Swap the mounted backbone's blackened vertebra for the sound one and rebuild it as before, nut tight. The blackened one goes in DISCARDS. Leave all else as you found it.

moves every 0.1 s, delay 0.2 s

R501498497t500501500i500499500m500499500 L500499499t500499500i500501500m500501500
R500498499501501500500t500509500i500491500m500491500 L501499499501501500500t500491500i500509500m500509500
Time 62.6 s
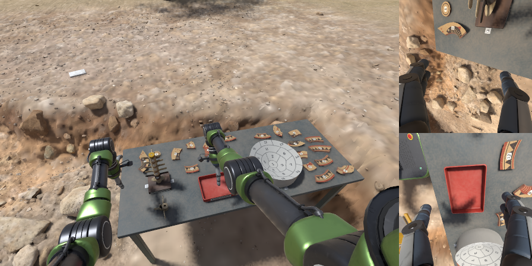C545 R516708393500600500475500597126t500425646i512574647m488574647e530622330 L399698386488588546521548415126t500575645i512426647m488426647e423635291

R499497501502502499500t500512500i500488500m500488500 L502498500502503499500t500488500i500512500m500512500
R497495505505506497500t500511500i500489500m500489500 L505497501504507499500t500489500i500511500m500511500
R495493509509509495500t500510499i500490499m500490499 L507496503506512498500t500489500i500511500m500511500
R492491515513514493500t500511500i500489500m500489500 L511495505508518497500t500489500i500511500m500511500
R490490521516518491500t500511500i500489500m500489500 L514493508511523496500t500489500i500511500m500511500
R487486524518522490500t500512500i500488500m500488500 L516491508513528496500t500489500i500511500m500511500
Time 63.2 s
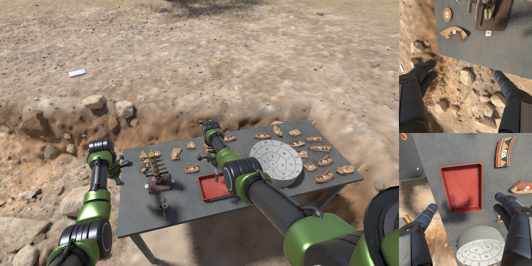C545 R515707396504600506483494598100t500440646i512558647m488558647e528624328 L401698387494586551514552415101t500560646i512442647m488442647e423637289

R485483524520526490500t500511500i500489500m500489500 L518489506514530497500t500489500i500511500m500511500
R484480520520528492500t500511500i500489500m500489500 L518487503515532498500t500489500i500511500m500511500
R484479516519528494500t500511500i500488500m500488500 L518486501516532500500t500489500i500511500m500511500
R483478513518528495500t500512500i500488500m500488500 L517486498516532501500t500489500i500511500m500511500
R481478510518529497500t500501500i500499500m500499500 L517486496516532502500t500495499i500504499m500504499
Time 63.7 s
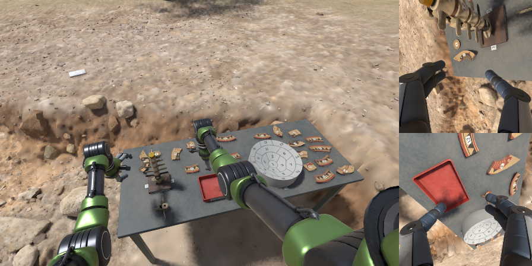C545 R510701407525593528515468594067t500457646i512541647m488541647e524625326 L409693390524574563483567428068t500543646i512458647m488458647e423641284

R480477506517531499500t500512498i500491499m500491499 L515486493516532504500t500482496i500514498m500514498
R478477502516531501500t500504500i500496500m500496500 L514486491517531506500t500495499i500503499m500503499
R477477499514531503500t500513497i500490498m500490498 L512487488517531507500t500484496i500513498m500513498
R475477496514531504500t500524492i500480495m500480495 L511488487516531508500t500506502i500497501m500497501
R474478493513532506500t500498500i500501500m500501500 L509489485516530509500
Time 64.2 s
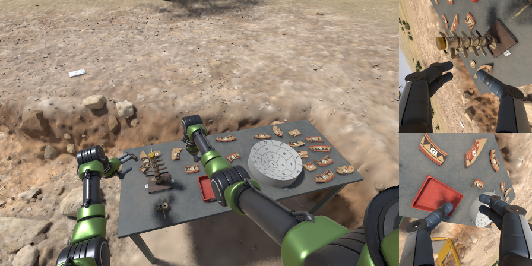C545 R501691411543584535551446567044t500470645i512530647m488530647e519627323 L416687389551560561452579462040t500527644i512471646m488471646e423645278

R471479490512532508500 L507490484516530511500
R469480487510532510500 L505491482516529513500
R466480485509531512500t500494502i500505501m500505501 L504492481516529514500
R464480482508531514500 L502493481516528515500
R462480480507531515500 L500494481516527516500
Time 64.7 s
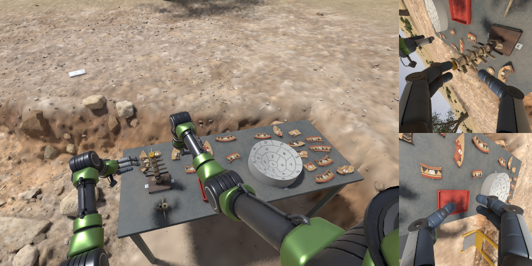C545 R489682408549583527579445525042t500470645i512529646m488529646e514629319 L420683382567557548433573508047t500533646i512468647m488468647e424649272

R459480478505531517500 L496495481516526518500
R456480477503530519500 L494496482516526520500
R454479475501530521500 L492496483515525521500
R452478474499529522500 L490497484515524522500
R453478474498527522500 L488497485515522522500
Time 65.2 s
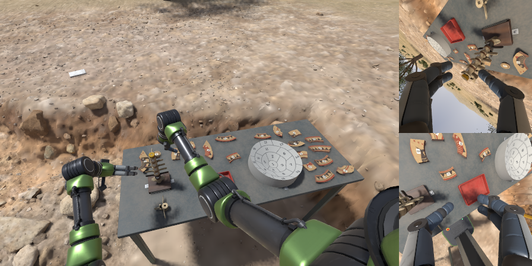C545 R470674399537592514592466481044t500469646i512530647m488530647e510631314 L418681374568565534429548552048t500533646i512468647m488468647e425652266

R454478475498524521500 L487497486514521522500
R461481477497521519500 L488496488513518521500
R467483481497517516500 L489496490511515518500
R477488486498512513500 L492497492508511514500
R484491490499508509500 L495498495505508509500
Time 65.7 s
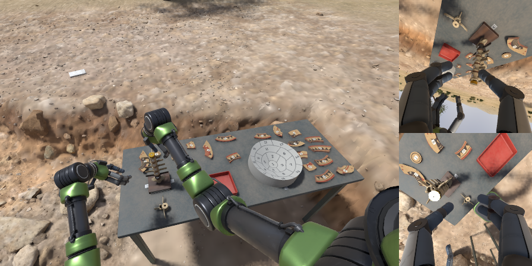C545 R450665389510599502585493447044t500469646i512530647m488530647e508633310 L412680368555578530440512579048t500533646i512468647m488468647e426654260

R492495494499505505500 L498499497503504505500
hold
hold
hold
hold
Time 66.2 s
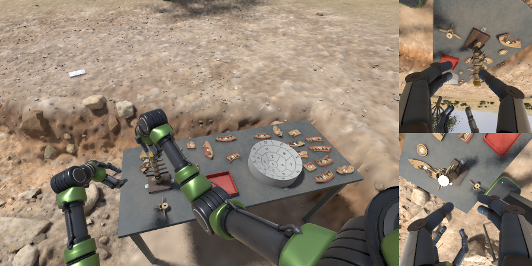C545 R444662386500600500579500439044t500469646i512530647m488530647e507634309 L410680367549582531447500585048t500533646i512468647m488468647e426655258

hold
R502499498 L502498498
R503498498
hold
L502499499500501501500
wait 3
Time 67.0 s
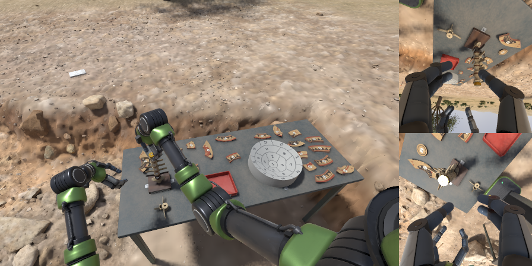C545 R444662386500600500579500439044t500469646i512530647m488530647e507634309 L410680367549582530447500585048t500533646i512468647m488468647e427655258

B501497502
B503490508
B506478518
B509467527
B513456535
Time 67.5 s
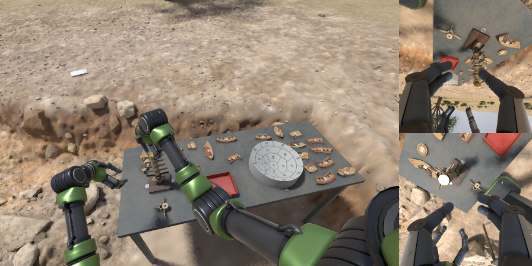C545 R445662387500600500579500439044t500469646i512530647m488530647e509634310 L411680367549582530448500585048t500533646i512468647m488468647e429655259

B516448542
B518441548
B519437551
B520435553
B521436553
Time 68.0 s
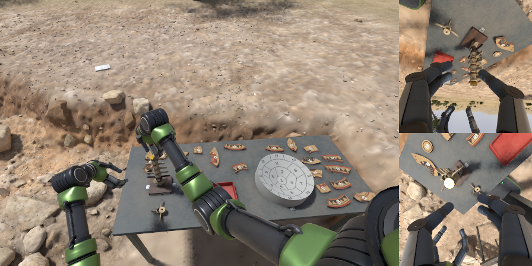C545 R444662386500600500579500439044t500469646i512530647m488530647e507634309 L410680367549582530448500585048t500533646i512468647m488468647e426655258

B520438552
B518442548
B516448543
B513456536
B510466528
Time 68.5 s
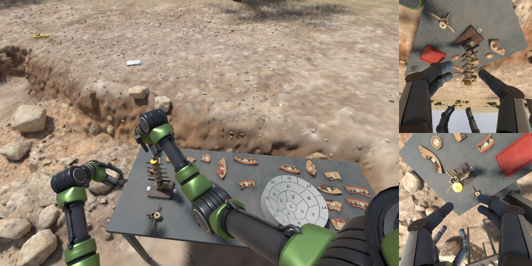C545 R444662386500600500579500439044t500469646i512530647m488530647e506634309 L410680367549582530448500585048t500533646i512468647m488468647e426655258

B506477519
B503489509
hold
hold
hold
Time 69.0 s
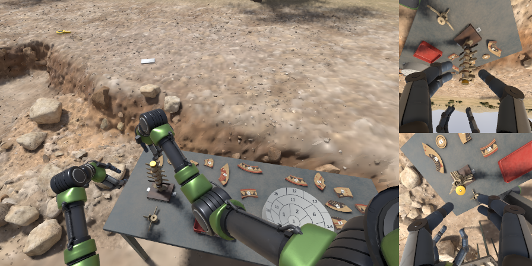C545 R443662385500600500579500439044t500469646i512530647m488530647e506634308 L410679366549582530448500585048t500533646i512468647m488468647e425655257

hold
hold
hold
hold
hold
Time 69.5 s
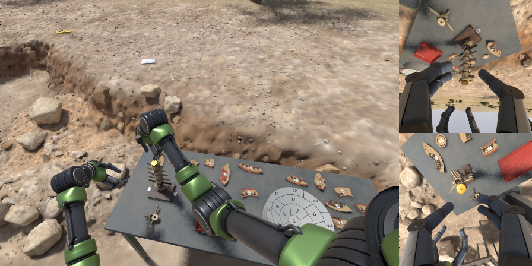C545 R444662386500600500579500439044t500469646i512530647m488530647e507634309 L410680367549582530448500585048t500533646i512468647m488468647e426655258

hold
R500500498 L500500499
R501505499e500504502 L501505499e499505502
R502512500e500511502 L502511500e499512502
R502516500e500515502 L502515499e499516502
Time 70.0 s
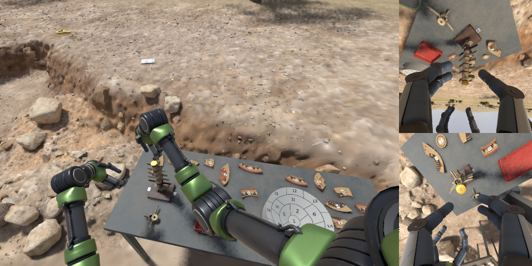C545 R444662386500600500579500439044t500469646i512530647m488530647e507634309 L410680367549582530448500585048t500533646i512468647m488468647e427655258

R502512500e499512502 L501512499e499513502
R501505499
L501501499
hold
hold
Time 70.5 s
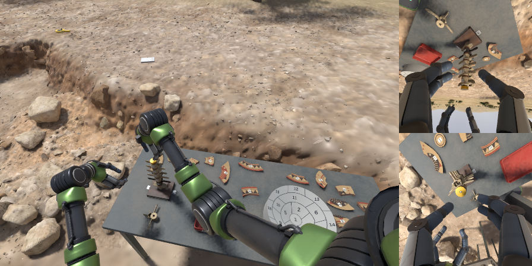C545 R444662386500600500579500439044t500469646i512530647m488530647e507634309 L410680367549582530448500585048t500533646i512468647m488468647e427655258

hold
hold
R500504501500501500500
R499511502500502500500
R497521505500503500500
R496529507500504500500
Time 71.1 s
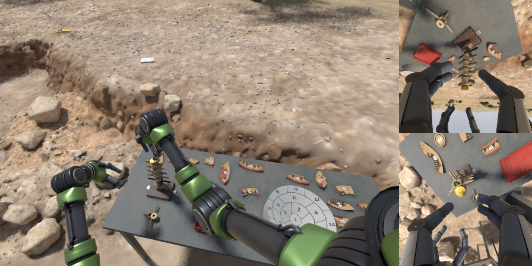C545 R444663386500600500579500438044t500469646i512530647m488530647e507634309 L410680367549582530448500585048t500533646i512468647m488468647e427655258

R496533507500504500500
R498532505
R499526503
R501519500
R501510499
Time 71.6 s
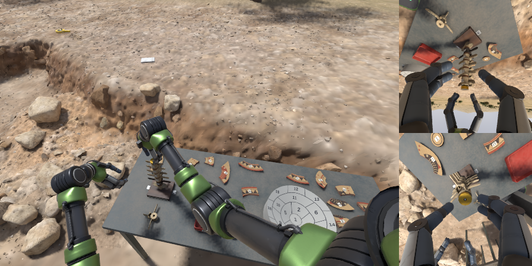C545 R442676389501600499576499435044t500469646i512530647m488530647e507633309 L410680367549582530448500585048t500533646i512468647m488468647e427655258

hold
R501500499
hold
hold
Rt500509500i500492500m500492500
Rt500512500i500488500m500488500
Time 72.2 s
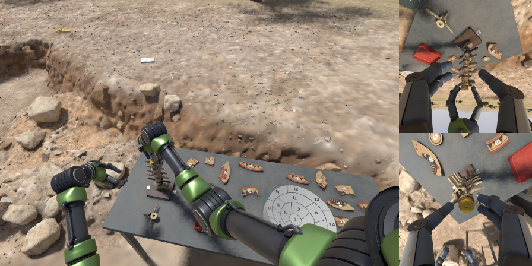C545 R442680389500600500576500435044t500469646i512530647m488530647e507634309 L410680367549582530448500585048t500533646i512468647m488468647e427655258

Rt500512500i500488500m500488500
Rt500504499i500498500m500498500
Rt500510496i500492498m500493498
Rt500517492i500486495m500488495
Rt500521491i500483494m500484494
hold
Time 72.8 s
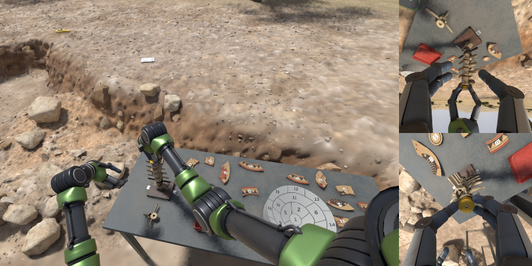C545 R442680389500600500576500435021t500481645i512520647m488519646e507634309 L410680367549582530448500585048t500533646i512468647m488468647e427655258

Ri500483494m500485495
Rt500522490i500481493m500483494
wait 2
R501498499500491501500
R501499498500475501500
R501499498500459500500
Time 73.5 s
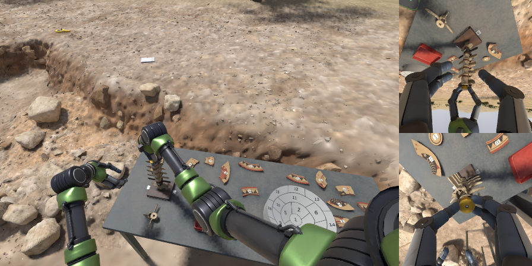C545 R442680389500600500576499435018t500483644i512519646m488518646e507634309 L410680367549582530448500585048t500533646i512468647m488468647e427655258

R501498498501451500500
R501498498500448501500
R502498498500448501500
R502499499500448501500
R502499499500448501500t500519491i500483493m500485494
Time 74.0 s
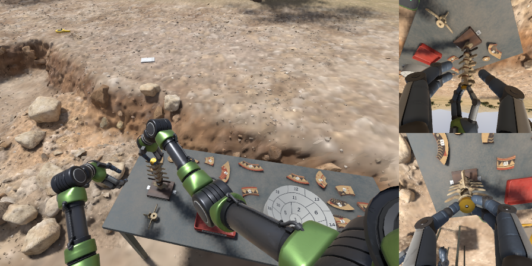C545 R442680389501600500600499491018t500483644i512519646m488517646e507628316 L410680367549582530448500585048t500533646i512468647m488468647e427655258

R502498499500457501500t500515494i500487495m500489496
R501498499500473501500t500517493i500485494m500487495
R501498499t500520491i500483493m500485494
Rt500522490i500481492m500483493
R501498499500500500500
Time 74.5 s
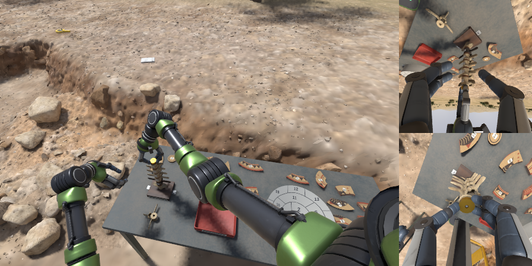C545 R442680389500600500586500551019t500483644i512519646m488518646e503616324 L410680367549582530448500585048t500533646i512468647m488468647e427655258

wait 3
Rt500511496i500490497m500491497
Rt500501500i500499500m500499500
Rt500499500i500501500m500501500
Rt500498500i500502500m500503500
R501499499t500497500i500503500m500503500
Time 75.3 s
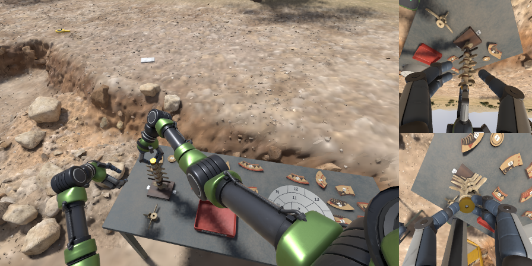C545 R442680389500600500586500552021t500481645i512520646m488519646e503615325 L410680367549582530448500585048t500533646i512468647m488468647e426655258

Rt500491500i500508500m500508500
Rt500490500i500509500m500510500
Rt500492501i500507500m500509500
Ri500503500m500504500
hold
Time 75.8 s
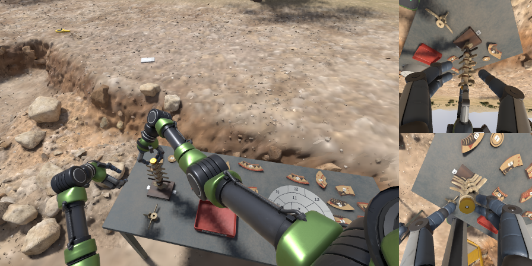C545 R442680389500600500586500551041t500471645i512529647m488529646e503615325 L410680367549582530448500585048t500533646i512468647m488468647e427655258

Rt500499500
hold
R502499499500510500500
R502499499500526500500
R502500499500541500500
R501499499500549500500
R501499499500552500500
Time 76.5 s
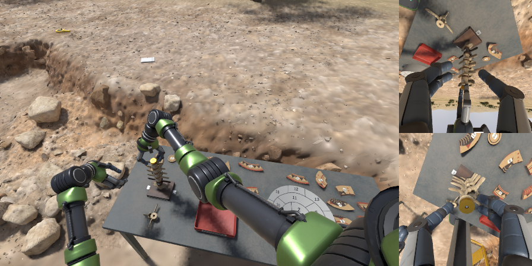C545 R442680389500600500593500536044t500469645i512530647m488530646e506622321 L410680367549582530448500585048t500533646i512468647m488468647e427655258

R501499499501552500500
R504499492501543501500
R510498481501526501500
R518498474
R525499475
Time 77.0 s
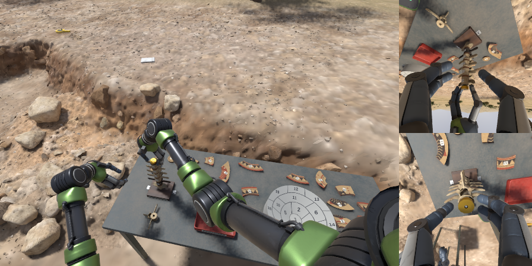C545 R443680388500600500594500465044t500469645i512530647m488530646e509634310 L410680367549582530448500585048t500533646i512468647m488468647e427655258

R529499485
R534500500
R528500515t500504499
R515500529t500504500
R497500531
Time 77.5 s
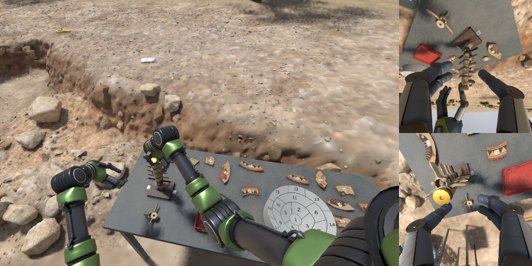C545 R453679382500600500592501461044t500469645i512530647m488530646e516642304 L411680367549582530448500585048t500533646i512468647m488468647e427655259

R482500524t500499501
R474499510t500496501
R472499494
R478499481t500494501
R488499472t500495500
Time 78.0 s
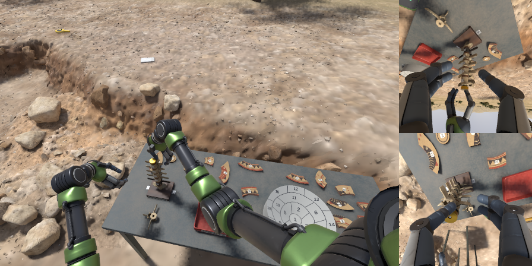C545 R449680391500600500592500461040t500473645i512530647m488530646e511634310 L410680367549582530448500585048t500533646i512468647m488468647e426655257

R503499470
R517499475
R527500487t500502500
R533500501t500504500
R527500516
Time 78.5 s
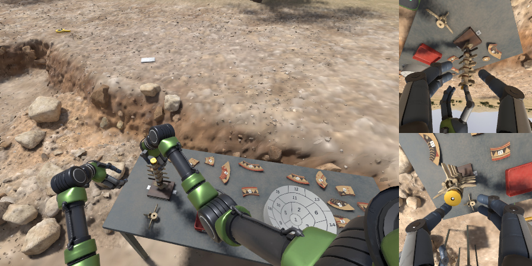C545 R448679382500600501592500461048t500465646i512530647m488530646e514641304 L411680367549582530448500585048t500533646i512468647m488468647e427655258

R514500529t500504499
R496500531t500501500
R481500524
R474499510t500496501
R471499495
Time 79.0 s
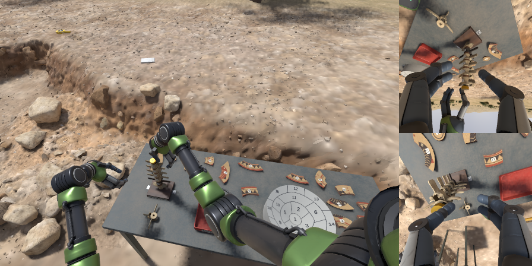C545 R453679389500600500592500461039t500473645i512530647m488530646e513637310 L410680367549582530448500585048t500533646i512468647m488468647e426655259

R478499482t500494501
R487499471
R502499470t500498500
R516499474t500501500
R527499487t500502499
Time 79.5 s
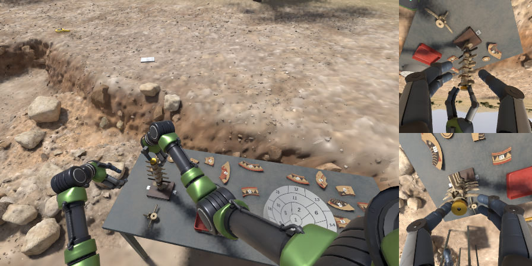C545 R445679385500600500592500461047t500465646i512530647m488530646e511638306 L411680366549582530448500585048t500533646i512468647m488468647e427655257

R533500501t500503499
R526500516t500504499
R513499529
R496500531
R481499524t500498501
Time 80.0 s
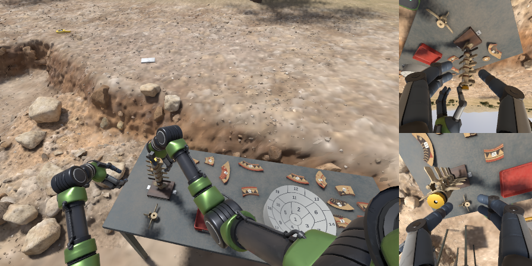C545 R455679384500600500592501461043t500470645i512530647m488530646e516641306 L410680367549582530448500585048t500533646i512468647m488468647e426655259

R473499510
R471498495t500495502
R477498482t500495501
R487499472t500496501
R502499470
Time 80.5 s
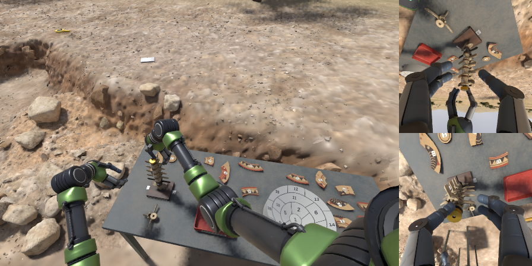C545 R447679390500600500592500461044t500469646i512530647m488530646e510635310 L410680366549582530448500585048t500533646i512468647m488468647e426655257

R516499474
R526499486t500503500
R532500501
R527500516t500504499
R513499529
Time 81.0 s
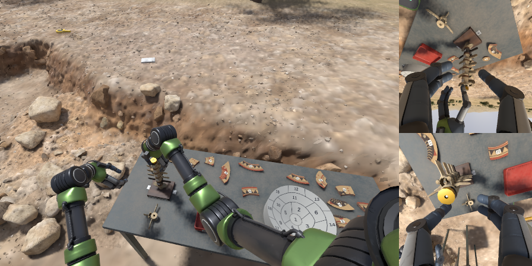C545 R450679381500600501592500461047t500466646i512530647m488530646e515642304 L411680367549582530448500585048t500533646i512468647m488468647e427655259

R496500531
R481499524
R474499512
R474498500t500495501
R477498494t500494501
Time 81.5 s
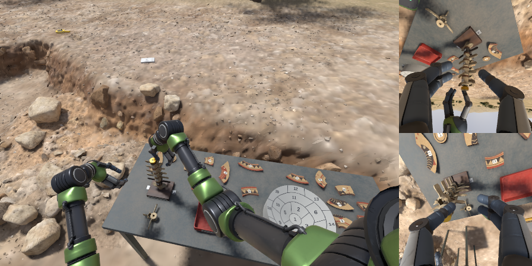C545 R452679391500600500592500461040t500473645i512530647m488530646e512635311 L410680367549582530448500585048t500533646i512468647m488468647e426655258

R478498491
R482499493t500497500
R489498496t500501500
hold
hold
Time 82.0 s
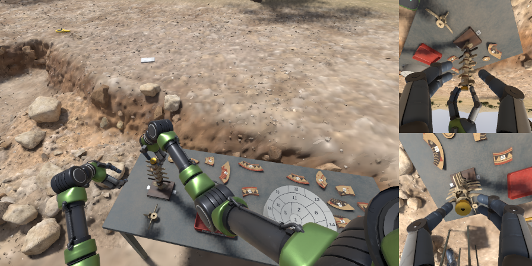C545 R443679389500600500592500461046t500467646i512530647m488530646e508632312 L410680367549582530448500585048t500533646i512468647m488468647e427655258

hold
hold
R508499486
R514498475
R522499471
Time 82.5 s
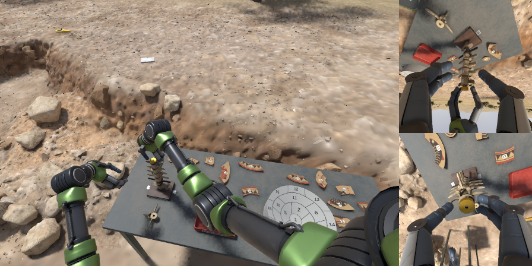C545 R442679389500600500592500461044t500469646i512530647m488530646e508633311 L410680367549582530448500585048t500533646i512468647m488468647e427655258

R527498479
R532500493
R532500508t500504499
R521500523
R507500532t500502499
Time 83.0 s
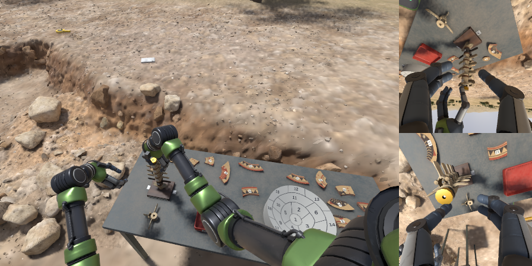C545 R451679381500600500592501462046t500467646i512530647m488530646e516642304 L411680367549582530448500585048t500533646i512468647m488468647e427655259

R489500528
R477499518t500497501
R472499502
R473499488t500494502
R483498477t500494501
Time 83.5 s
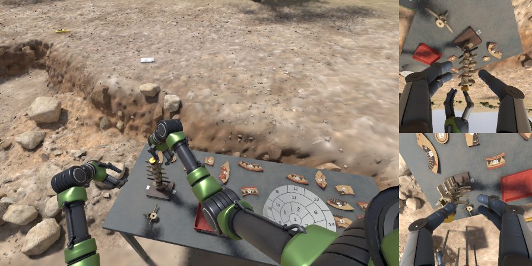C545 R450679391500600500592500461039t500473644i512530647m488530646e511635311 L410680367549582530448500585048t500533646i512468647m488468647e426655258

R494499469t500497501
R510499472
R522500479t500502500
R530500495t500503499
R531500509t500504499
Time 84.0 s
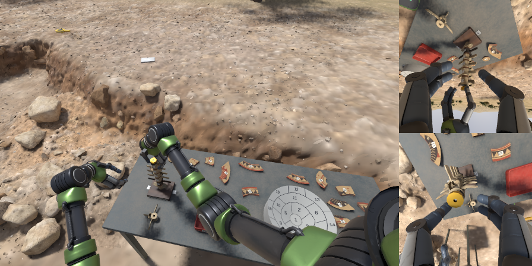C545 R447679382500600501592500461048t500465646i512530647m488530646e513640305 L411680367549582530448500585048t500533646i512468647m488468647e427655258

R520499523t500505499
R505499531
R488499527
R477499516
R472499498t500497500
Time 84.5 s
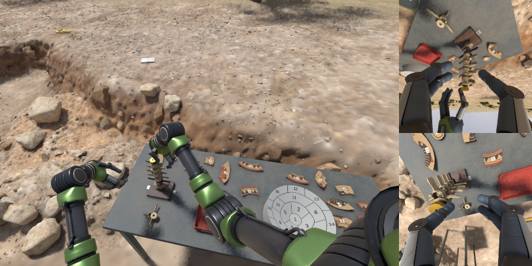C545 R454679388500600500592500461041t500472645i512530647m488530646e514638309 L410680367549582530448500585048t500533646i512468647m488468647e426655258

R472498485
R476499483t500498500
R482499490
R491499500
R499499507t500501500
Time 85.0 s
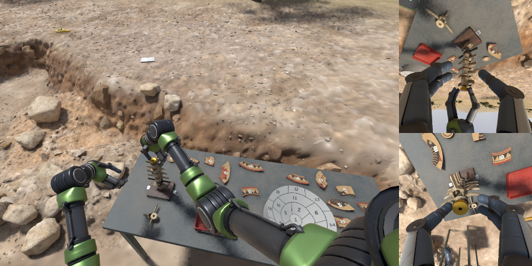C545 R444679387500600500592500461045t500468645i512530647m488530646e509634310 L411680367549582530448500585048t500533646i512468647m488468647e427655258

hold
hold
hold
hold
hold
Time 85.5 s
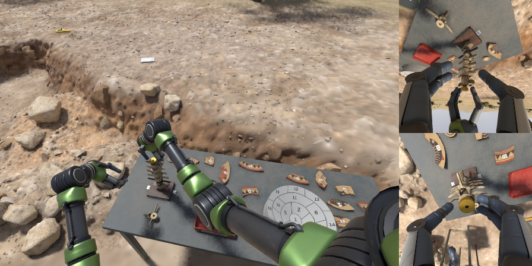C545 R442679389500600500592500461044t500469645i512530647m488530646e508632311 L410680367549582530448500585048t500533646i512468647m488468647e427655258

hold
R501500500
hold
hold
hold
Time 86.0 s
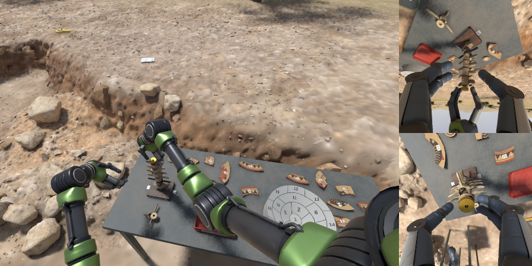C545 R442679389500600500592500461044t500469645i512530647m488530646e508632312 L410680367549582530448500585048t500533646i512468647m488468647e427655258

hold
hold
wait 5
R508499486
R515499475
R522499471
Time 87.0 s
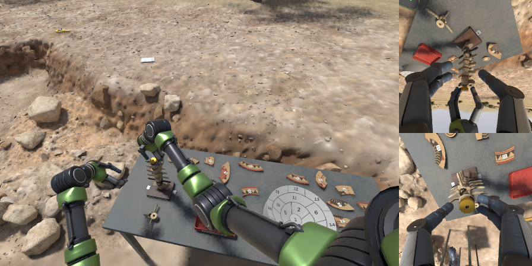C545 R442679389500600500592500461044t500469645i512530647m488530646e508633311 L410680367549582530448500585048t500533646i512468647m488468647e427655258

R527498478
R531499493
R532500508
R520500523
R504500530
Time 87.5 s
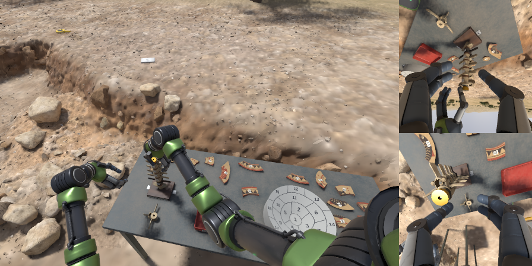C545 R453678382500600501592501461043t500470645i512530647m488530646e516642304 L410680367549582530448500585048t500533646i512468647m488468647e427655259

R487499526
R475499516
R467499502t500497501
R465499493t500497501
R475499491
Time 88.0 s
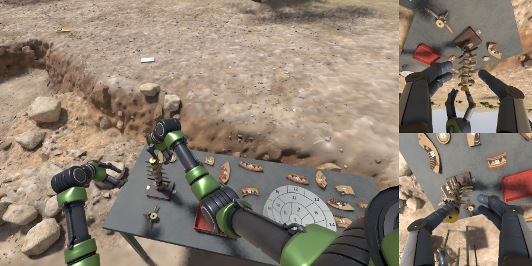C545 R448679391500600500592500461043t500469645i512530647m488530646e511634311 L410680367549582530448500585048t500533646i512468647m488468647e426655257

R488498494
Rt500501500
hold
hold
hold
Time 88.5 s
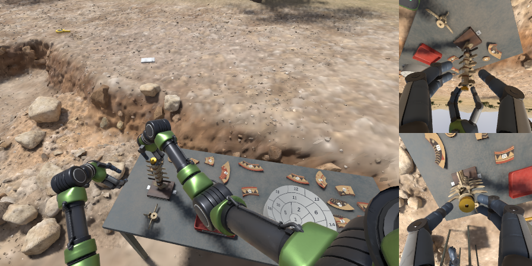C545 R442679389500600500592500461044t500469646i512530647m488530646e508632312 L410680367549582530448500585048t500533646i512468647m488468647e427655258

hold
hold
hold
hold
hold
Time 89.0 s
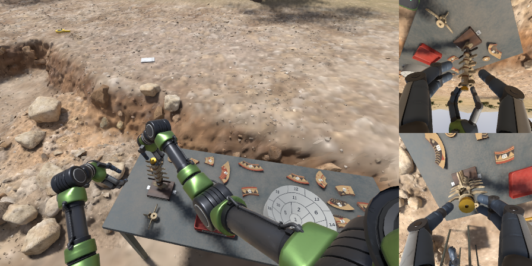C545 R442679389500600500592500461044t500469646i512530647m488530646e508632311 L410680367549582530448500585048t500533646i512468647m488468647e427655258

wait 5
R508499487
R515499476
R523500472
R527499478
R531499493
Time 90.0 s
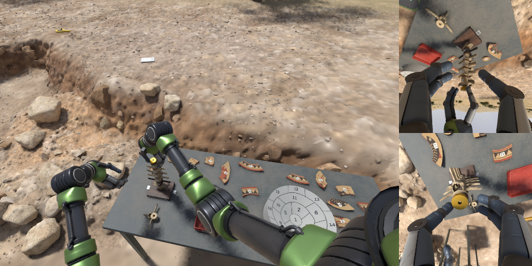C545 R446679383500600500592501461045t500468646i512530647m488530646e511638306 L410680367549582530448500585048t500533646i512468647m488468647e427655258

R532500508
R520500523
R505500530
R487499526
R475499516
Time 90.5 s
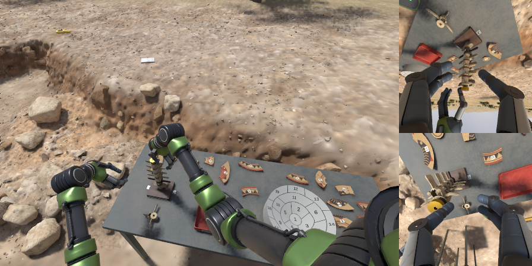C545 R455679387500600500592500461041t500471645i512530647m488530646e515640307 L410680367549582530448500585048t500533646i512468647m488468647e426655258

R467499502500500500500t500497500
R465498493
R475498491
hold
Rt500501500
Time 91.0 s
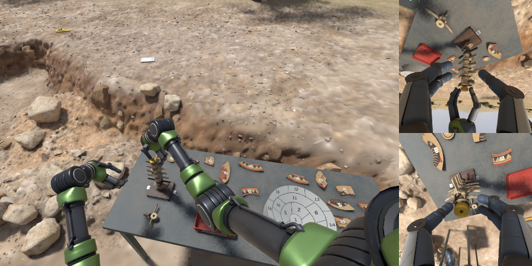C545 R443679390500600500592500461045t500468646i512530647m488530646e508632312 L411680367549582530448500585048t500533646i512468647m488468647e427655258

hold
hold
hold
R501499498
hold
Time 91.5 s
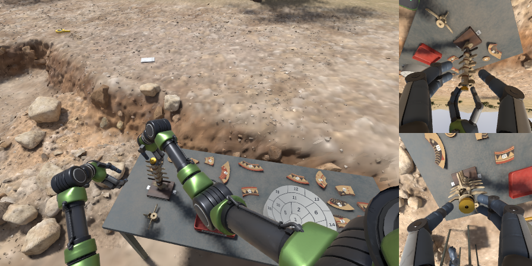C545 R442679389500600500592500461044t500469646i512530647m488530646e508632311 L410680367549582530448500585048t500533646i512468647m488468647e426655258

hold
hold
hold
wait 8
R507499487
R514499476
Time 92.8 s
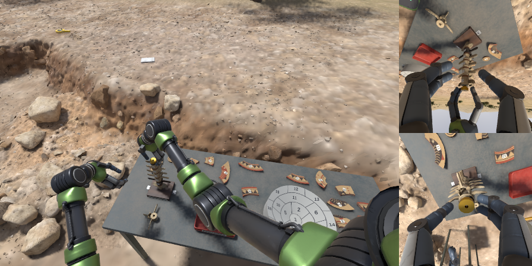C545 R442679389500600500592500461044t500469646i512530647m488530646e508632311 L410680367549582530448500585048t500533646i512468647m488468647e427655258

R522500471
R527499478
R532499493
R532499508
R520500522
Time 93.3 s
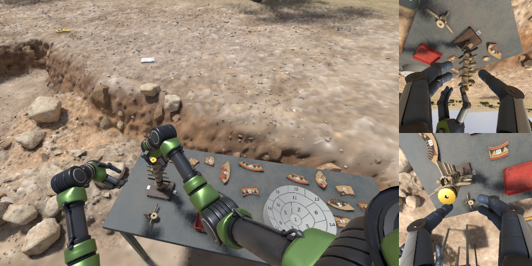C545 R450679381500600500592500461044t500469646i512530647m488530646e515641304 L410680367549582530448500585048t500533646i512468647m488468647e427655258

R504500529
R487500526
R475499516
R467499503t500497500
R465498493t500497500
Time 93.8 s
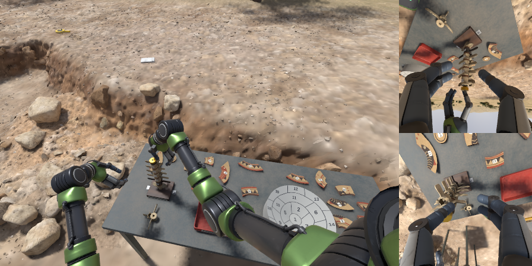C545 R451679390500600500592500461042t500471645i512530647m488530646e512636310 L410680367549582530448500585048t500533646i512468647m488468647e426655258

R475498490t500498500
R487498494t500499500
Rt500501500
Rt500501500
hold
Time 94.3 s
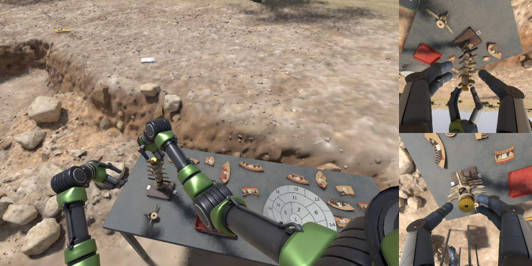C545 R442679389500600500592500461045t500468645i512530647m488530646e508632312 L411680367549582530448500585048t500533646i512468647m488468647e427655258

hold
hold
Rt500508500i500492500m500492500
Rt500512500i500488500m500489500
Rt500512500i500488500m500489500
Rt500501500i500498500m500499500
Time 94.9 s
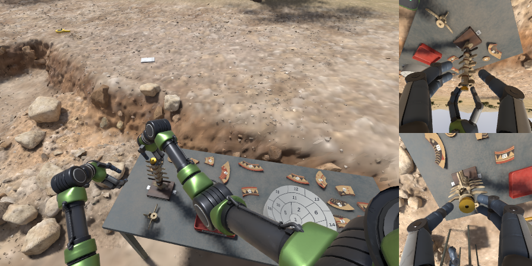C545 R442679389500600500592500461037t500472645i512526647m488527646e508632312 L410680367549582530448500585048t500533646i512468647m488468647e427655258

Rt500505498i500495498m500496499
Rt500511496i500491497m500492498
Rt500515494i500488496m500488496
Rt500513495m500490497
Rm500490497
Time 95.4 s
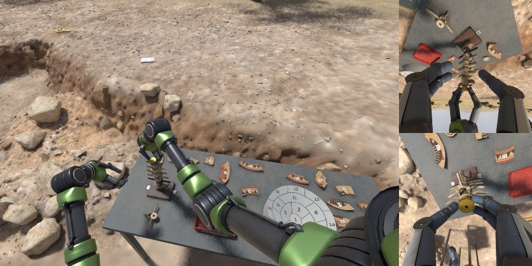C545 R442679389500600500592500461021t500481644i512519646m488519646e508632311 L410680367549582530448500585048t500533646i512468647m488468647e427655258

Rt500512496i500488496
hold
hold
R502499499500490500500
R502499498500473500500
R502499498500457500500
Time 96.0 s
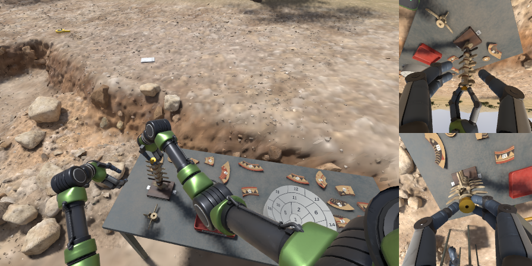C545 R442679389500600500593500463021t500481644i512519646m488519646e508632312 L410680367549582530448500585048t500533646i512468647m488468647e427655258

R501499498500448500500
R501499498500445500500
R501498498500444500500
R501497498499455501500
R501494499499472501500
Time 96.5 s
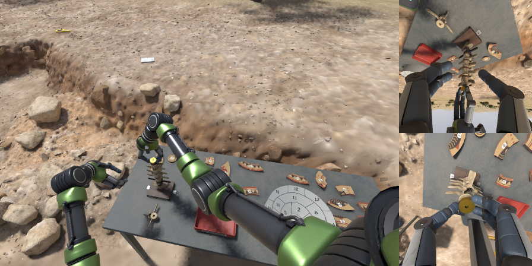C545 R442679389501600500594499534021t500481644i512519646m488519646e505621321 L410680367549582530448500585048t500533646i512468647m488468647e427655258

R502490499
R502485498t500508498i500492498m500494498
R502483498m500493498
R502484498
R501488499m500494498
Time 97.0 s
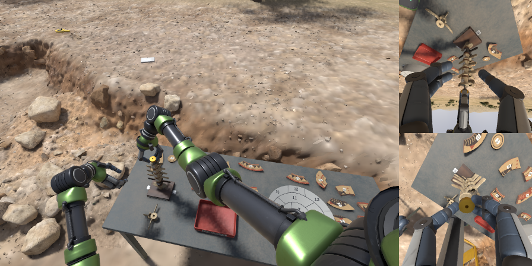C545 R442675389500600500583500556021t500480645i512519646m488519646e503614325 L410680367549582530448500585048t500533646i512468647m488468647e427655258

Rt500510497m500493498
Rt500511496i500491497m500492497
Rt500512496i500490497m500491497
Rt500513495i500489496m500490496
hold
R504499500m500490497 L503498501
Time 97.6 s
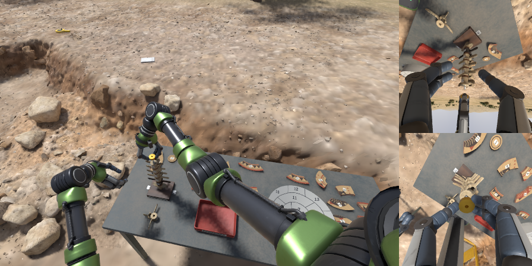C545 R442672389500600500583500556021t500481645i512519646m488519646e503614325 L410680367549582530448500585048t500533646i512468647m488468647e427655258

R509499502500502500500 L507498504
R517498508500503500500 L515496510500499500500
R528499515500506500500 L524494517
R539498524500508500500 L533493524500498500500
R548499529500510500500 L540493530
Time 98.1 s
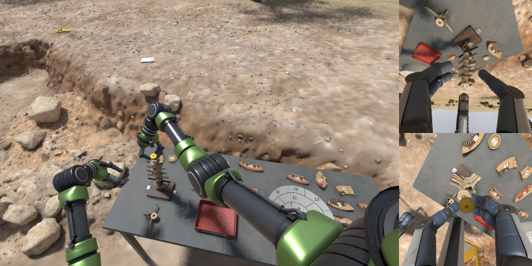C545 R445672391500600500584500554021t500481644i512519646m488519646e506615326 L413679369549582530447500585048t500533646i512468647m488468647e428654260

R554499532500510500500 L543496531500498500500
R556499531501511500500 L543498531
R558499530501511500500 L540503527
R558498528501511500500 L537505524
R559499525500511500500 L530511518
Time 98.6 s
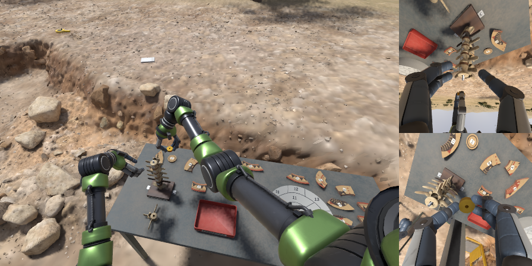C545 R466672403500600500591500541021t500481644i512519646m488519646e517616331 L430678381548582531445500584048t500533646i512468647m488468647e431652268

R559499523500511500500 L522516513
R560499522500511500500 L513520507
R560499521500511500500 L506518503
R561498518500511499500 L502513500
R562499515500511499500
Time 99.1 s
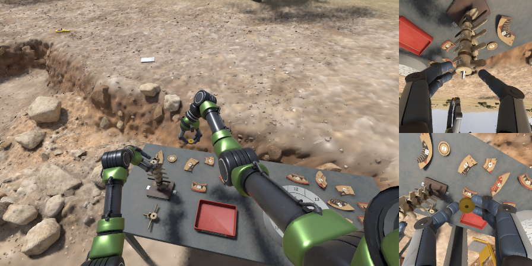C545 R492672415499600500597501525021t500481644i512519646m488519646e529616335 L440684388548582531445500584048t500533646i512468647m488468647e434650271

R562498512501511499500
R563499510501511500500
R563499508500511500500
R564499506500511500500
R564498505500511500500
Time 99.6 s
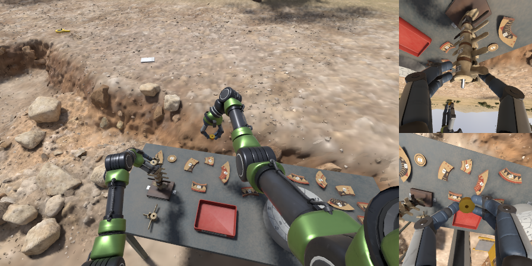C545 R519672421500600500600500509021t500481644i512519646m488519646e543616336 L441687389548582531445500584048t500533646i512468647m488468647e434650271

R564498503500511499500
R563498501500511499500
R563499499500511499500
R560499498500510500500
R555499498500509500500
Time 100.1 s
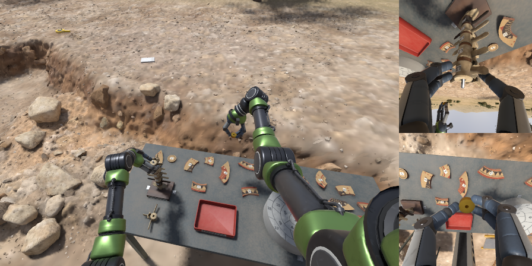C545 R547672423500600500600500492021t500481644i512519646m488519646e556616335 L440687389548582531445500584048t500533646i512468647m488468647e434650271

R544498498501508500500
R531498498501506499500
R518498497
hold
hold
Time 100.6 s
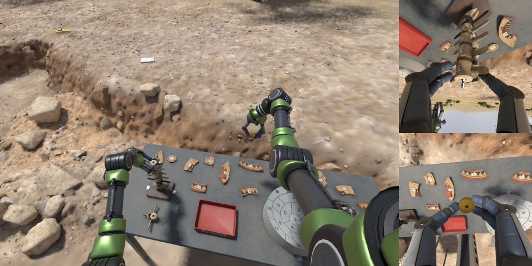C545 R567672423500600500598500480021t500481644i512519646m488519646e564615335 L440686389548582531445500584048t500533646i512468647m488468647e433650271

R499498498500500500500
hold
hold
hold
hold
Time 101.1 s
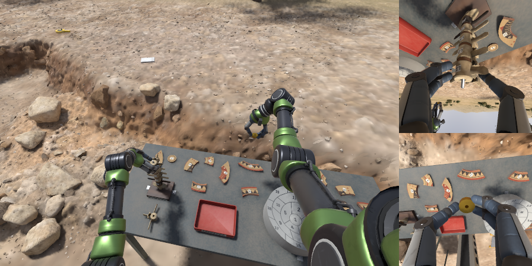C545 R568672423500600500598500480021t500481644i512519646m488519646e565615335 L440686389548582531445500584048t500533646i512468647m488468647e433650271

hold
R497498497 L498500499
L497500499
R497498497
Rt500512496m500489496
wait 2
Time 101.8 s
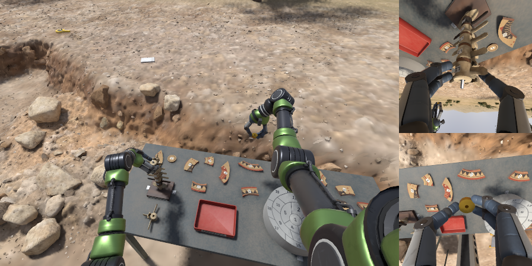C545 R568672423500600500598500480021t500481644i512519646m488519646e564615334 L440687389548582531445500584048t500533646i512468647m488468647e433650271

Lt500491500i500508500m500508500
Rt500507498i500492497m500493497 Lt500488500i500512500m500512500
Lt500487500i500512500m500512500
Lt500498500i500505500m500505500
Rm500493498 Lt500495498i500502499m500503499
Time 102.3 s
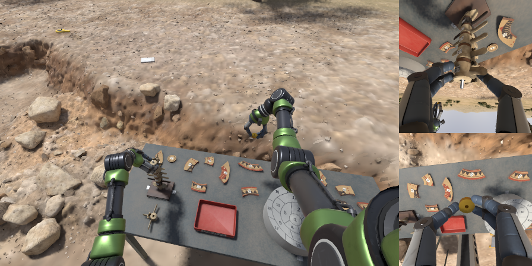C545 R568672423500600500598500480021t500480645i512519646m488519646e564615334 L440687389548582531445500584033t500525646i512475647m488475647e433650271

Lt500490495i500506497m500507497
Lt500486495i500508497m500509497
Lt500488496i500509497
Lt500488496i500511497m500512496
hold
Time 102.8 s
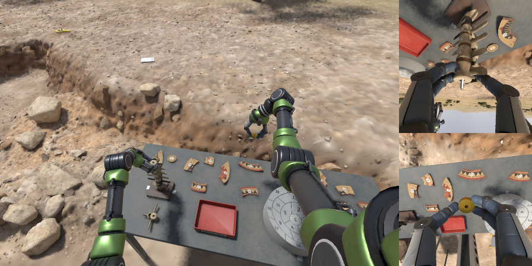C545 R568672423500600500598500480021t500480645i512518646m488519646e564615334 L440687389548582531445500584030t500523645i512476646m488475647e433650271

hold
hold
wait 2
L499496498
L499491498
L499484498
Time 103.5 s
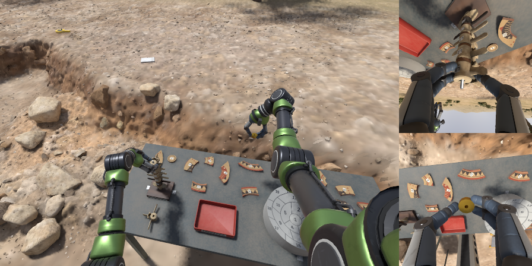C545 R568672423500600500598500480021t500480645i512518646m488519646e564615334 L440687389548582531445500584030t500523645i512477646m488476646e433650271

R499498498 L500476499
L500467499
L500460499
L499460498
L498467498500499500500
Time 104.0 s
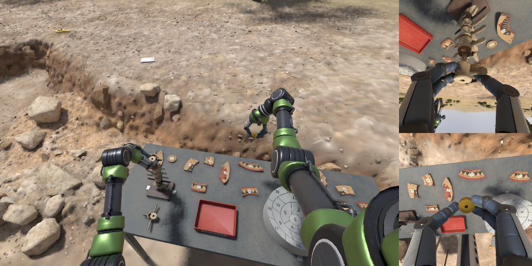C545 R568672423500600500598500480021t500480645i512518646m488519646e564615334 L440676389548582531445500584030t500523645i512477646m488476646e433649272

L496480497500497500500
L491494495501495500500
L485507493501491499500
L477515490501486499500
L471521487501482499500
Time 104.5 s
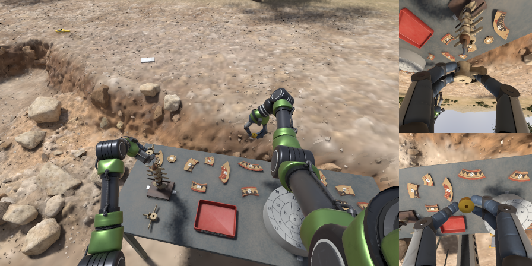C545 R568672423500600500598500480021t500480645i512518646m488519646e564615334 L437668388546582535440500580030t500523645i512477646m488476646e433649272

L466525485502480499500
L466526485503480499500
L469523487503482499500
L475518490502486499500
L482513493501490500500
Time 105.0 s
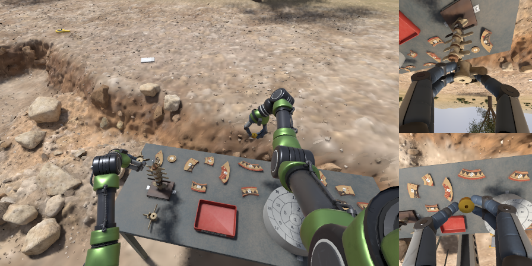C545 R568672423500600500598500480021t500480645i512518646m488519646e565615334 L424679383536580548421499561030t500523645i512477646m488476646e433654262

L488513494500493500500
L492516496500493500500
L491525496500492500500
L489537495500489500500
L486548493499487500500
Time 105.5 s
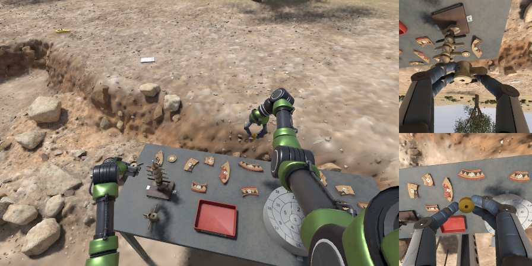C545 R568672423500600500598500480021t500480645i512518646m488519646e564615334 L418686382530579553413499550030t500523645i512477646m488476646e433655259

L484555493499485500500
L483559493499486501500
L482561493499487501500
L482562492499489501500
L481561493498490500500
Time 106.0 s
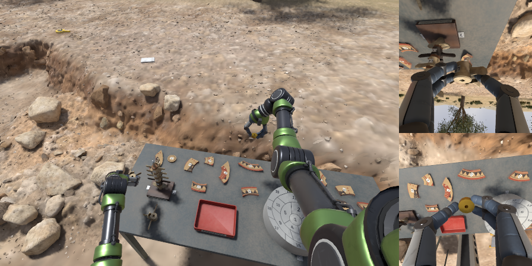C545 R568672423500600500598500480021t500480645i512518646m488519646e564615335 L411710380518580557405499531030t500523645i512477646m488476646e433656257

L484558493498492500500
L487553495498494500500
L492545496499496500500
L496537497
L498530497
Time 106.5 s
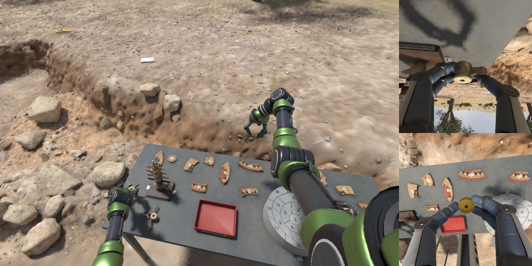C545 R568672423500600500598500480021t500480645i512518646m488519646e565615334 L405735378512582557402500520030t500523645i512477646m488476646e431653265

L500523498
L500515499
hold
L500502498
hold
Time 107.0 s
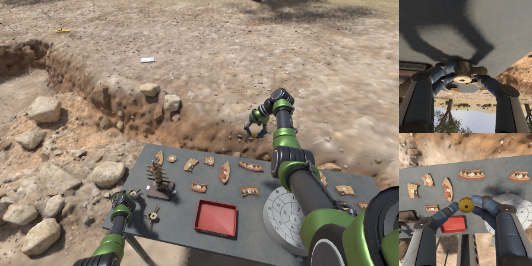C545 R568672423500600500598500480021t500480645i512518646m488519646e565615334 L405745377511582557402500520030t500523645i512477646m488476646e430649273

hold
hold
Lt500494499i500505499m500506499
Lt500499500i500501500m500501500
Lt500501500i500498500m500498500
Lt500502500i500497500m500497500
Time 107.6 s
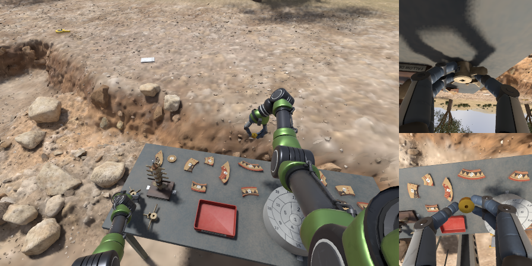C545 R568672423500600500598500480021t500480645i512518646m488519646e564615335 L405745378511582557402500520031t500524645i512477646m488476647e429649273

Rt500509497i500493498m500494498 Lt500503500i500495500m500496500
Lt500507500i500492500m500494500
Lt500508500i500491501
Lt500506500i500491501
Li500492501
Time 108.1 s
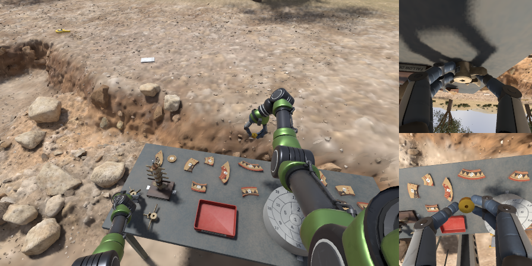C545 R568672423500600500598500480021t500480645i512519646m488519646e564615335 L405745377511582556402500520043t500531645i512471646m488470647e429649273

hold
Li500494501
hold
Li500496501
hold
L499496499
L499490499i500497501
L499480499
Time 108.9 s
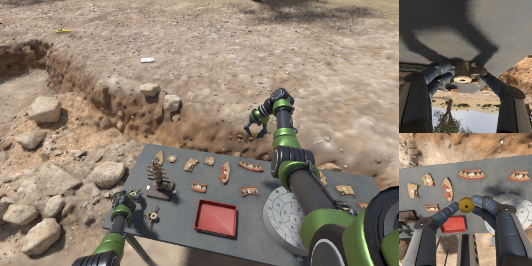C545 R568672423500600500598500480021t500480645i512519646m488519646e564615335 L404745378511582556402500520049t500533645i512467646m488468647e429649273

L500470499500501500500i500503500
L503464498500503500500
L506463499500506500500i500504499
L510463500500511500500
L514461502501516500500
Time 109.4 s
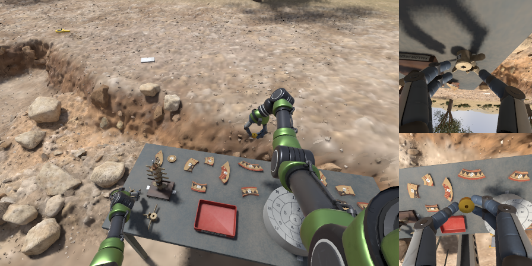C545 R568672423500600500598500480021t500480645i512519646m488519646e565615334 L405735377512582556402500522049t500533645i512466647m488468647e431653264

L517458502501519500500
L519455502500521500500
L520452502500522500500
L520452502500523500500
L521452502500523500500
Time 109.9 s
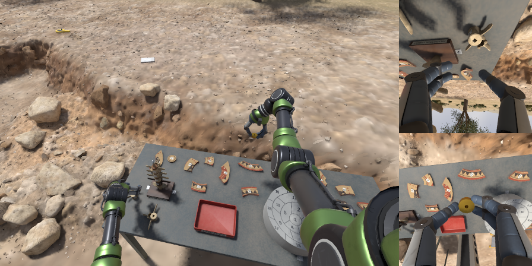C545 R568672423500600500598500480021t500480645i512519646m488519646e565615335 L412717379525582551411500545048t500533645i512468646m488468647e432655258

L521452502500523500500
L521453503500522500500
L520456503500521500500
L521463505500518499500
L524473509500515499500
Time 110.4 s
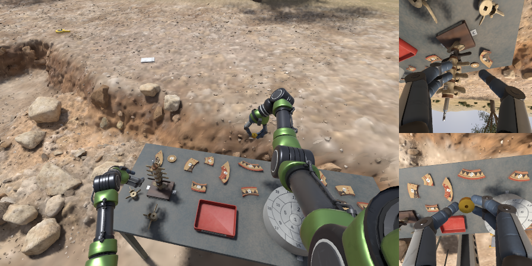C545 R568672423500600500598500480021t500480645i512519646m488519646e564615335 L422697380540582540430499572048t500533645i512468646m488468647e431654261

L528485513500510499500
L533495519500506500500
L531505519500503500500
L526514516
L516519509
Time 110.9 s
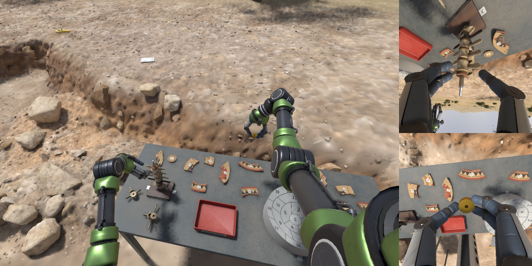C545 R568672423500600500598500480021t500480645i512519646m488519646e565615334 L434689385547582532444500583048t500533645i512468646m488468647e432652268

L507520504
L502515500
L500509498
hold
hold
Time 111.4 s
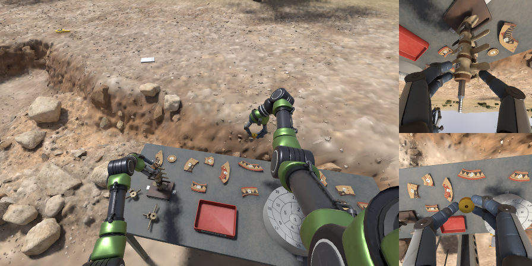C545 R568672423500600500598500480021t500480645i512519646m488519646e564615334 L440696389547582532445500583048t500533645i512468646m488468647e433651270

hold
L499499499t500496500i500504500m500504500
Lt500488500i500512500m500512500
Lm500512500
Lt500488500i500512500m500512500
Lt500499499i500500499m500501499
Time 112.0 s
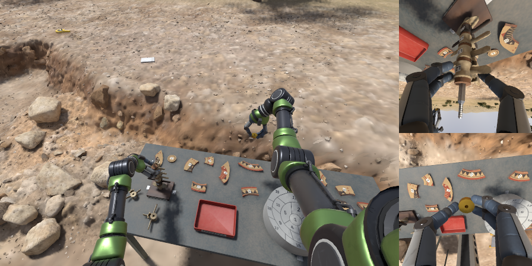C545 R568672423500600500598500480021t500480645i512519646m488519646e564615334 L440696389547582532445500583036t500527645i512474646m488474647e433651270

Lt500494497i500503498m500505497
Lt500489495i500507497m500509496
Lt500488496i500508498m500510497
Li500509498m500511497
hold
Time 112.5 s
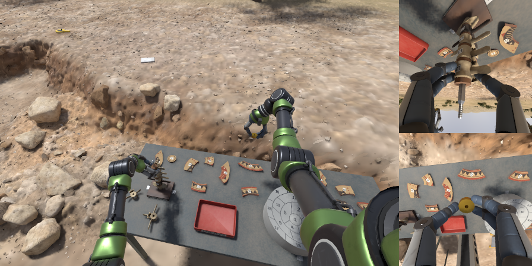C545 R568672423500600500598500480021t500480645i512519646m488519646e564615334 L440697389547582532445500583030t500524644i512476646m488476646e433651270

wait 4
L499498498
L499494498
L499488498
L499479499
L499470499
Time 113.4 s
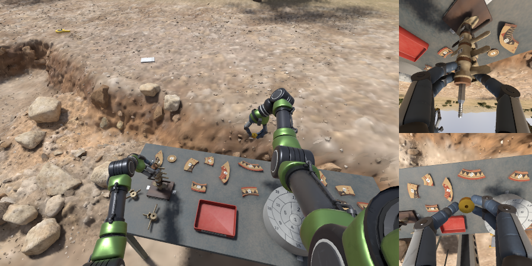C545 R568672423500600500598500480021t500480645i512519646m488519646e564615334 L440696389547582532445500583030t500523644i512477646m488476646e433651270

L499462499
L499456498
L499453498
L499453498
L498461497
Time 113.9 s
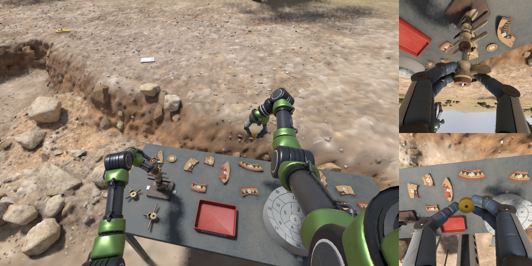C545 R568672423500600500598500480021t500480645i512519646m488519646e564615334 L440682389547582532445500583030t500523644i512477646m488476646e433650271

L496473495500499500500
L491491489500497499500
L485508483500495499500
L479525476500493500500
L473536471500491500500
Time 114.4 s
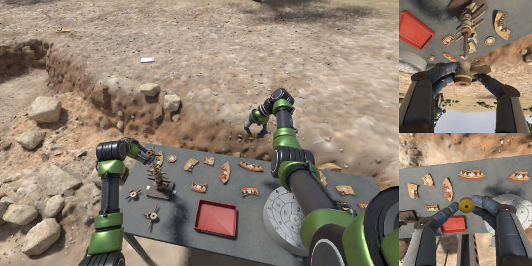C545 R568672423500600500598500480021t500480645i512519646m488519646e564615334 L438669387547582533443500582030t500523644i512477646m488476646e433650271

L470544467500489500500
L470548466500488500500
L471551467501487500500
L473553469501488500500
L473555470500488500500
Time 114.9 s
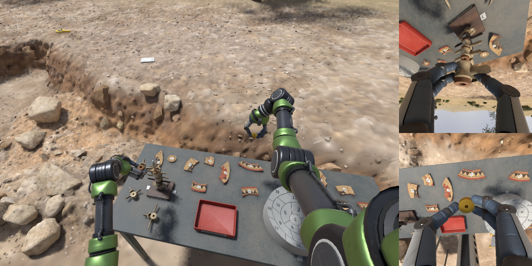C545 R568672423500600500598500480021t500480645i512519646m488519646e565615335 L426686375542582539431500573030t500523644i512477646m488476646e433657255

L474556471500488500500
L474556471500487500500
L475556471500487500500
L475556472500488500500
L476555473500489500500
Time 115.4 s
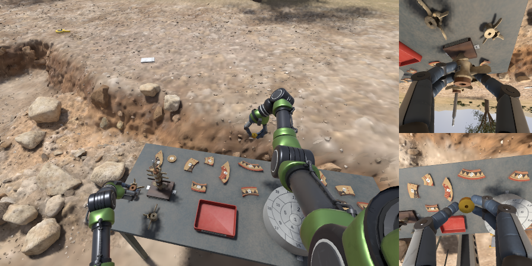C545 R568672423500600500598500480021t500480645i512519646m488519646e565615335 L415711363534582547419500559030t500523644i512477646m488477646e434659242

L479553477500490501500
L484549482500492501500
L490543488
L495538493500497500500
L498529497
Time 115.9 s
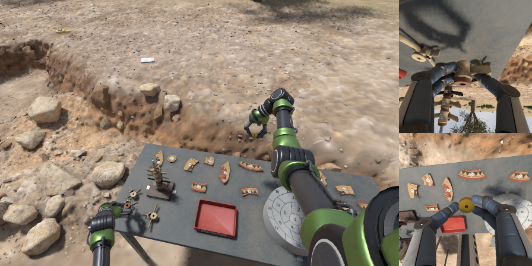C545 R568672423500600500598500480021t500480645i512519646m488519646e565615335 L406734354526582551411500546030t500523644i512477646m488477646e434659240

L499522498
L499512499
hold
hold
hold
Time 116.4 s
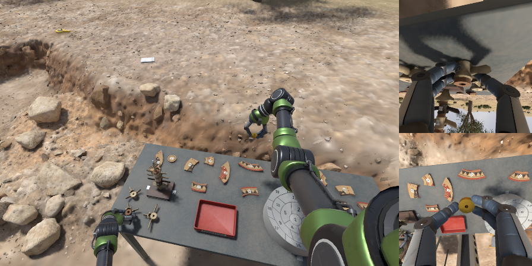C545 R568672423500600500598500480021t500480645i512519646m488519646e565615335 L405745353525582552410500544030t500523644i512477646m488476646e433659244

Lt500492498i500507498m500508498
L500501499t500497499i500502499m500503499
Lt500501500i500499500m500499500
Lt500502500i500498500m500498500
Lt500503500i500497500m500497500
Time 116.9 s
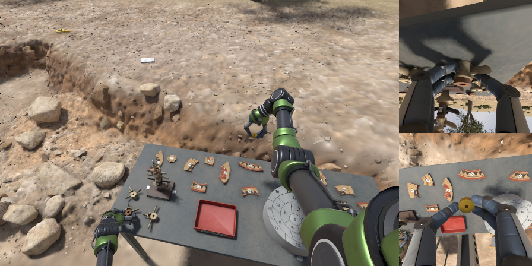C545 R568672423500600500598500480021t500480645i512519646m488519646e564615335 L405745353525582552410500544031t500524644i512477646m488476646e433659244

Lt500504500i500495500m500496500
Lt500507501i500492501m500494500
Lt500507501i500491501
Lt500504501i500491501
Li500492501
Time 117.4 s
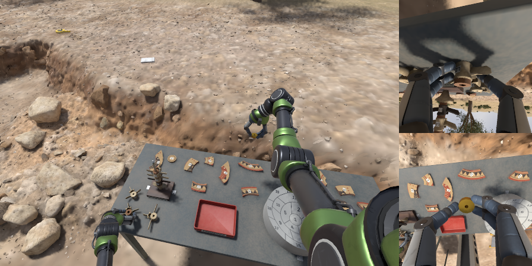C545 R568672423500600500598500480021t500480645i512519646m488519646e565615335 L405745353525582552410500544044t500531645i512472646m488470647e433659244

Li500493501m500499500
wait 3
L500499498i500496501
L500494498
L500487499i500497501
L500476500i500501500
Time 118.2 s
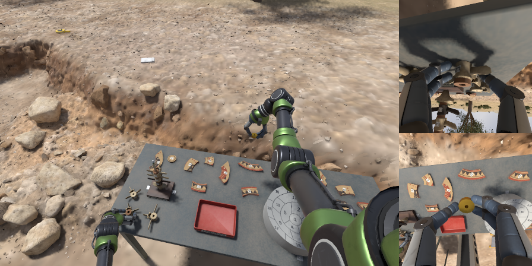C545 R568672423500600500598500480021t500480645i512519646m488519646e565615335 L405745353525582551410500544049t500533646i512466647m488468647e433659244

L501468501501501500500i500503500
L504465505500504500500i500504500
L508466511500507500500
Rm500495499 L514464519500511500500
L518461526500514500500
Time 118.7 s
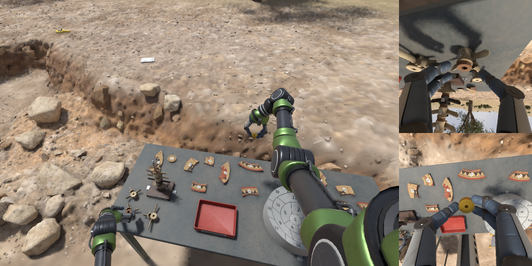C545 R568672423500600500598500480021t500480645i512519646m488519646e564615335 L406734354526582551411500546048t500533646i512467647m488468647e434659240

L522457530500516500500
L524454532500517500500
L526453533501518499500
L525453533501519499500
Rt500510496i500492497m500493498 L525455532500518499500
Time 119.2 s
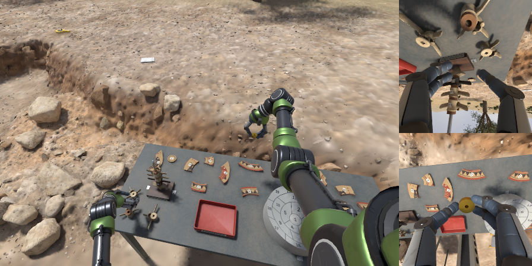C545 R568672423500600500598500480021t500481645i512519646m488519646e565615335 L415717365536582544423500564048t500533646i512468647m488468647e433658248

L525459531500516500500
Rt500511496i500491497m500492498 L527468530500513500500
Rt500510497i500490497 L530479528500510500500
L533491527500506500500
L533501524500503500500
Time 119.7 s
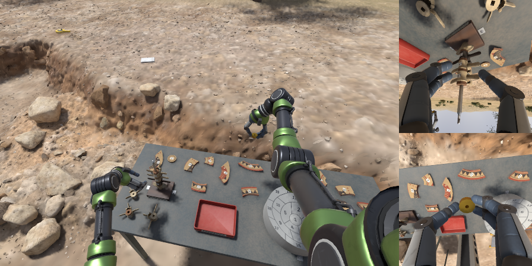C545 R568672423500600500598500480021t500481644i512519646m488519646e565615334 L427700379546582534441500581048t500533646i512468647m488468647e431654263

L528511519
L520517513
L510520506
L504517502501500499500
L500511499
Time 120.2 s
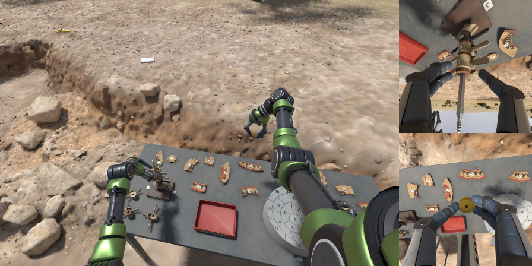C545 R568672423500600500598500480021t500481645i512519646m488519646e564615334 L439702388547582532444500583048t500533646i512468647m488468647e433651270

L499505498
hold
hold
hold
Lt500496500i500505499m500504500
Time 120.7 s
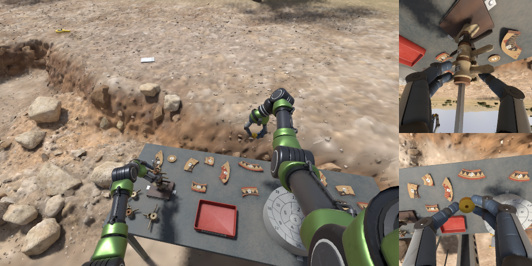C545 R568672423500600500598500480021t500481645i512519646m488519646e564615334 L440706389548582532444500583048t500533646i512468647m488468647e433651270

Lt500488500i500513499m500512500
Lt500488500m500512500
Lt500488500i500512500m500512500
Lt500498499i500500499m500501499
Lt500494497i500503498m500504498
Lt500489495i500507497m500508497
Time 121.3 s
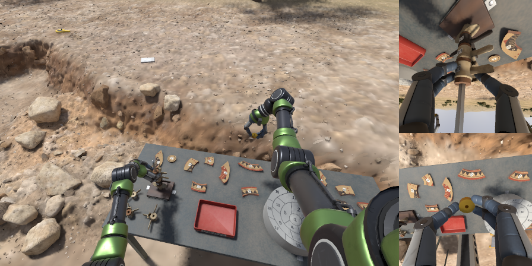C545 R568672423500600500598500480021t500481645i512519646m488519646e564615334 L440706389548582532444500583031t500525647i512477647m488476648e433651270

Lm500509497
Lt500487496i500510498m500511497
Lm500512497
Lt500488497
hold
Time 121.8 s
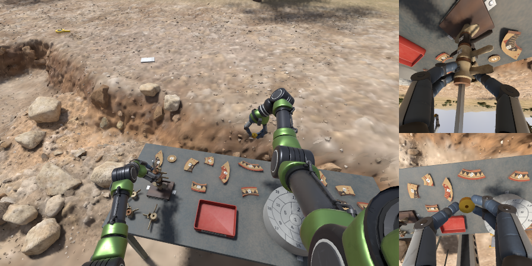C545 R568672423500600500598500480021t500481645i512519646m488519646e564615334 L440707389548582532444500583029t500523645i512477646m488476647e433651270

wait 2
L499498499
L499494499
Rm500491497 L499488499
L499480498
L500472498
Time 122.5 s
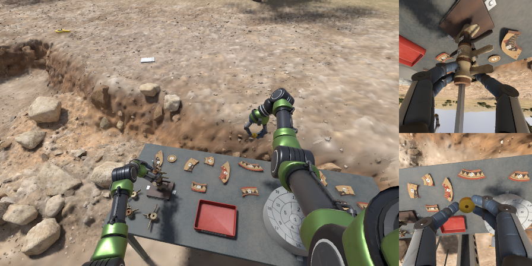C545 R568672423500600500598500480021t500481645i512519646m488519646e564615334 L440706389548582532444500583029t500523645i512477646m488476647e433651270

L500464498
L500457499
L499453499
L499452499
L499452498
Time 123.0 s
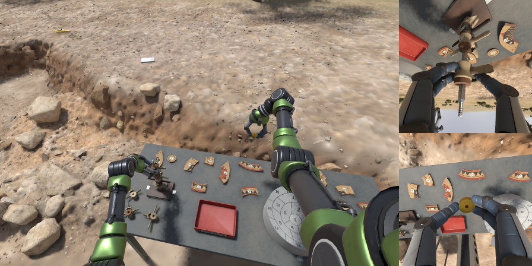C545 R568672423500600500598500480021t500481645i512519646m488519646e564615334 L440692389548582532444500583029t500523645i512477646m488476647e433651270

L500454498
L500458498
L502465496
L505479491500499500500
L509495485
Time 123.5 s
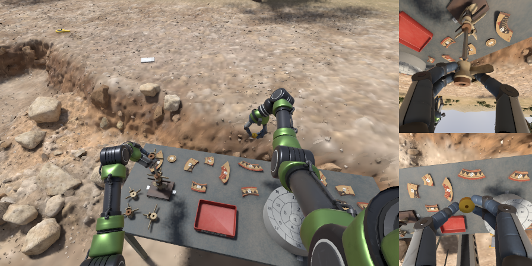C545 R568672423500600500598500480021t500481645i512519646m488519646e564615334 L440673388548582532444500583029t500523645i512477646m488476647e433649273

L515514476500497500500
L520527470500496500500
L524539466500494500500
L525546465500494500500
L524552468500494500500
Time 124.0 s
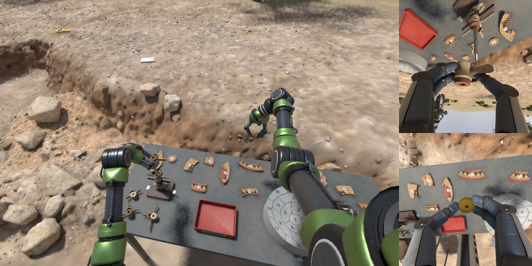C545 R568672423500600500598500480021t500481645i512519646m488519646e564615334 L446675380546582534441500581029t500523645i512477646m488476647e437654262

L521555471500494500500
L518558476500494499500
L515560480500493499500
L514562483500494500500
L513562484500494500500
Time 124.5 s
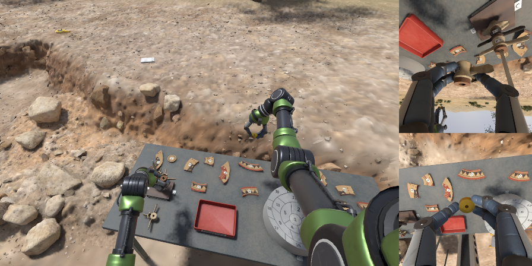C545 R568672423500600500598500480021t500481645i512519646m488519646e564615335 L455698368543582538434500575029t500523645i512477646m488476647e439659246

L513562485500494500500
L512560486500494500500
L509556488500495500500
L507550491
L504543495501498500500
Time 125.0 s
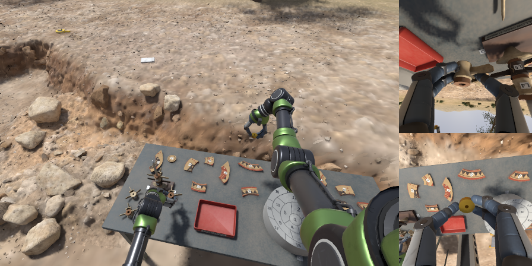C545 R568672423500600500598500480021t500481645i512519646m488519646e564615335 L461726362539582542427500568029t500523645i512477646m488476647e440659244

L502536497
L500529498500499500500
L499521498
L499512498
hold
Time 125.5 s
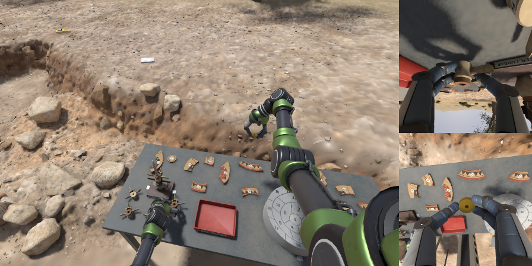C545 R568672423500600500598500480021t500481645i512519646m488519646e564615335 L462743361538582543425500566029t500523645i512477646m488476647e442658249

hold
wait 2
Lt500492498i500507498m500509498
Lt500497499i500502499m500503499
Lt500501500i500499500m500499500
Lt500502500i500498500m500498500
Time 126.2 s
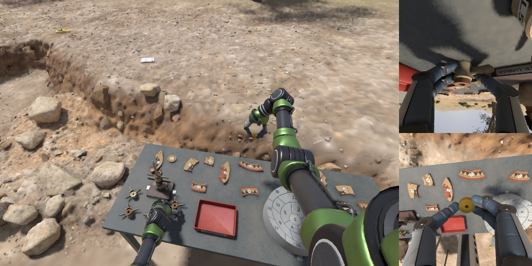C545 R567672423500600500598500480021t500481645i512519646m488519646e564615335 L462745361538582543425500566032t500525645i512476646m488474647e442658250

Lt500503500i500497500m500497500
Lt500504500i500496500m500496500
Lt500509500i500491500m500493500
Li500490501m500495500
Lt500505500i500490501
Lt500501500i500492501
hold
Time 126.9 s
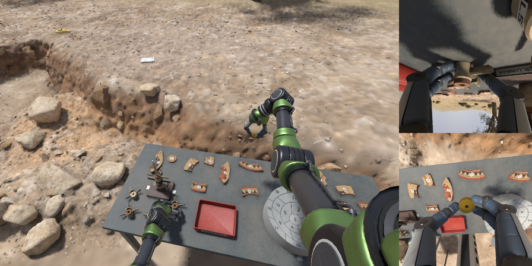C545 R568672423500600500598500480021t500481645i512519646m488519646e564615335 L462745361538582543425500566048t500533645i512469646m488468647e442658250

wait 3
Rt500509497m500490496
L500494499i500497500
L499486499i500498501
Rt500508498i500492498m500492497 L498474500i500501500
L495465501501501500500i500503500
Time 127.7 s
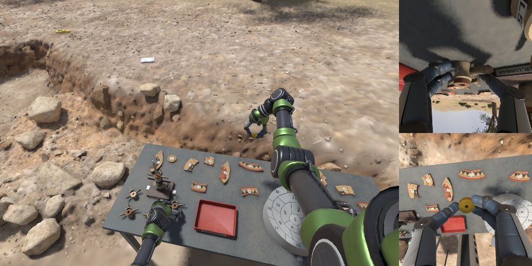C545 R568672423500600500598500480021t500480645i512518646m488518646e564615335 L462745360538582543425500566050t500533645i512464647m488468647e442658249

L487464505501503500500i500504500
L477465511500505500500i500503500
L465465518500507500500
L457463522500509500500
L452462525500510500500
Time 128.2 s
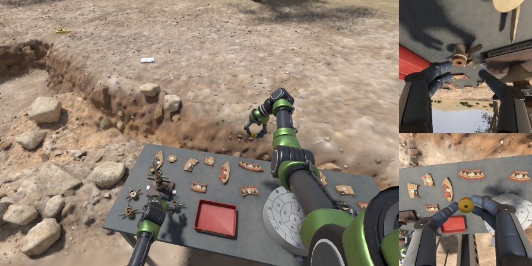C545 R567672423500600500598500480021t500480645i512518646m488518645e564615335 L457731363539582541428500569049t500533645i512467647m488468647e439659246

L451461526500510500500
L452462525500510500500
L456464523501510500500
L468471523501508500500
L483480523500506500500
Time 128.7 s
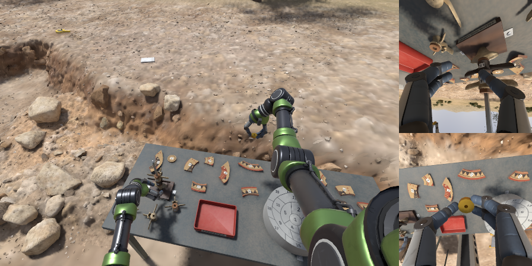C545 R568672423500600500598500480021t500480645i512518646m488518645e564615335 L438715374545582535438500579048t500533645i512468647m488468647e434656257

L503490524500504500500
L517499525
Rt500510497i500493498m500494498 L523510521
L520517516
L513520508
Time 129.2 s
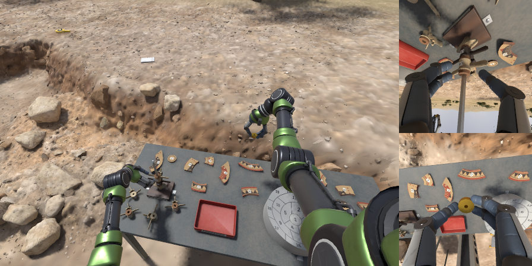C545 R568672423500600500598500480021t500480645i512518646m488518645e565615334 L435709385548582532444500583048t500533645i512468647m488468647e432651269

L505518502
L501512499
hold
hold
hold
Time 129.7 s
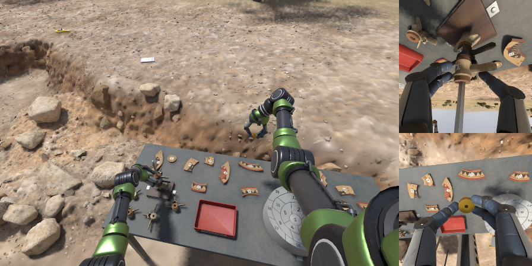C545 R568672423500600500598500480021t500480645i512518647m488518645e564615334 L440716389548582532444500583048t500533645i512468647m488468647e433650272

Lt500496500i500505500m500505500
Lt500488500i500512500m500513500
Lt500488500i500512500
Lt500488500i500513500m500512500
Lt500499499i500501499m500502499
Lt500494497i500504498m500506497
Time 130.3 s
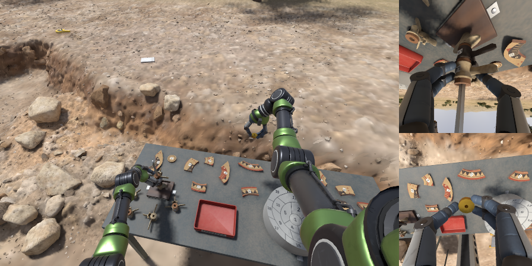C545 R568672423500600500598500480021t500480645i512518647m488518645e564615334 L440716389548582532444500583032t500525646i512476647m488476648e433650272

Lt500489495i500507496m500509495
hold
Lt500487496i500510497m500512497
Lt500488497
hold
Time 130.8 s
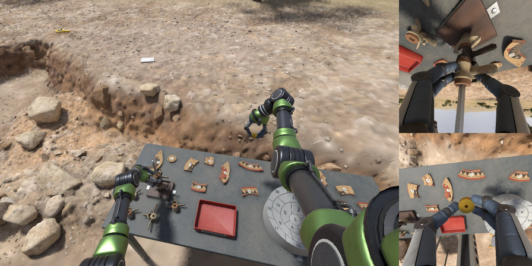C545 R568672423500600500598500480021t500480645i512518647m488518645e564615334 L440717388548582532444500583030t500523644i512477646m488476646e433650272

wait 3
L499498499
L499494499
L499488499
L499480498
L499472499
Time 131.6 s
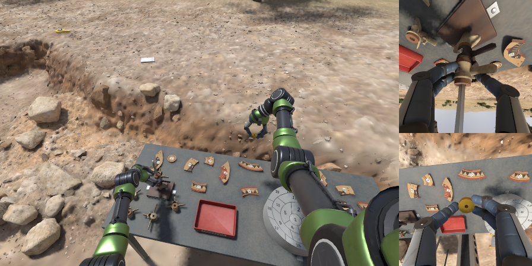C545 R568672423500600500598500480021t500480645i512518647m488518645e564615334 L440715388548582532444500583029t500523645i512478646m488476647e433650272

L499463499
L499457499500501500500
L499453498
L499452498
L500452498500500500500
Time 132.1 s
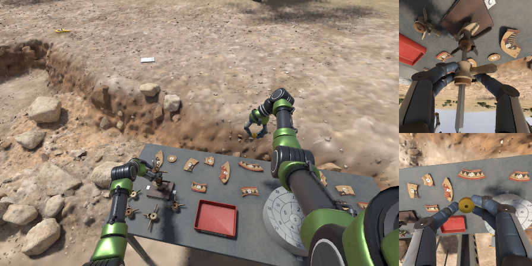C545 R568672423500600500598500480021t500480645i512518647m488518645e564615334 L440700389548582532445500583029t500523645i512478646m488476647e433651270

L500452499
L500452498
L499452498
L499455498
L500460498
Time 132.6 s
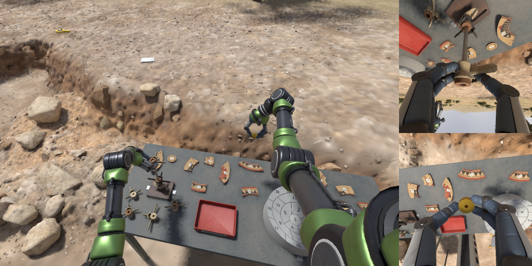C545 R568672423500600500598500480021t500480645i512518647m488518645e564615334 L440680388547582532445500583029t500523645i512478646m488476647e433650271

L502473493
L504489487
L508508477
L511522469
L514533461
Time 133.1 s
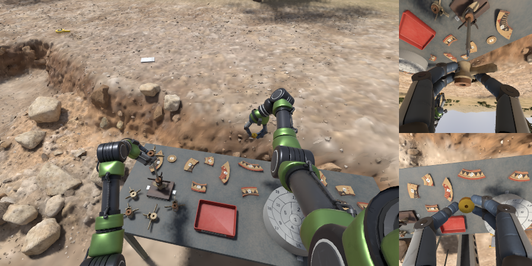C545 R568672423500600500598500480021t500480645i512518647m488518645e564615334 L441670385548582532445500583029t500523645i512478646m488476647e434651270

L516540457
L517545456
L516548457
L515550459
L514551460
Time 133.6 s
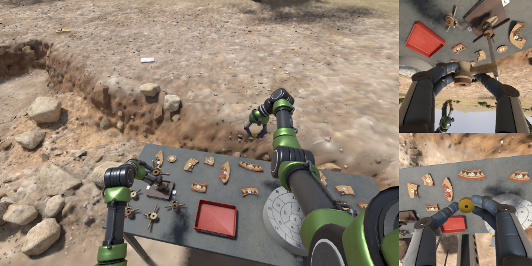C545 R568672423500600500598500480021t500480645i512518647m488518645e564615335 L448687368547582532445500583029t500523645i512478646m488476647e437658250

L514552462
L514552462
L514553462i500508498m500513496
L514553462
Ri500492497m500494499 L513553463
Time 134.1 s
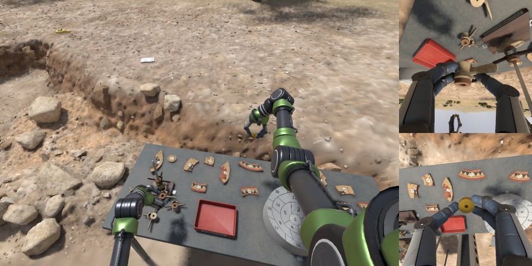C545 R568672423500600500598500480021t500480645i512518647m488518645e564615335 L454710352548582532445500583029t500523645i512478646m488476647e438660232

L513552465
L510550470
L508546477
L504541486
L502536492
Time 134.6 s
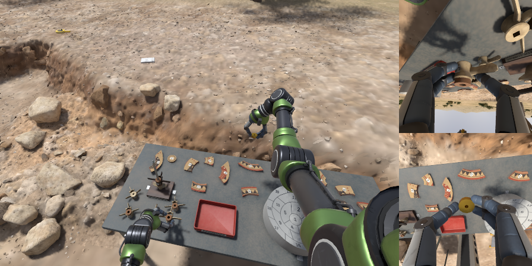C545 R568672423500600500598500480021t500480645i512518646m488519646e564615335 L459733338548582532445500583029t500523645i512478646m488477647e438660223

L501528497
L500521498
L500512499
hold
hold
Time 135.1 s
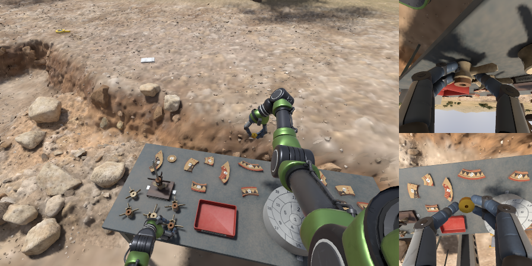C545 R568672423500600500598500480021t500480645i512518646m488519646e564615335 L460745336548582532445500583029t500523645i512478646m488477647e438660226

L499500498
hold
Lt500491497i500506499m500510497
Lt500497499i500502499m500503499
Lt500501500i500499500m500499500
Lt500502500i500498500m500498500
Lt500503500i500496500m500497500
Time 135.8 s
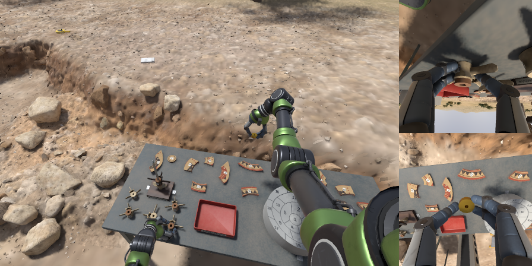C545 R568672423500600500598500480021t500480645i512518646m488519646e564615335 L460745336548582532445500583031t500525645i512477646m488476647e438660227

Lt500504500i500495500m500496500
Lt500508500i500491500m500493499
Li500490501
Lt500504500i500490501m500496500
L500500499i500492501
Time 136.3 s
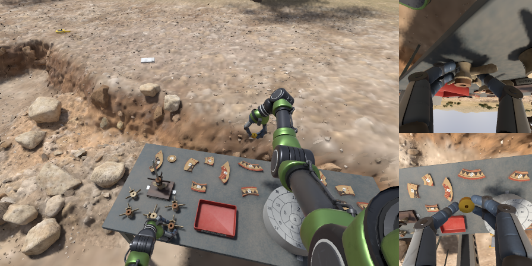C545 R568672423500600500598500480021t500480645i512518646m488519646e564615335 L460745336548582532445500583045t500532645i512471646m488469646e438660227

Li500493501
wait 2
Li500496501m500501500
L500499499i500497501
L499494499
L499488499i500498501
L499477500i500502500
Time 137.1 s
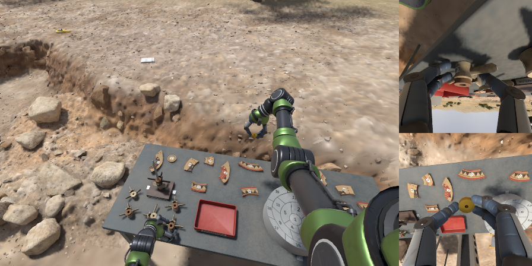C545 R568672423500600500598500480021t500480645i512518646m488519646e564615335 L460745336548582531445500583050t500533645i512464647m488468647e438660226

L497469503i500504500
L491469510
L484474518
L476478530
L469479539
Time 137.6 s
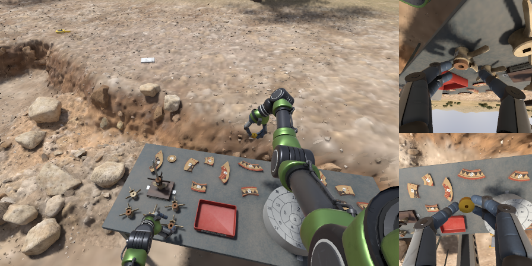C545 R568672423500600500598500480021t500480645i512518646m488519646e564615335 L457734340548582532445500583049t500533645i512467647m488468647e438660225

L464479546
L461479548
L461479548
L461478547
L463478546
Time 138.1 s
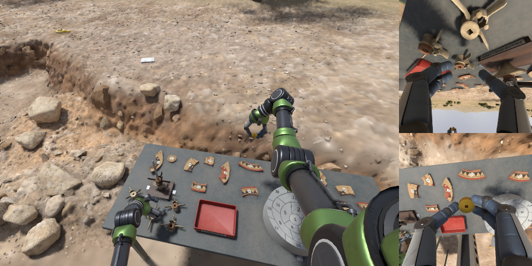C545 R568672423500600500598500480021t500480645i512518646m488519646e564615335 L443725359548582532445500584048t500533645i512467647m488468647e437659242

L466480546
L477485543
L491491539
L508498534
L520503530
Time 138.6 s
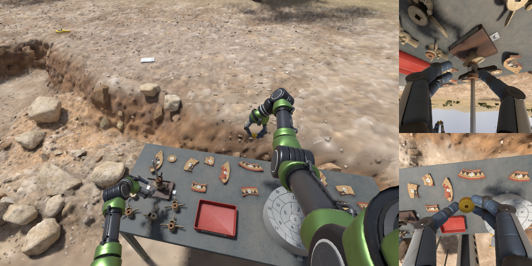C545 R568672423500600500598500480021t500480645i512518646m488519646e565615334 L432718378548582531445500584048t500533645i512467647m488468647e432654263

L523511522
L519517515
L511520507
L505518502
L501511500
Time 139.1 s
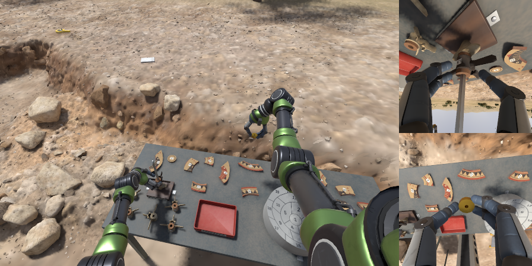C545 R568672423500600500598500480021t500480645i512518646m488519646e564615334 L439723388548582531445500583048t500533645i512467647m488468647e432648275

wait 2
L499499498
hold
Lt500496501i500505500m500505500
Lt500489501i500513500m500513500
Lt500488500i500513499
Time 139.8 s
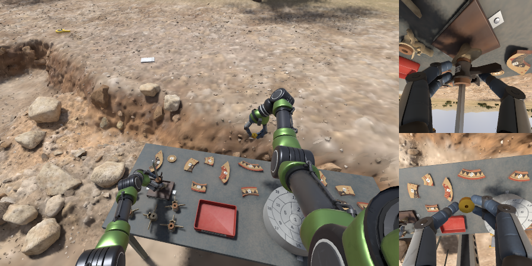C545 R568672423500600500598500480021t500480645i512518646m488519646e564615334 L440727388548582532445500583048t500533645i512467647m488468647e432647276

Lt500487500i500513500m500512500
Lt500498499i500501499m500502499
Rm500493497 Lt500494497i500503498m500506497
Lt500492496i500505497m500507496
Lt500493497i500505498
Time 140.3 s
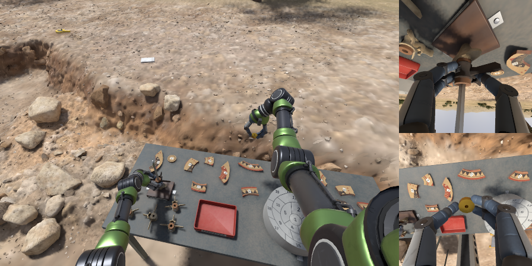C545 R568672423500600500598500480021t500480645i512518646m488519646e564615334 L440727388548582532445500583032t500525646i512477647m488476647e433647276

Lt500490497i500508498m500510497
Lt500491498m500510498
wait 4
L500498499
L499494499
L499488498
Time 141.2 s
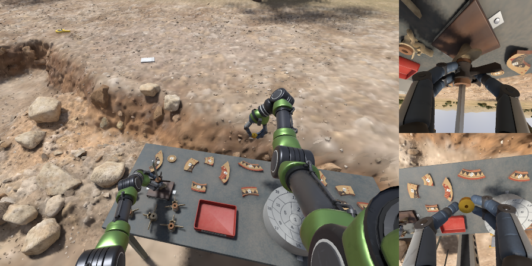C545 R568672423500600500598500480021t500480645i512518646m488519646e564615334 L440727388548582532445500583030t500524645i512478646m488476647e432647276

L499479498
L500471498t500490497m500511497
L500462498t500491497i500506498m500510497
L500456499
L499453498
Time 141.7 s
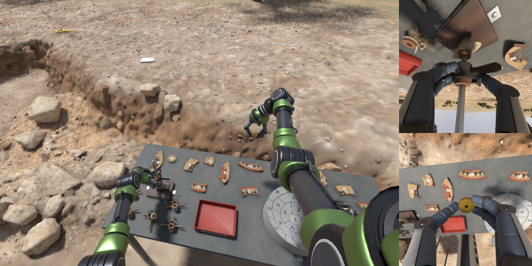C545 R568672423500600500598500480021t500480645i512518646m488519646e564615334 L440718388547582532445500583030t500524645i512478646m488476647e433649272

L499452499t500490497i500507498m500511497
L499452498t500488497i500508498m500512497
L500451499t500487496i500509498m500513496
L500451498
L499451499
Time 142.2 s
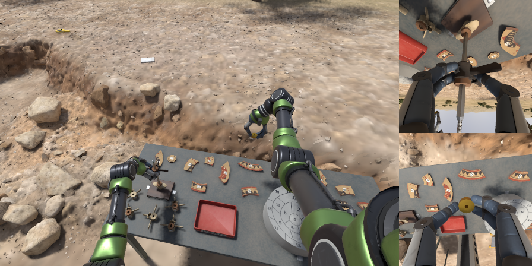C545 R568672423500600500598500480021t500480645i512518646m488519646e564615334 L440697388547582532445500583029t500524645i512478646m488477647e433651269

L499452498
L499452499
L500453498
L500456499
L501466498
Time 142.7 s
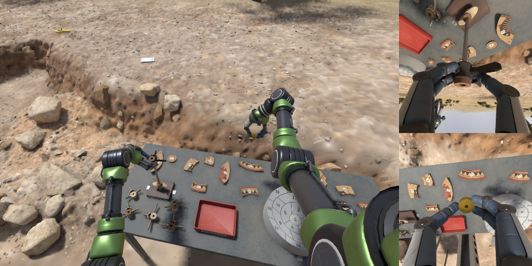C545 R568672423500600500598500480021t500480645i512518646m488519646e564615334 L440676388547582532445500583029t500524645i512478646m488477647e433650272

L503479496500501500500
L511496492501503500500
L519508487502504500500
L531520480503507500500
L540527475504508500500
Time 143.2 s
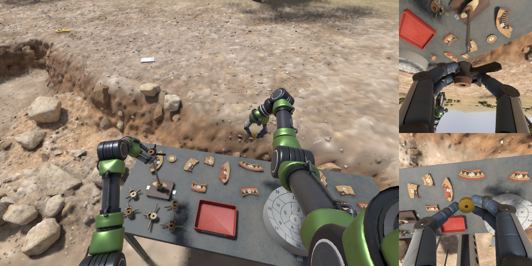C545 R568672423500600500598500480021t500480645i512518646m488519646e565615334 L443669386548582531447499585029t500524645i512478646m488477647e434650271

L546531471504510500500
L548533470503510499500
L548532470503510499500
L546531472502510499500
L539527476502509500500
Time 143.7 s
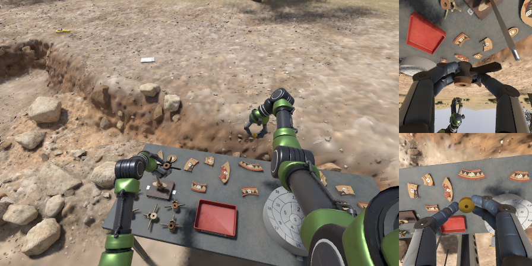C545 R568672423500600500598500480021t500480645i512518646m488519646e564615335 L462682375552580529459495591029t500524645i512478646m488477647e439656258

L532524480501508500500
L528524482500506499500
L528528482499506499500
L532534480499507500500
L537540478499509500500
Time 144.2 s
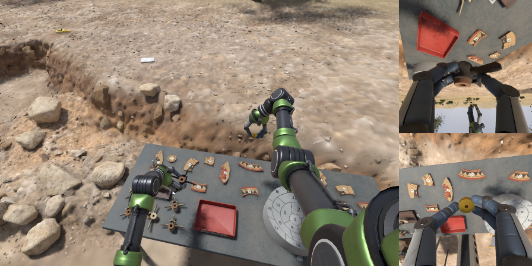C545 R568672423500600500598500480021t500480645i512518646m488519646e564615335 L477694366556580523469494595029t500524645i512478646m488477647e441658251

L540544476498509500500
L541545476498509500500
L541545475497509501500
L540544475497509501500
L538541477497509501500
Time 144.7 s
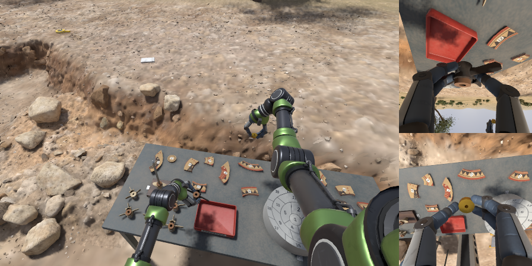C545 R567672423500600500598500480021t500480645i512518646m488519646e564615335 L495713356557581513482496598029t500524645i512478646m488477647e443658248

L533537480498508501500
L525528484499506501500
L517518488499504500500
L509508493
hold
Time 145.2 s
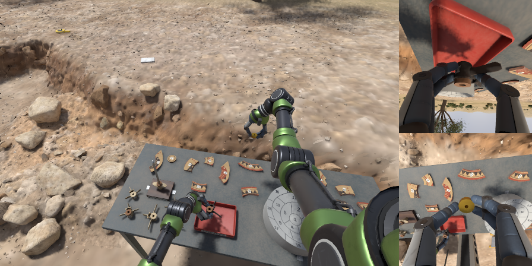C545 R567672423500600500598500480021t500480645i512518646m488519646e564615335 L508728348557582504493500600029t500524645i512478646m488477647e447657251

hold
hold
L500503500
L501509501500499501500
L502518502500498502500
L503526501500498502500
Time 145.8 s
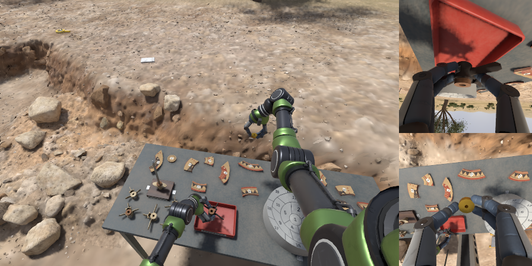C545 R567672423500600500598500480021t500480645i512518646m488519646e564615335 L509730348557582504494500600029t500524645i512478646m488477647e447657252

L503529501500498502500
L502527500
L500522499
L499517499
hold
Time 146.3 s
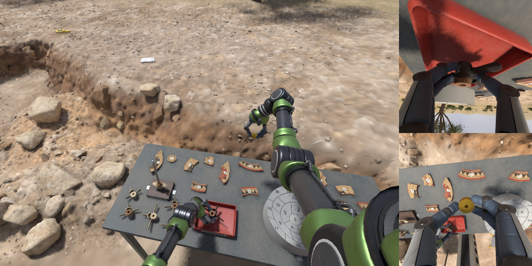C545 R567672423500600500598500480021t500480645i512518646m488519646e564615335 L510741349555583505491500600029t500524645i512478646m488477647e451655258

L499503499
Rm500494498
L499500498
hold
Lt500491498i500506499m500510497
Lt500497499i500502499m500504499
Lt500501500i500499500m500499500
Lt500502500i500498500m500498500
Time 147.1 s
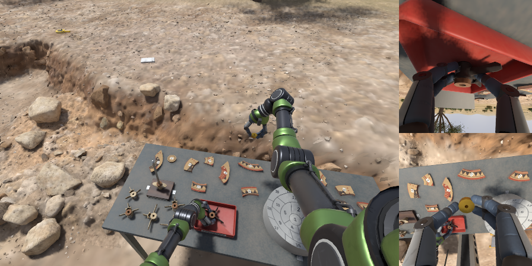C545 R567672423500600500598500480021t500480645i512518646m488519646e564615335 L510744349555583505491500600029t500524645i512479646m488477647e451654259

Lt500503500i500496500m500496500
Lt500504500i500495500m500495500
Li500494501m500496500
hold
Lt500500499i500495501
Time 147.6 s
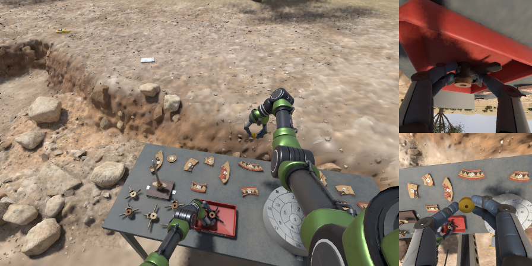C545 R567672423500600500598500480021t500480645i512518646m488519646e564615335 L510744349555584505491500600037t500529645i512476646m488472647e451654259

Lt500499500i500495501
Li500495501
Li500495501
hold
L500494498
L500488498i500496501
L500477499
L500470499500500501500t500501500i500501500
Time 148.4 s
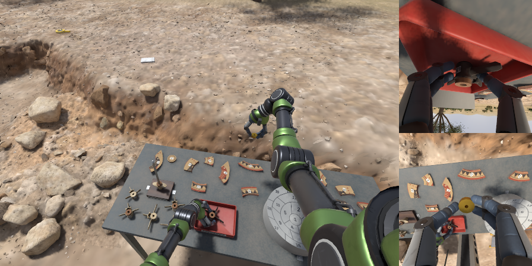C545 R567672423500600500598500480021t500480645i512518646m488519646e564615334 L510743348555584505491500600041t500529645i512470647m488471647e451655258

L500472499500500504500
L501480499499499507500
L502488499498498512500
L503493499497497516500
L503494499497496519500
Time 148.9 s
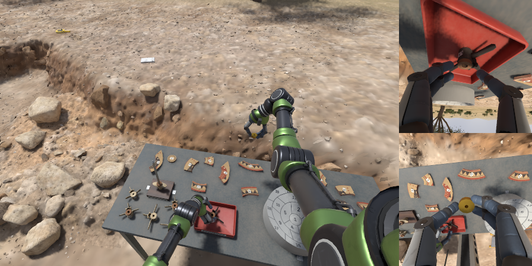C545 R567672423500600500598500480021t500480645i512518646m488519646e564615335 L511734349548588504490500600042t500529645i512471647m488471647e450656255

L503495500497496520500
L502495499497496521500
L502495499497496521500
L502495499497496520500
L503496499497496518500
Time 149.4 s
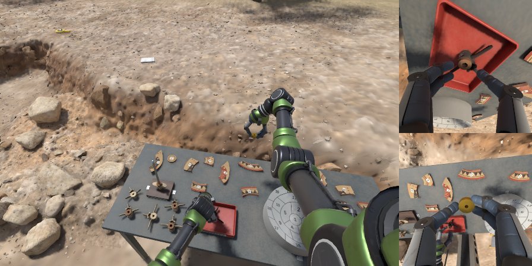C545 R567672423500600500598500480021t500480645i512518646m488519646e564615335 L511732349520598502484501599042t500530645i512471647m488471647e457653259

L502496499498497514500
L501497499499498510500
hold
hold
hold
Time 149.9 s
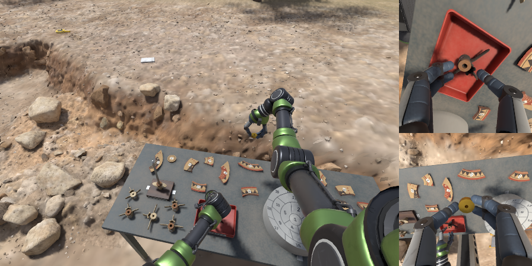C545 R567672423500600500598500480021t500480645i512518646m488519646e564615334 L511731349500600500480500598042t500530645i512471647m488471647e465649265

hold
L500503499500500500500
L500507499
L500513499
L499516499
L499515499
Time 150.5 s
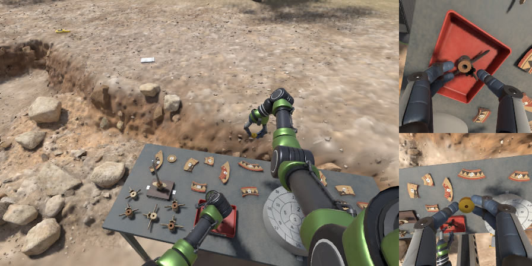C545 R567672423500600500598500480021t500480645i512518646m488519646e564615335 L512733349500600500480500598042t500530645i512471647m488471647e466648266

L499512498
hold
L499503498
hold
hold
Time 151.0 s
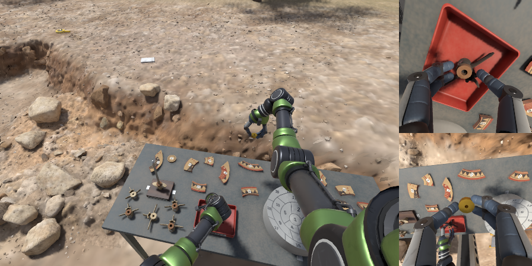C545 R567672423500600500598500480021t500480645i512518646m488519646e564615334 L512738348500600500480500598042t500530645i512471647m488471647e467647268

hold
Lt500496500i500505499m500505499
Lt500488500i500513499m500513499
Li500513500m500512500
Lt500499500i500501500m500501500
Lt500496499i500503499m500503499
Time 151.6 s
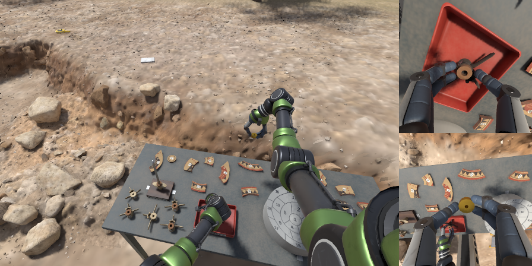C545 R567672423500600500598500480021t500480645i512518646m488519646e564615334 L512738349500600500480500598024t500521645i512480647m488480646e467647268

Rt500510496m500495499 Lt500493497i500505498m500505498
Lt500490497i500508498m500508498
hold
Lt500494499i500504499
Ri500490497m500492498 Lt500496499i500503499m500505499
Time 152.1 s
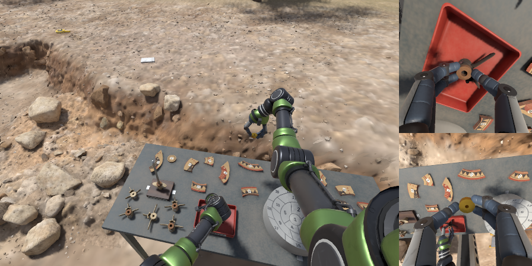C545 R567672423500600500598500480021t500481645i512519646m488520646e564615334 L511738348500600500480500598020t500519644i512482646m488481646e467647268

hold
hold
L499498499
L499494499
L499488499
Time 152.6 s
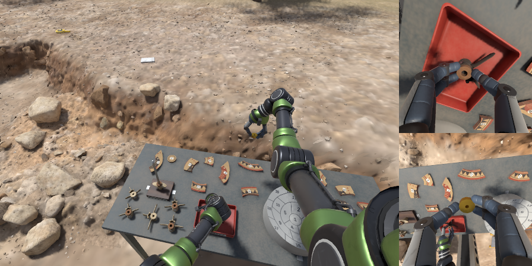C545 R567672423500600500598500480021t500481644i512519646m488519646e564615334 L512738349500600500480500598021t500519645i512482646m488481646e467647268

L499478499
L498471499500499500500
L494470499500496500500
L489475498500493500500
L482484498500488500500
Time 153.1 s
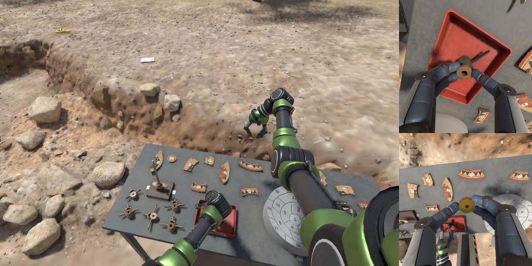C545 R567672423500600500598500480021t500481644i512519646m488519646e564615334 L511730349500600500478500598021t500519645i512482646m488481646e465649265

L474493498500483500500
L466499499500477500500
L460501499500472500500
L457501499500468500500
L455501498500465500500
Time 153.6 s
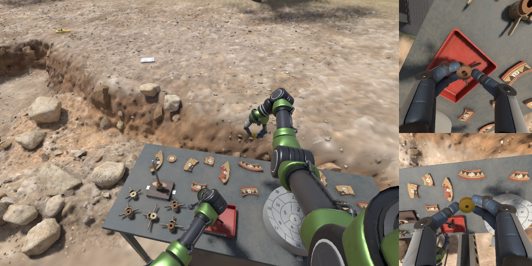C545 R567672423500600500598500480021t500481644i512519646m488519646e564615335 L500726349500600500453500588021t500519645i512482646m488481646e460651263

L455500498500464501500
L456501498500464501500
L457501499500464501500
L457501499500464500500
L457500499500464500500
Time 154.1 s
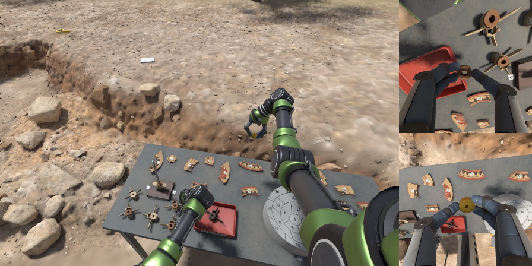C545 R567672423500600500598500480021t500481644i512519646m488519646e564615335 L481727349500600500415500552021t500519645i512482646m488481646e456651264

L457500499500464500500
L457500498499464500500
L457501498499464500500
L455501498499464500500
Rm500491497 L455501499500465501500
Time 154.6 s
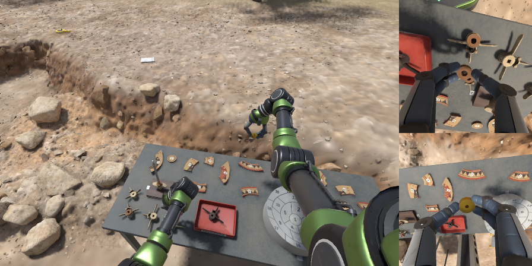C545 R567672423500600500598500480021t500481644i512519646m488519646e564615334 L462728349500600500400500500021t500519645i512482646m488481646e452650269

L455501498500466501500
L457501498500469501500
L462500498500473500500
L469499499500478500500
L478500498500485500500
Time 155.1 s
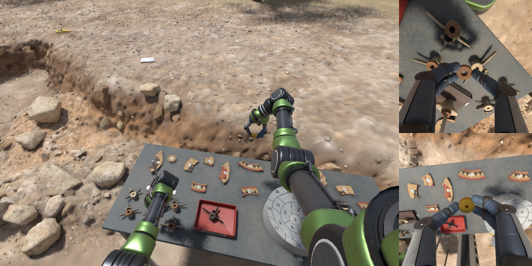C545 R567672423500600500598500480021t500481645i512519646m488519646e564615334 L444728349500600500412500452021t500519645i512482646m488481646e446648275

L485500498500490500500
hold
L496499499
hold
hold
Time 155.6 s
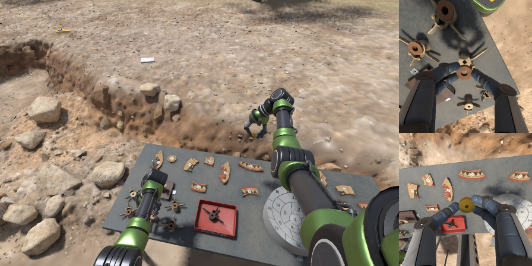C545 R568672423500600500598500480021t500481645i512519646m488519646e564615334 L438728349500600500421500439021t500519645i512482646m488481646e443647276

hold
L500504498
L500510498
L501517497
L501521498
L501521498
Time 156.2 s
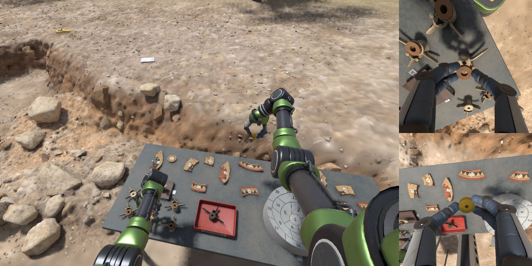C545 R568672423500600500598500480021t500481645i512519646m488519646e564615334 L438731349500600500420500439021t500519645i512482646m488481646e443647278

L500517498
L500511498
L499507498
hold
hold
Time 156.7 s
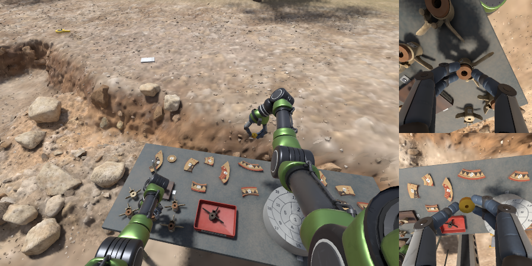C545 R568672423500600500598500480021t500481645i512519646m488519646e564615334 L438739348500600500420500439021t500519645i512482646m488481646e444644281

hold
Lt500497499i500502500
L500499498t500499500i500501500m500502500
Lt500501500i500499500m500499500
Lt500502500i500498500m500498500
Lt500503500i500496500m500496500
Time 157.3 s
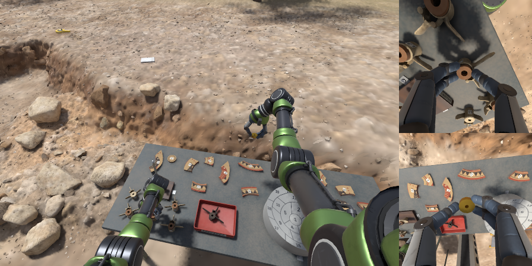C545 R568672423500600500598500480021t500481645i512519646m488519646e564615334 L438739348500600500420500439022t500520645i512481646m488480647e444644282

Lt500503500
Lm500498500
Lt500502500i500498500
hold
Lt500501500
Lt500501500i500499500
hold
Lm500499500
Rt500509498 L499494498
L499489498
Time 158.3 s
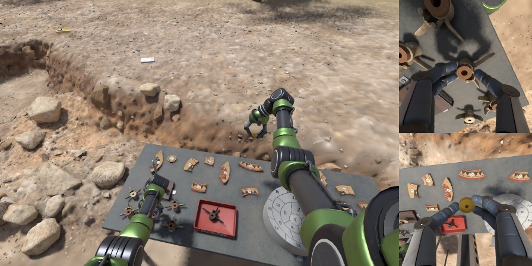C545 R568672423500600500598500480021t500481645i512519646m488519646e564615334 L438739348500600500420500439031t500525645i512476647m488477647e444644282

L499482498
L499480498501500501500
L500484498504500503500
L500490498507501505500
L500496497511501508500
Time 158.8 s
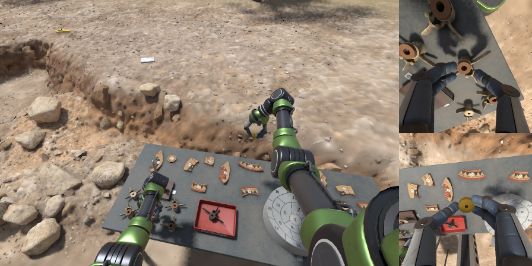C545 R568672423500600500598500480021t500480645i512518646m488519646e564615334 L438733348499600502421500439032t500525645i512476647m488476647e444647277

L501499496514502510500
L501501495516502512500
L501501495517502513500
L500502496518502513500
L500502496518502513500
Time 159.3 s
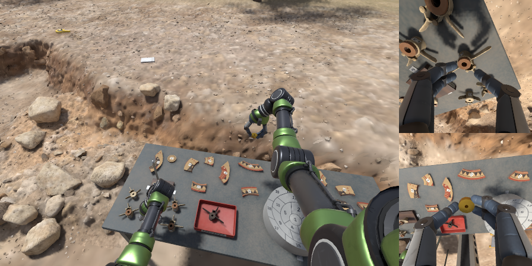C545 R568672423500600500598500480021t500480645i512518646m488519646e564615334 L438732348484596521419500441032t500525645i512476647m488476647e445653264

L500502496517502512500
L501501497515502511500
L501501497512502508500
L500501498508501505500
hold
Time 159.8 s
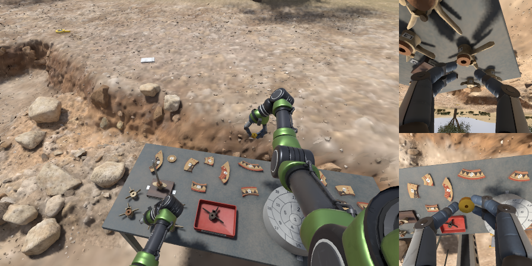C545 R567672423500600500598500480021t500480645i512518646m488519646e564615335 L438733347470584544417500444032t500525645i512476647m488476647e446656255

L499499499502500501500
hold
hold
hold
Lt500508500i500492500m500492500
hold
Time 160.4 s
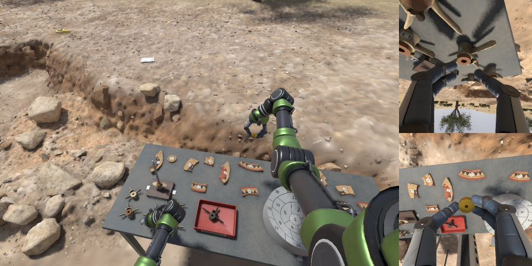C545 R567672423500600500598500480021t500480645i512518646m488519646e564615335 L438733347468582547417500444032t500525645i512476647m488476647e446657253

hold
hold
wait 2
L499503499
L499509499
L499517499
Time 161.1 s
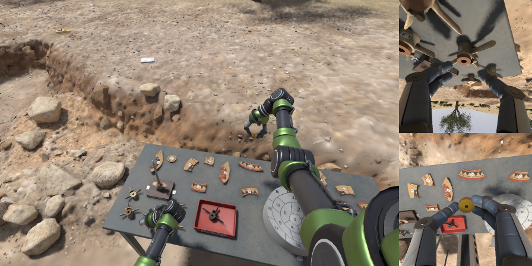C545 R567672423500600500598500480021t500480645i512518646m488519646e564615335 L438733347468582547417500444048t500533645i512468647m488468647e446657253

L500523499
L500525499
L500523499
L500516499
hold
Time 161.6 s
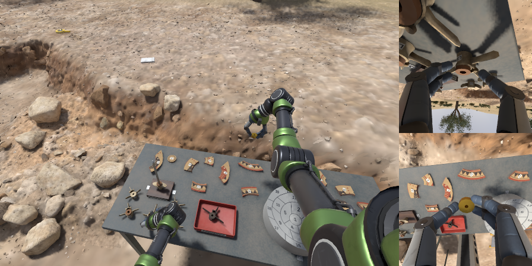C545 R567672423500600500598500480021t500480645i512518646m488519646e564615335 L438742347468582547417500444048t500533645i512468647m488468647e447655258

hold
L499500499
hold
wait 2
Lt500492500i500508500m500509500
Lt500488500i500512500m500512500
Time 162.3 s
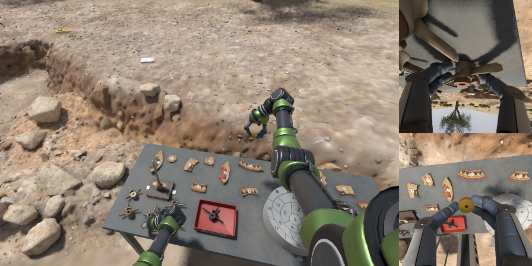C545 R567672423500600500598500480021t500480645i512518646m488519646e564615335 L438745347468582547417500444048t500533645i512468647m488468647e448655260

Lt500488500i500512500m500512500
Lt500495500i500504500m500504500
Lt500496498i500502498m500503498
Lt500491496i500506497m500507497
Lt500488495i500509497m500510496
hold
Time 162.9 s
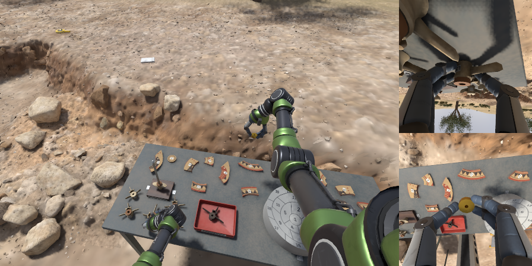C545 R567672423500600500598500480021t500480645i512518646m488519646e564615335 L438745347468582547417500444031t500524645i512476646m488476647e448655260

Lt500489497i500510498m500511497
hold
hold
hold
hold
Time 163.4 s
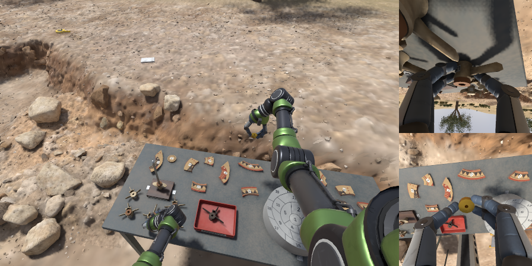C545 R567672423500600500598500480021t500480645i512518646m488519646e564615335 L438745347468582547417500444030t500524645i512477646m488477646e448655260

hold
L499496499
L499491498
L499483498
L500473499
L500464501500502500500
L500458503500506500500
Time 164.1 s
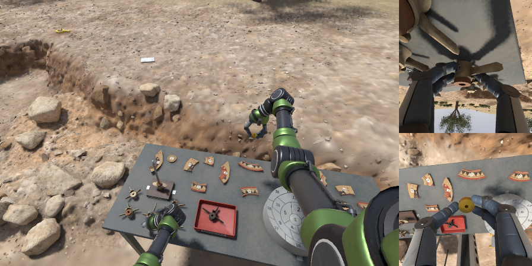C545 R567672423500600500598500480021t500480645i512518646m488519646e564615334 L438740347468582547417500444030t500524645i512477646m488477646e447656256

L499457506500511500500
L498457510501516500500
L498456515501522501500
L498451518501527501500
L499446521501531501500
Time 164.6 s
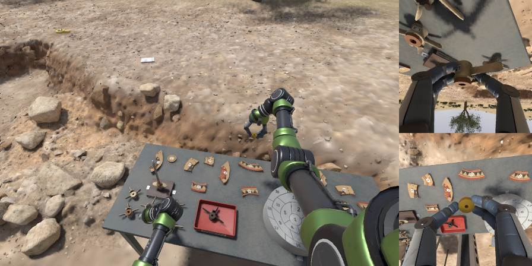C545 R567672423500600500598500480021t500480645i512518646m488519646e564615335 L438722351477582552409500460030t500524645i512477646m488477646e443658247

L498442522501533500500
L498441523500535500500
L498441523500536500500
L498441524501536501500
L498441524501535501500
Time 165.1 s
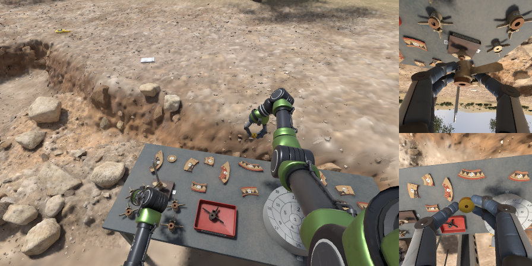C545 R568672423500600500598500480021t500480645i512518646m488519646e564615335 L439698362505582556400501508030t500524645i512477646m488477646e440659243

L498443526501535501500
L498449529501536500500
L498459534501535500500
L499472537500533500500
L499484537500529500500
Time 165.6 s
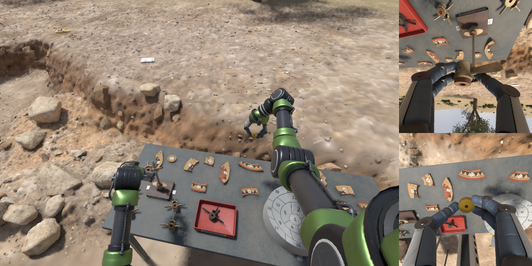C545 R568672423500600500598500480021t500480645i512518646m488519646e564615335 L439675374533582547418500558030t500524645i512477646m488477646e437656255

L499494533500524500500
L499499526501517500500
L500501517501511500500
L500501509501507500500
L499500503
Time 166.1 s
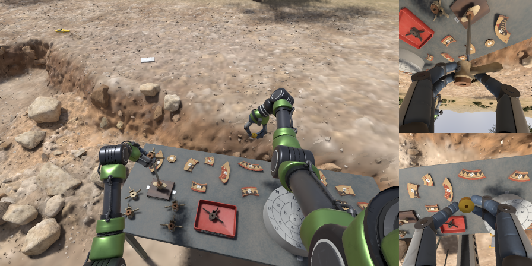C545 R568672423500600500598500480021t500480645i512518646m488519646e565615334 L440672387547582533442500582030t500524645i512477646m488477646e434650271

L499500500
hold
hold
L500501499500499501500
L501504498499499502500
L501508498
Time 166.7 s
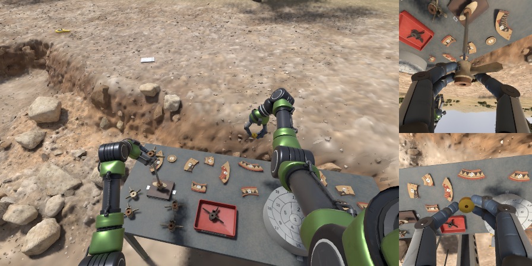C545 R568672423500600500598500480021t500480645i512518646m488519646e564615334 L440672389547582532445500583030t500524645i512477646m488477646e433649273

L500512498499500501500
L499514498
L499516498
L499516498
L499517499
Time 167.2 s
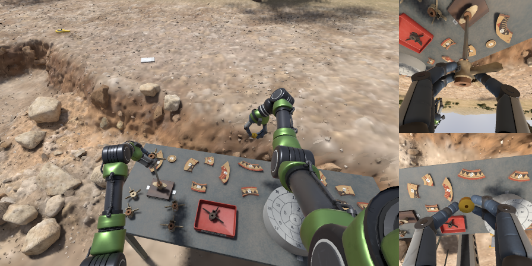C545 R568672423500600500598500480021t500480645i512518646m488519646e564615334 L440677389546583531444500583030t500524645i512477646m488477646e434650272

L499518499
L499520499
L499522498
Rt500511496i500492497 L499524498
L499528499
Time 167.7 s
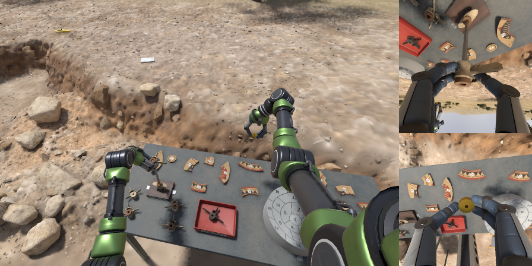C545 R568672423500600500598500480021t500480645i512518646m488519646e564615334 L440686389546583531444500583030t500524645i512477646m488477646e434650271

L499534499
L499539498
Rt500508497i500492498m500492497 L499541498
L499542498
L499542499
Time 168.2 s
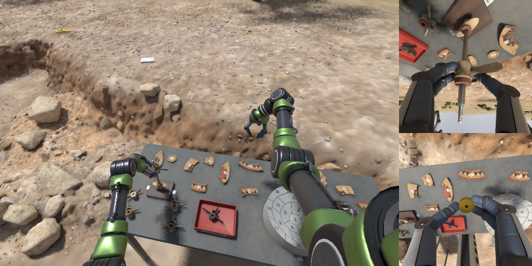C545 R568672423500600500598500480021t500481645i512519646m488519646e564615334 L440701389546583531445500583030t500524645i512477646m488477646e434650270

L500542499
L500541498
L500536498
L499530498
L499522499
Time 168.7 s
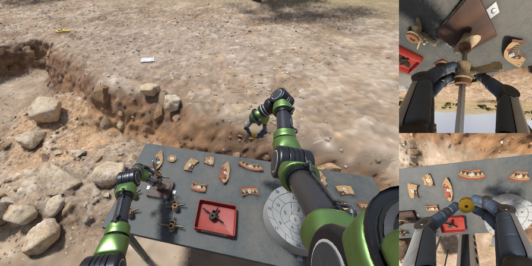C545 R568672423500600500598500480021t500480645i512518647m488518646e564615334 L440720389546583531445500583030t500524645i512477646m488477646e433649274

L499516498
L499509498
hold
hold
hold
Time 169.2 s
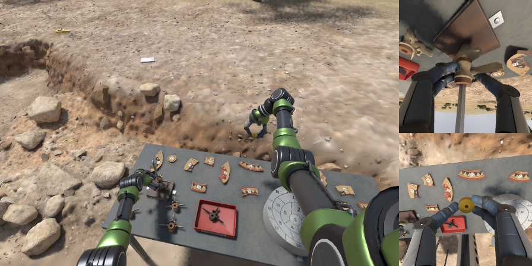C545 R568672423500600500598500480021t500480645i512518647m488518646e564615334 L440727389546583531444500583030t500524645i512477646m488477646e433647277

Lt500494499i500505499m500505499
Lt500499500i500501500m500501500
Lt500501500i500498500m500498500
Lt500503500i500497500m500497500
Lt500504500i500496500m500496500
Lt500507500i500493500m500494500
Lt500507500
Lt500504500m500496500
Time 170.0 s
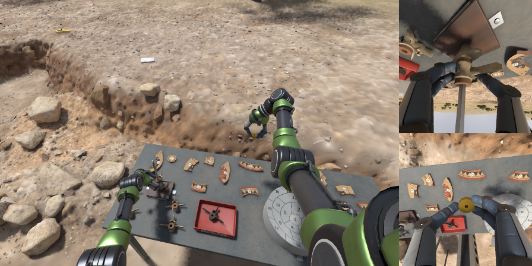C545 R568672423500600500598500480021t500480645i512518647m488518646e564615334 L440727389546583531444500583038t500528645i512473647m488473647e433647277

hold
hold
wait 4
L500496499
L500490499
L499484498
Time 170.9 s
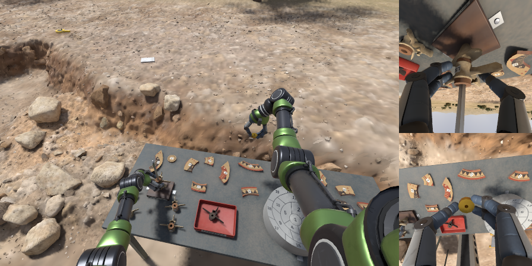C545 R568672423500600500598500480021t500480645i512518647m488518646e564615334 L440727389546583531444500583047t500533645i512468647m488468647e433647277

L497478496
L490478492
L482482485
L477489478
L477495470
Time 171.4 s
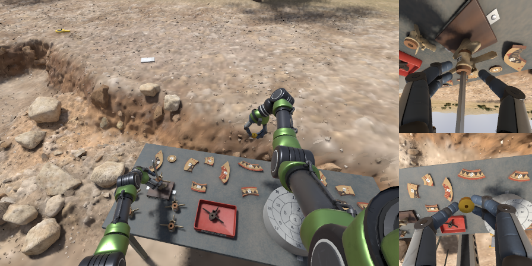C545 R568672423500600500598500480021t500480645i512518647m488518646e564615334 L437719387546583531444500583047t500533645i512468647m488468647e433650271

L486500464
L500505460
L515511456500499499500
L527515453
L534518451
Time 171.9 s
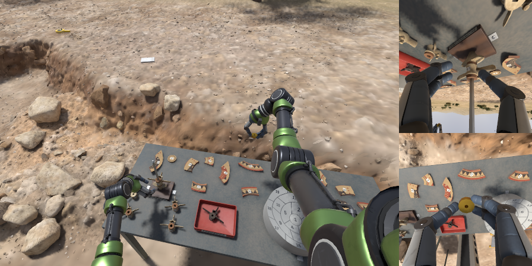C545 R568672423500600500598500480021t500480645i512518647m488518646e565615334 L434719372546583531444500583047t500533645i512468647m488468647e434656256

L536519450501499499500
L536519451
L536519450501499499500
L534518453
L532517455500499499500
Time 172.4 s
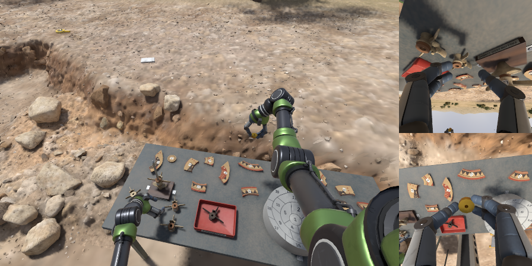C545 R568672423500600500598500480021t500480645i512518647m488518646e564615335 L448728351546583533443499582047t500533645i512468647m488468647e438660235

L526514463
L519510473
L512506483500500499500
hold
hold
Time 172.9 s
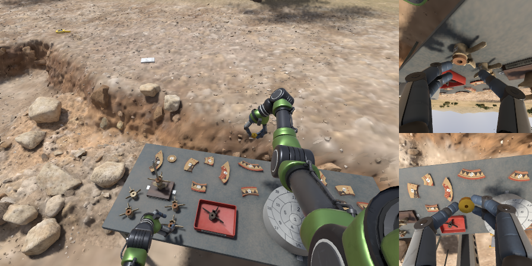C545 R568672423500600500598500480021t500480645i512518647m488518646e564615335 L459733337546582533442500581047t500533645i512468647m488468647e438660222

hold
L500504499501499500500
L500510499501497500500
L500519498500496500500
L500525499
L500525499
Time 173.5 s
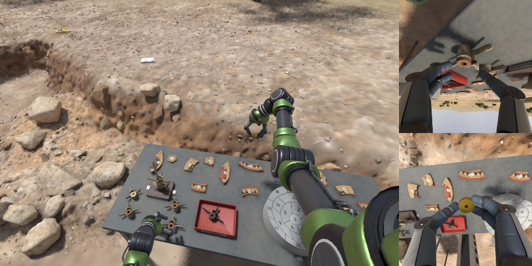C545 R568672423500600500598500480021t500480645i512518647m488518646e564615335 L460736336546582535440500580047t500533645i512468647m488468647e438660222

L500521499
L499513499
hold
hold
hold
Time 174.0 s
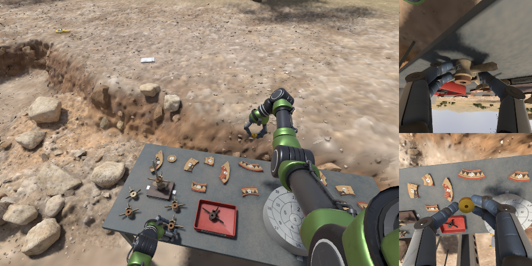C545 R568672423500600500598500480021t500480645i512518647m488518646e564615335 L460745336545582535439500579047t500533645i512468647m488468647e438660225

Lt500496500i500504500m500504500
Lt500489500i500512500m500512500
Lt500489500i500512500m500512500
Lt500489500i500512500m500512500
Lt500499499i500500499m500502499
Lt500494497i500503498m500505497
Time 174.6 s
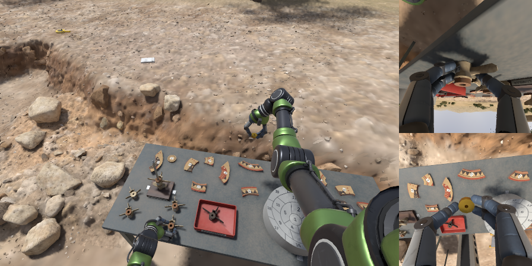C545 R568672423500600500598500480021t500480645i512518647m488518646e564615335 L460745336545582535439500579032t500525646i512477647m488476647e438660226

Lt500490496i500505497m500508496
Lt500492498i500504499m500506498
Lt500492498i500505499m500508498
hold
hold
hold
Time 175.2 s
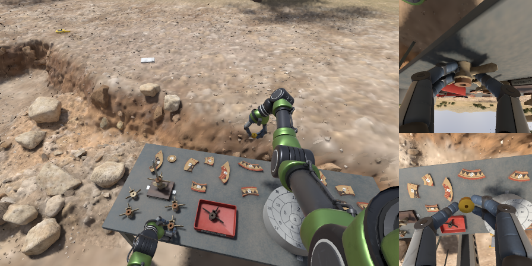C545 R568672423500600500598500480021t500480645i512518647m488518646e564615335 L460745336545582535439500579030t500524645i512477646m488476646e438660226

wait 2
L500499499
L500494499
L500488499
L499477499
L498468500
L496456507
L493448515
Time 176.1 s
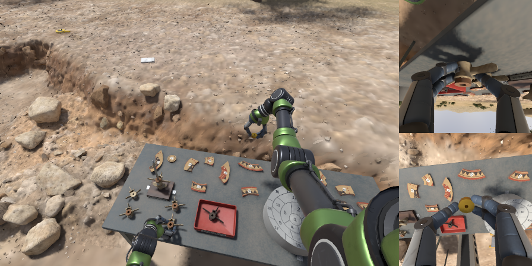C545 R568672423500600500598500480021t500480645i512518647m488518646e564615335 L460739336545582535439500579030t500524645i512477646m488476646e438660223

L490444524
L487444531500501500500
L485444536500502500500
L485444537
L485444536500502500500
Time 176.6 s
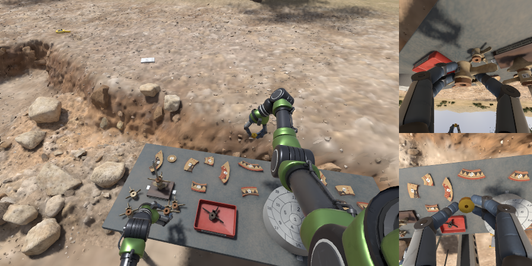C545 R568672423500600500598500480021t500480645i512518647m488518646e564615335 L456716347545582535439500579030t500524645i512477646m488476646e438660228

L485444536500502500500
L485444536500502500500
L485445536500502500500
L484445536
L484445536500501500500
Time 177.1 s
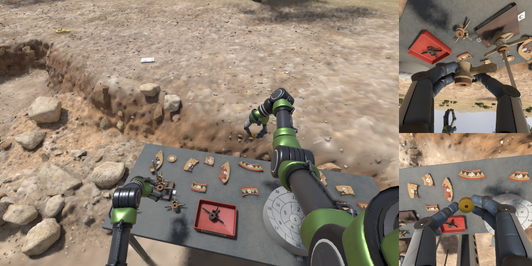C545 R568672423500600500598500480021t500480645i512518647m488518646e564615335 L450692363546582533442500581030t500524645i512477646m488476646e438659245

L484448536500501500500
L485455536500502500500
L485470536
L485486535
L487499529501501501500
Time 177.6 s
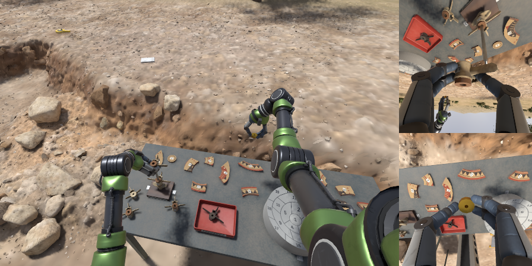C545 R568672423500600500598500480021t500480645i512518647m488518646e564615334 L443671380547582532444500583030t500524645i512477646m488476646e435653265

L490505521
L494505510t500491498i500506499m500509498
L497502503500500500500t500492498i500505499m500508498
hold
hold
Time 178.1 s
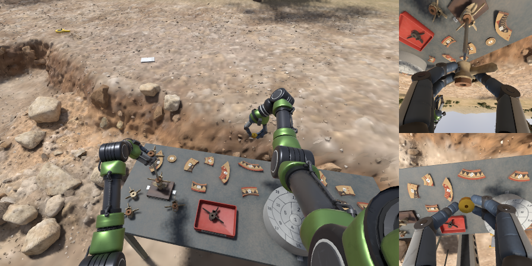C545 R568672423500600500598500480021t500480645i512518647m488518646e565615334 L440672389547583531445500583030t500524645i512477646m488476646e433649273

hold
L499501499501502500500
L499502499501504501500
L499505498501505501500
L500507498500504501500
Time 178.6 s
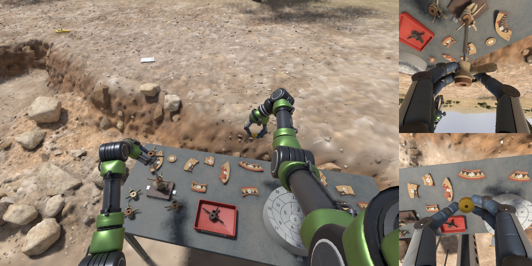C545 R568672423500600500598500480021t500480645i512518647m488518646e564615334 L440673389547583531446499584030t500524645i512477646m488476646e433649273

L500511498
L500513498
L499515498
L499516498
L499517499
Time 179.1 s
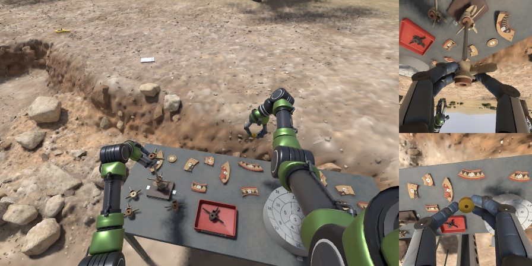C545 R568672423500600500598500480021t500480645i512518647m488518646e564615334 L440678389547583529449499586030t500524645i512477646m488476646e433649273

L499519499
L499521498
L499524498
L500526498
L500529499
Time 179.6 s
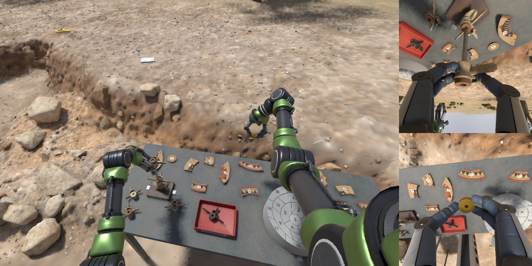C545 R568672423500600500598500480021t500480645i512518647m488518646e564615334 L440686389547583529449499586030t500524645i512477646m488476646e433650271

L500534499
L499539499
L499543498
L499542498i500506498
L500538498i500505498
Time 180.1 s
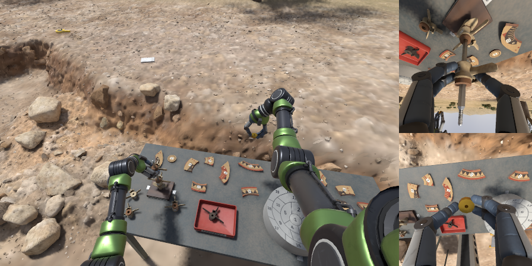C545 R568672423500600500598500480021t500480645i512518647m488518646e565615334 L440702389547583529449499586030t500524645i512477646m488476646e433650271

L500531499t500491498i500506499m500509498
L500523499t500492498i500505499m500508498
L499517498
L499510498
hold
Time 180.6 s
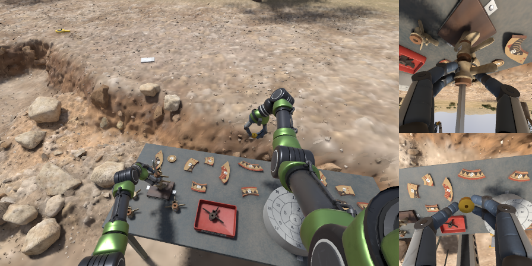C545 R568672423500600500598500480021t500480645i512518647m488518646e565615334 L440716389547583529449499586030t500524645i512478646m488476646e433649273

hold
Lt500491498i500506499m500509498
Lt500492498i500505499m500508498
L500500499t500494499i500504499m500506499
Lt500498500i500501500m500502500
Lt500501500i500499500m500499500
Lt500502500i500498500m500498500
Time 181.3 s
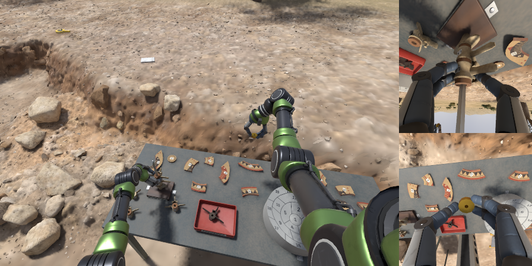C545 R568672423500600500598500480021t500480645i512518647m488518646e564615335 L440717389547583529449499586031t500524645i512477646m488476647e433649274

Lt500503500i500496500m500497500
Lt500504500i500495500m500496500
Lt500508500i500493500m500494500
Ri500491497m500493498
Lt500504500i500496500
hold
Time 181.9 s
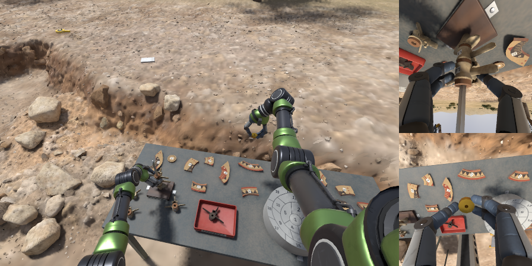C545 R568672423500600500598500480021t500480645i512518647m488518646e564615334 L440717389547583529449499586043t500531645i512471647m488470647e433649274

hold
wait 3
L499498499
L499492499
L499486498
L497479497
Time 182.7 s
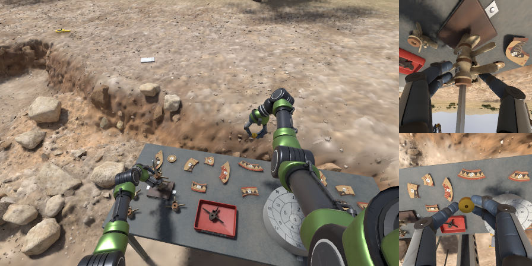C545 R568672423500600500598500480021t500480645i512518647m488518646e564615334 L440716389547583529449499586048t500533645i512468647m488468647e433649274

L493477493
L483480487
L475487480
L476496476500499500500
L485503474500497500500
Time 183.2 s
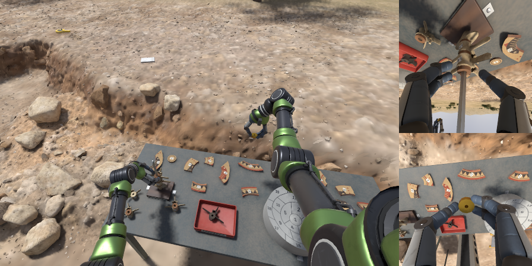C545 R568672423500600500598500480021t500480645i512518647m488518646e564615334 L435708385547583529449499586048t500533645i512468647m488468647e432651269

L502512474500494500500
L519520474500491499500
L535529473500489499500
L543533472501487499500
L548536471501486499500
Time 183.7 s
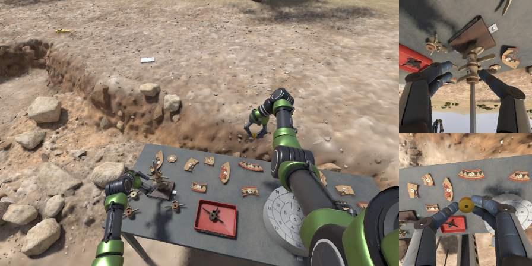C545 R568672423500600500598500480021t500480645i512518647m488518646e565615334 L437714375545583533441499581048t500533645i512468647m488468647e435656257

L549536472501486499500
L546534474501487498500
L540529477501489498500
L529522482501492499500
L519514488500494499500
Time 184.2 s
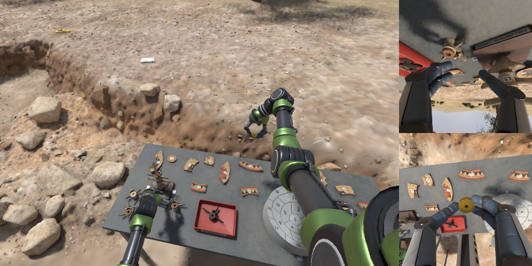C545 R568672423500600500598500480021t500480645i512518647m488518646e564615335 L457730364538582542426500568048t500533645i512468647m488468647e440659245

L509508493
hold
hold
hold
L500504499
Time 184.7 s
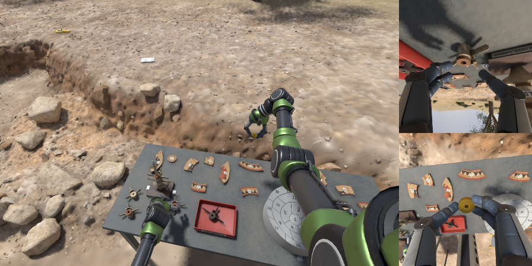C545 R567672423500600500598500480021t500480645i512518647m488518646e564615335 L462734361537582544423500564048t500533645i512468647m488468647e441659244

L501511499500499500500
L502520499
L501525499
L500525499
L499520500
L499512499
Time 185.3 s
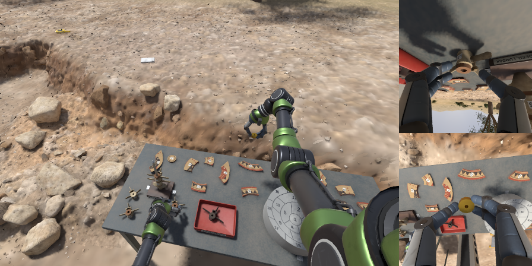C545 R568672423500600500598500480021t500480645i512518647m488518646e564615335 L463741361536582544422500563048t500533645i512468647m488468647e442658248

hold
hold
hold
Lt500496500i500504500m500504500
Lt500488500i500512500m500512500
Li500512500m500512500
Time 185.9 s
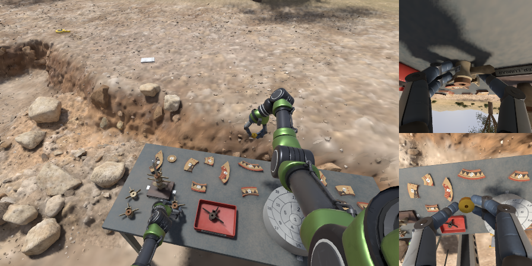C545 R568672423500600500598500480021t500480645i512518647m488518646e564615335 L462745361536582544422500563048t500533645i512468647m488468647e442658250

Lt500489500i500512500m500513500
Lt500499499i500501499m500502499
Lt500494497i500503498m500505497
Lt500489495i500507497m500508496
Lt500487496m500509497
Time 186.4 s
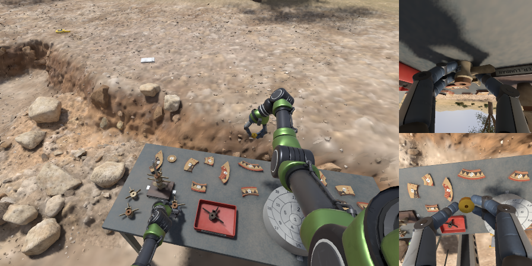C545 R567672423500600500598500480021t500480645i512518647m488518646e564615335 L462745361536582544422500563032t500526645i512477647m488476647e442658250

Li500509498m500510498
Lm500510497
Lm500511497
Li500509497
hold
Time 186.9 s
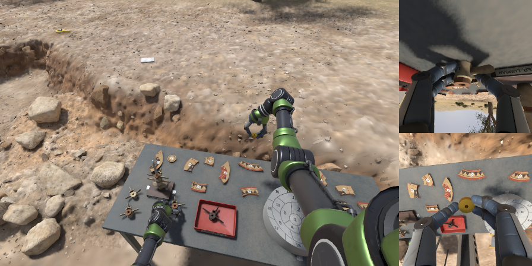C545 R568672423500600500598500480021t500480645i512518647m488518646e564615335 L462745361536582544422500563030t500524644i512477646m488476647e442658250

hold
L500498499
L500494499
L500488499
L499477499
L498466500
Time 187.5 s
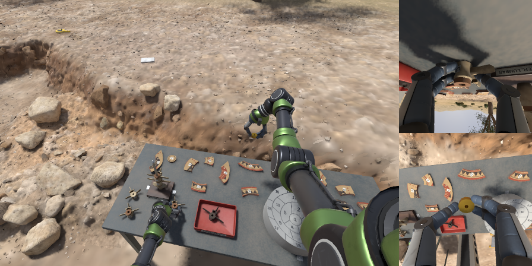C545 R568672423500600500598500480021t500480645i512518647m488518646e564615335 L463744361536582544422500563030t500524644i512477646m488477647e442658249

L496453503500501500500
L493444506500503500500
L489438511500506500500
L486437514500507500500
L485435517500508500500
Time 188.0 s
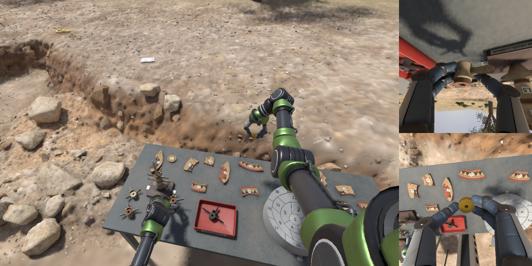C545 R568672423500600500598500480021t500480645i512518647m488518646e564615335 L461727362537582544423500564030t500524644i512477646m488477647e440659244

L484435518500508500500
L484435518500509501500
L484435517500509501500
L484435517500508501500
L483436517500508500500
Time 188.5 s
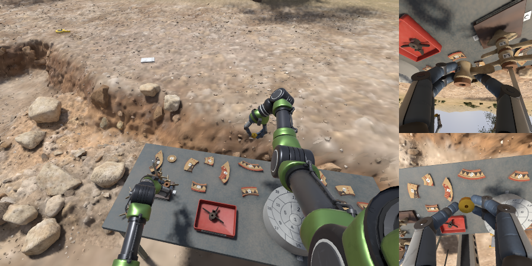C545 R568672423500600500598500480021t500480645i512518647m488518646e564615335 L455699370541582539432500573030t500524644i512477646m488477647e439658250

L482442520500508500500
L479451523500508500500
L476467528500508500500
L473482530500507500500
L476494526500506500500
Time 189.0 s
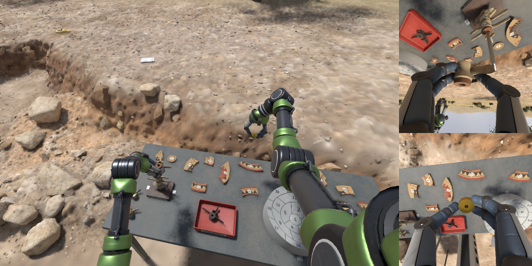C545 R568672423500600500598500480021t500480645i512518647m488518646e564615335 L448674379545583533441500581030t500524644i512477646m488477647e436653265

L482499519
L490501509501502500500
hold
hold
hold
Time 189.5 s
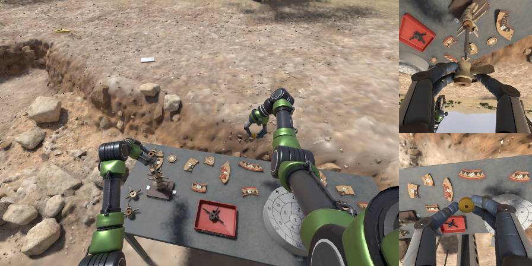C545 R568672423500600500598500480021t500480645i512518647m488518646e565615334 L440672388548583530447500585030t500524644i512477646m488477647e433649273

hold
L499503499499500500500
L499506500498501500500
L499510499
L499513499
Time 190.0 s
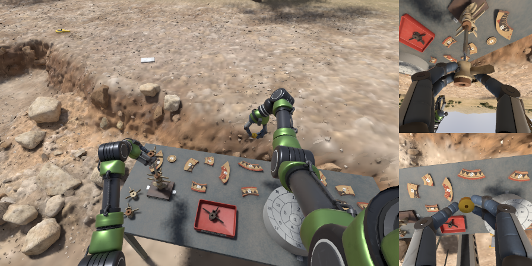C545 R568672423500600500598500480021t500480645i512518647m488518646e564615334 L440673389547583530447500585030t500524644i512477646m488477647e433649274

L499515498
L499516498
L499516498
L499518498
L499520499
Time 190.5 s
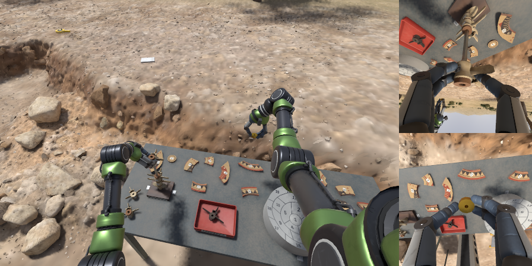C545 R568672423500600500598500480021t500480645i512518647m488518646e564615334 L440679389548583528448501585030t500524644i512477646m488477647e433649273

L500522499
L500525498
L500527498
L499532498
L499536499
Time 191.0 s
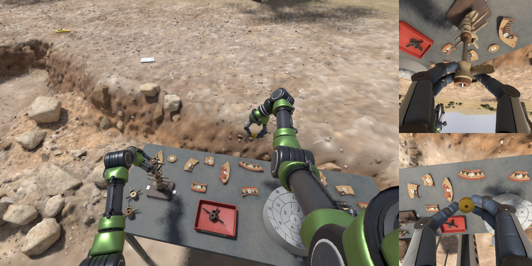C545 R568672423500600500598500480021t500480645i512518647m488518646e564615334 L440689389548583528448501585030t500524644i512477646m488477647e433650272

L499535498
L499530498
L499523498
L499517499
L499510499
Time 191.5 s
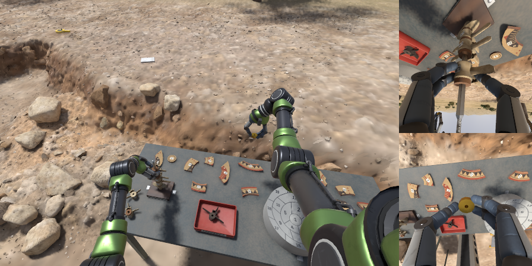C545 R568672423500600500598500480021t500480645i512518647m488518646e564615334 L440703389548583528448501585030t500524644i512477646m488477647e433650272

hold
hold
hold
Lt500495499i500504499m500506499
Lt500499500i500500501m500500501
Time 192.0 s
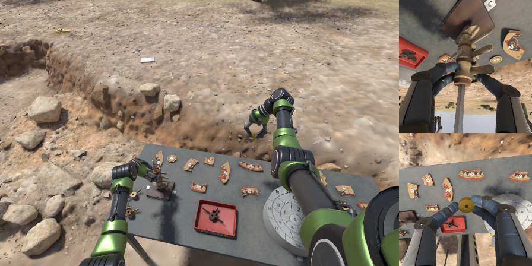C545 R568672423500600500598500480021t500480645i512518647m488518646e564615334 L440707389548583528448501585030t500524644i512477646m488477647e433650272

Lt500501500i500498500m500498500
L500500498t500503500i500497500m500497500
Lt500504500i500496500m500496500
Lt500507500i500494500m500494500
Lt500507501i500494500
Lt500504501
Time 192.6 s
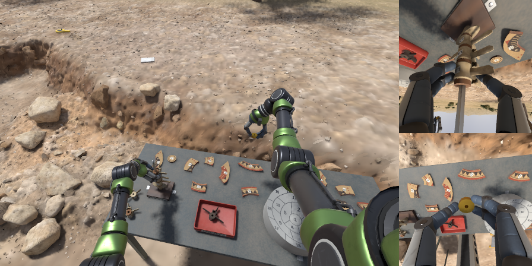C545 R568672423500600500598500480021t500480645i512518647m488518646e564615334 L440707389548583528448501585039t500529645i512473647m488472647e433650272

hold
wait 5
L499496499
L499490499t500501500
L498484498
L497478497
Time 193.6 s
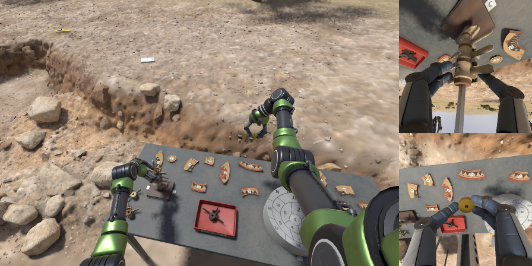C545 R568672423500600500598500480021t500480645i512518647m488518646e564615334 L440706389548583528448501585047t500533646i512468647m488469647e433650272

L490478493
L481482488
L472490481500499500500
L465498474500497499500
L464507471500494499500
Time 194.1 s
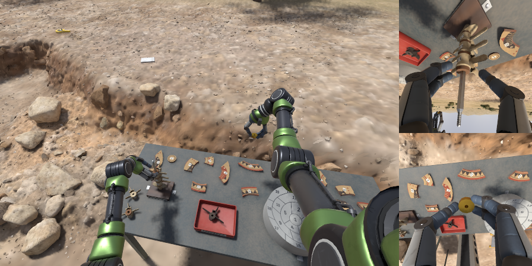C545 R568672423500600500598500480021t500480645i512518647m488518646e564615334 L435698386547583529448501585048t500533646i512468647m488469647e432651269

L467516469500490499500
L471527468500486500500
L474536466501483500500
L474542465501481500500
L474544463501480500500
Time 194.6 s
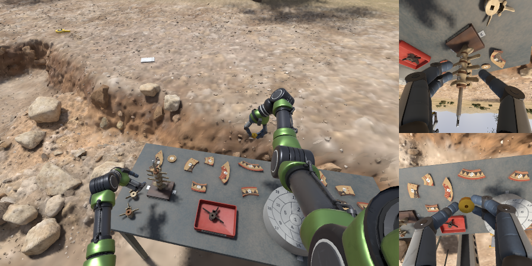C545 R568672423500600500598500480021t500480645i512518647m488518646e565615334 L421706373543583536435501576048t500533646i512468647m488469647e431656256

L474544463501480500500
L475544464501480500500
L477540467501481500500
L480534472501484500500
L484526478500488501500
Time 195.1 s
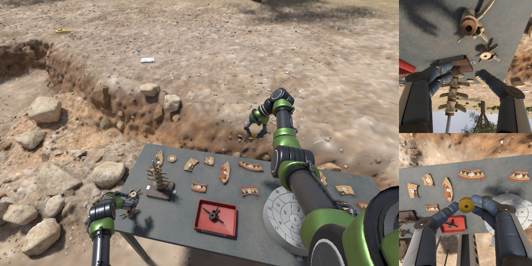C545 R568672423500600500598500480021t500480645i512518647m488518646e565615335 L409726359531582548415501553048t500533646i512468647m488469647e434659242

L489518484500492501500
L494510490500495500500
L497504495
L498501497500499500500
L499500499
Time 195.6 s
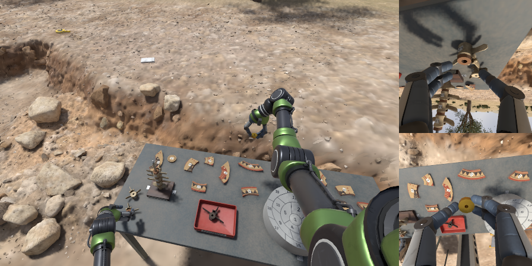C545 R568672423500600500598500480021t500480645i512518647m488518646e564615335 L405733352525582552409500542048t500533646i512468647m488469647e435660239

hold
hold
L500505499
L500512499
L500520499
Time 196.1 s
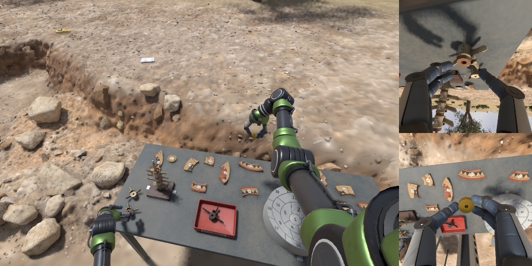C545 R568672423500600500598500480021t500480645i512518647m488518646e564615335 L404734352524582552409500542048t500533646i512468647m488469647e435660239

L500524499
L500524499500499500500
L500520499
L500512499
L499505499
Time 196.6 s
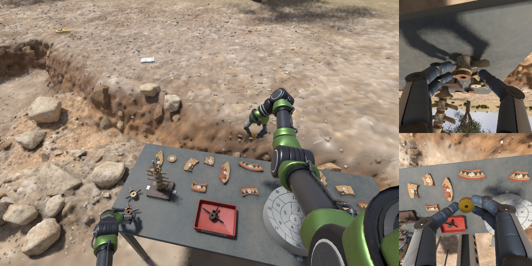C545 R568672423500600500598500480021t500480645i512518647m488518646e565615335 L405744352524582552409500541048t500533646i512468647m488469647e434659243

hold
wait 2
Lt500495500i500504500m500505500
Lt500488500i500512500m500513500
Lt500488500
Lt500488500i500512500m500512500
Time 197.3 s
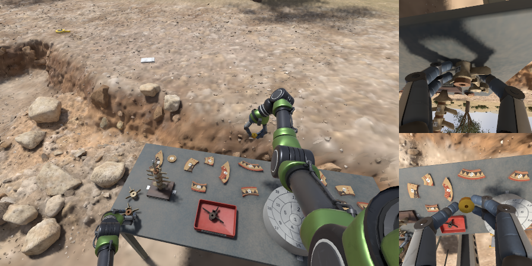C545 R568672423500600500598500480021t500480645i512518647m488518646e564615335 L405745352524582552409500541044t500531646i512470647m488471647e433659244

Lt500497499i500500499m500504499
Lt500493497i500503498m500507497
Lt500488495i500506497m500511495
Lt500486495i500508498m500512496
Li500509498m500513496
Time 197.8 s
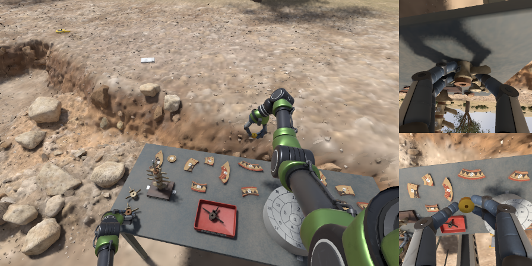C545 R568672423500600500598500480021t500480645i512518647m488518646e564615335 L405745352524582552409500541031t500525646i512477646m488476647e433659244

hold
L500499499
hold
hold
hold
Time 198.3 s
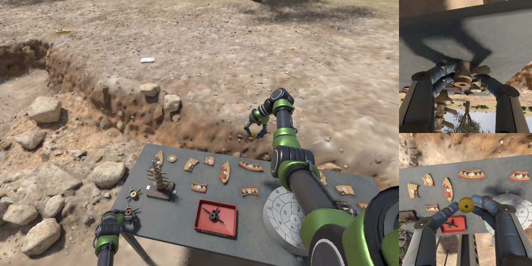C545 R568672423500600500598500480021t500480645i512518647m488518646e565615335 L405745352524582552409500541029t500524645i512478646m488477647e433659244

L499498499
L499494499
L499488499
L500478499
L501468500500501500500
L505456505500503500500
L510448510500506500500
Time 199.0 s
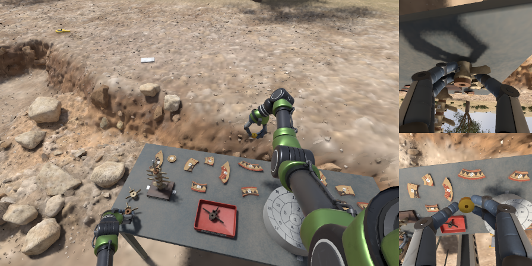C545 R568672423500600500598500480021t500480645i512518647m488518646e565615335 L405740353524582552409500541029t500524645i512478646m488477647e434659241

L516443517500509500500
L521443522500511500500
L524443525500512500500
L525443526500513500500
L525443526500513500500
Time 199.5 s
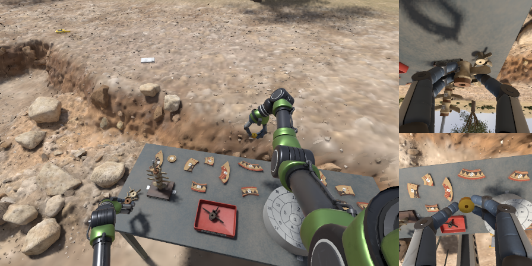C545 R568672423500600500598500480021t500480645i512518647m488518646e564615335 L411718359529582549414500551029t500523645i512478646m488477647e435659241

L525443526500513500500
L525443526500513500500
L524443526500514500500
L524443526500514499500
L524444526500513499500
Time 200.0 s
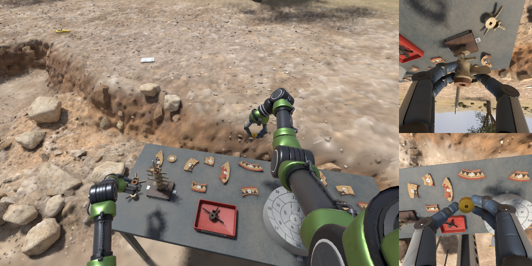C545 R568672423500600500598500480021t500480645i512518647m488518646e564615335 L422693370537583542425500566029t500523645i512478646m488477647e433657252

L524450526500512500500
L524458525500512500500
L523473524500511500500
L523488523500510500500
L519500519500508500500
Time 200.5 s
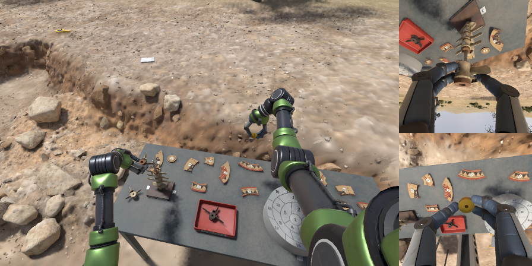C545 R568672423500600500598500480021t500480645i512518647m488518646e564615334 L433672382544583534439500580029t500523645i512478646m488477647e432651268

L513505513500506500500
L506505506
hold
L500500499
hold
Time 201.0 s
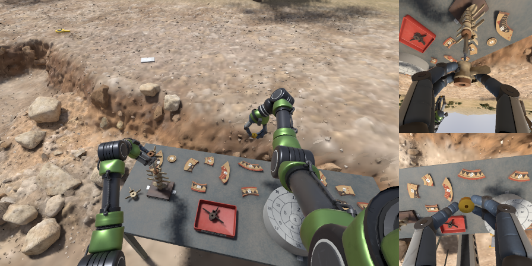C545 R568672423500600500598500480021t500480645i512518647m488518646e564615334 L440672388547583529448500585029t500523645i512478646m488477647e433649274

hold
L498503499
L498506499499500500500
L498510499
L499512499
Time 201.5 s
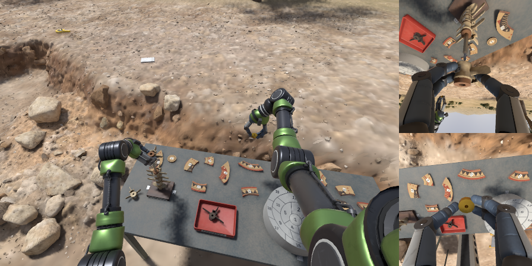C545 R568672423500600500598500480021t500480645i512518647m488518646e564615334 L440673389547583529448500585029t500523645i512478646m488477647e433649274

L499514498
L499515498
L499515498
L499516498
L499519498
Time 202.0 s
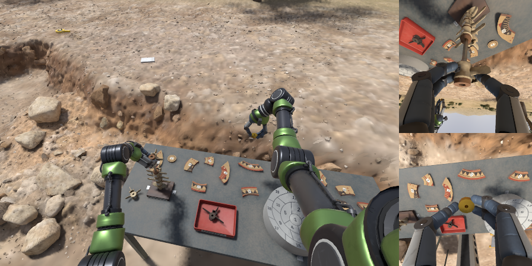C545 R568672423500600500598500480021t500480645i512518647m488518646e564615334 L440679389547583528448501585029t500523645i512478646m488477647e433649273

L499521499
L499523499
L500522498
L500522498m500514496
L500522498
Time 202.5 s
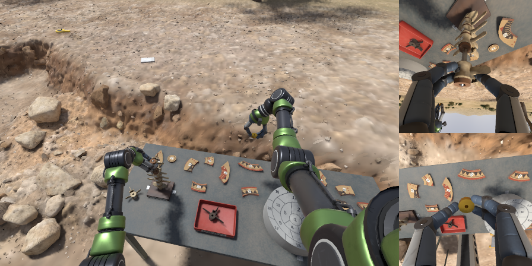C545 R568672423500600500598500480021t500480645i512518647m488518646e564615334 L440688389547584528448501585029t500523645i512478646m488477647e433650272

L499519499
L499515499
L499508499
hold
hold
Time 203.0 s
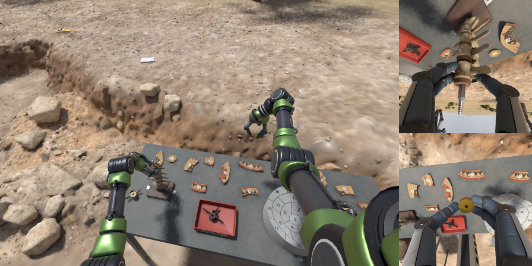C545 R568672423500600500598500480021t500480645i512518647m488518646e564615334 L440696389547584528448501585029t500523645i512478646m488477647e433650272

Lt500491498i500506499m500511497
Lt500497499i500502499m500504499
Lt500501500i500499500m500499500
Lt500502500i500498500m500498500
Lt500503500i500497500m500497500
Lt500504500i500496500m500496500
Lt500508500i500492500m500493500
Li500494500
Lt500504500m500496499
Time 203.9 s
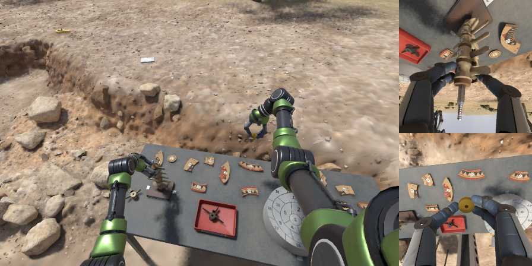C545 R568672423500600500598500480021t500480645i512518647m488518646e564615334 L440697389547584528448501585038t500528645i512474646m488472647e433650272

hold
Li500499500
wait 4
L500493498
L499486498
L497479497
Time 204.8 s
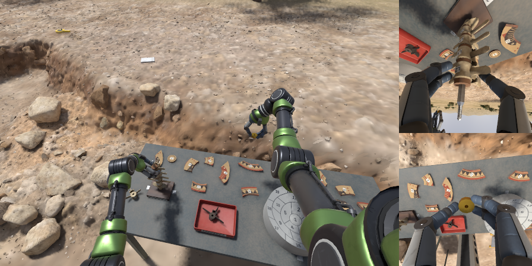C545 R568672423500600500598500480021t500480645i512518647m488518646e564615334 L440697389547584528448501585048t500533645i512468646m488468646e433650271

L492477495
L482480488
L472487482
L465497479500497499500
L464506479500494499500
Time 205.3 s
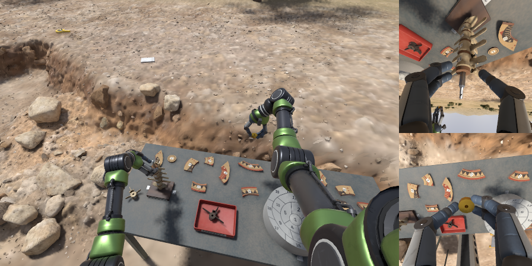C545 R568672423500600500598500480021t500480645i512518647m488518646e564615334 L436689387547584528448501585048t500533645i512468646m488468646e432651269

L469517484500489500500
L474526488501484500500
L479535492501480500500
L480540493501478500500
L480542494501477500500
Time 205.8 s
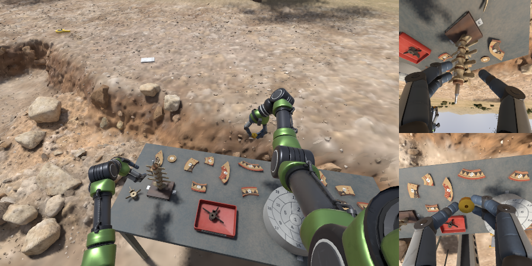C545 R568672423500600500598500480021t500480645i512518647m488518646e565615335 L423695380543583535436501577048t500533645i512468646m488468646e431654262

L480543494501477500500
L480542495501477500500
L481542495501477500500
L481542495501476500500
L481542495501477500500
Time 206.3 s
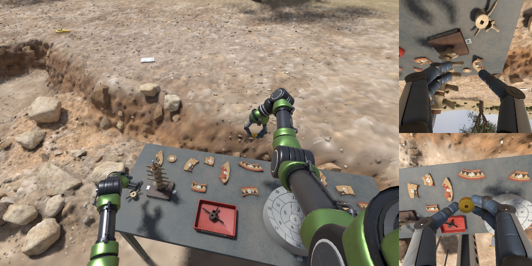C545 R568672423500600500598500480021t500480645i512518647m488518646e565615335 L414713379529582549414501551048t500533645i512468646m488468646e432655259

L482538495501479500500
L484533496500481500500
L488524496500486500500
L492516497500490500500
L496507498
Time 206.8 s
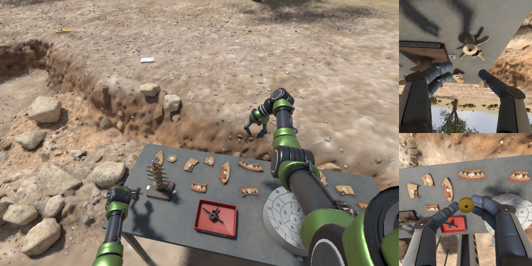C545 R568672423500600500598500480021t500480645i512518647m488518646e564615334 L406730377513582556402501521048t500533645i512468646m488468646e432654263

hold
hold
hold
L499505499
L499512499
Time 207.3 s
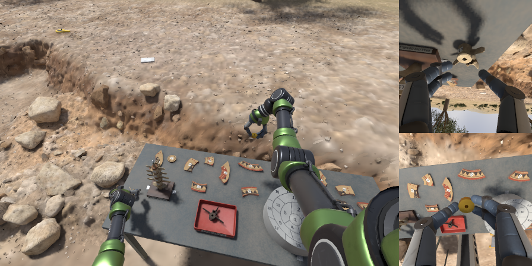C545 R568672423500600500598500480021t500480645i512518647m488518646e564615334 L405733377509582557401500515048t500533645i512468646m488468646e432653265

L499520499
L499524500500499500500
L500524499
L500519499
L500512498
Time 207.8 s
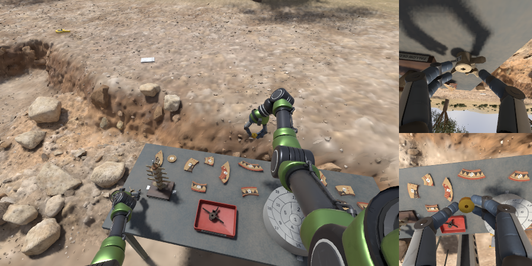C545 R568672423500600500598500480021t500480645i512518647m488518646e565615334 L404742378509582557401500515048t500533645i512468646m488468646e431650271

hold
hold
hold
Lt500496500i500504500m500504500
Lt500488500i500512500m500512500
hold
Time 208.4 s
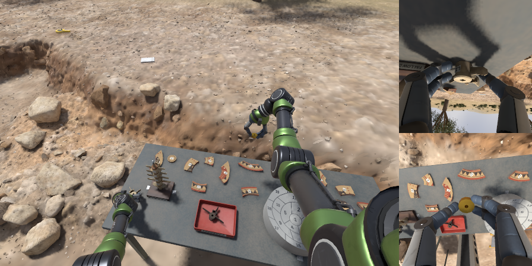C545 R568672423500600500598500480021t500480645i512518647m488518646e564615334 L405745378509582557401500515048t500533645i512468646m488468646e430648274

Lt500488500i500512500m500512500
Lt500499499i500501499m500500499
Lt500494497i500504498m500503498
Lt500489495i500507497m500507497
Lt500488496i500508498m500509498
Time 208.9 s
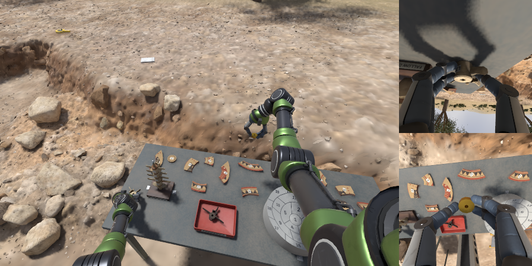C545 R568672423500600500598500480021t500480645i512518647m488518646e564615335 L405745377508582556401500514032t500525645i512476647m488475646e430648274

Lt500488497i500510498m500510498
Lt500489497i500510497
Lm500510497
hold
hold
hold
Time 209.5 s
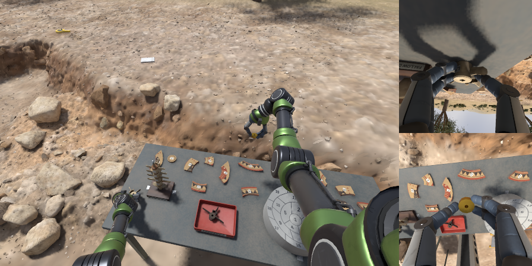C545 R568672423500600500598500480021t500480645i512518647m488518646e564615334 L405745377508582556401500514030t500523645i512477646m488476646e430648274

L500498498
L499494498
L499488498
L499478499
L501469499501501500500
L503458500501503500500
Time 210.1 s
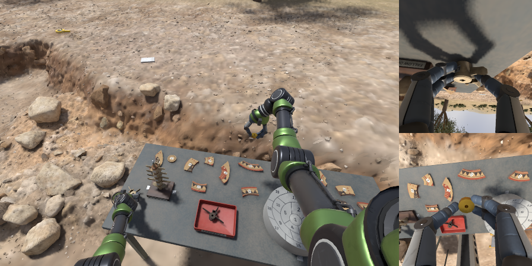C545 R568672423500600500598500480021t500480645i512518647m488518646e565615334 L404742377508582556401500514030t500523645i512477646m488476646e431650270

L507450500500507500500
L511445502500511500500
L515444504500515500500
L518442506500518500500
L520441507500520500500
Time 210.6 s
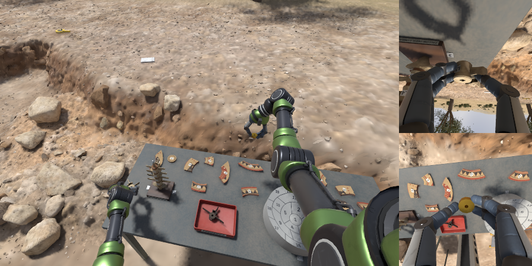C545 R568672423500600500598500480021t500480645i512518647m488518646e564615335 L408721378514582555403500525030t500523645i512477646m488476646e433655260

L520439507500520500500
L520439506499520500500
L520439506499520500500
L521439506499521500500
L521441507500521500500
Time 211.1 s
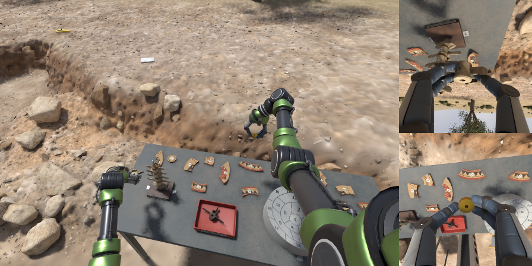C545 R568672423500600500598500480021t500480645i512518647m488518646e564615335 L417695381529583548415500552030t500523645i512477646m488476646e432655260

Rt500508498i500491496m500492497 L523444508500521500500
L527453509500520500500
L531465510500520500500
L533480510500518500500
L532492510500515500500
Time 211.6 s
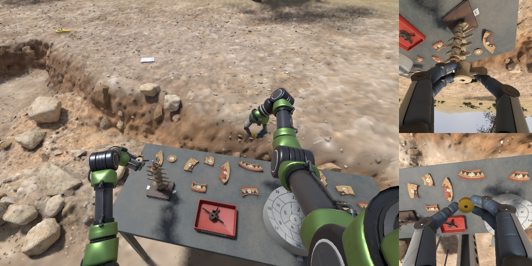C545 R568672423500600500598500480021t500479646i512517646m488518646e565615334 L429673385542583536434500576030t500523645i512477646m488476646e432651269

L526499508500511500500
L518502505500507499500
L509501502
hold
hold
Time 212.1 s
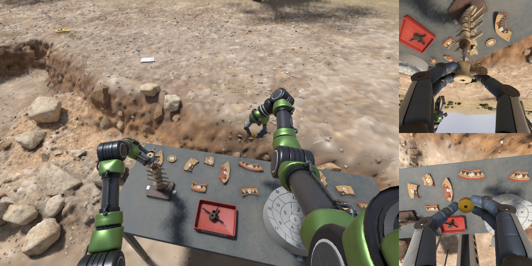C545 R568672423500600500598500480021t500479646i512517646m488518646e564615334 L440672388547583529448500585030t500523645i512477646m488476646e433649274

L499500498500500500500
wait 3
Rt500510497i500493498m500493498 L499502499500500499500
L499505499
L499509499500500498500
L499511499
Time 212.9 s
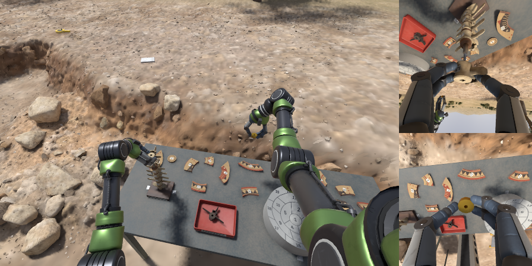C545 R568672423500600500598500480021t500479646i512518646m488518646e564615334 L440673389548583529448501585030t500523645i512477646m488476646e433649274

L499513499
L499514499500500500500
L500514499
L500515498
L500516498
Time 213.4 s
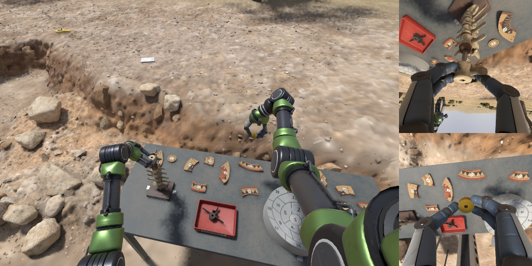C545 R568672423500600500598500480021t500480646i512518646m488518646e564615334 L440678389549582528448502585030t500523645i512477646m488476646e433649273

L499516498
L499516498
L499513498
L499508498
L499503499
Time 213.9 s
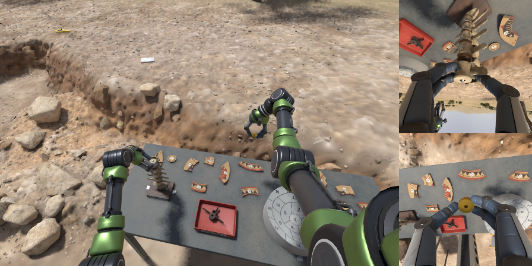C545 R568672423500600500598500480021t500480646i512518646m488518646e564615334 L440685389549582528448502585030t500523645i512477646m488476646e433650272

hold
hold
hold
R493498498500499500500 Lt500495499i500505499m500505499
R486498498500498500500 Lt500499500i500501500m500501500
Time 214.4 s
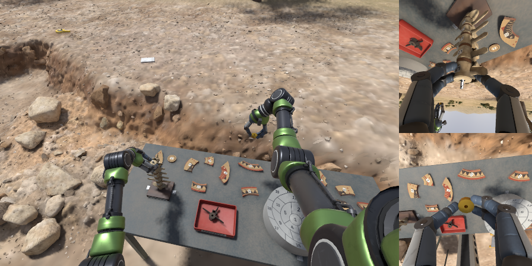C545 R568672423500600500598500480021t500480646i512518646m488518646e564615334 L440687389549582528448502585030t500523645i512477646m488476646e433650272

R473499499500496500500 Lt500501500i500498500m500498500
R461499499500494500500 Lt500503500i500497500m500497500
R449499499500492500500t500511496 Lt500504500i500496500m500496500
R441499499500491500500t500512495i500491497m500492497 Lt500507500i500494500m500494500
R436499498500490500500t500514495i500490497m500490497 L500494498t500507500
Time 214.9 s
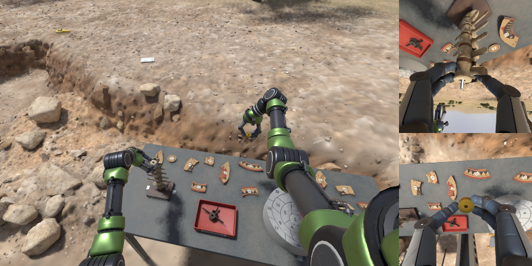C545 R556672423500600500599500486021t500480645i512518646m488518646e559616335 L440687389549583528448502585036t500526645i512474646m488473647e433650272

R435498496500490500500i500489496m500489496 L500488498t500505500i500496500
R435498494500490500500 L498480497
R436498492500490501500t500511497i500490497m500491497 L495477496
R436499490500489501500t500509497i500492497m500492497 L486479491
R437499488500489501500t500511496i500491497m500491497 L477485485
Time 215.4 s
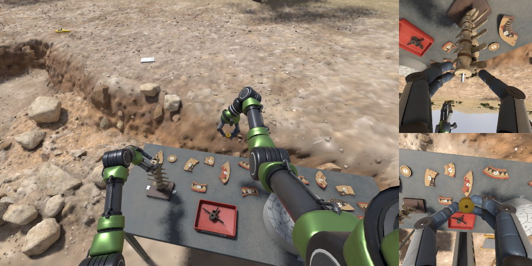C545 R528672423500600500600500501021t500480645i512518646m488518646e546617336 L440682388549582529448501585048t500533645i512469646m488468647e433649272

R437499486500489500500t500510496i500492497m500492497 L466491478
R437499484501490500500t500509497i500492498m500493498 L459495473500499500500
R437498481501490500500 L455500469
R438499478500490500500 L454504466501498500500
R440498476500490500500 L456507466
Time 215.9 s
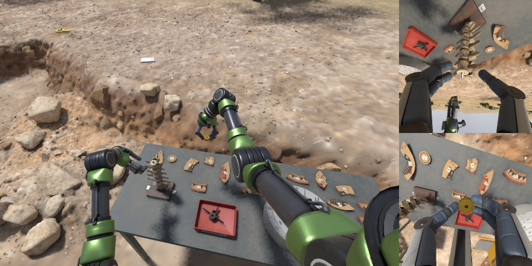C545 R501673418500600500599500517021t500480645i512518646m488518646e533617335 L426678380549582529447501585048t500533645i512468646m488468647e429652267

R441499475500490501500t500511497i500491497m500491497 L460509469501498500500
R442499473500490501500t500512496i500490496m500490496 L470508476
R443499471500489501500t500514495i500489496m500489496 L480506484501499500500
R444499469500489500500t500511496i500490497m500491497 L490503491
R445499468500489500500t500509497i500492497m500493497
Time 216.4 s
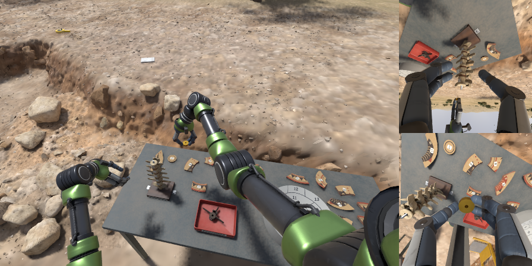C545 R475672408500600500595500532021t500480645i512518646m488518646e520617331 L410681369548582531445500584048t500533645i512468646m488468647e426655259

R446500467500490500500
R447499467500490501500
R452499468500491501500t500511496i500491497m500491497
R458499471500492501500
R469499478500494500500
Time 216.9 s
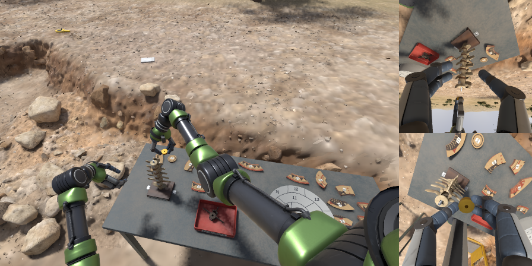C545 R451673395500600500588500547021t500480645i512518646m488518645e508617326 L409682368548582532445500583048t500533645i512468646m488468647e426655258

R480499485500496500500i500490497
R491499492
Rt500509497i500492497m500493498
hold
hold
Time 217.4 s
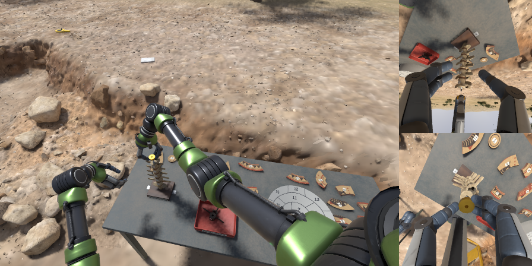C545 R442673389500600500586500552021t500480645i512518646m488518645e503615324 L409682368548582532445500583048t500533645i512468646m488468647e427655258

hold
hold
R503499499 L502499499
R504499499
hold
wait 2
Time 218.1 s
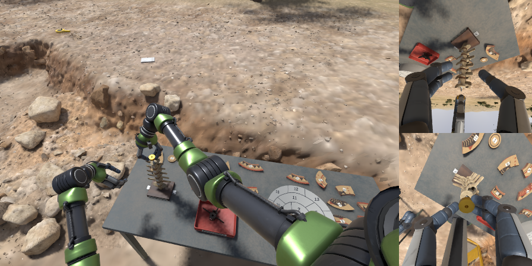C545 R442673389500600500586500552021t500480645i512518646m488519646e504616324 L409682368548582532445500583048t500533645i512468646m488468647e427655258

R502501498500498500500
R501504498500497500500
R501506498500496500500
R501507498500496500500
R501508499
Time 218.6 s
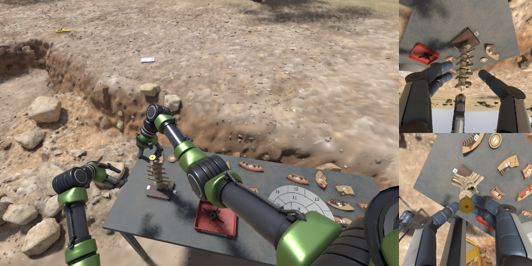C545 R442674389500600500584500554021t500480645i512518646m488519646e503615325 L409682368548582532445500583048t500533645i512468646m488468647e427655258

R501508499
R502508499
R502507498
hold
hold
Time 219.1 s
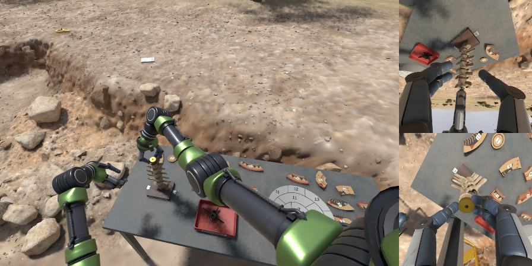C545 R442678389500600500583500556021t500480645i512518646m488519646e503613325 L409682368548582532445500583048t500533645i512468646m488468647e427655258

hold
R502500499501522500500
R502500499500544500500
R502500499500561500500
R502500499500565500500t500511496m500491497 L502498500
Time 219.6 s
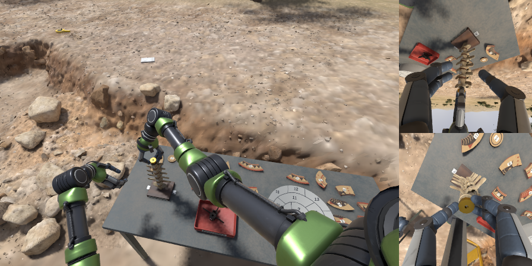C545 R442679389501600500593499538021t500480645i512518646m488519646e505620322 L409682368548582532445500583048t500533645i512468646m488468647e427655258

R502500499501566500500t500513495i500491497m500490497
R501500499501563501500t500514495i500490497m500489497
R501499499501545501500m500490497
hold
hold
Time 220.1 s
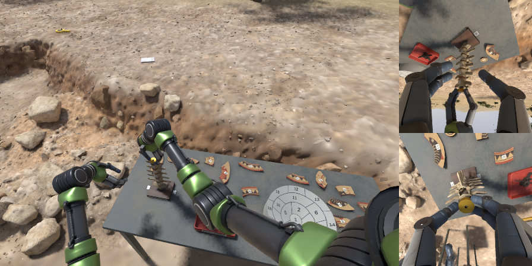C545 R442679389500600500586500450021t500480645i512518646m488518646e508633310 L409682368548582532445500583048t500533645i512468646m488468647e427655258

L501499499
hold
Rt500510497i500492498m500492498
Rt500504499i500497499m500497499
Rt500499500i500501500m500501500
R501500499t500498500i500502500m500502500
Rt500497500i500503500m500503500
Rt500496500i500504500m500504500
Rt500491500i500509500m500509500
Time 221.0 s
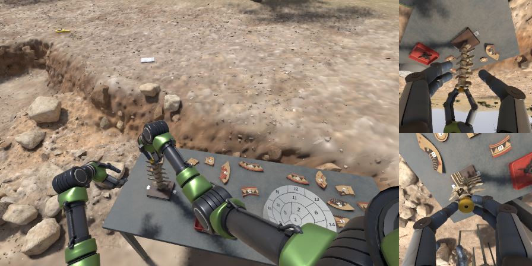C545 R442679389500600500583500444025t500478645i512520646m488520646e507634310 L409682368548582532445500583048t500533645i512468646m488468647e426655258

hold
Ri500506500
Ri500503500
hold
hold
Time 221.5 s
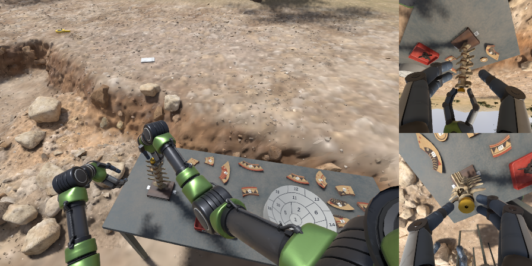C545 R442679389500600500583500444043t500469645i512529646m488529646e508634310 L409682368548582532445500583048t500533645i512468646m488468647e426655258

R501499499500499500500
R501499499500490500500
R504499499500481500500
R515498503500482500500
R527498505
R534498502
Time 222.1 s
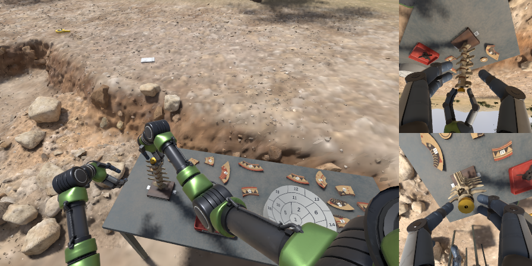C545 R443679390501600500591500458043t500469645i512529646m488529646e508633311 L409682368548582532445500583048t500533645i512468646m488468647e427655258

R534499495
R528500482t500503500m500501501
R518500471t500506500
R499500468t500506500
R481500472t500503500
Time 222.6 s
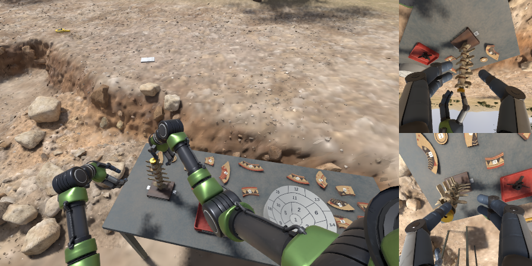C545 R455679386500600500592500460045t500468646i512529646m488530647e516640306 L409682368548582532445500583048t500533645i512468646m488468647e426655257

R471499488t500501500
R471500503t500498500
R479500518
R490500526t500496500
R505499527t500495501
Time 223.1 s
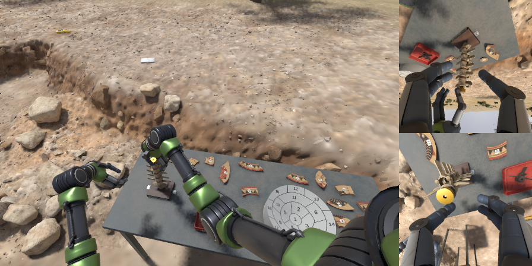C545 R446679383501600500592499461040t500472645i512529646m488530647e511638307 L409682369548582532445500583048t500533645i512468646m488468647e427655259

R518499523
R528499511
R531499498
R527499482t500503499
R518499471t500506499
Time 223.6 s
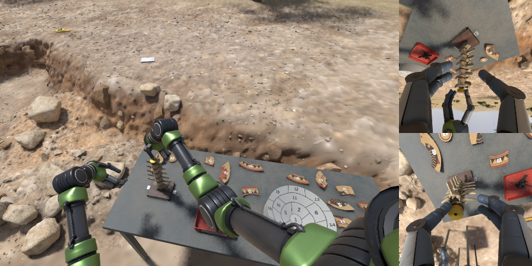C545 R452679390500600500592500461050t500463646i512529646m488530647e513636310 L409682368548582532445500583048t500533645i512468646m488468647e427655258

R499500468t500507499
R482500472t500504499
R471499488500499500500
R471500503t500499500
R479500518t500498501
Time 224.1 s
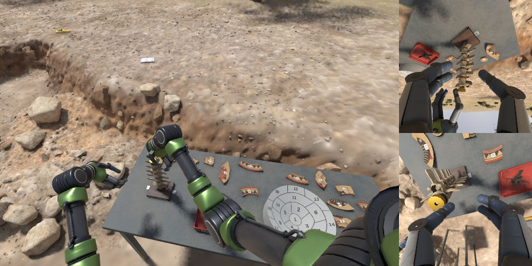C545 R450679381500600500592500461041t500471645i512529646m488530647e514641304 L409681368548582532445500583048t500533645i512468646m488468647e426655259

R491500526t500496501
R505499527t500495501
R518499523
R528499511
R532499498
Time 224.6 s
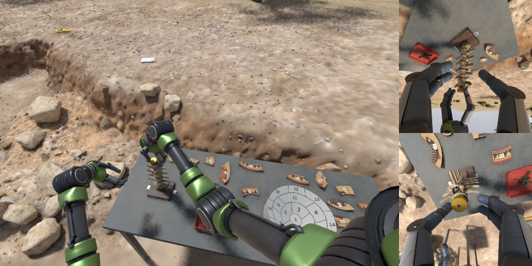C545 R447679389500600500592500461047t500466646i512529646m488530647e511634311 L409682368548582532445500583048t500533645i512468646m488468647e427655258

R528499482t500503500
R518499471t500506500
R499500468t500507499
R482500472
R471499488
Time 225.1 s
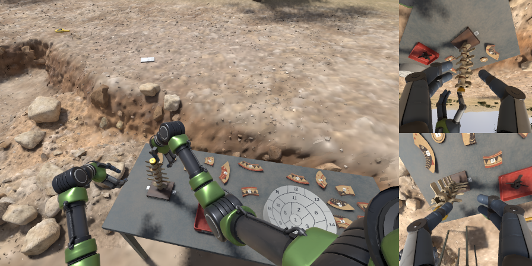C545 R455679383500600500592500460043t500470646i512529646m488530647e516641304 L409681368548582532445500583048t500533645i512468646m488468647e426655258

R471500503t500499500
R479500518t500498501
R491500526t500496501
R506499527t500496501
R519499522t500498500
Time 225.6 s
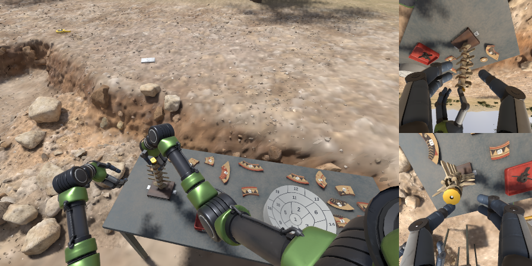C545 R445679385500600500592500461043t500470646i512529646m488530647e511636308 L409682369548582532445500583048t500533645i512468646m488468647e427655259

R528499511
R531499498
R528499483t500504499
R519499471t500507499
R500500467t500507499
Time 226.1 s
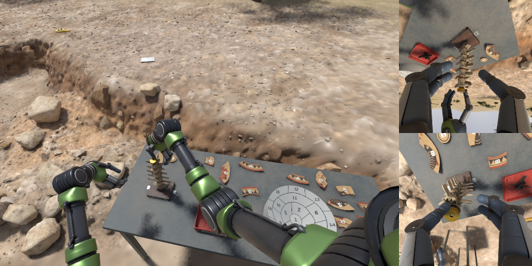C545 R454679389500600501592500460049t500464646i512529646m488530647e515638308 L409682368548582532445500583048t500533645i512468646m488468647e427655258

R482500471t500504500
R472499488
R471500503t500499501
R479500514t500498500
R487500518
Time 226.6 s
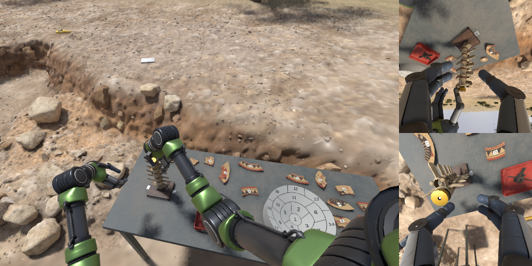C545 R448679382500600500592500461040t500473645i512529646m488530647e513640306 L409681369548582532445500583048t500533645i512468646m488468647e426655259

R492499519t500495500
R493498518
R495498511
Rt500500501
R500499500t500501500
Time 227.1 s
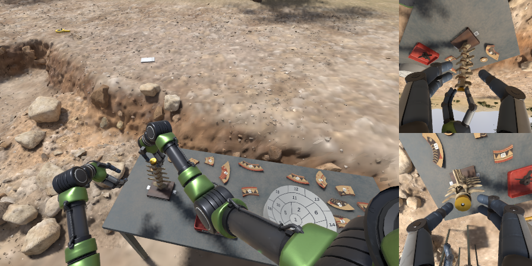C545 R442679389500600500592500461045t500468645i512529646m488530647e508633311 L409682368548582532445500583048t500533645i512468646m488468647e426655258

Rt500501500
hold
hold
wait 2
R501499500
hold
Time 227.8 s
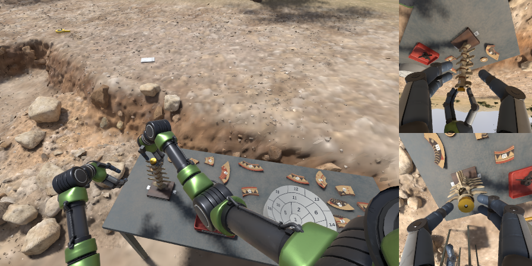C545 R442679389500600500592500461044t500469645i512529646m488530647e508633311 L409682368548582532445500583048t500533645i512468646m488468647e426655258

hold
hold
R514499503
R527499506
R535499503
R534499495
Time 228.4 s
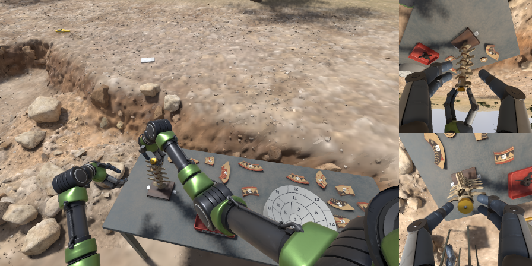C545 R446679390500600500592500461044t500469645i512529646m488530647e510633311 L409682368548582532445500583048t500533645i512468646m488468647e427655258

R528500482
R518500471t500505500
R499500468t500505500
R481500472t500503500
R471499488
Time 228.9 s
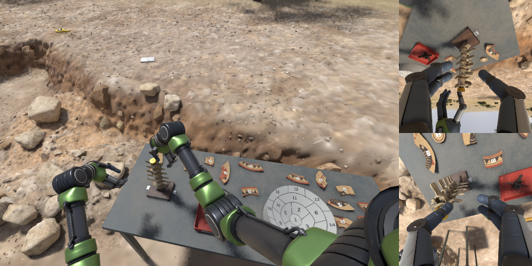C545 R455679384499600500592501460043t500470646i512529646m488530647e516641304 L409681368548582532445500583048t500533645i512468646m488468647e426655258

R470500503t500498500
R478500518
R490500526t500495501
R505499527t500495501
R518499522t500497500
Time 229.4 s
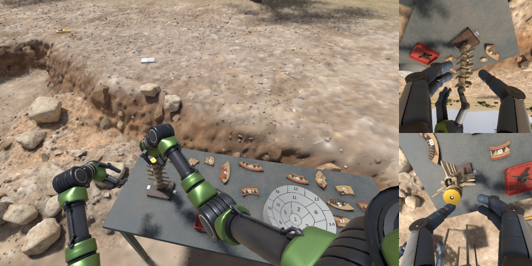C545 R445679386500600500592500461043t500470645i512529646m488530647e510636309 L409682369548582532445500583048t500533645i512468646m488468647e427655259

R527498510
R530499497
R527499482t500503499
R517499471t500505499
R499499468t500506499
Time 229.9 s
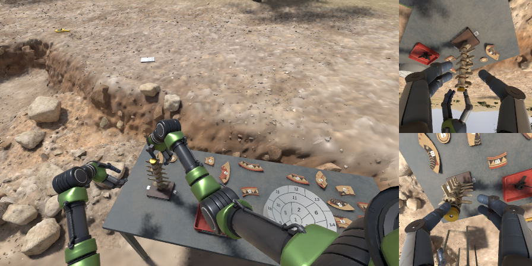C545 R454679389500600500592500460049t500464646i512529646m488530647e514638308 L409682368548582532445500583048t500533645i512468646m488468647e426655258

R481499472t500504500
R471499488
R470500503t500500501
R479500518t500498501
R488500525
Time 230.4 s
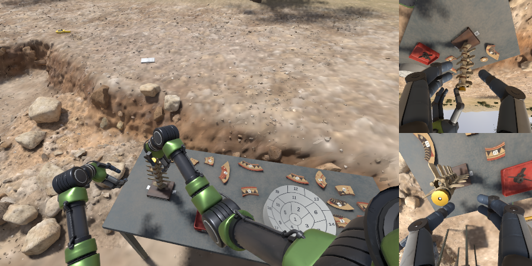C545 R448679382500600500592500461040t500473645i512529646m488530647e513640306 L409681369548582532445500583048t500533645i512468646m488468647e426655259

R492499523t500495501
R492499515
R494499506t500499500
R497499500500497500500
R500499498500482500500t500501500
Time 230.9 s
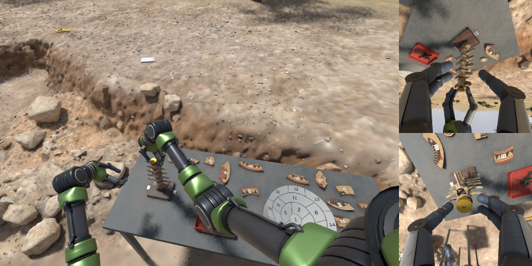C545 R442680389500600500592500461045t500468646i512529646m488530647e508632311 L409682368548582532445500583048t500533645i512468646m488468647e426655258

R500499498500464500500
R501500499500451501500
R501499500500446501500
R501499499500445501500
R501498498500448501500
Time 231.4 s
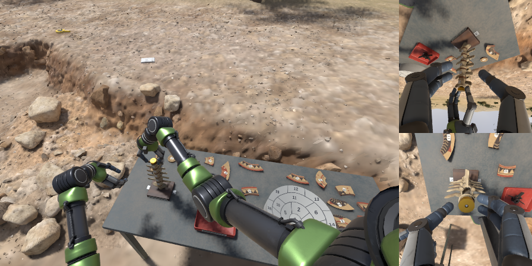C545 R442680389501600500599499510044t500469646i512529646m488530647e506626318 L409682368548582532445500583048t500533645i512468646m488468647e426655258

R501498497500463501500
hold
hold
hold
hold
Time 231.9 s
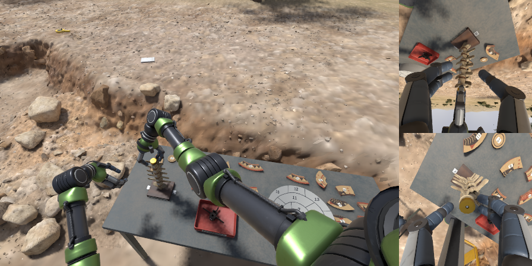C545 R442680389500600500583500556044t500469646i512529646m488530647e503614325 L409682368548582532445500583048t500533645i512468646m488468647e427655258

R502499499500500500500t500505500i500496501m500495500
Rt500513500i500489501m500487500
Rt500513499i500488500
Rt500505499i500496499m500497499
Rt500513495i500489496m500489496
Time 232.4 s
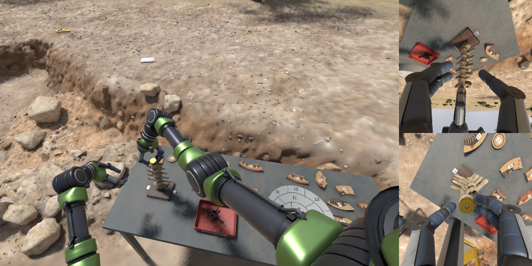C545 R442680389500600500583500556026t500479646i512522647m488521647e503613326 L409682368548582532445500583048t500533645i512468646m488468647e426655258

Rt500522490i500483493m500482493
Rt500529485i500477491m500476490
Rt500522490i500483494m500481493
Rt500519492i500486495m500483494
hold
R502498498500503500500
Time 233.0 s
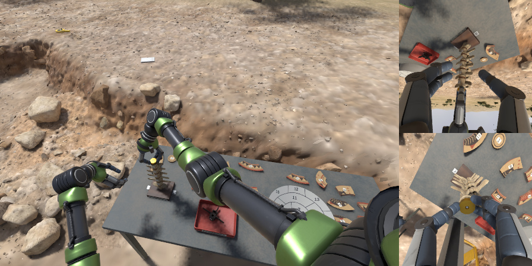C545 R442680389500600500583500556019t500483644i512517646m488520646e503613325 L409682368548582532445500583048t500533645i512468646m488468647e427655258

R502498498500518500500
R502498499500535500500
R502498499500548500500
R502498499500553501500t500521490i500483494m500480493
R502498498500555501500t500524488i500481492m500478491
R502498498501555501500t500527486i500479491m500476490
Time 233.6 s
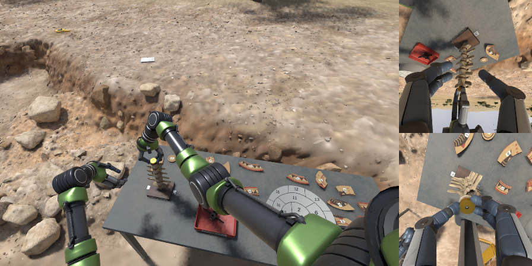C545 R442680389501600500598499519019t500483644i512517646m488520646e507625318 L409682368548582532445500583048t500533645i512468646m488468647e427655258

R501498498501555500500
R501498498501552500500
R501498498501537501500
hold
hold
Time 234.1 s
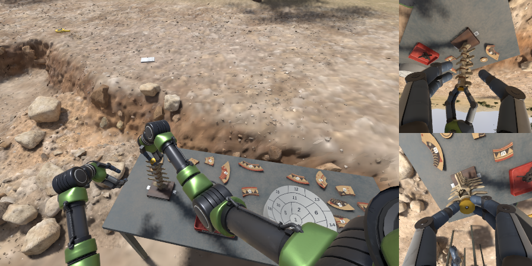C545 R442680389501600500582499442018t500483644i512517645m488519646e507634309 L409682368548582532445500583048t500533645i512468646m488468647e427655258

R500498498500501500500
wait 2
Rt500521490i500484493m500482493
Rt500507497i500495498m500494498
Rt500499500i500501500m500501500
Rt500498500i500502500m500502500
Rt500497500i500503500m500503500
Rt500497500i500503500m500504500
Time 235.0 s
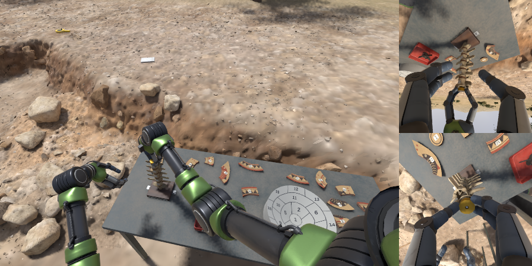C545 R442680390500600500576500435022t500481644i512519646m488521646e507634308 L409682368548582532445500583048t500533645i512468646m488468647e426655258

Rt500490500i500510500m500508500
Rt500491501i500511500
Ri500508500
Ri500503500
Rt500498500
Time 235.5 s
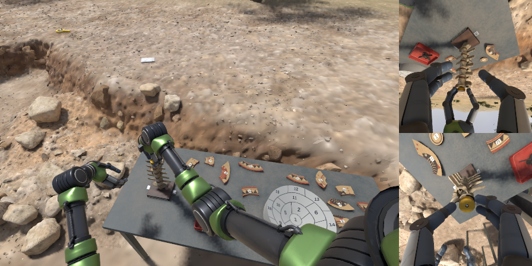C545 R442680390500600500576500435040t500471645i512529646m488529646e507634309 L409682368548582532445500583048t500533645i512468646m488468647e426655258

hold
R502499498500497500500t500499500
R502499498500482500500
R502499498500465500500
R501499499500452500500
R501498499500447500500
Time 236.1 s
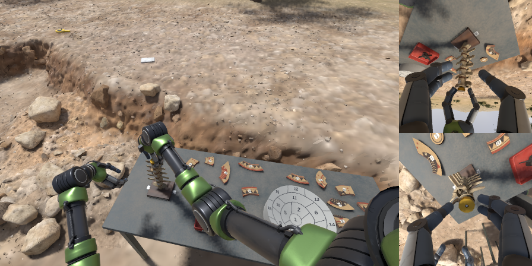C545 R442680389500600500582500443044t500469645i512530646m488530646e508633310 L409682368548582532445500583048t500533645i512468646m488468647e426655258

R501498499500446500500
R501498499500445501500
R501498498499445501500
R501498498499449501500
R501498498500464501500
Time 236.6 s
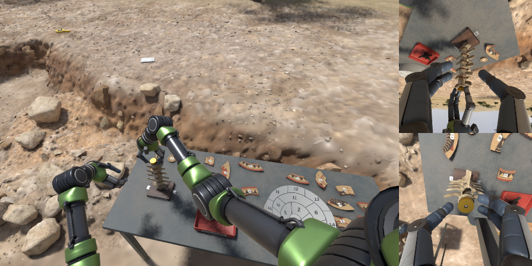C545 R442680389501600500598499519044t500469645i512530646m488530646e505622320 L409682368548582532445500583048t500533645i512468646m488468647e426655258

hold
R502499498500494500500
hold
hold
hold
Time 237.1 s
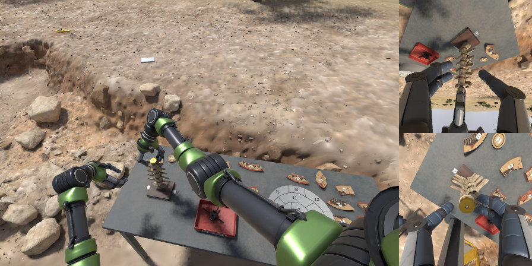C545 R442680389500600500583500556044t500469645i512530646m488530646e503613325 L409682368548582532445500583048t500533645i512468646m488468647e427655258

Rt500504500i500497500m500496500
Rt500512500i500489500m500488500
hold
Rt500510500i500489500m500490500
Ri500496500m500495500
Rt500499500i500496500m500501500
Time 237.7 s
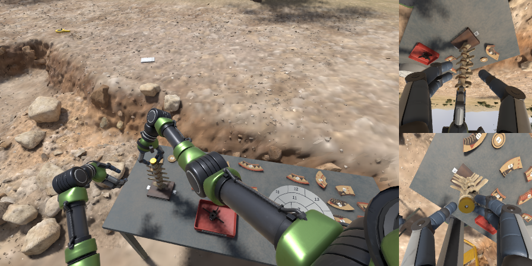C545 R442680389500600500583500556025t500479645i512521646m488521647e503613326 L409682368548582532445500583048t500533645i512468646m488468647e427655258

Rt500511496i500493498m500491497
Rt500521490i500485494m500483493
Rt500522490i500485494m500482493
Rt500519492i500486495m500485495
Rt500519492i500486495m500484494
Ri500485495
R502498499500503501500
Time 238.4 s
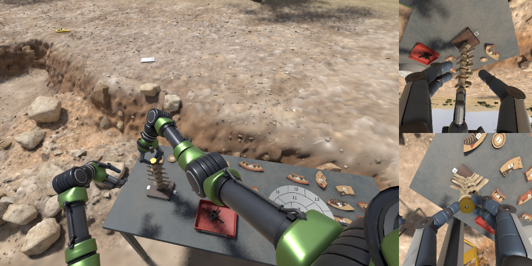C545 R442680389500600500583500556018t500483644i512518646m488518646e503613325 L409682368548582532445500583048t500533645i512468646m488468647e427655258

R501498499500519500500
R501498499500535500500
R501498499500533500500
R502498499500519501500
Rt500520491i500484494m500483494
hold
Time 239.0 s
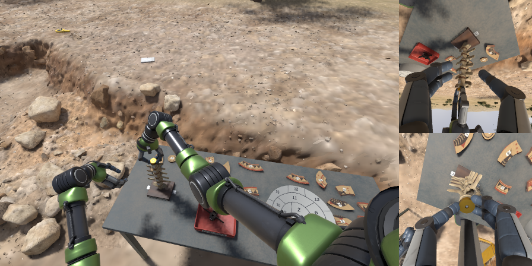C545 R442680389500600500596500527018t500483644i512518646m488518646e506622320 L409682368548582532445500583048t500533645i512468646m488468647e426655258

Rt500519492i500486494m500484494
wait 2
R502498498
R502497498
hold
Rt500522490i500483493m500481493
Rt500525488i500481492m500479492
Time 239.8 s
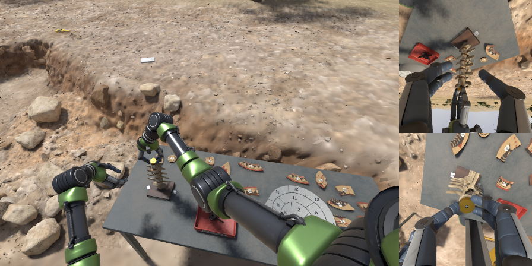C545 R442680389500600500597500524018t500482644i512518646m488518646e506623319 L409682368548582532445500583048t500533645i512468646m488468647e427655258

Rt500527486i500479491m500477490
hold
R502497498500511500500t500526487m500478491
R502497499500529500500
R502497499500536500500
R502497498501526501500
R502497498501512501500
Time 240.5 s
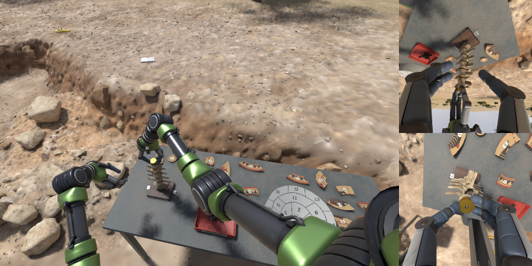C545 R442680389501600499600500506018t500483644i512517646m488517646e507627316 L409682368548582532445500583048t500533645i512468646m488468647e427655258

hold
Rt500525488i500481492m500480492
hold
R502497498500511500500
R502498498500529500500
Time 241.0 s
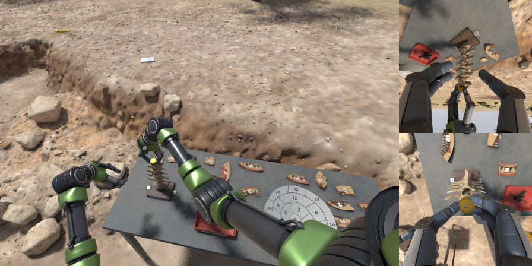C545 R442680389500600500599500490018t500483644i512517646m488517646e508630314 L409682368548582532445500583048t500533645i512468646m488468647e427655258

R502497499500536500500
R502497498500526500500
hold
hold
hold
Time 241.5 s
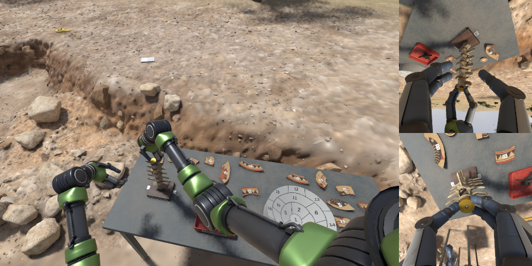C545 R442680389500600500591500457018t500482644i512517646m488517646e508633311 L409682368548582532445500583048t500533645i512468646m488468647e427655258

hold
Rt500513495i500490496m500489496
Rt500501500i500499500m500499500
Rt500499500i500501500m500501500
Rt500498500i500503500m500503500
Rt500498500i500504500m500504500
R501499499t500493500i500509500m500509500
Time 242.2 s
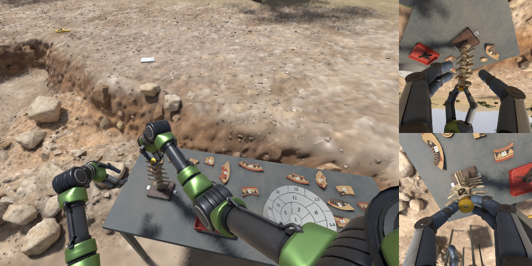C545 R442680389500600500590500456022t500479645i512519646m488519647e508633310 L409682368548582532445500583048t500533645i512468646m488468647e427655258

Rt500489500i500510500m500510500
Rt500491500i500507500
Rt500496500
R501499499
hold
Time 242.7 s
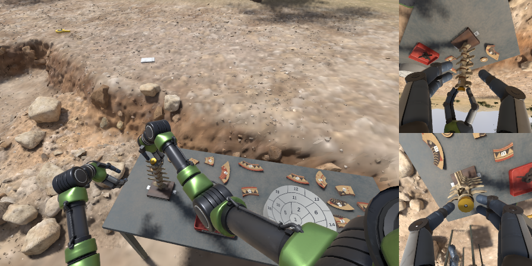C545 R442679389500600500590500456043t500469645i512529646m488529647e508633311 L409682368548582532445500583048t500533645i512468646m488468647e426655258

hold
R501499499500490500500
R501499498500471500500
R502499499500454500500
R502499499500445501500
R501498499500443501500
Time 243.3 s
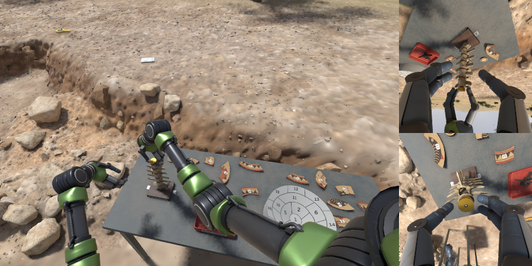C545 R442680389501600500597499474043t500469645i512529646m488530647e508630314 L409682368548582532445500583048t500533645i512468646m488468647e426655259

R501498498500442501500
R501498498500453501500
R501498498500471501500
hold
hold
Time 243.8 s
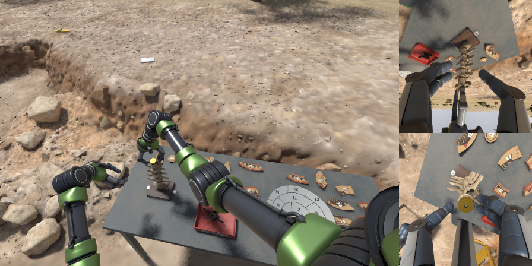C545 R442680389500600500586500551043t500469645i512529646m488530647e503615325 L409682368548582532445500583048t500533645i512468646m488468647e426655258

R502498498
hold
hold
Rt500508500i500492500m500492500
Rt500512500i500489500m500488500
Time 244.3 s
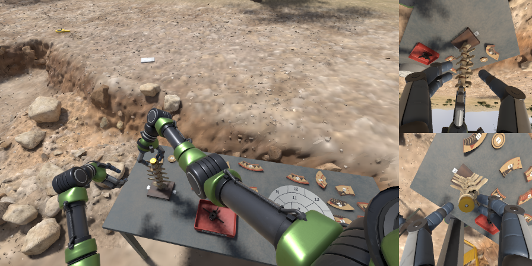C545 R442679389500600500583500556043t500469645i512529646m488530647e503614325 L409682368548582532445500583048t500533645i512468646m488468647e426655258

Rt500512500i500489500m500488500
Rt500503499i500498500m500497499
Rt500512495i500491497m500491497
Rt500523489i500483493m500482493
Rt500529485i500477490m500476490
Rt500522490i500483494m500482493
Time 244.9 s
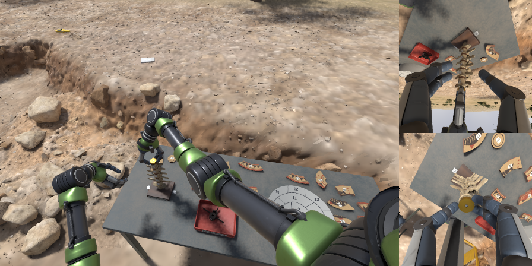C545 R442680389500600500583500556021t500481644i512519646m488520646e503614325 L409682368548582532445500583048t500533645i512468646m488468647e426655258

Rt500518492i500486495m500484494
hold
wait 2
R502498499500510500500
R502498499500529500500
R502498499500536500500
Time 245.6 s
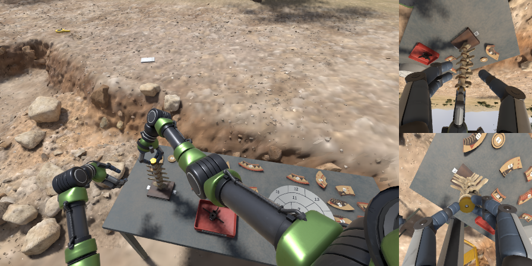C545 R442680389500600500583500556019t500482644i512518645m488519646e503615325 L409682368548582532445500583048t500533645i512468646m488468647e427655258

R502498499500526501500t500520492i500485495m500483494
Rt500522490i500482493m500481492
Rt500525488i500480492m500478491
Rt500527487i500479492
Rm500478491
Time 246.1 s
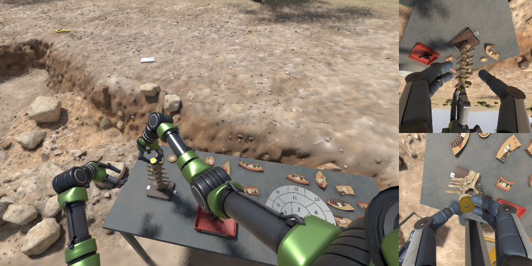C545 R442680389500600500597500524019t500482644i512517645m488519646e506623319 L409682368548582532445500583048t500533645i512468646m488468647e427655258

R502498499500511500500
R502498499500529500500
R502498499500536500500
R502498499500526501500
hold
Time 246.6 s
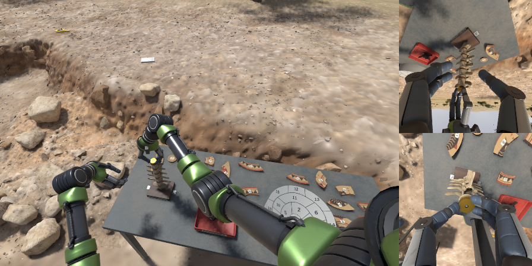C545 R442680389500600500600500500018t500482644i512517646m488518646e507628316 L409682368548582532445500583048t500533645i512468646m488468647e427655258

hold
hold
R502498499500519500500
R502498499500536500500
R502498499501534500500
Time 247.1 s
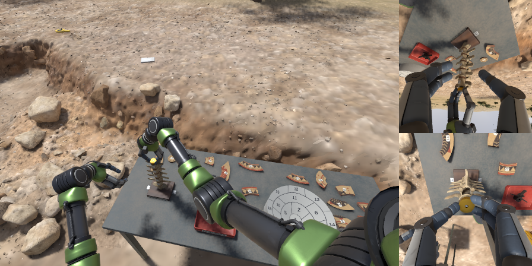C545 R442680389500600500599500485018t500482644i512517646m488518646e508630314 L409682368548582532445500583048t500533645i512468646m488468647e427655258

R502498499501519500500
hold
hold
hold
Rt500520491i500484494m500483494
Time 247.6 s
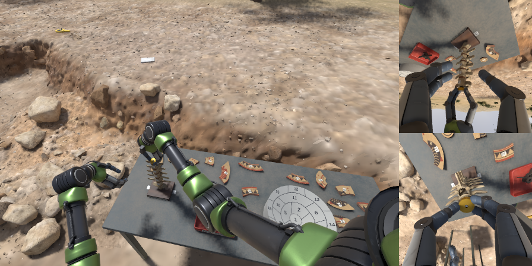C545 R442680389500600500590500456018t500482644i512517646m488518646e508633311 L409682368548582532445500583048t500533645i512468646m488468647e427655258

Rt500507497i500494498m500494498
Rt500499500i500501500m500501500
Rt500498500i500502500m500502500
Rt500498500i500503500m500503500
R501499499t500497500i500504500m500504500
Rt500491500i500510500m500509500
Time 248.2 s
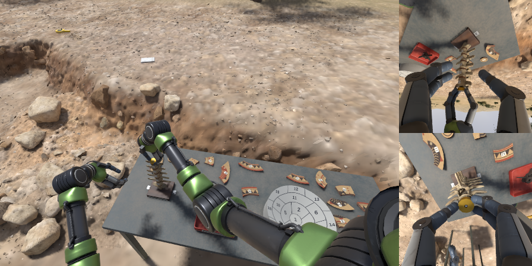C545 R442679389500600500590500457024t500479644i512519646m488521646e508633311 L409682368548582532445500583048t500533645i512468646m488468647e426655258

Rt500491501
Ri500507501
hold
hold
Ri500501500
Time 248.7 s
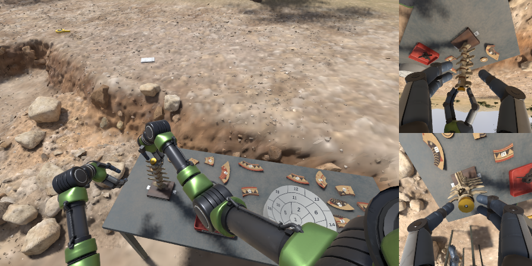C545 R442679389500600500590500457043t500469645i512529647m488529646e508633311 L409682368548582532445500583048t500533645i512468646m488468647e426655258

R501499498500497500500
R501500498500481500500
R501500498499463500500
R502499499500449500500
R502498499500443501500
R501498499500442501500
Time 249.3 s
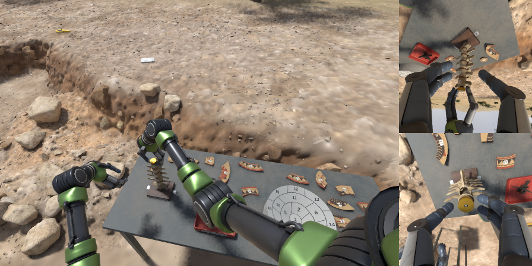C545 R442680389501600500599499490043t500469645i512530647m488529646e507629315 L409682368548582532445500583048t500533645i512468646m488468647e426655258

R501498499499445501500
R501498498499462501500
R501498498500480501500
R501499497500494500500
hold
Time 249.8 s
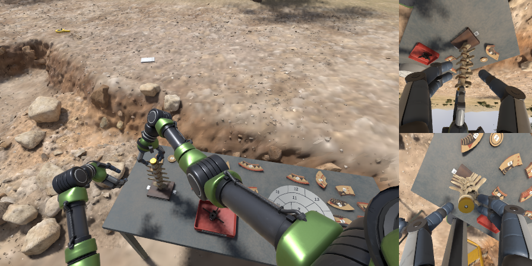C545 R442680389500600500584500555043t500469645i512530647m488529646e503614325 L409682368548582532445500583048t500533645i512468646m488468647e427655258

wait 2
R502499499
hold
Rt500508500i500491500m500492500
Rt500511500i500488500m500489500
Rt500511500i500488500m500489500
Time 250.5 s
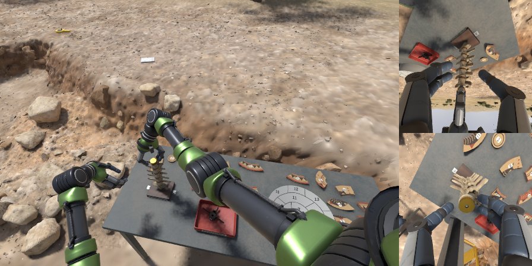C545 R442680389500600500583500556043t500469645i512530647m488529646e503613325 L409682368548582532445500583048t500533645i512468646m488468647e426655258

Rt500503499i500497499m500498500
Rt500512496i500490497m500491498
Rt500523490i500482493m500483494
Rt500529485i500477490m500477490
Rm500479491
Rt500528486i500476490m500478491
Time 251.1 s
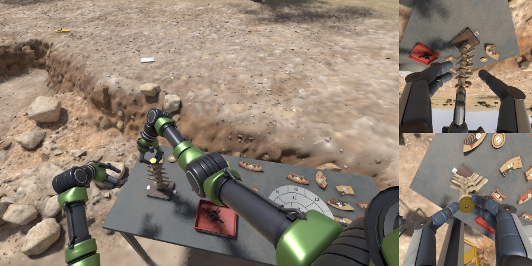C545 R442680389500600500583500556019t500482644i512518646m488518646e503613325 L409682368548582532445500583048t500533645i512468646m488468647e427655258

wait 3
R502498499500510500500
R502498499500529500500
R502498499500536501500
R502498499500526501500
hold
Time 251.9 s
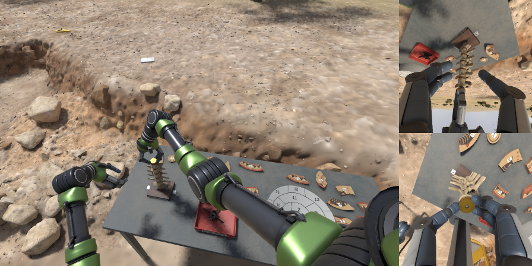C545 R442680389501600500594499534019t500482644i512518646m488518646e505621321 L409682368548582532445500583048t500533645i512468646m488468647e427655258

Rt500525488i500478491m500480492
Rt500526488i500477491
Rt500521491i500481493m500484494
R502498499500511501500t500519493i500483494m500486495
R502498499500529500500t500519492
R502498499500536500500
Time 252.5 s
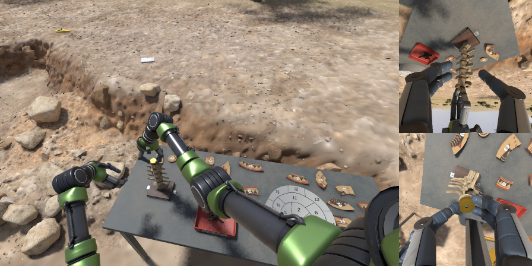C545 R442680389500600500597500524019t500482644i512518646m488518646e506623319 L409682368548582532445500583048t500533645i512468646m488468647e427655258

R501498499501526500500t500521491i500482493m500484494
Rt500524489i500480492m500482493
Rt500527487i500478491m500480491
hold
Rt500521491i500482493m500484494
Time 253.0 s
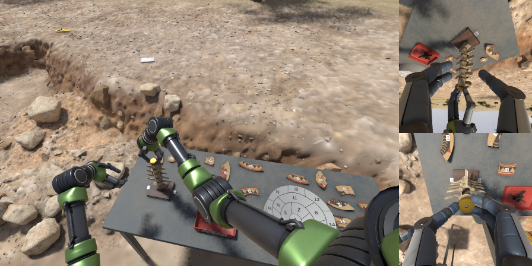C545 R442680389500600500599500490019t500481644i512518646m488517646e508629315 L409682368548582532445500583048t500533645i512468646m488468647e427655258

R502498499500510500500t500519492i500483494m500486495
R502499499500529500500
R502499499500536501500m500485494
R502498499500526501500t500521491i500482493m500484494
hold
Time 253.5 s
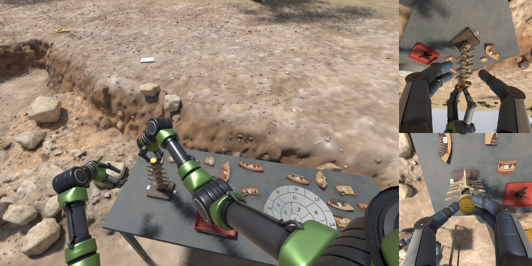C545 R442680389501600500596499471020t500481644i512518646m488518646e508632312 L409682368548582532445500583048t500533645i512468646m488468647e427655258

R502498499500503500500t500524489i500479491m500482492
Rt500526487i500477490m500480491
Rt500525488i500478491
Rt500520492i500482493m500485494
Rt500510496i500491497m500492497
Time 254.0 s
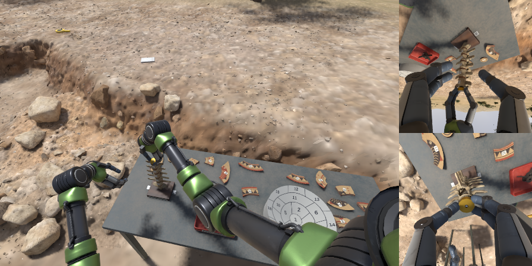C545 R442680389500600499590500456019t500482644i512518646m488517646e508633311 L409682368548582532445500583048t500533645i512468646m488468647e427655258

Rt500501500i500499500m500500501
Rt500499500i500501500m500501500
R501499499t500498500i500503500m500503500
Rt500497499i500504499m500504499
Rt500492500i500509500m500509500
Rt500491500m500509500
Rt500493501m500507501
Ri500503500
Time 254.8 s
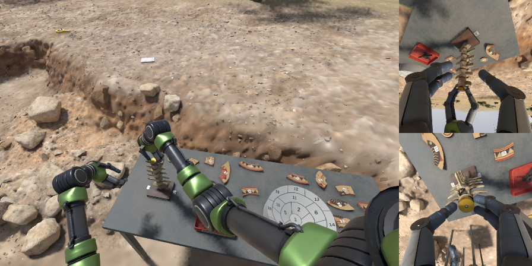C545 R442680389500600500590500456036t500473645i512527646m488526646e508633311 L409682368548582532445500583048t500533645i512468646m488468647e426655258

hold
Rm500501500
Rm500501500
R502499498500490500500
R502499498500471500500
R502499498500454500500
R501499499500445500500
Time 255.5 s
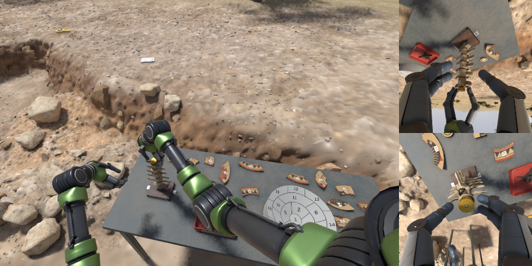C545 R442680389500600500592500462043t500469645i512529646m488530647e508632312 L409682368548582532445500583048t500533645i512468646m488468647e426655258

R501499499500443501500
R501498499500442501500
R501498498500452501500
R501497498500471501500
hold
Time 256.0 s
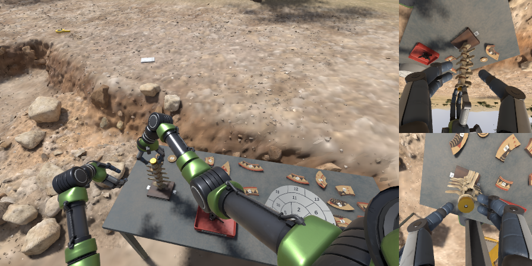C545 R442680389501600500591499541043t500469645i512530646m488530647e504617323 L409682368548582532445500583048t500533645i512468646m488468647e426655258

R502499498500497500500
hold
hold
hold
Rt500508500i500492500m500492500
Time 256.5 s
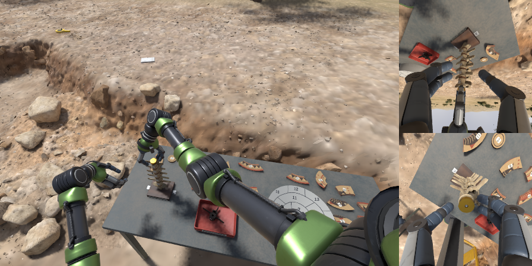C545 R442680389500600500583500556043t500469645i512530646m488530647e503614325 L409681368548582532445500583048t500533645i512468646m488468647e426655258

Rt500512500i500488500m500488500
Rt500512500i500488500m500488500
Rt500504499i500497499m500497499
Rt500512496i500490497m500490497
Rt500522489i500482493m500482493
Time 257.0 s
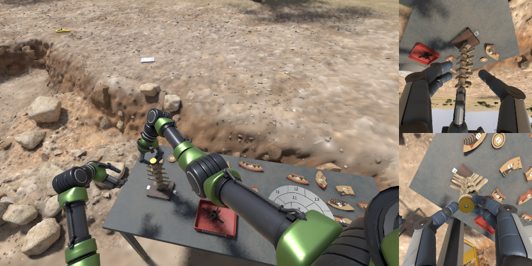C545 R442680389500600500583500556023t500480645i512520646m488520646e503614325 L409682368548582532445500583048t500533645i512468646m488468647e426655258

R501498498t500528485i500477490m500477490
Rt500525488i500480492m500481492
Rt500519492i500483494m500485494
Ri500484494
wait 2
R502498499500511500500
R502498499500529500500
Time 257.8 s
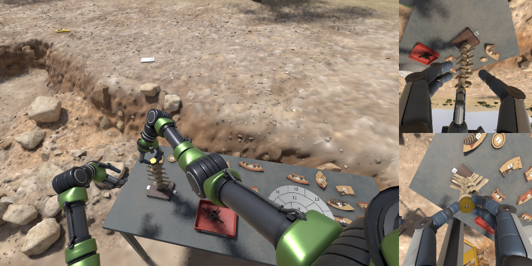C545 R442680389500600500583500556018t500482644i512518646m488517646e503614325 L409682368548582532445500583048t500533645i512468646m488468647e426655258

R501498499500536501500
R501497499500526501500t500520491i500483493m500484494
hold
R502498498t500523489i500480492m500481492
Rt500526487i500478491m500479491
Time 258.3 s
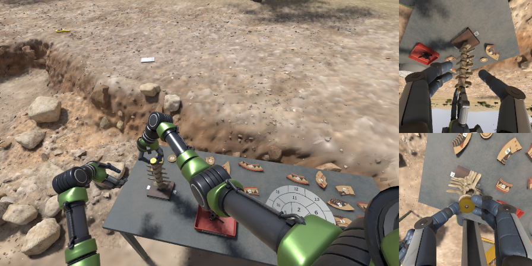C545 R442680389500600500597500526019t500482644i512518646m488517646e506623320 L409682368548582532445500583048t500533645i512468646m488468647e426655258

Rt500527486i500477490m500478490
hold
R502498498500512500500
R502498499500531500500
R502498499500537501500
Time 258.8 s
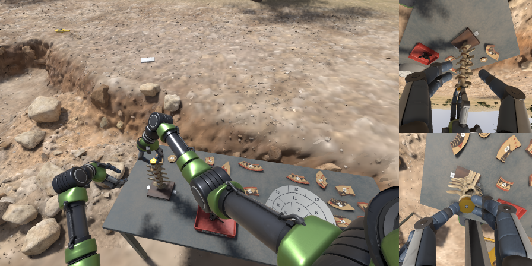C545 R442680389500600500597500525018t500482644i512518646m488517646e506624319 L409682368548582532445500583048t500533645i512468646m488468647e427655258

R502498499500527501500
R501498501501513501500i500476490m500480492
Ri500474489m500487495
hold
hold
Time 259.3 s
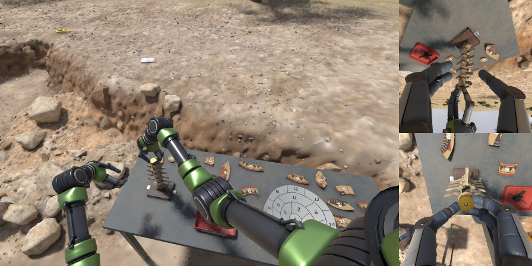C545 R442680389500600500600500491016t500483644i512519646m488512644e508629315 L409681369548582532445500583048t500533645i512468646m488468647e426655259

Rt500514494i500486495m500493497
Rt500501500i500499500m500499500
Rt500499500i500501500m500501500
Rt500497500i500502500m500502500
R502499502t500497500i500503500m500503500
Rt500492500i500508500m500511501
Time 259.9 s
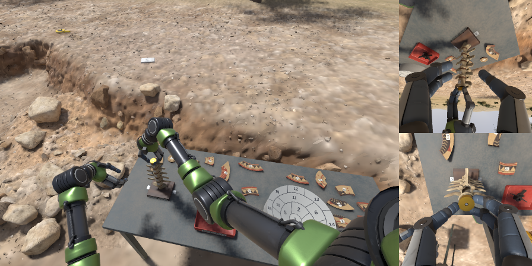C545 R442680389500600500599500490022t500480644i512522647m488515645e508630315 L409682369548582532445500583048t500533645i512468646m488468647e426655259

Rt500487501i500513500m500519501
Rt500489501i500509500m500521501
Rm500512501
Rm500503501
hold
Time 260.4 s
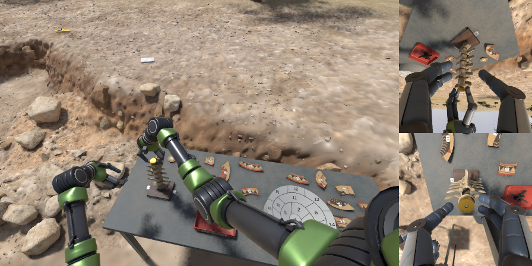C545 R442680389500600500599500489050t500467645i512533647m488535646e508629314 L409682368548582532445500583048t500533645i512468646m488468647e426655258

hold
R501496499
R502491499m500499500
R502483500
R504474500
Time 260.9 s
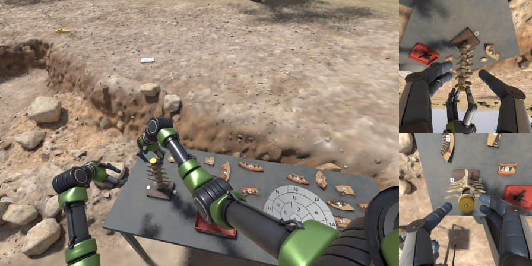C545 R442679389500600500599500490050t500466645i512533647m488534647e508629315 L409682368548582532445500583048t500533645i512468646m488468647e426655258

R508472503500502500500
R515476508500503500500
R525484515500505500500
R535490523500507500500
R540494526500508500500
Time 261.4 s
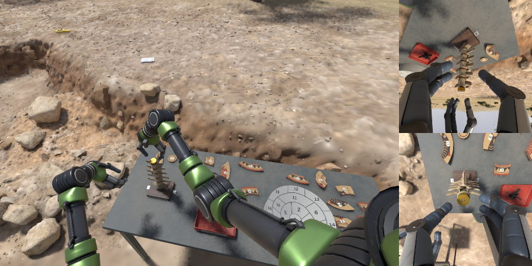C545 R446669392500600500599500487050t500466645i512533647m488533647e509629316 L409682368548582532445500583048t500533645i512468646m488468647e427655258

R541495526500508500500
R535495521500507500500
R525496515500505500500
R515497509
hold
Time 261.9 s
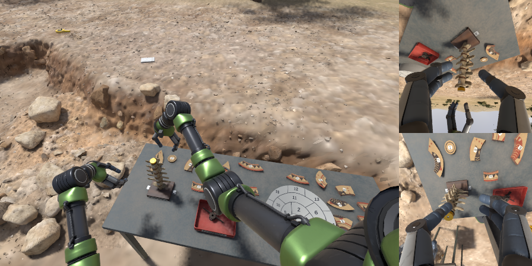C545 R461667402500600500597500476050t500466645i512533647m488533647e515628320 L409682368548582532445500583048t500533645i512468646m488468647e426655258

R503499500
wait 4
R500500499
hold
R500500499
hold
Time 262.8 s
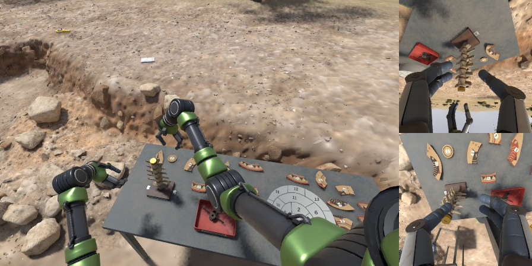C545 R463667403500600500597500475050t500466645i512533647m488533647e516628321 L409682368548582532445500583048t500533645i512468646m488468647e426655258

hold
hold
hold
hold
hold
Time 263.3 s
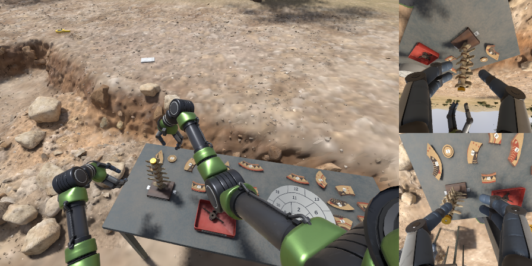C545 R463667403500600500597500475050t500466645i512533647m488533647e516628321 L409682368548582532445500583048t500533645i512468646m488468647e426655258

hold
hold
hold
hold
hold
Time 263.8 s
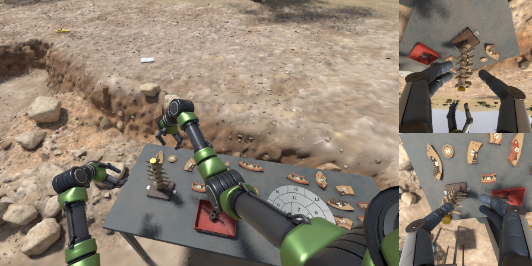C545 R463667403500600500597500475050t500466645i512533647m488533647e516628321 L409682368548582532445500583048t500533645i512468646m488468647e426655258

done
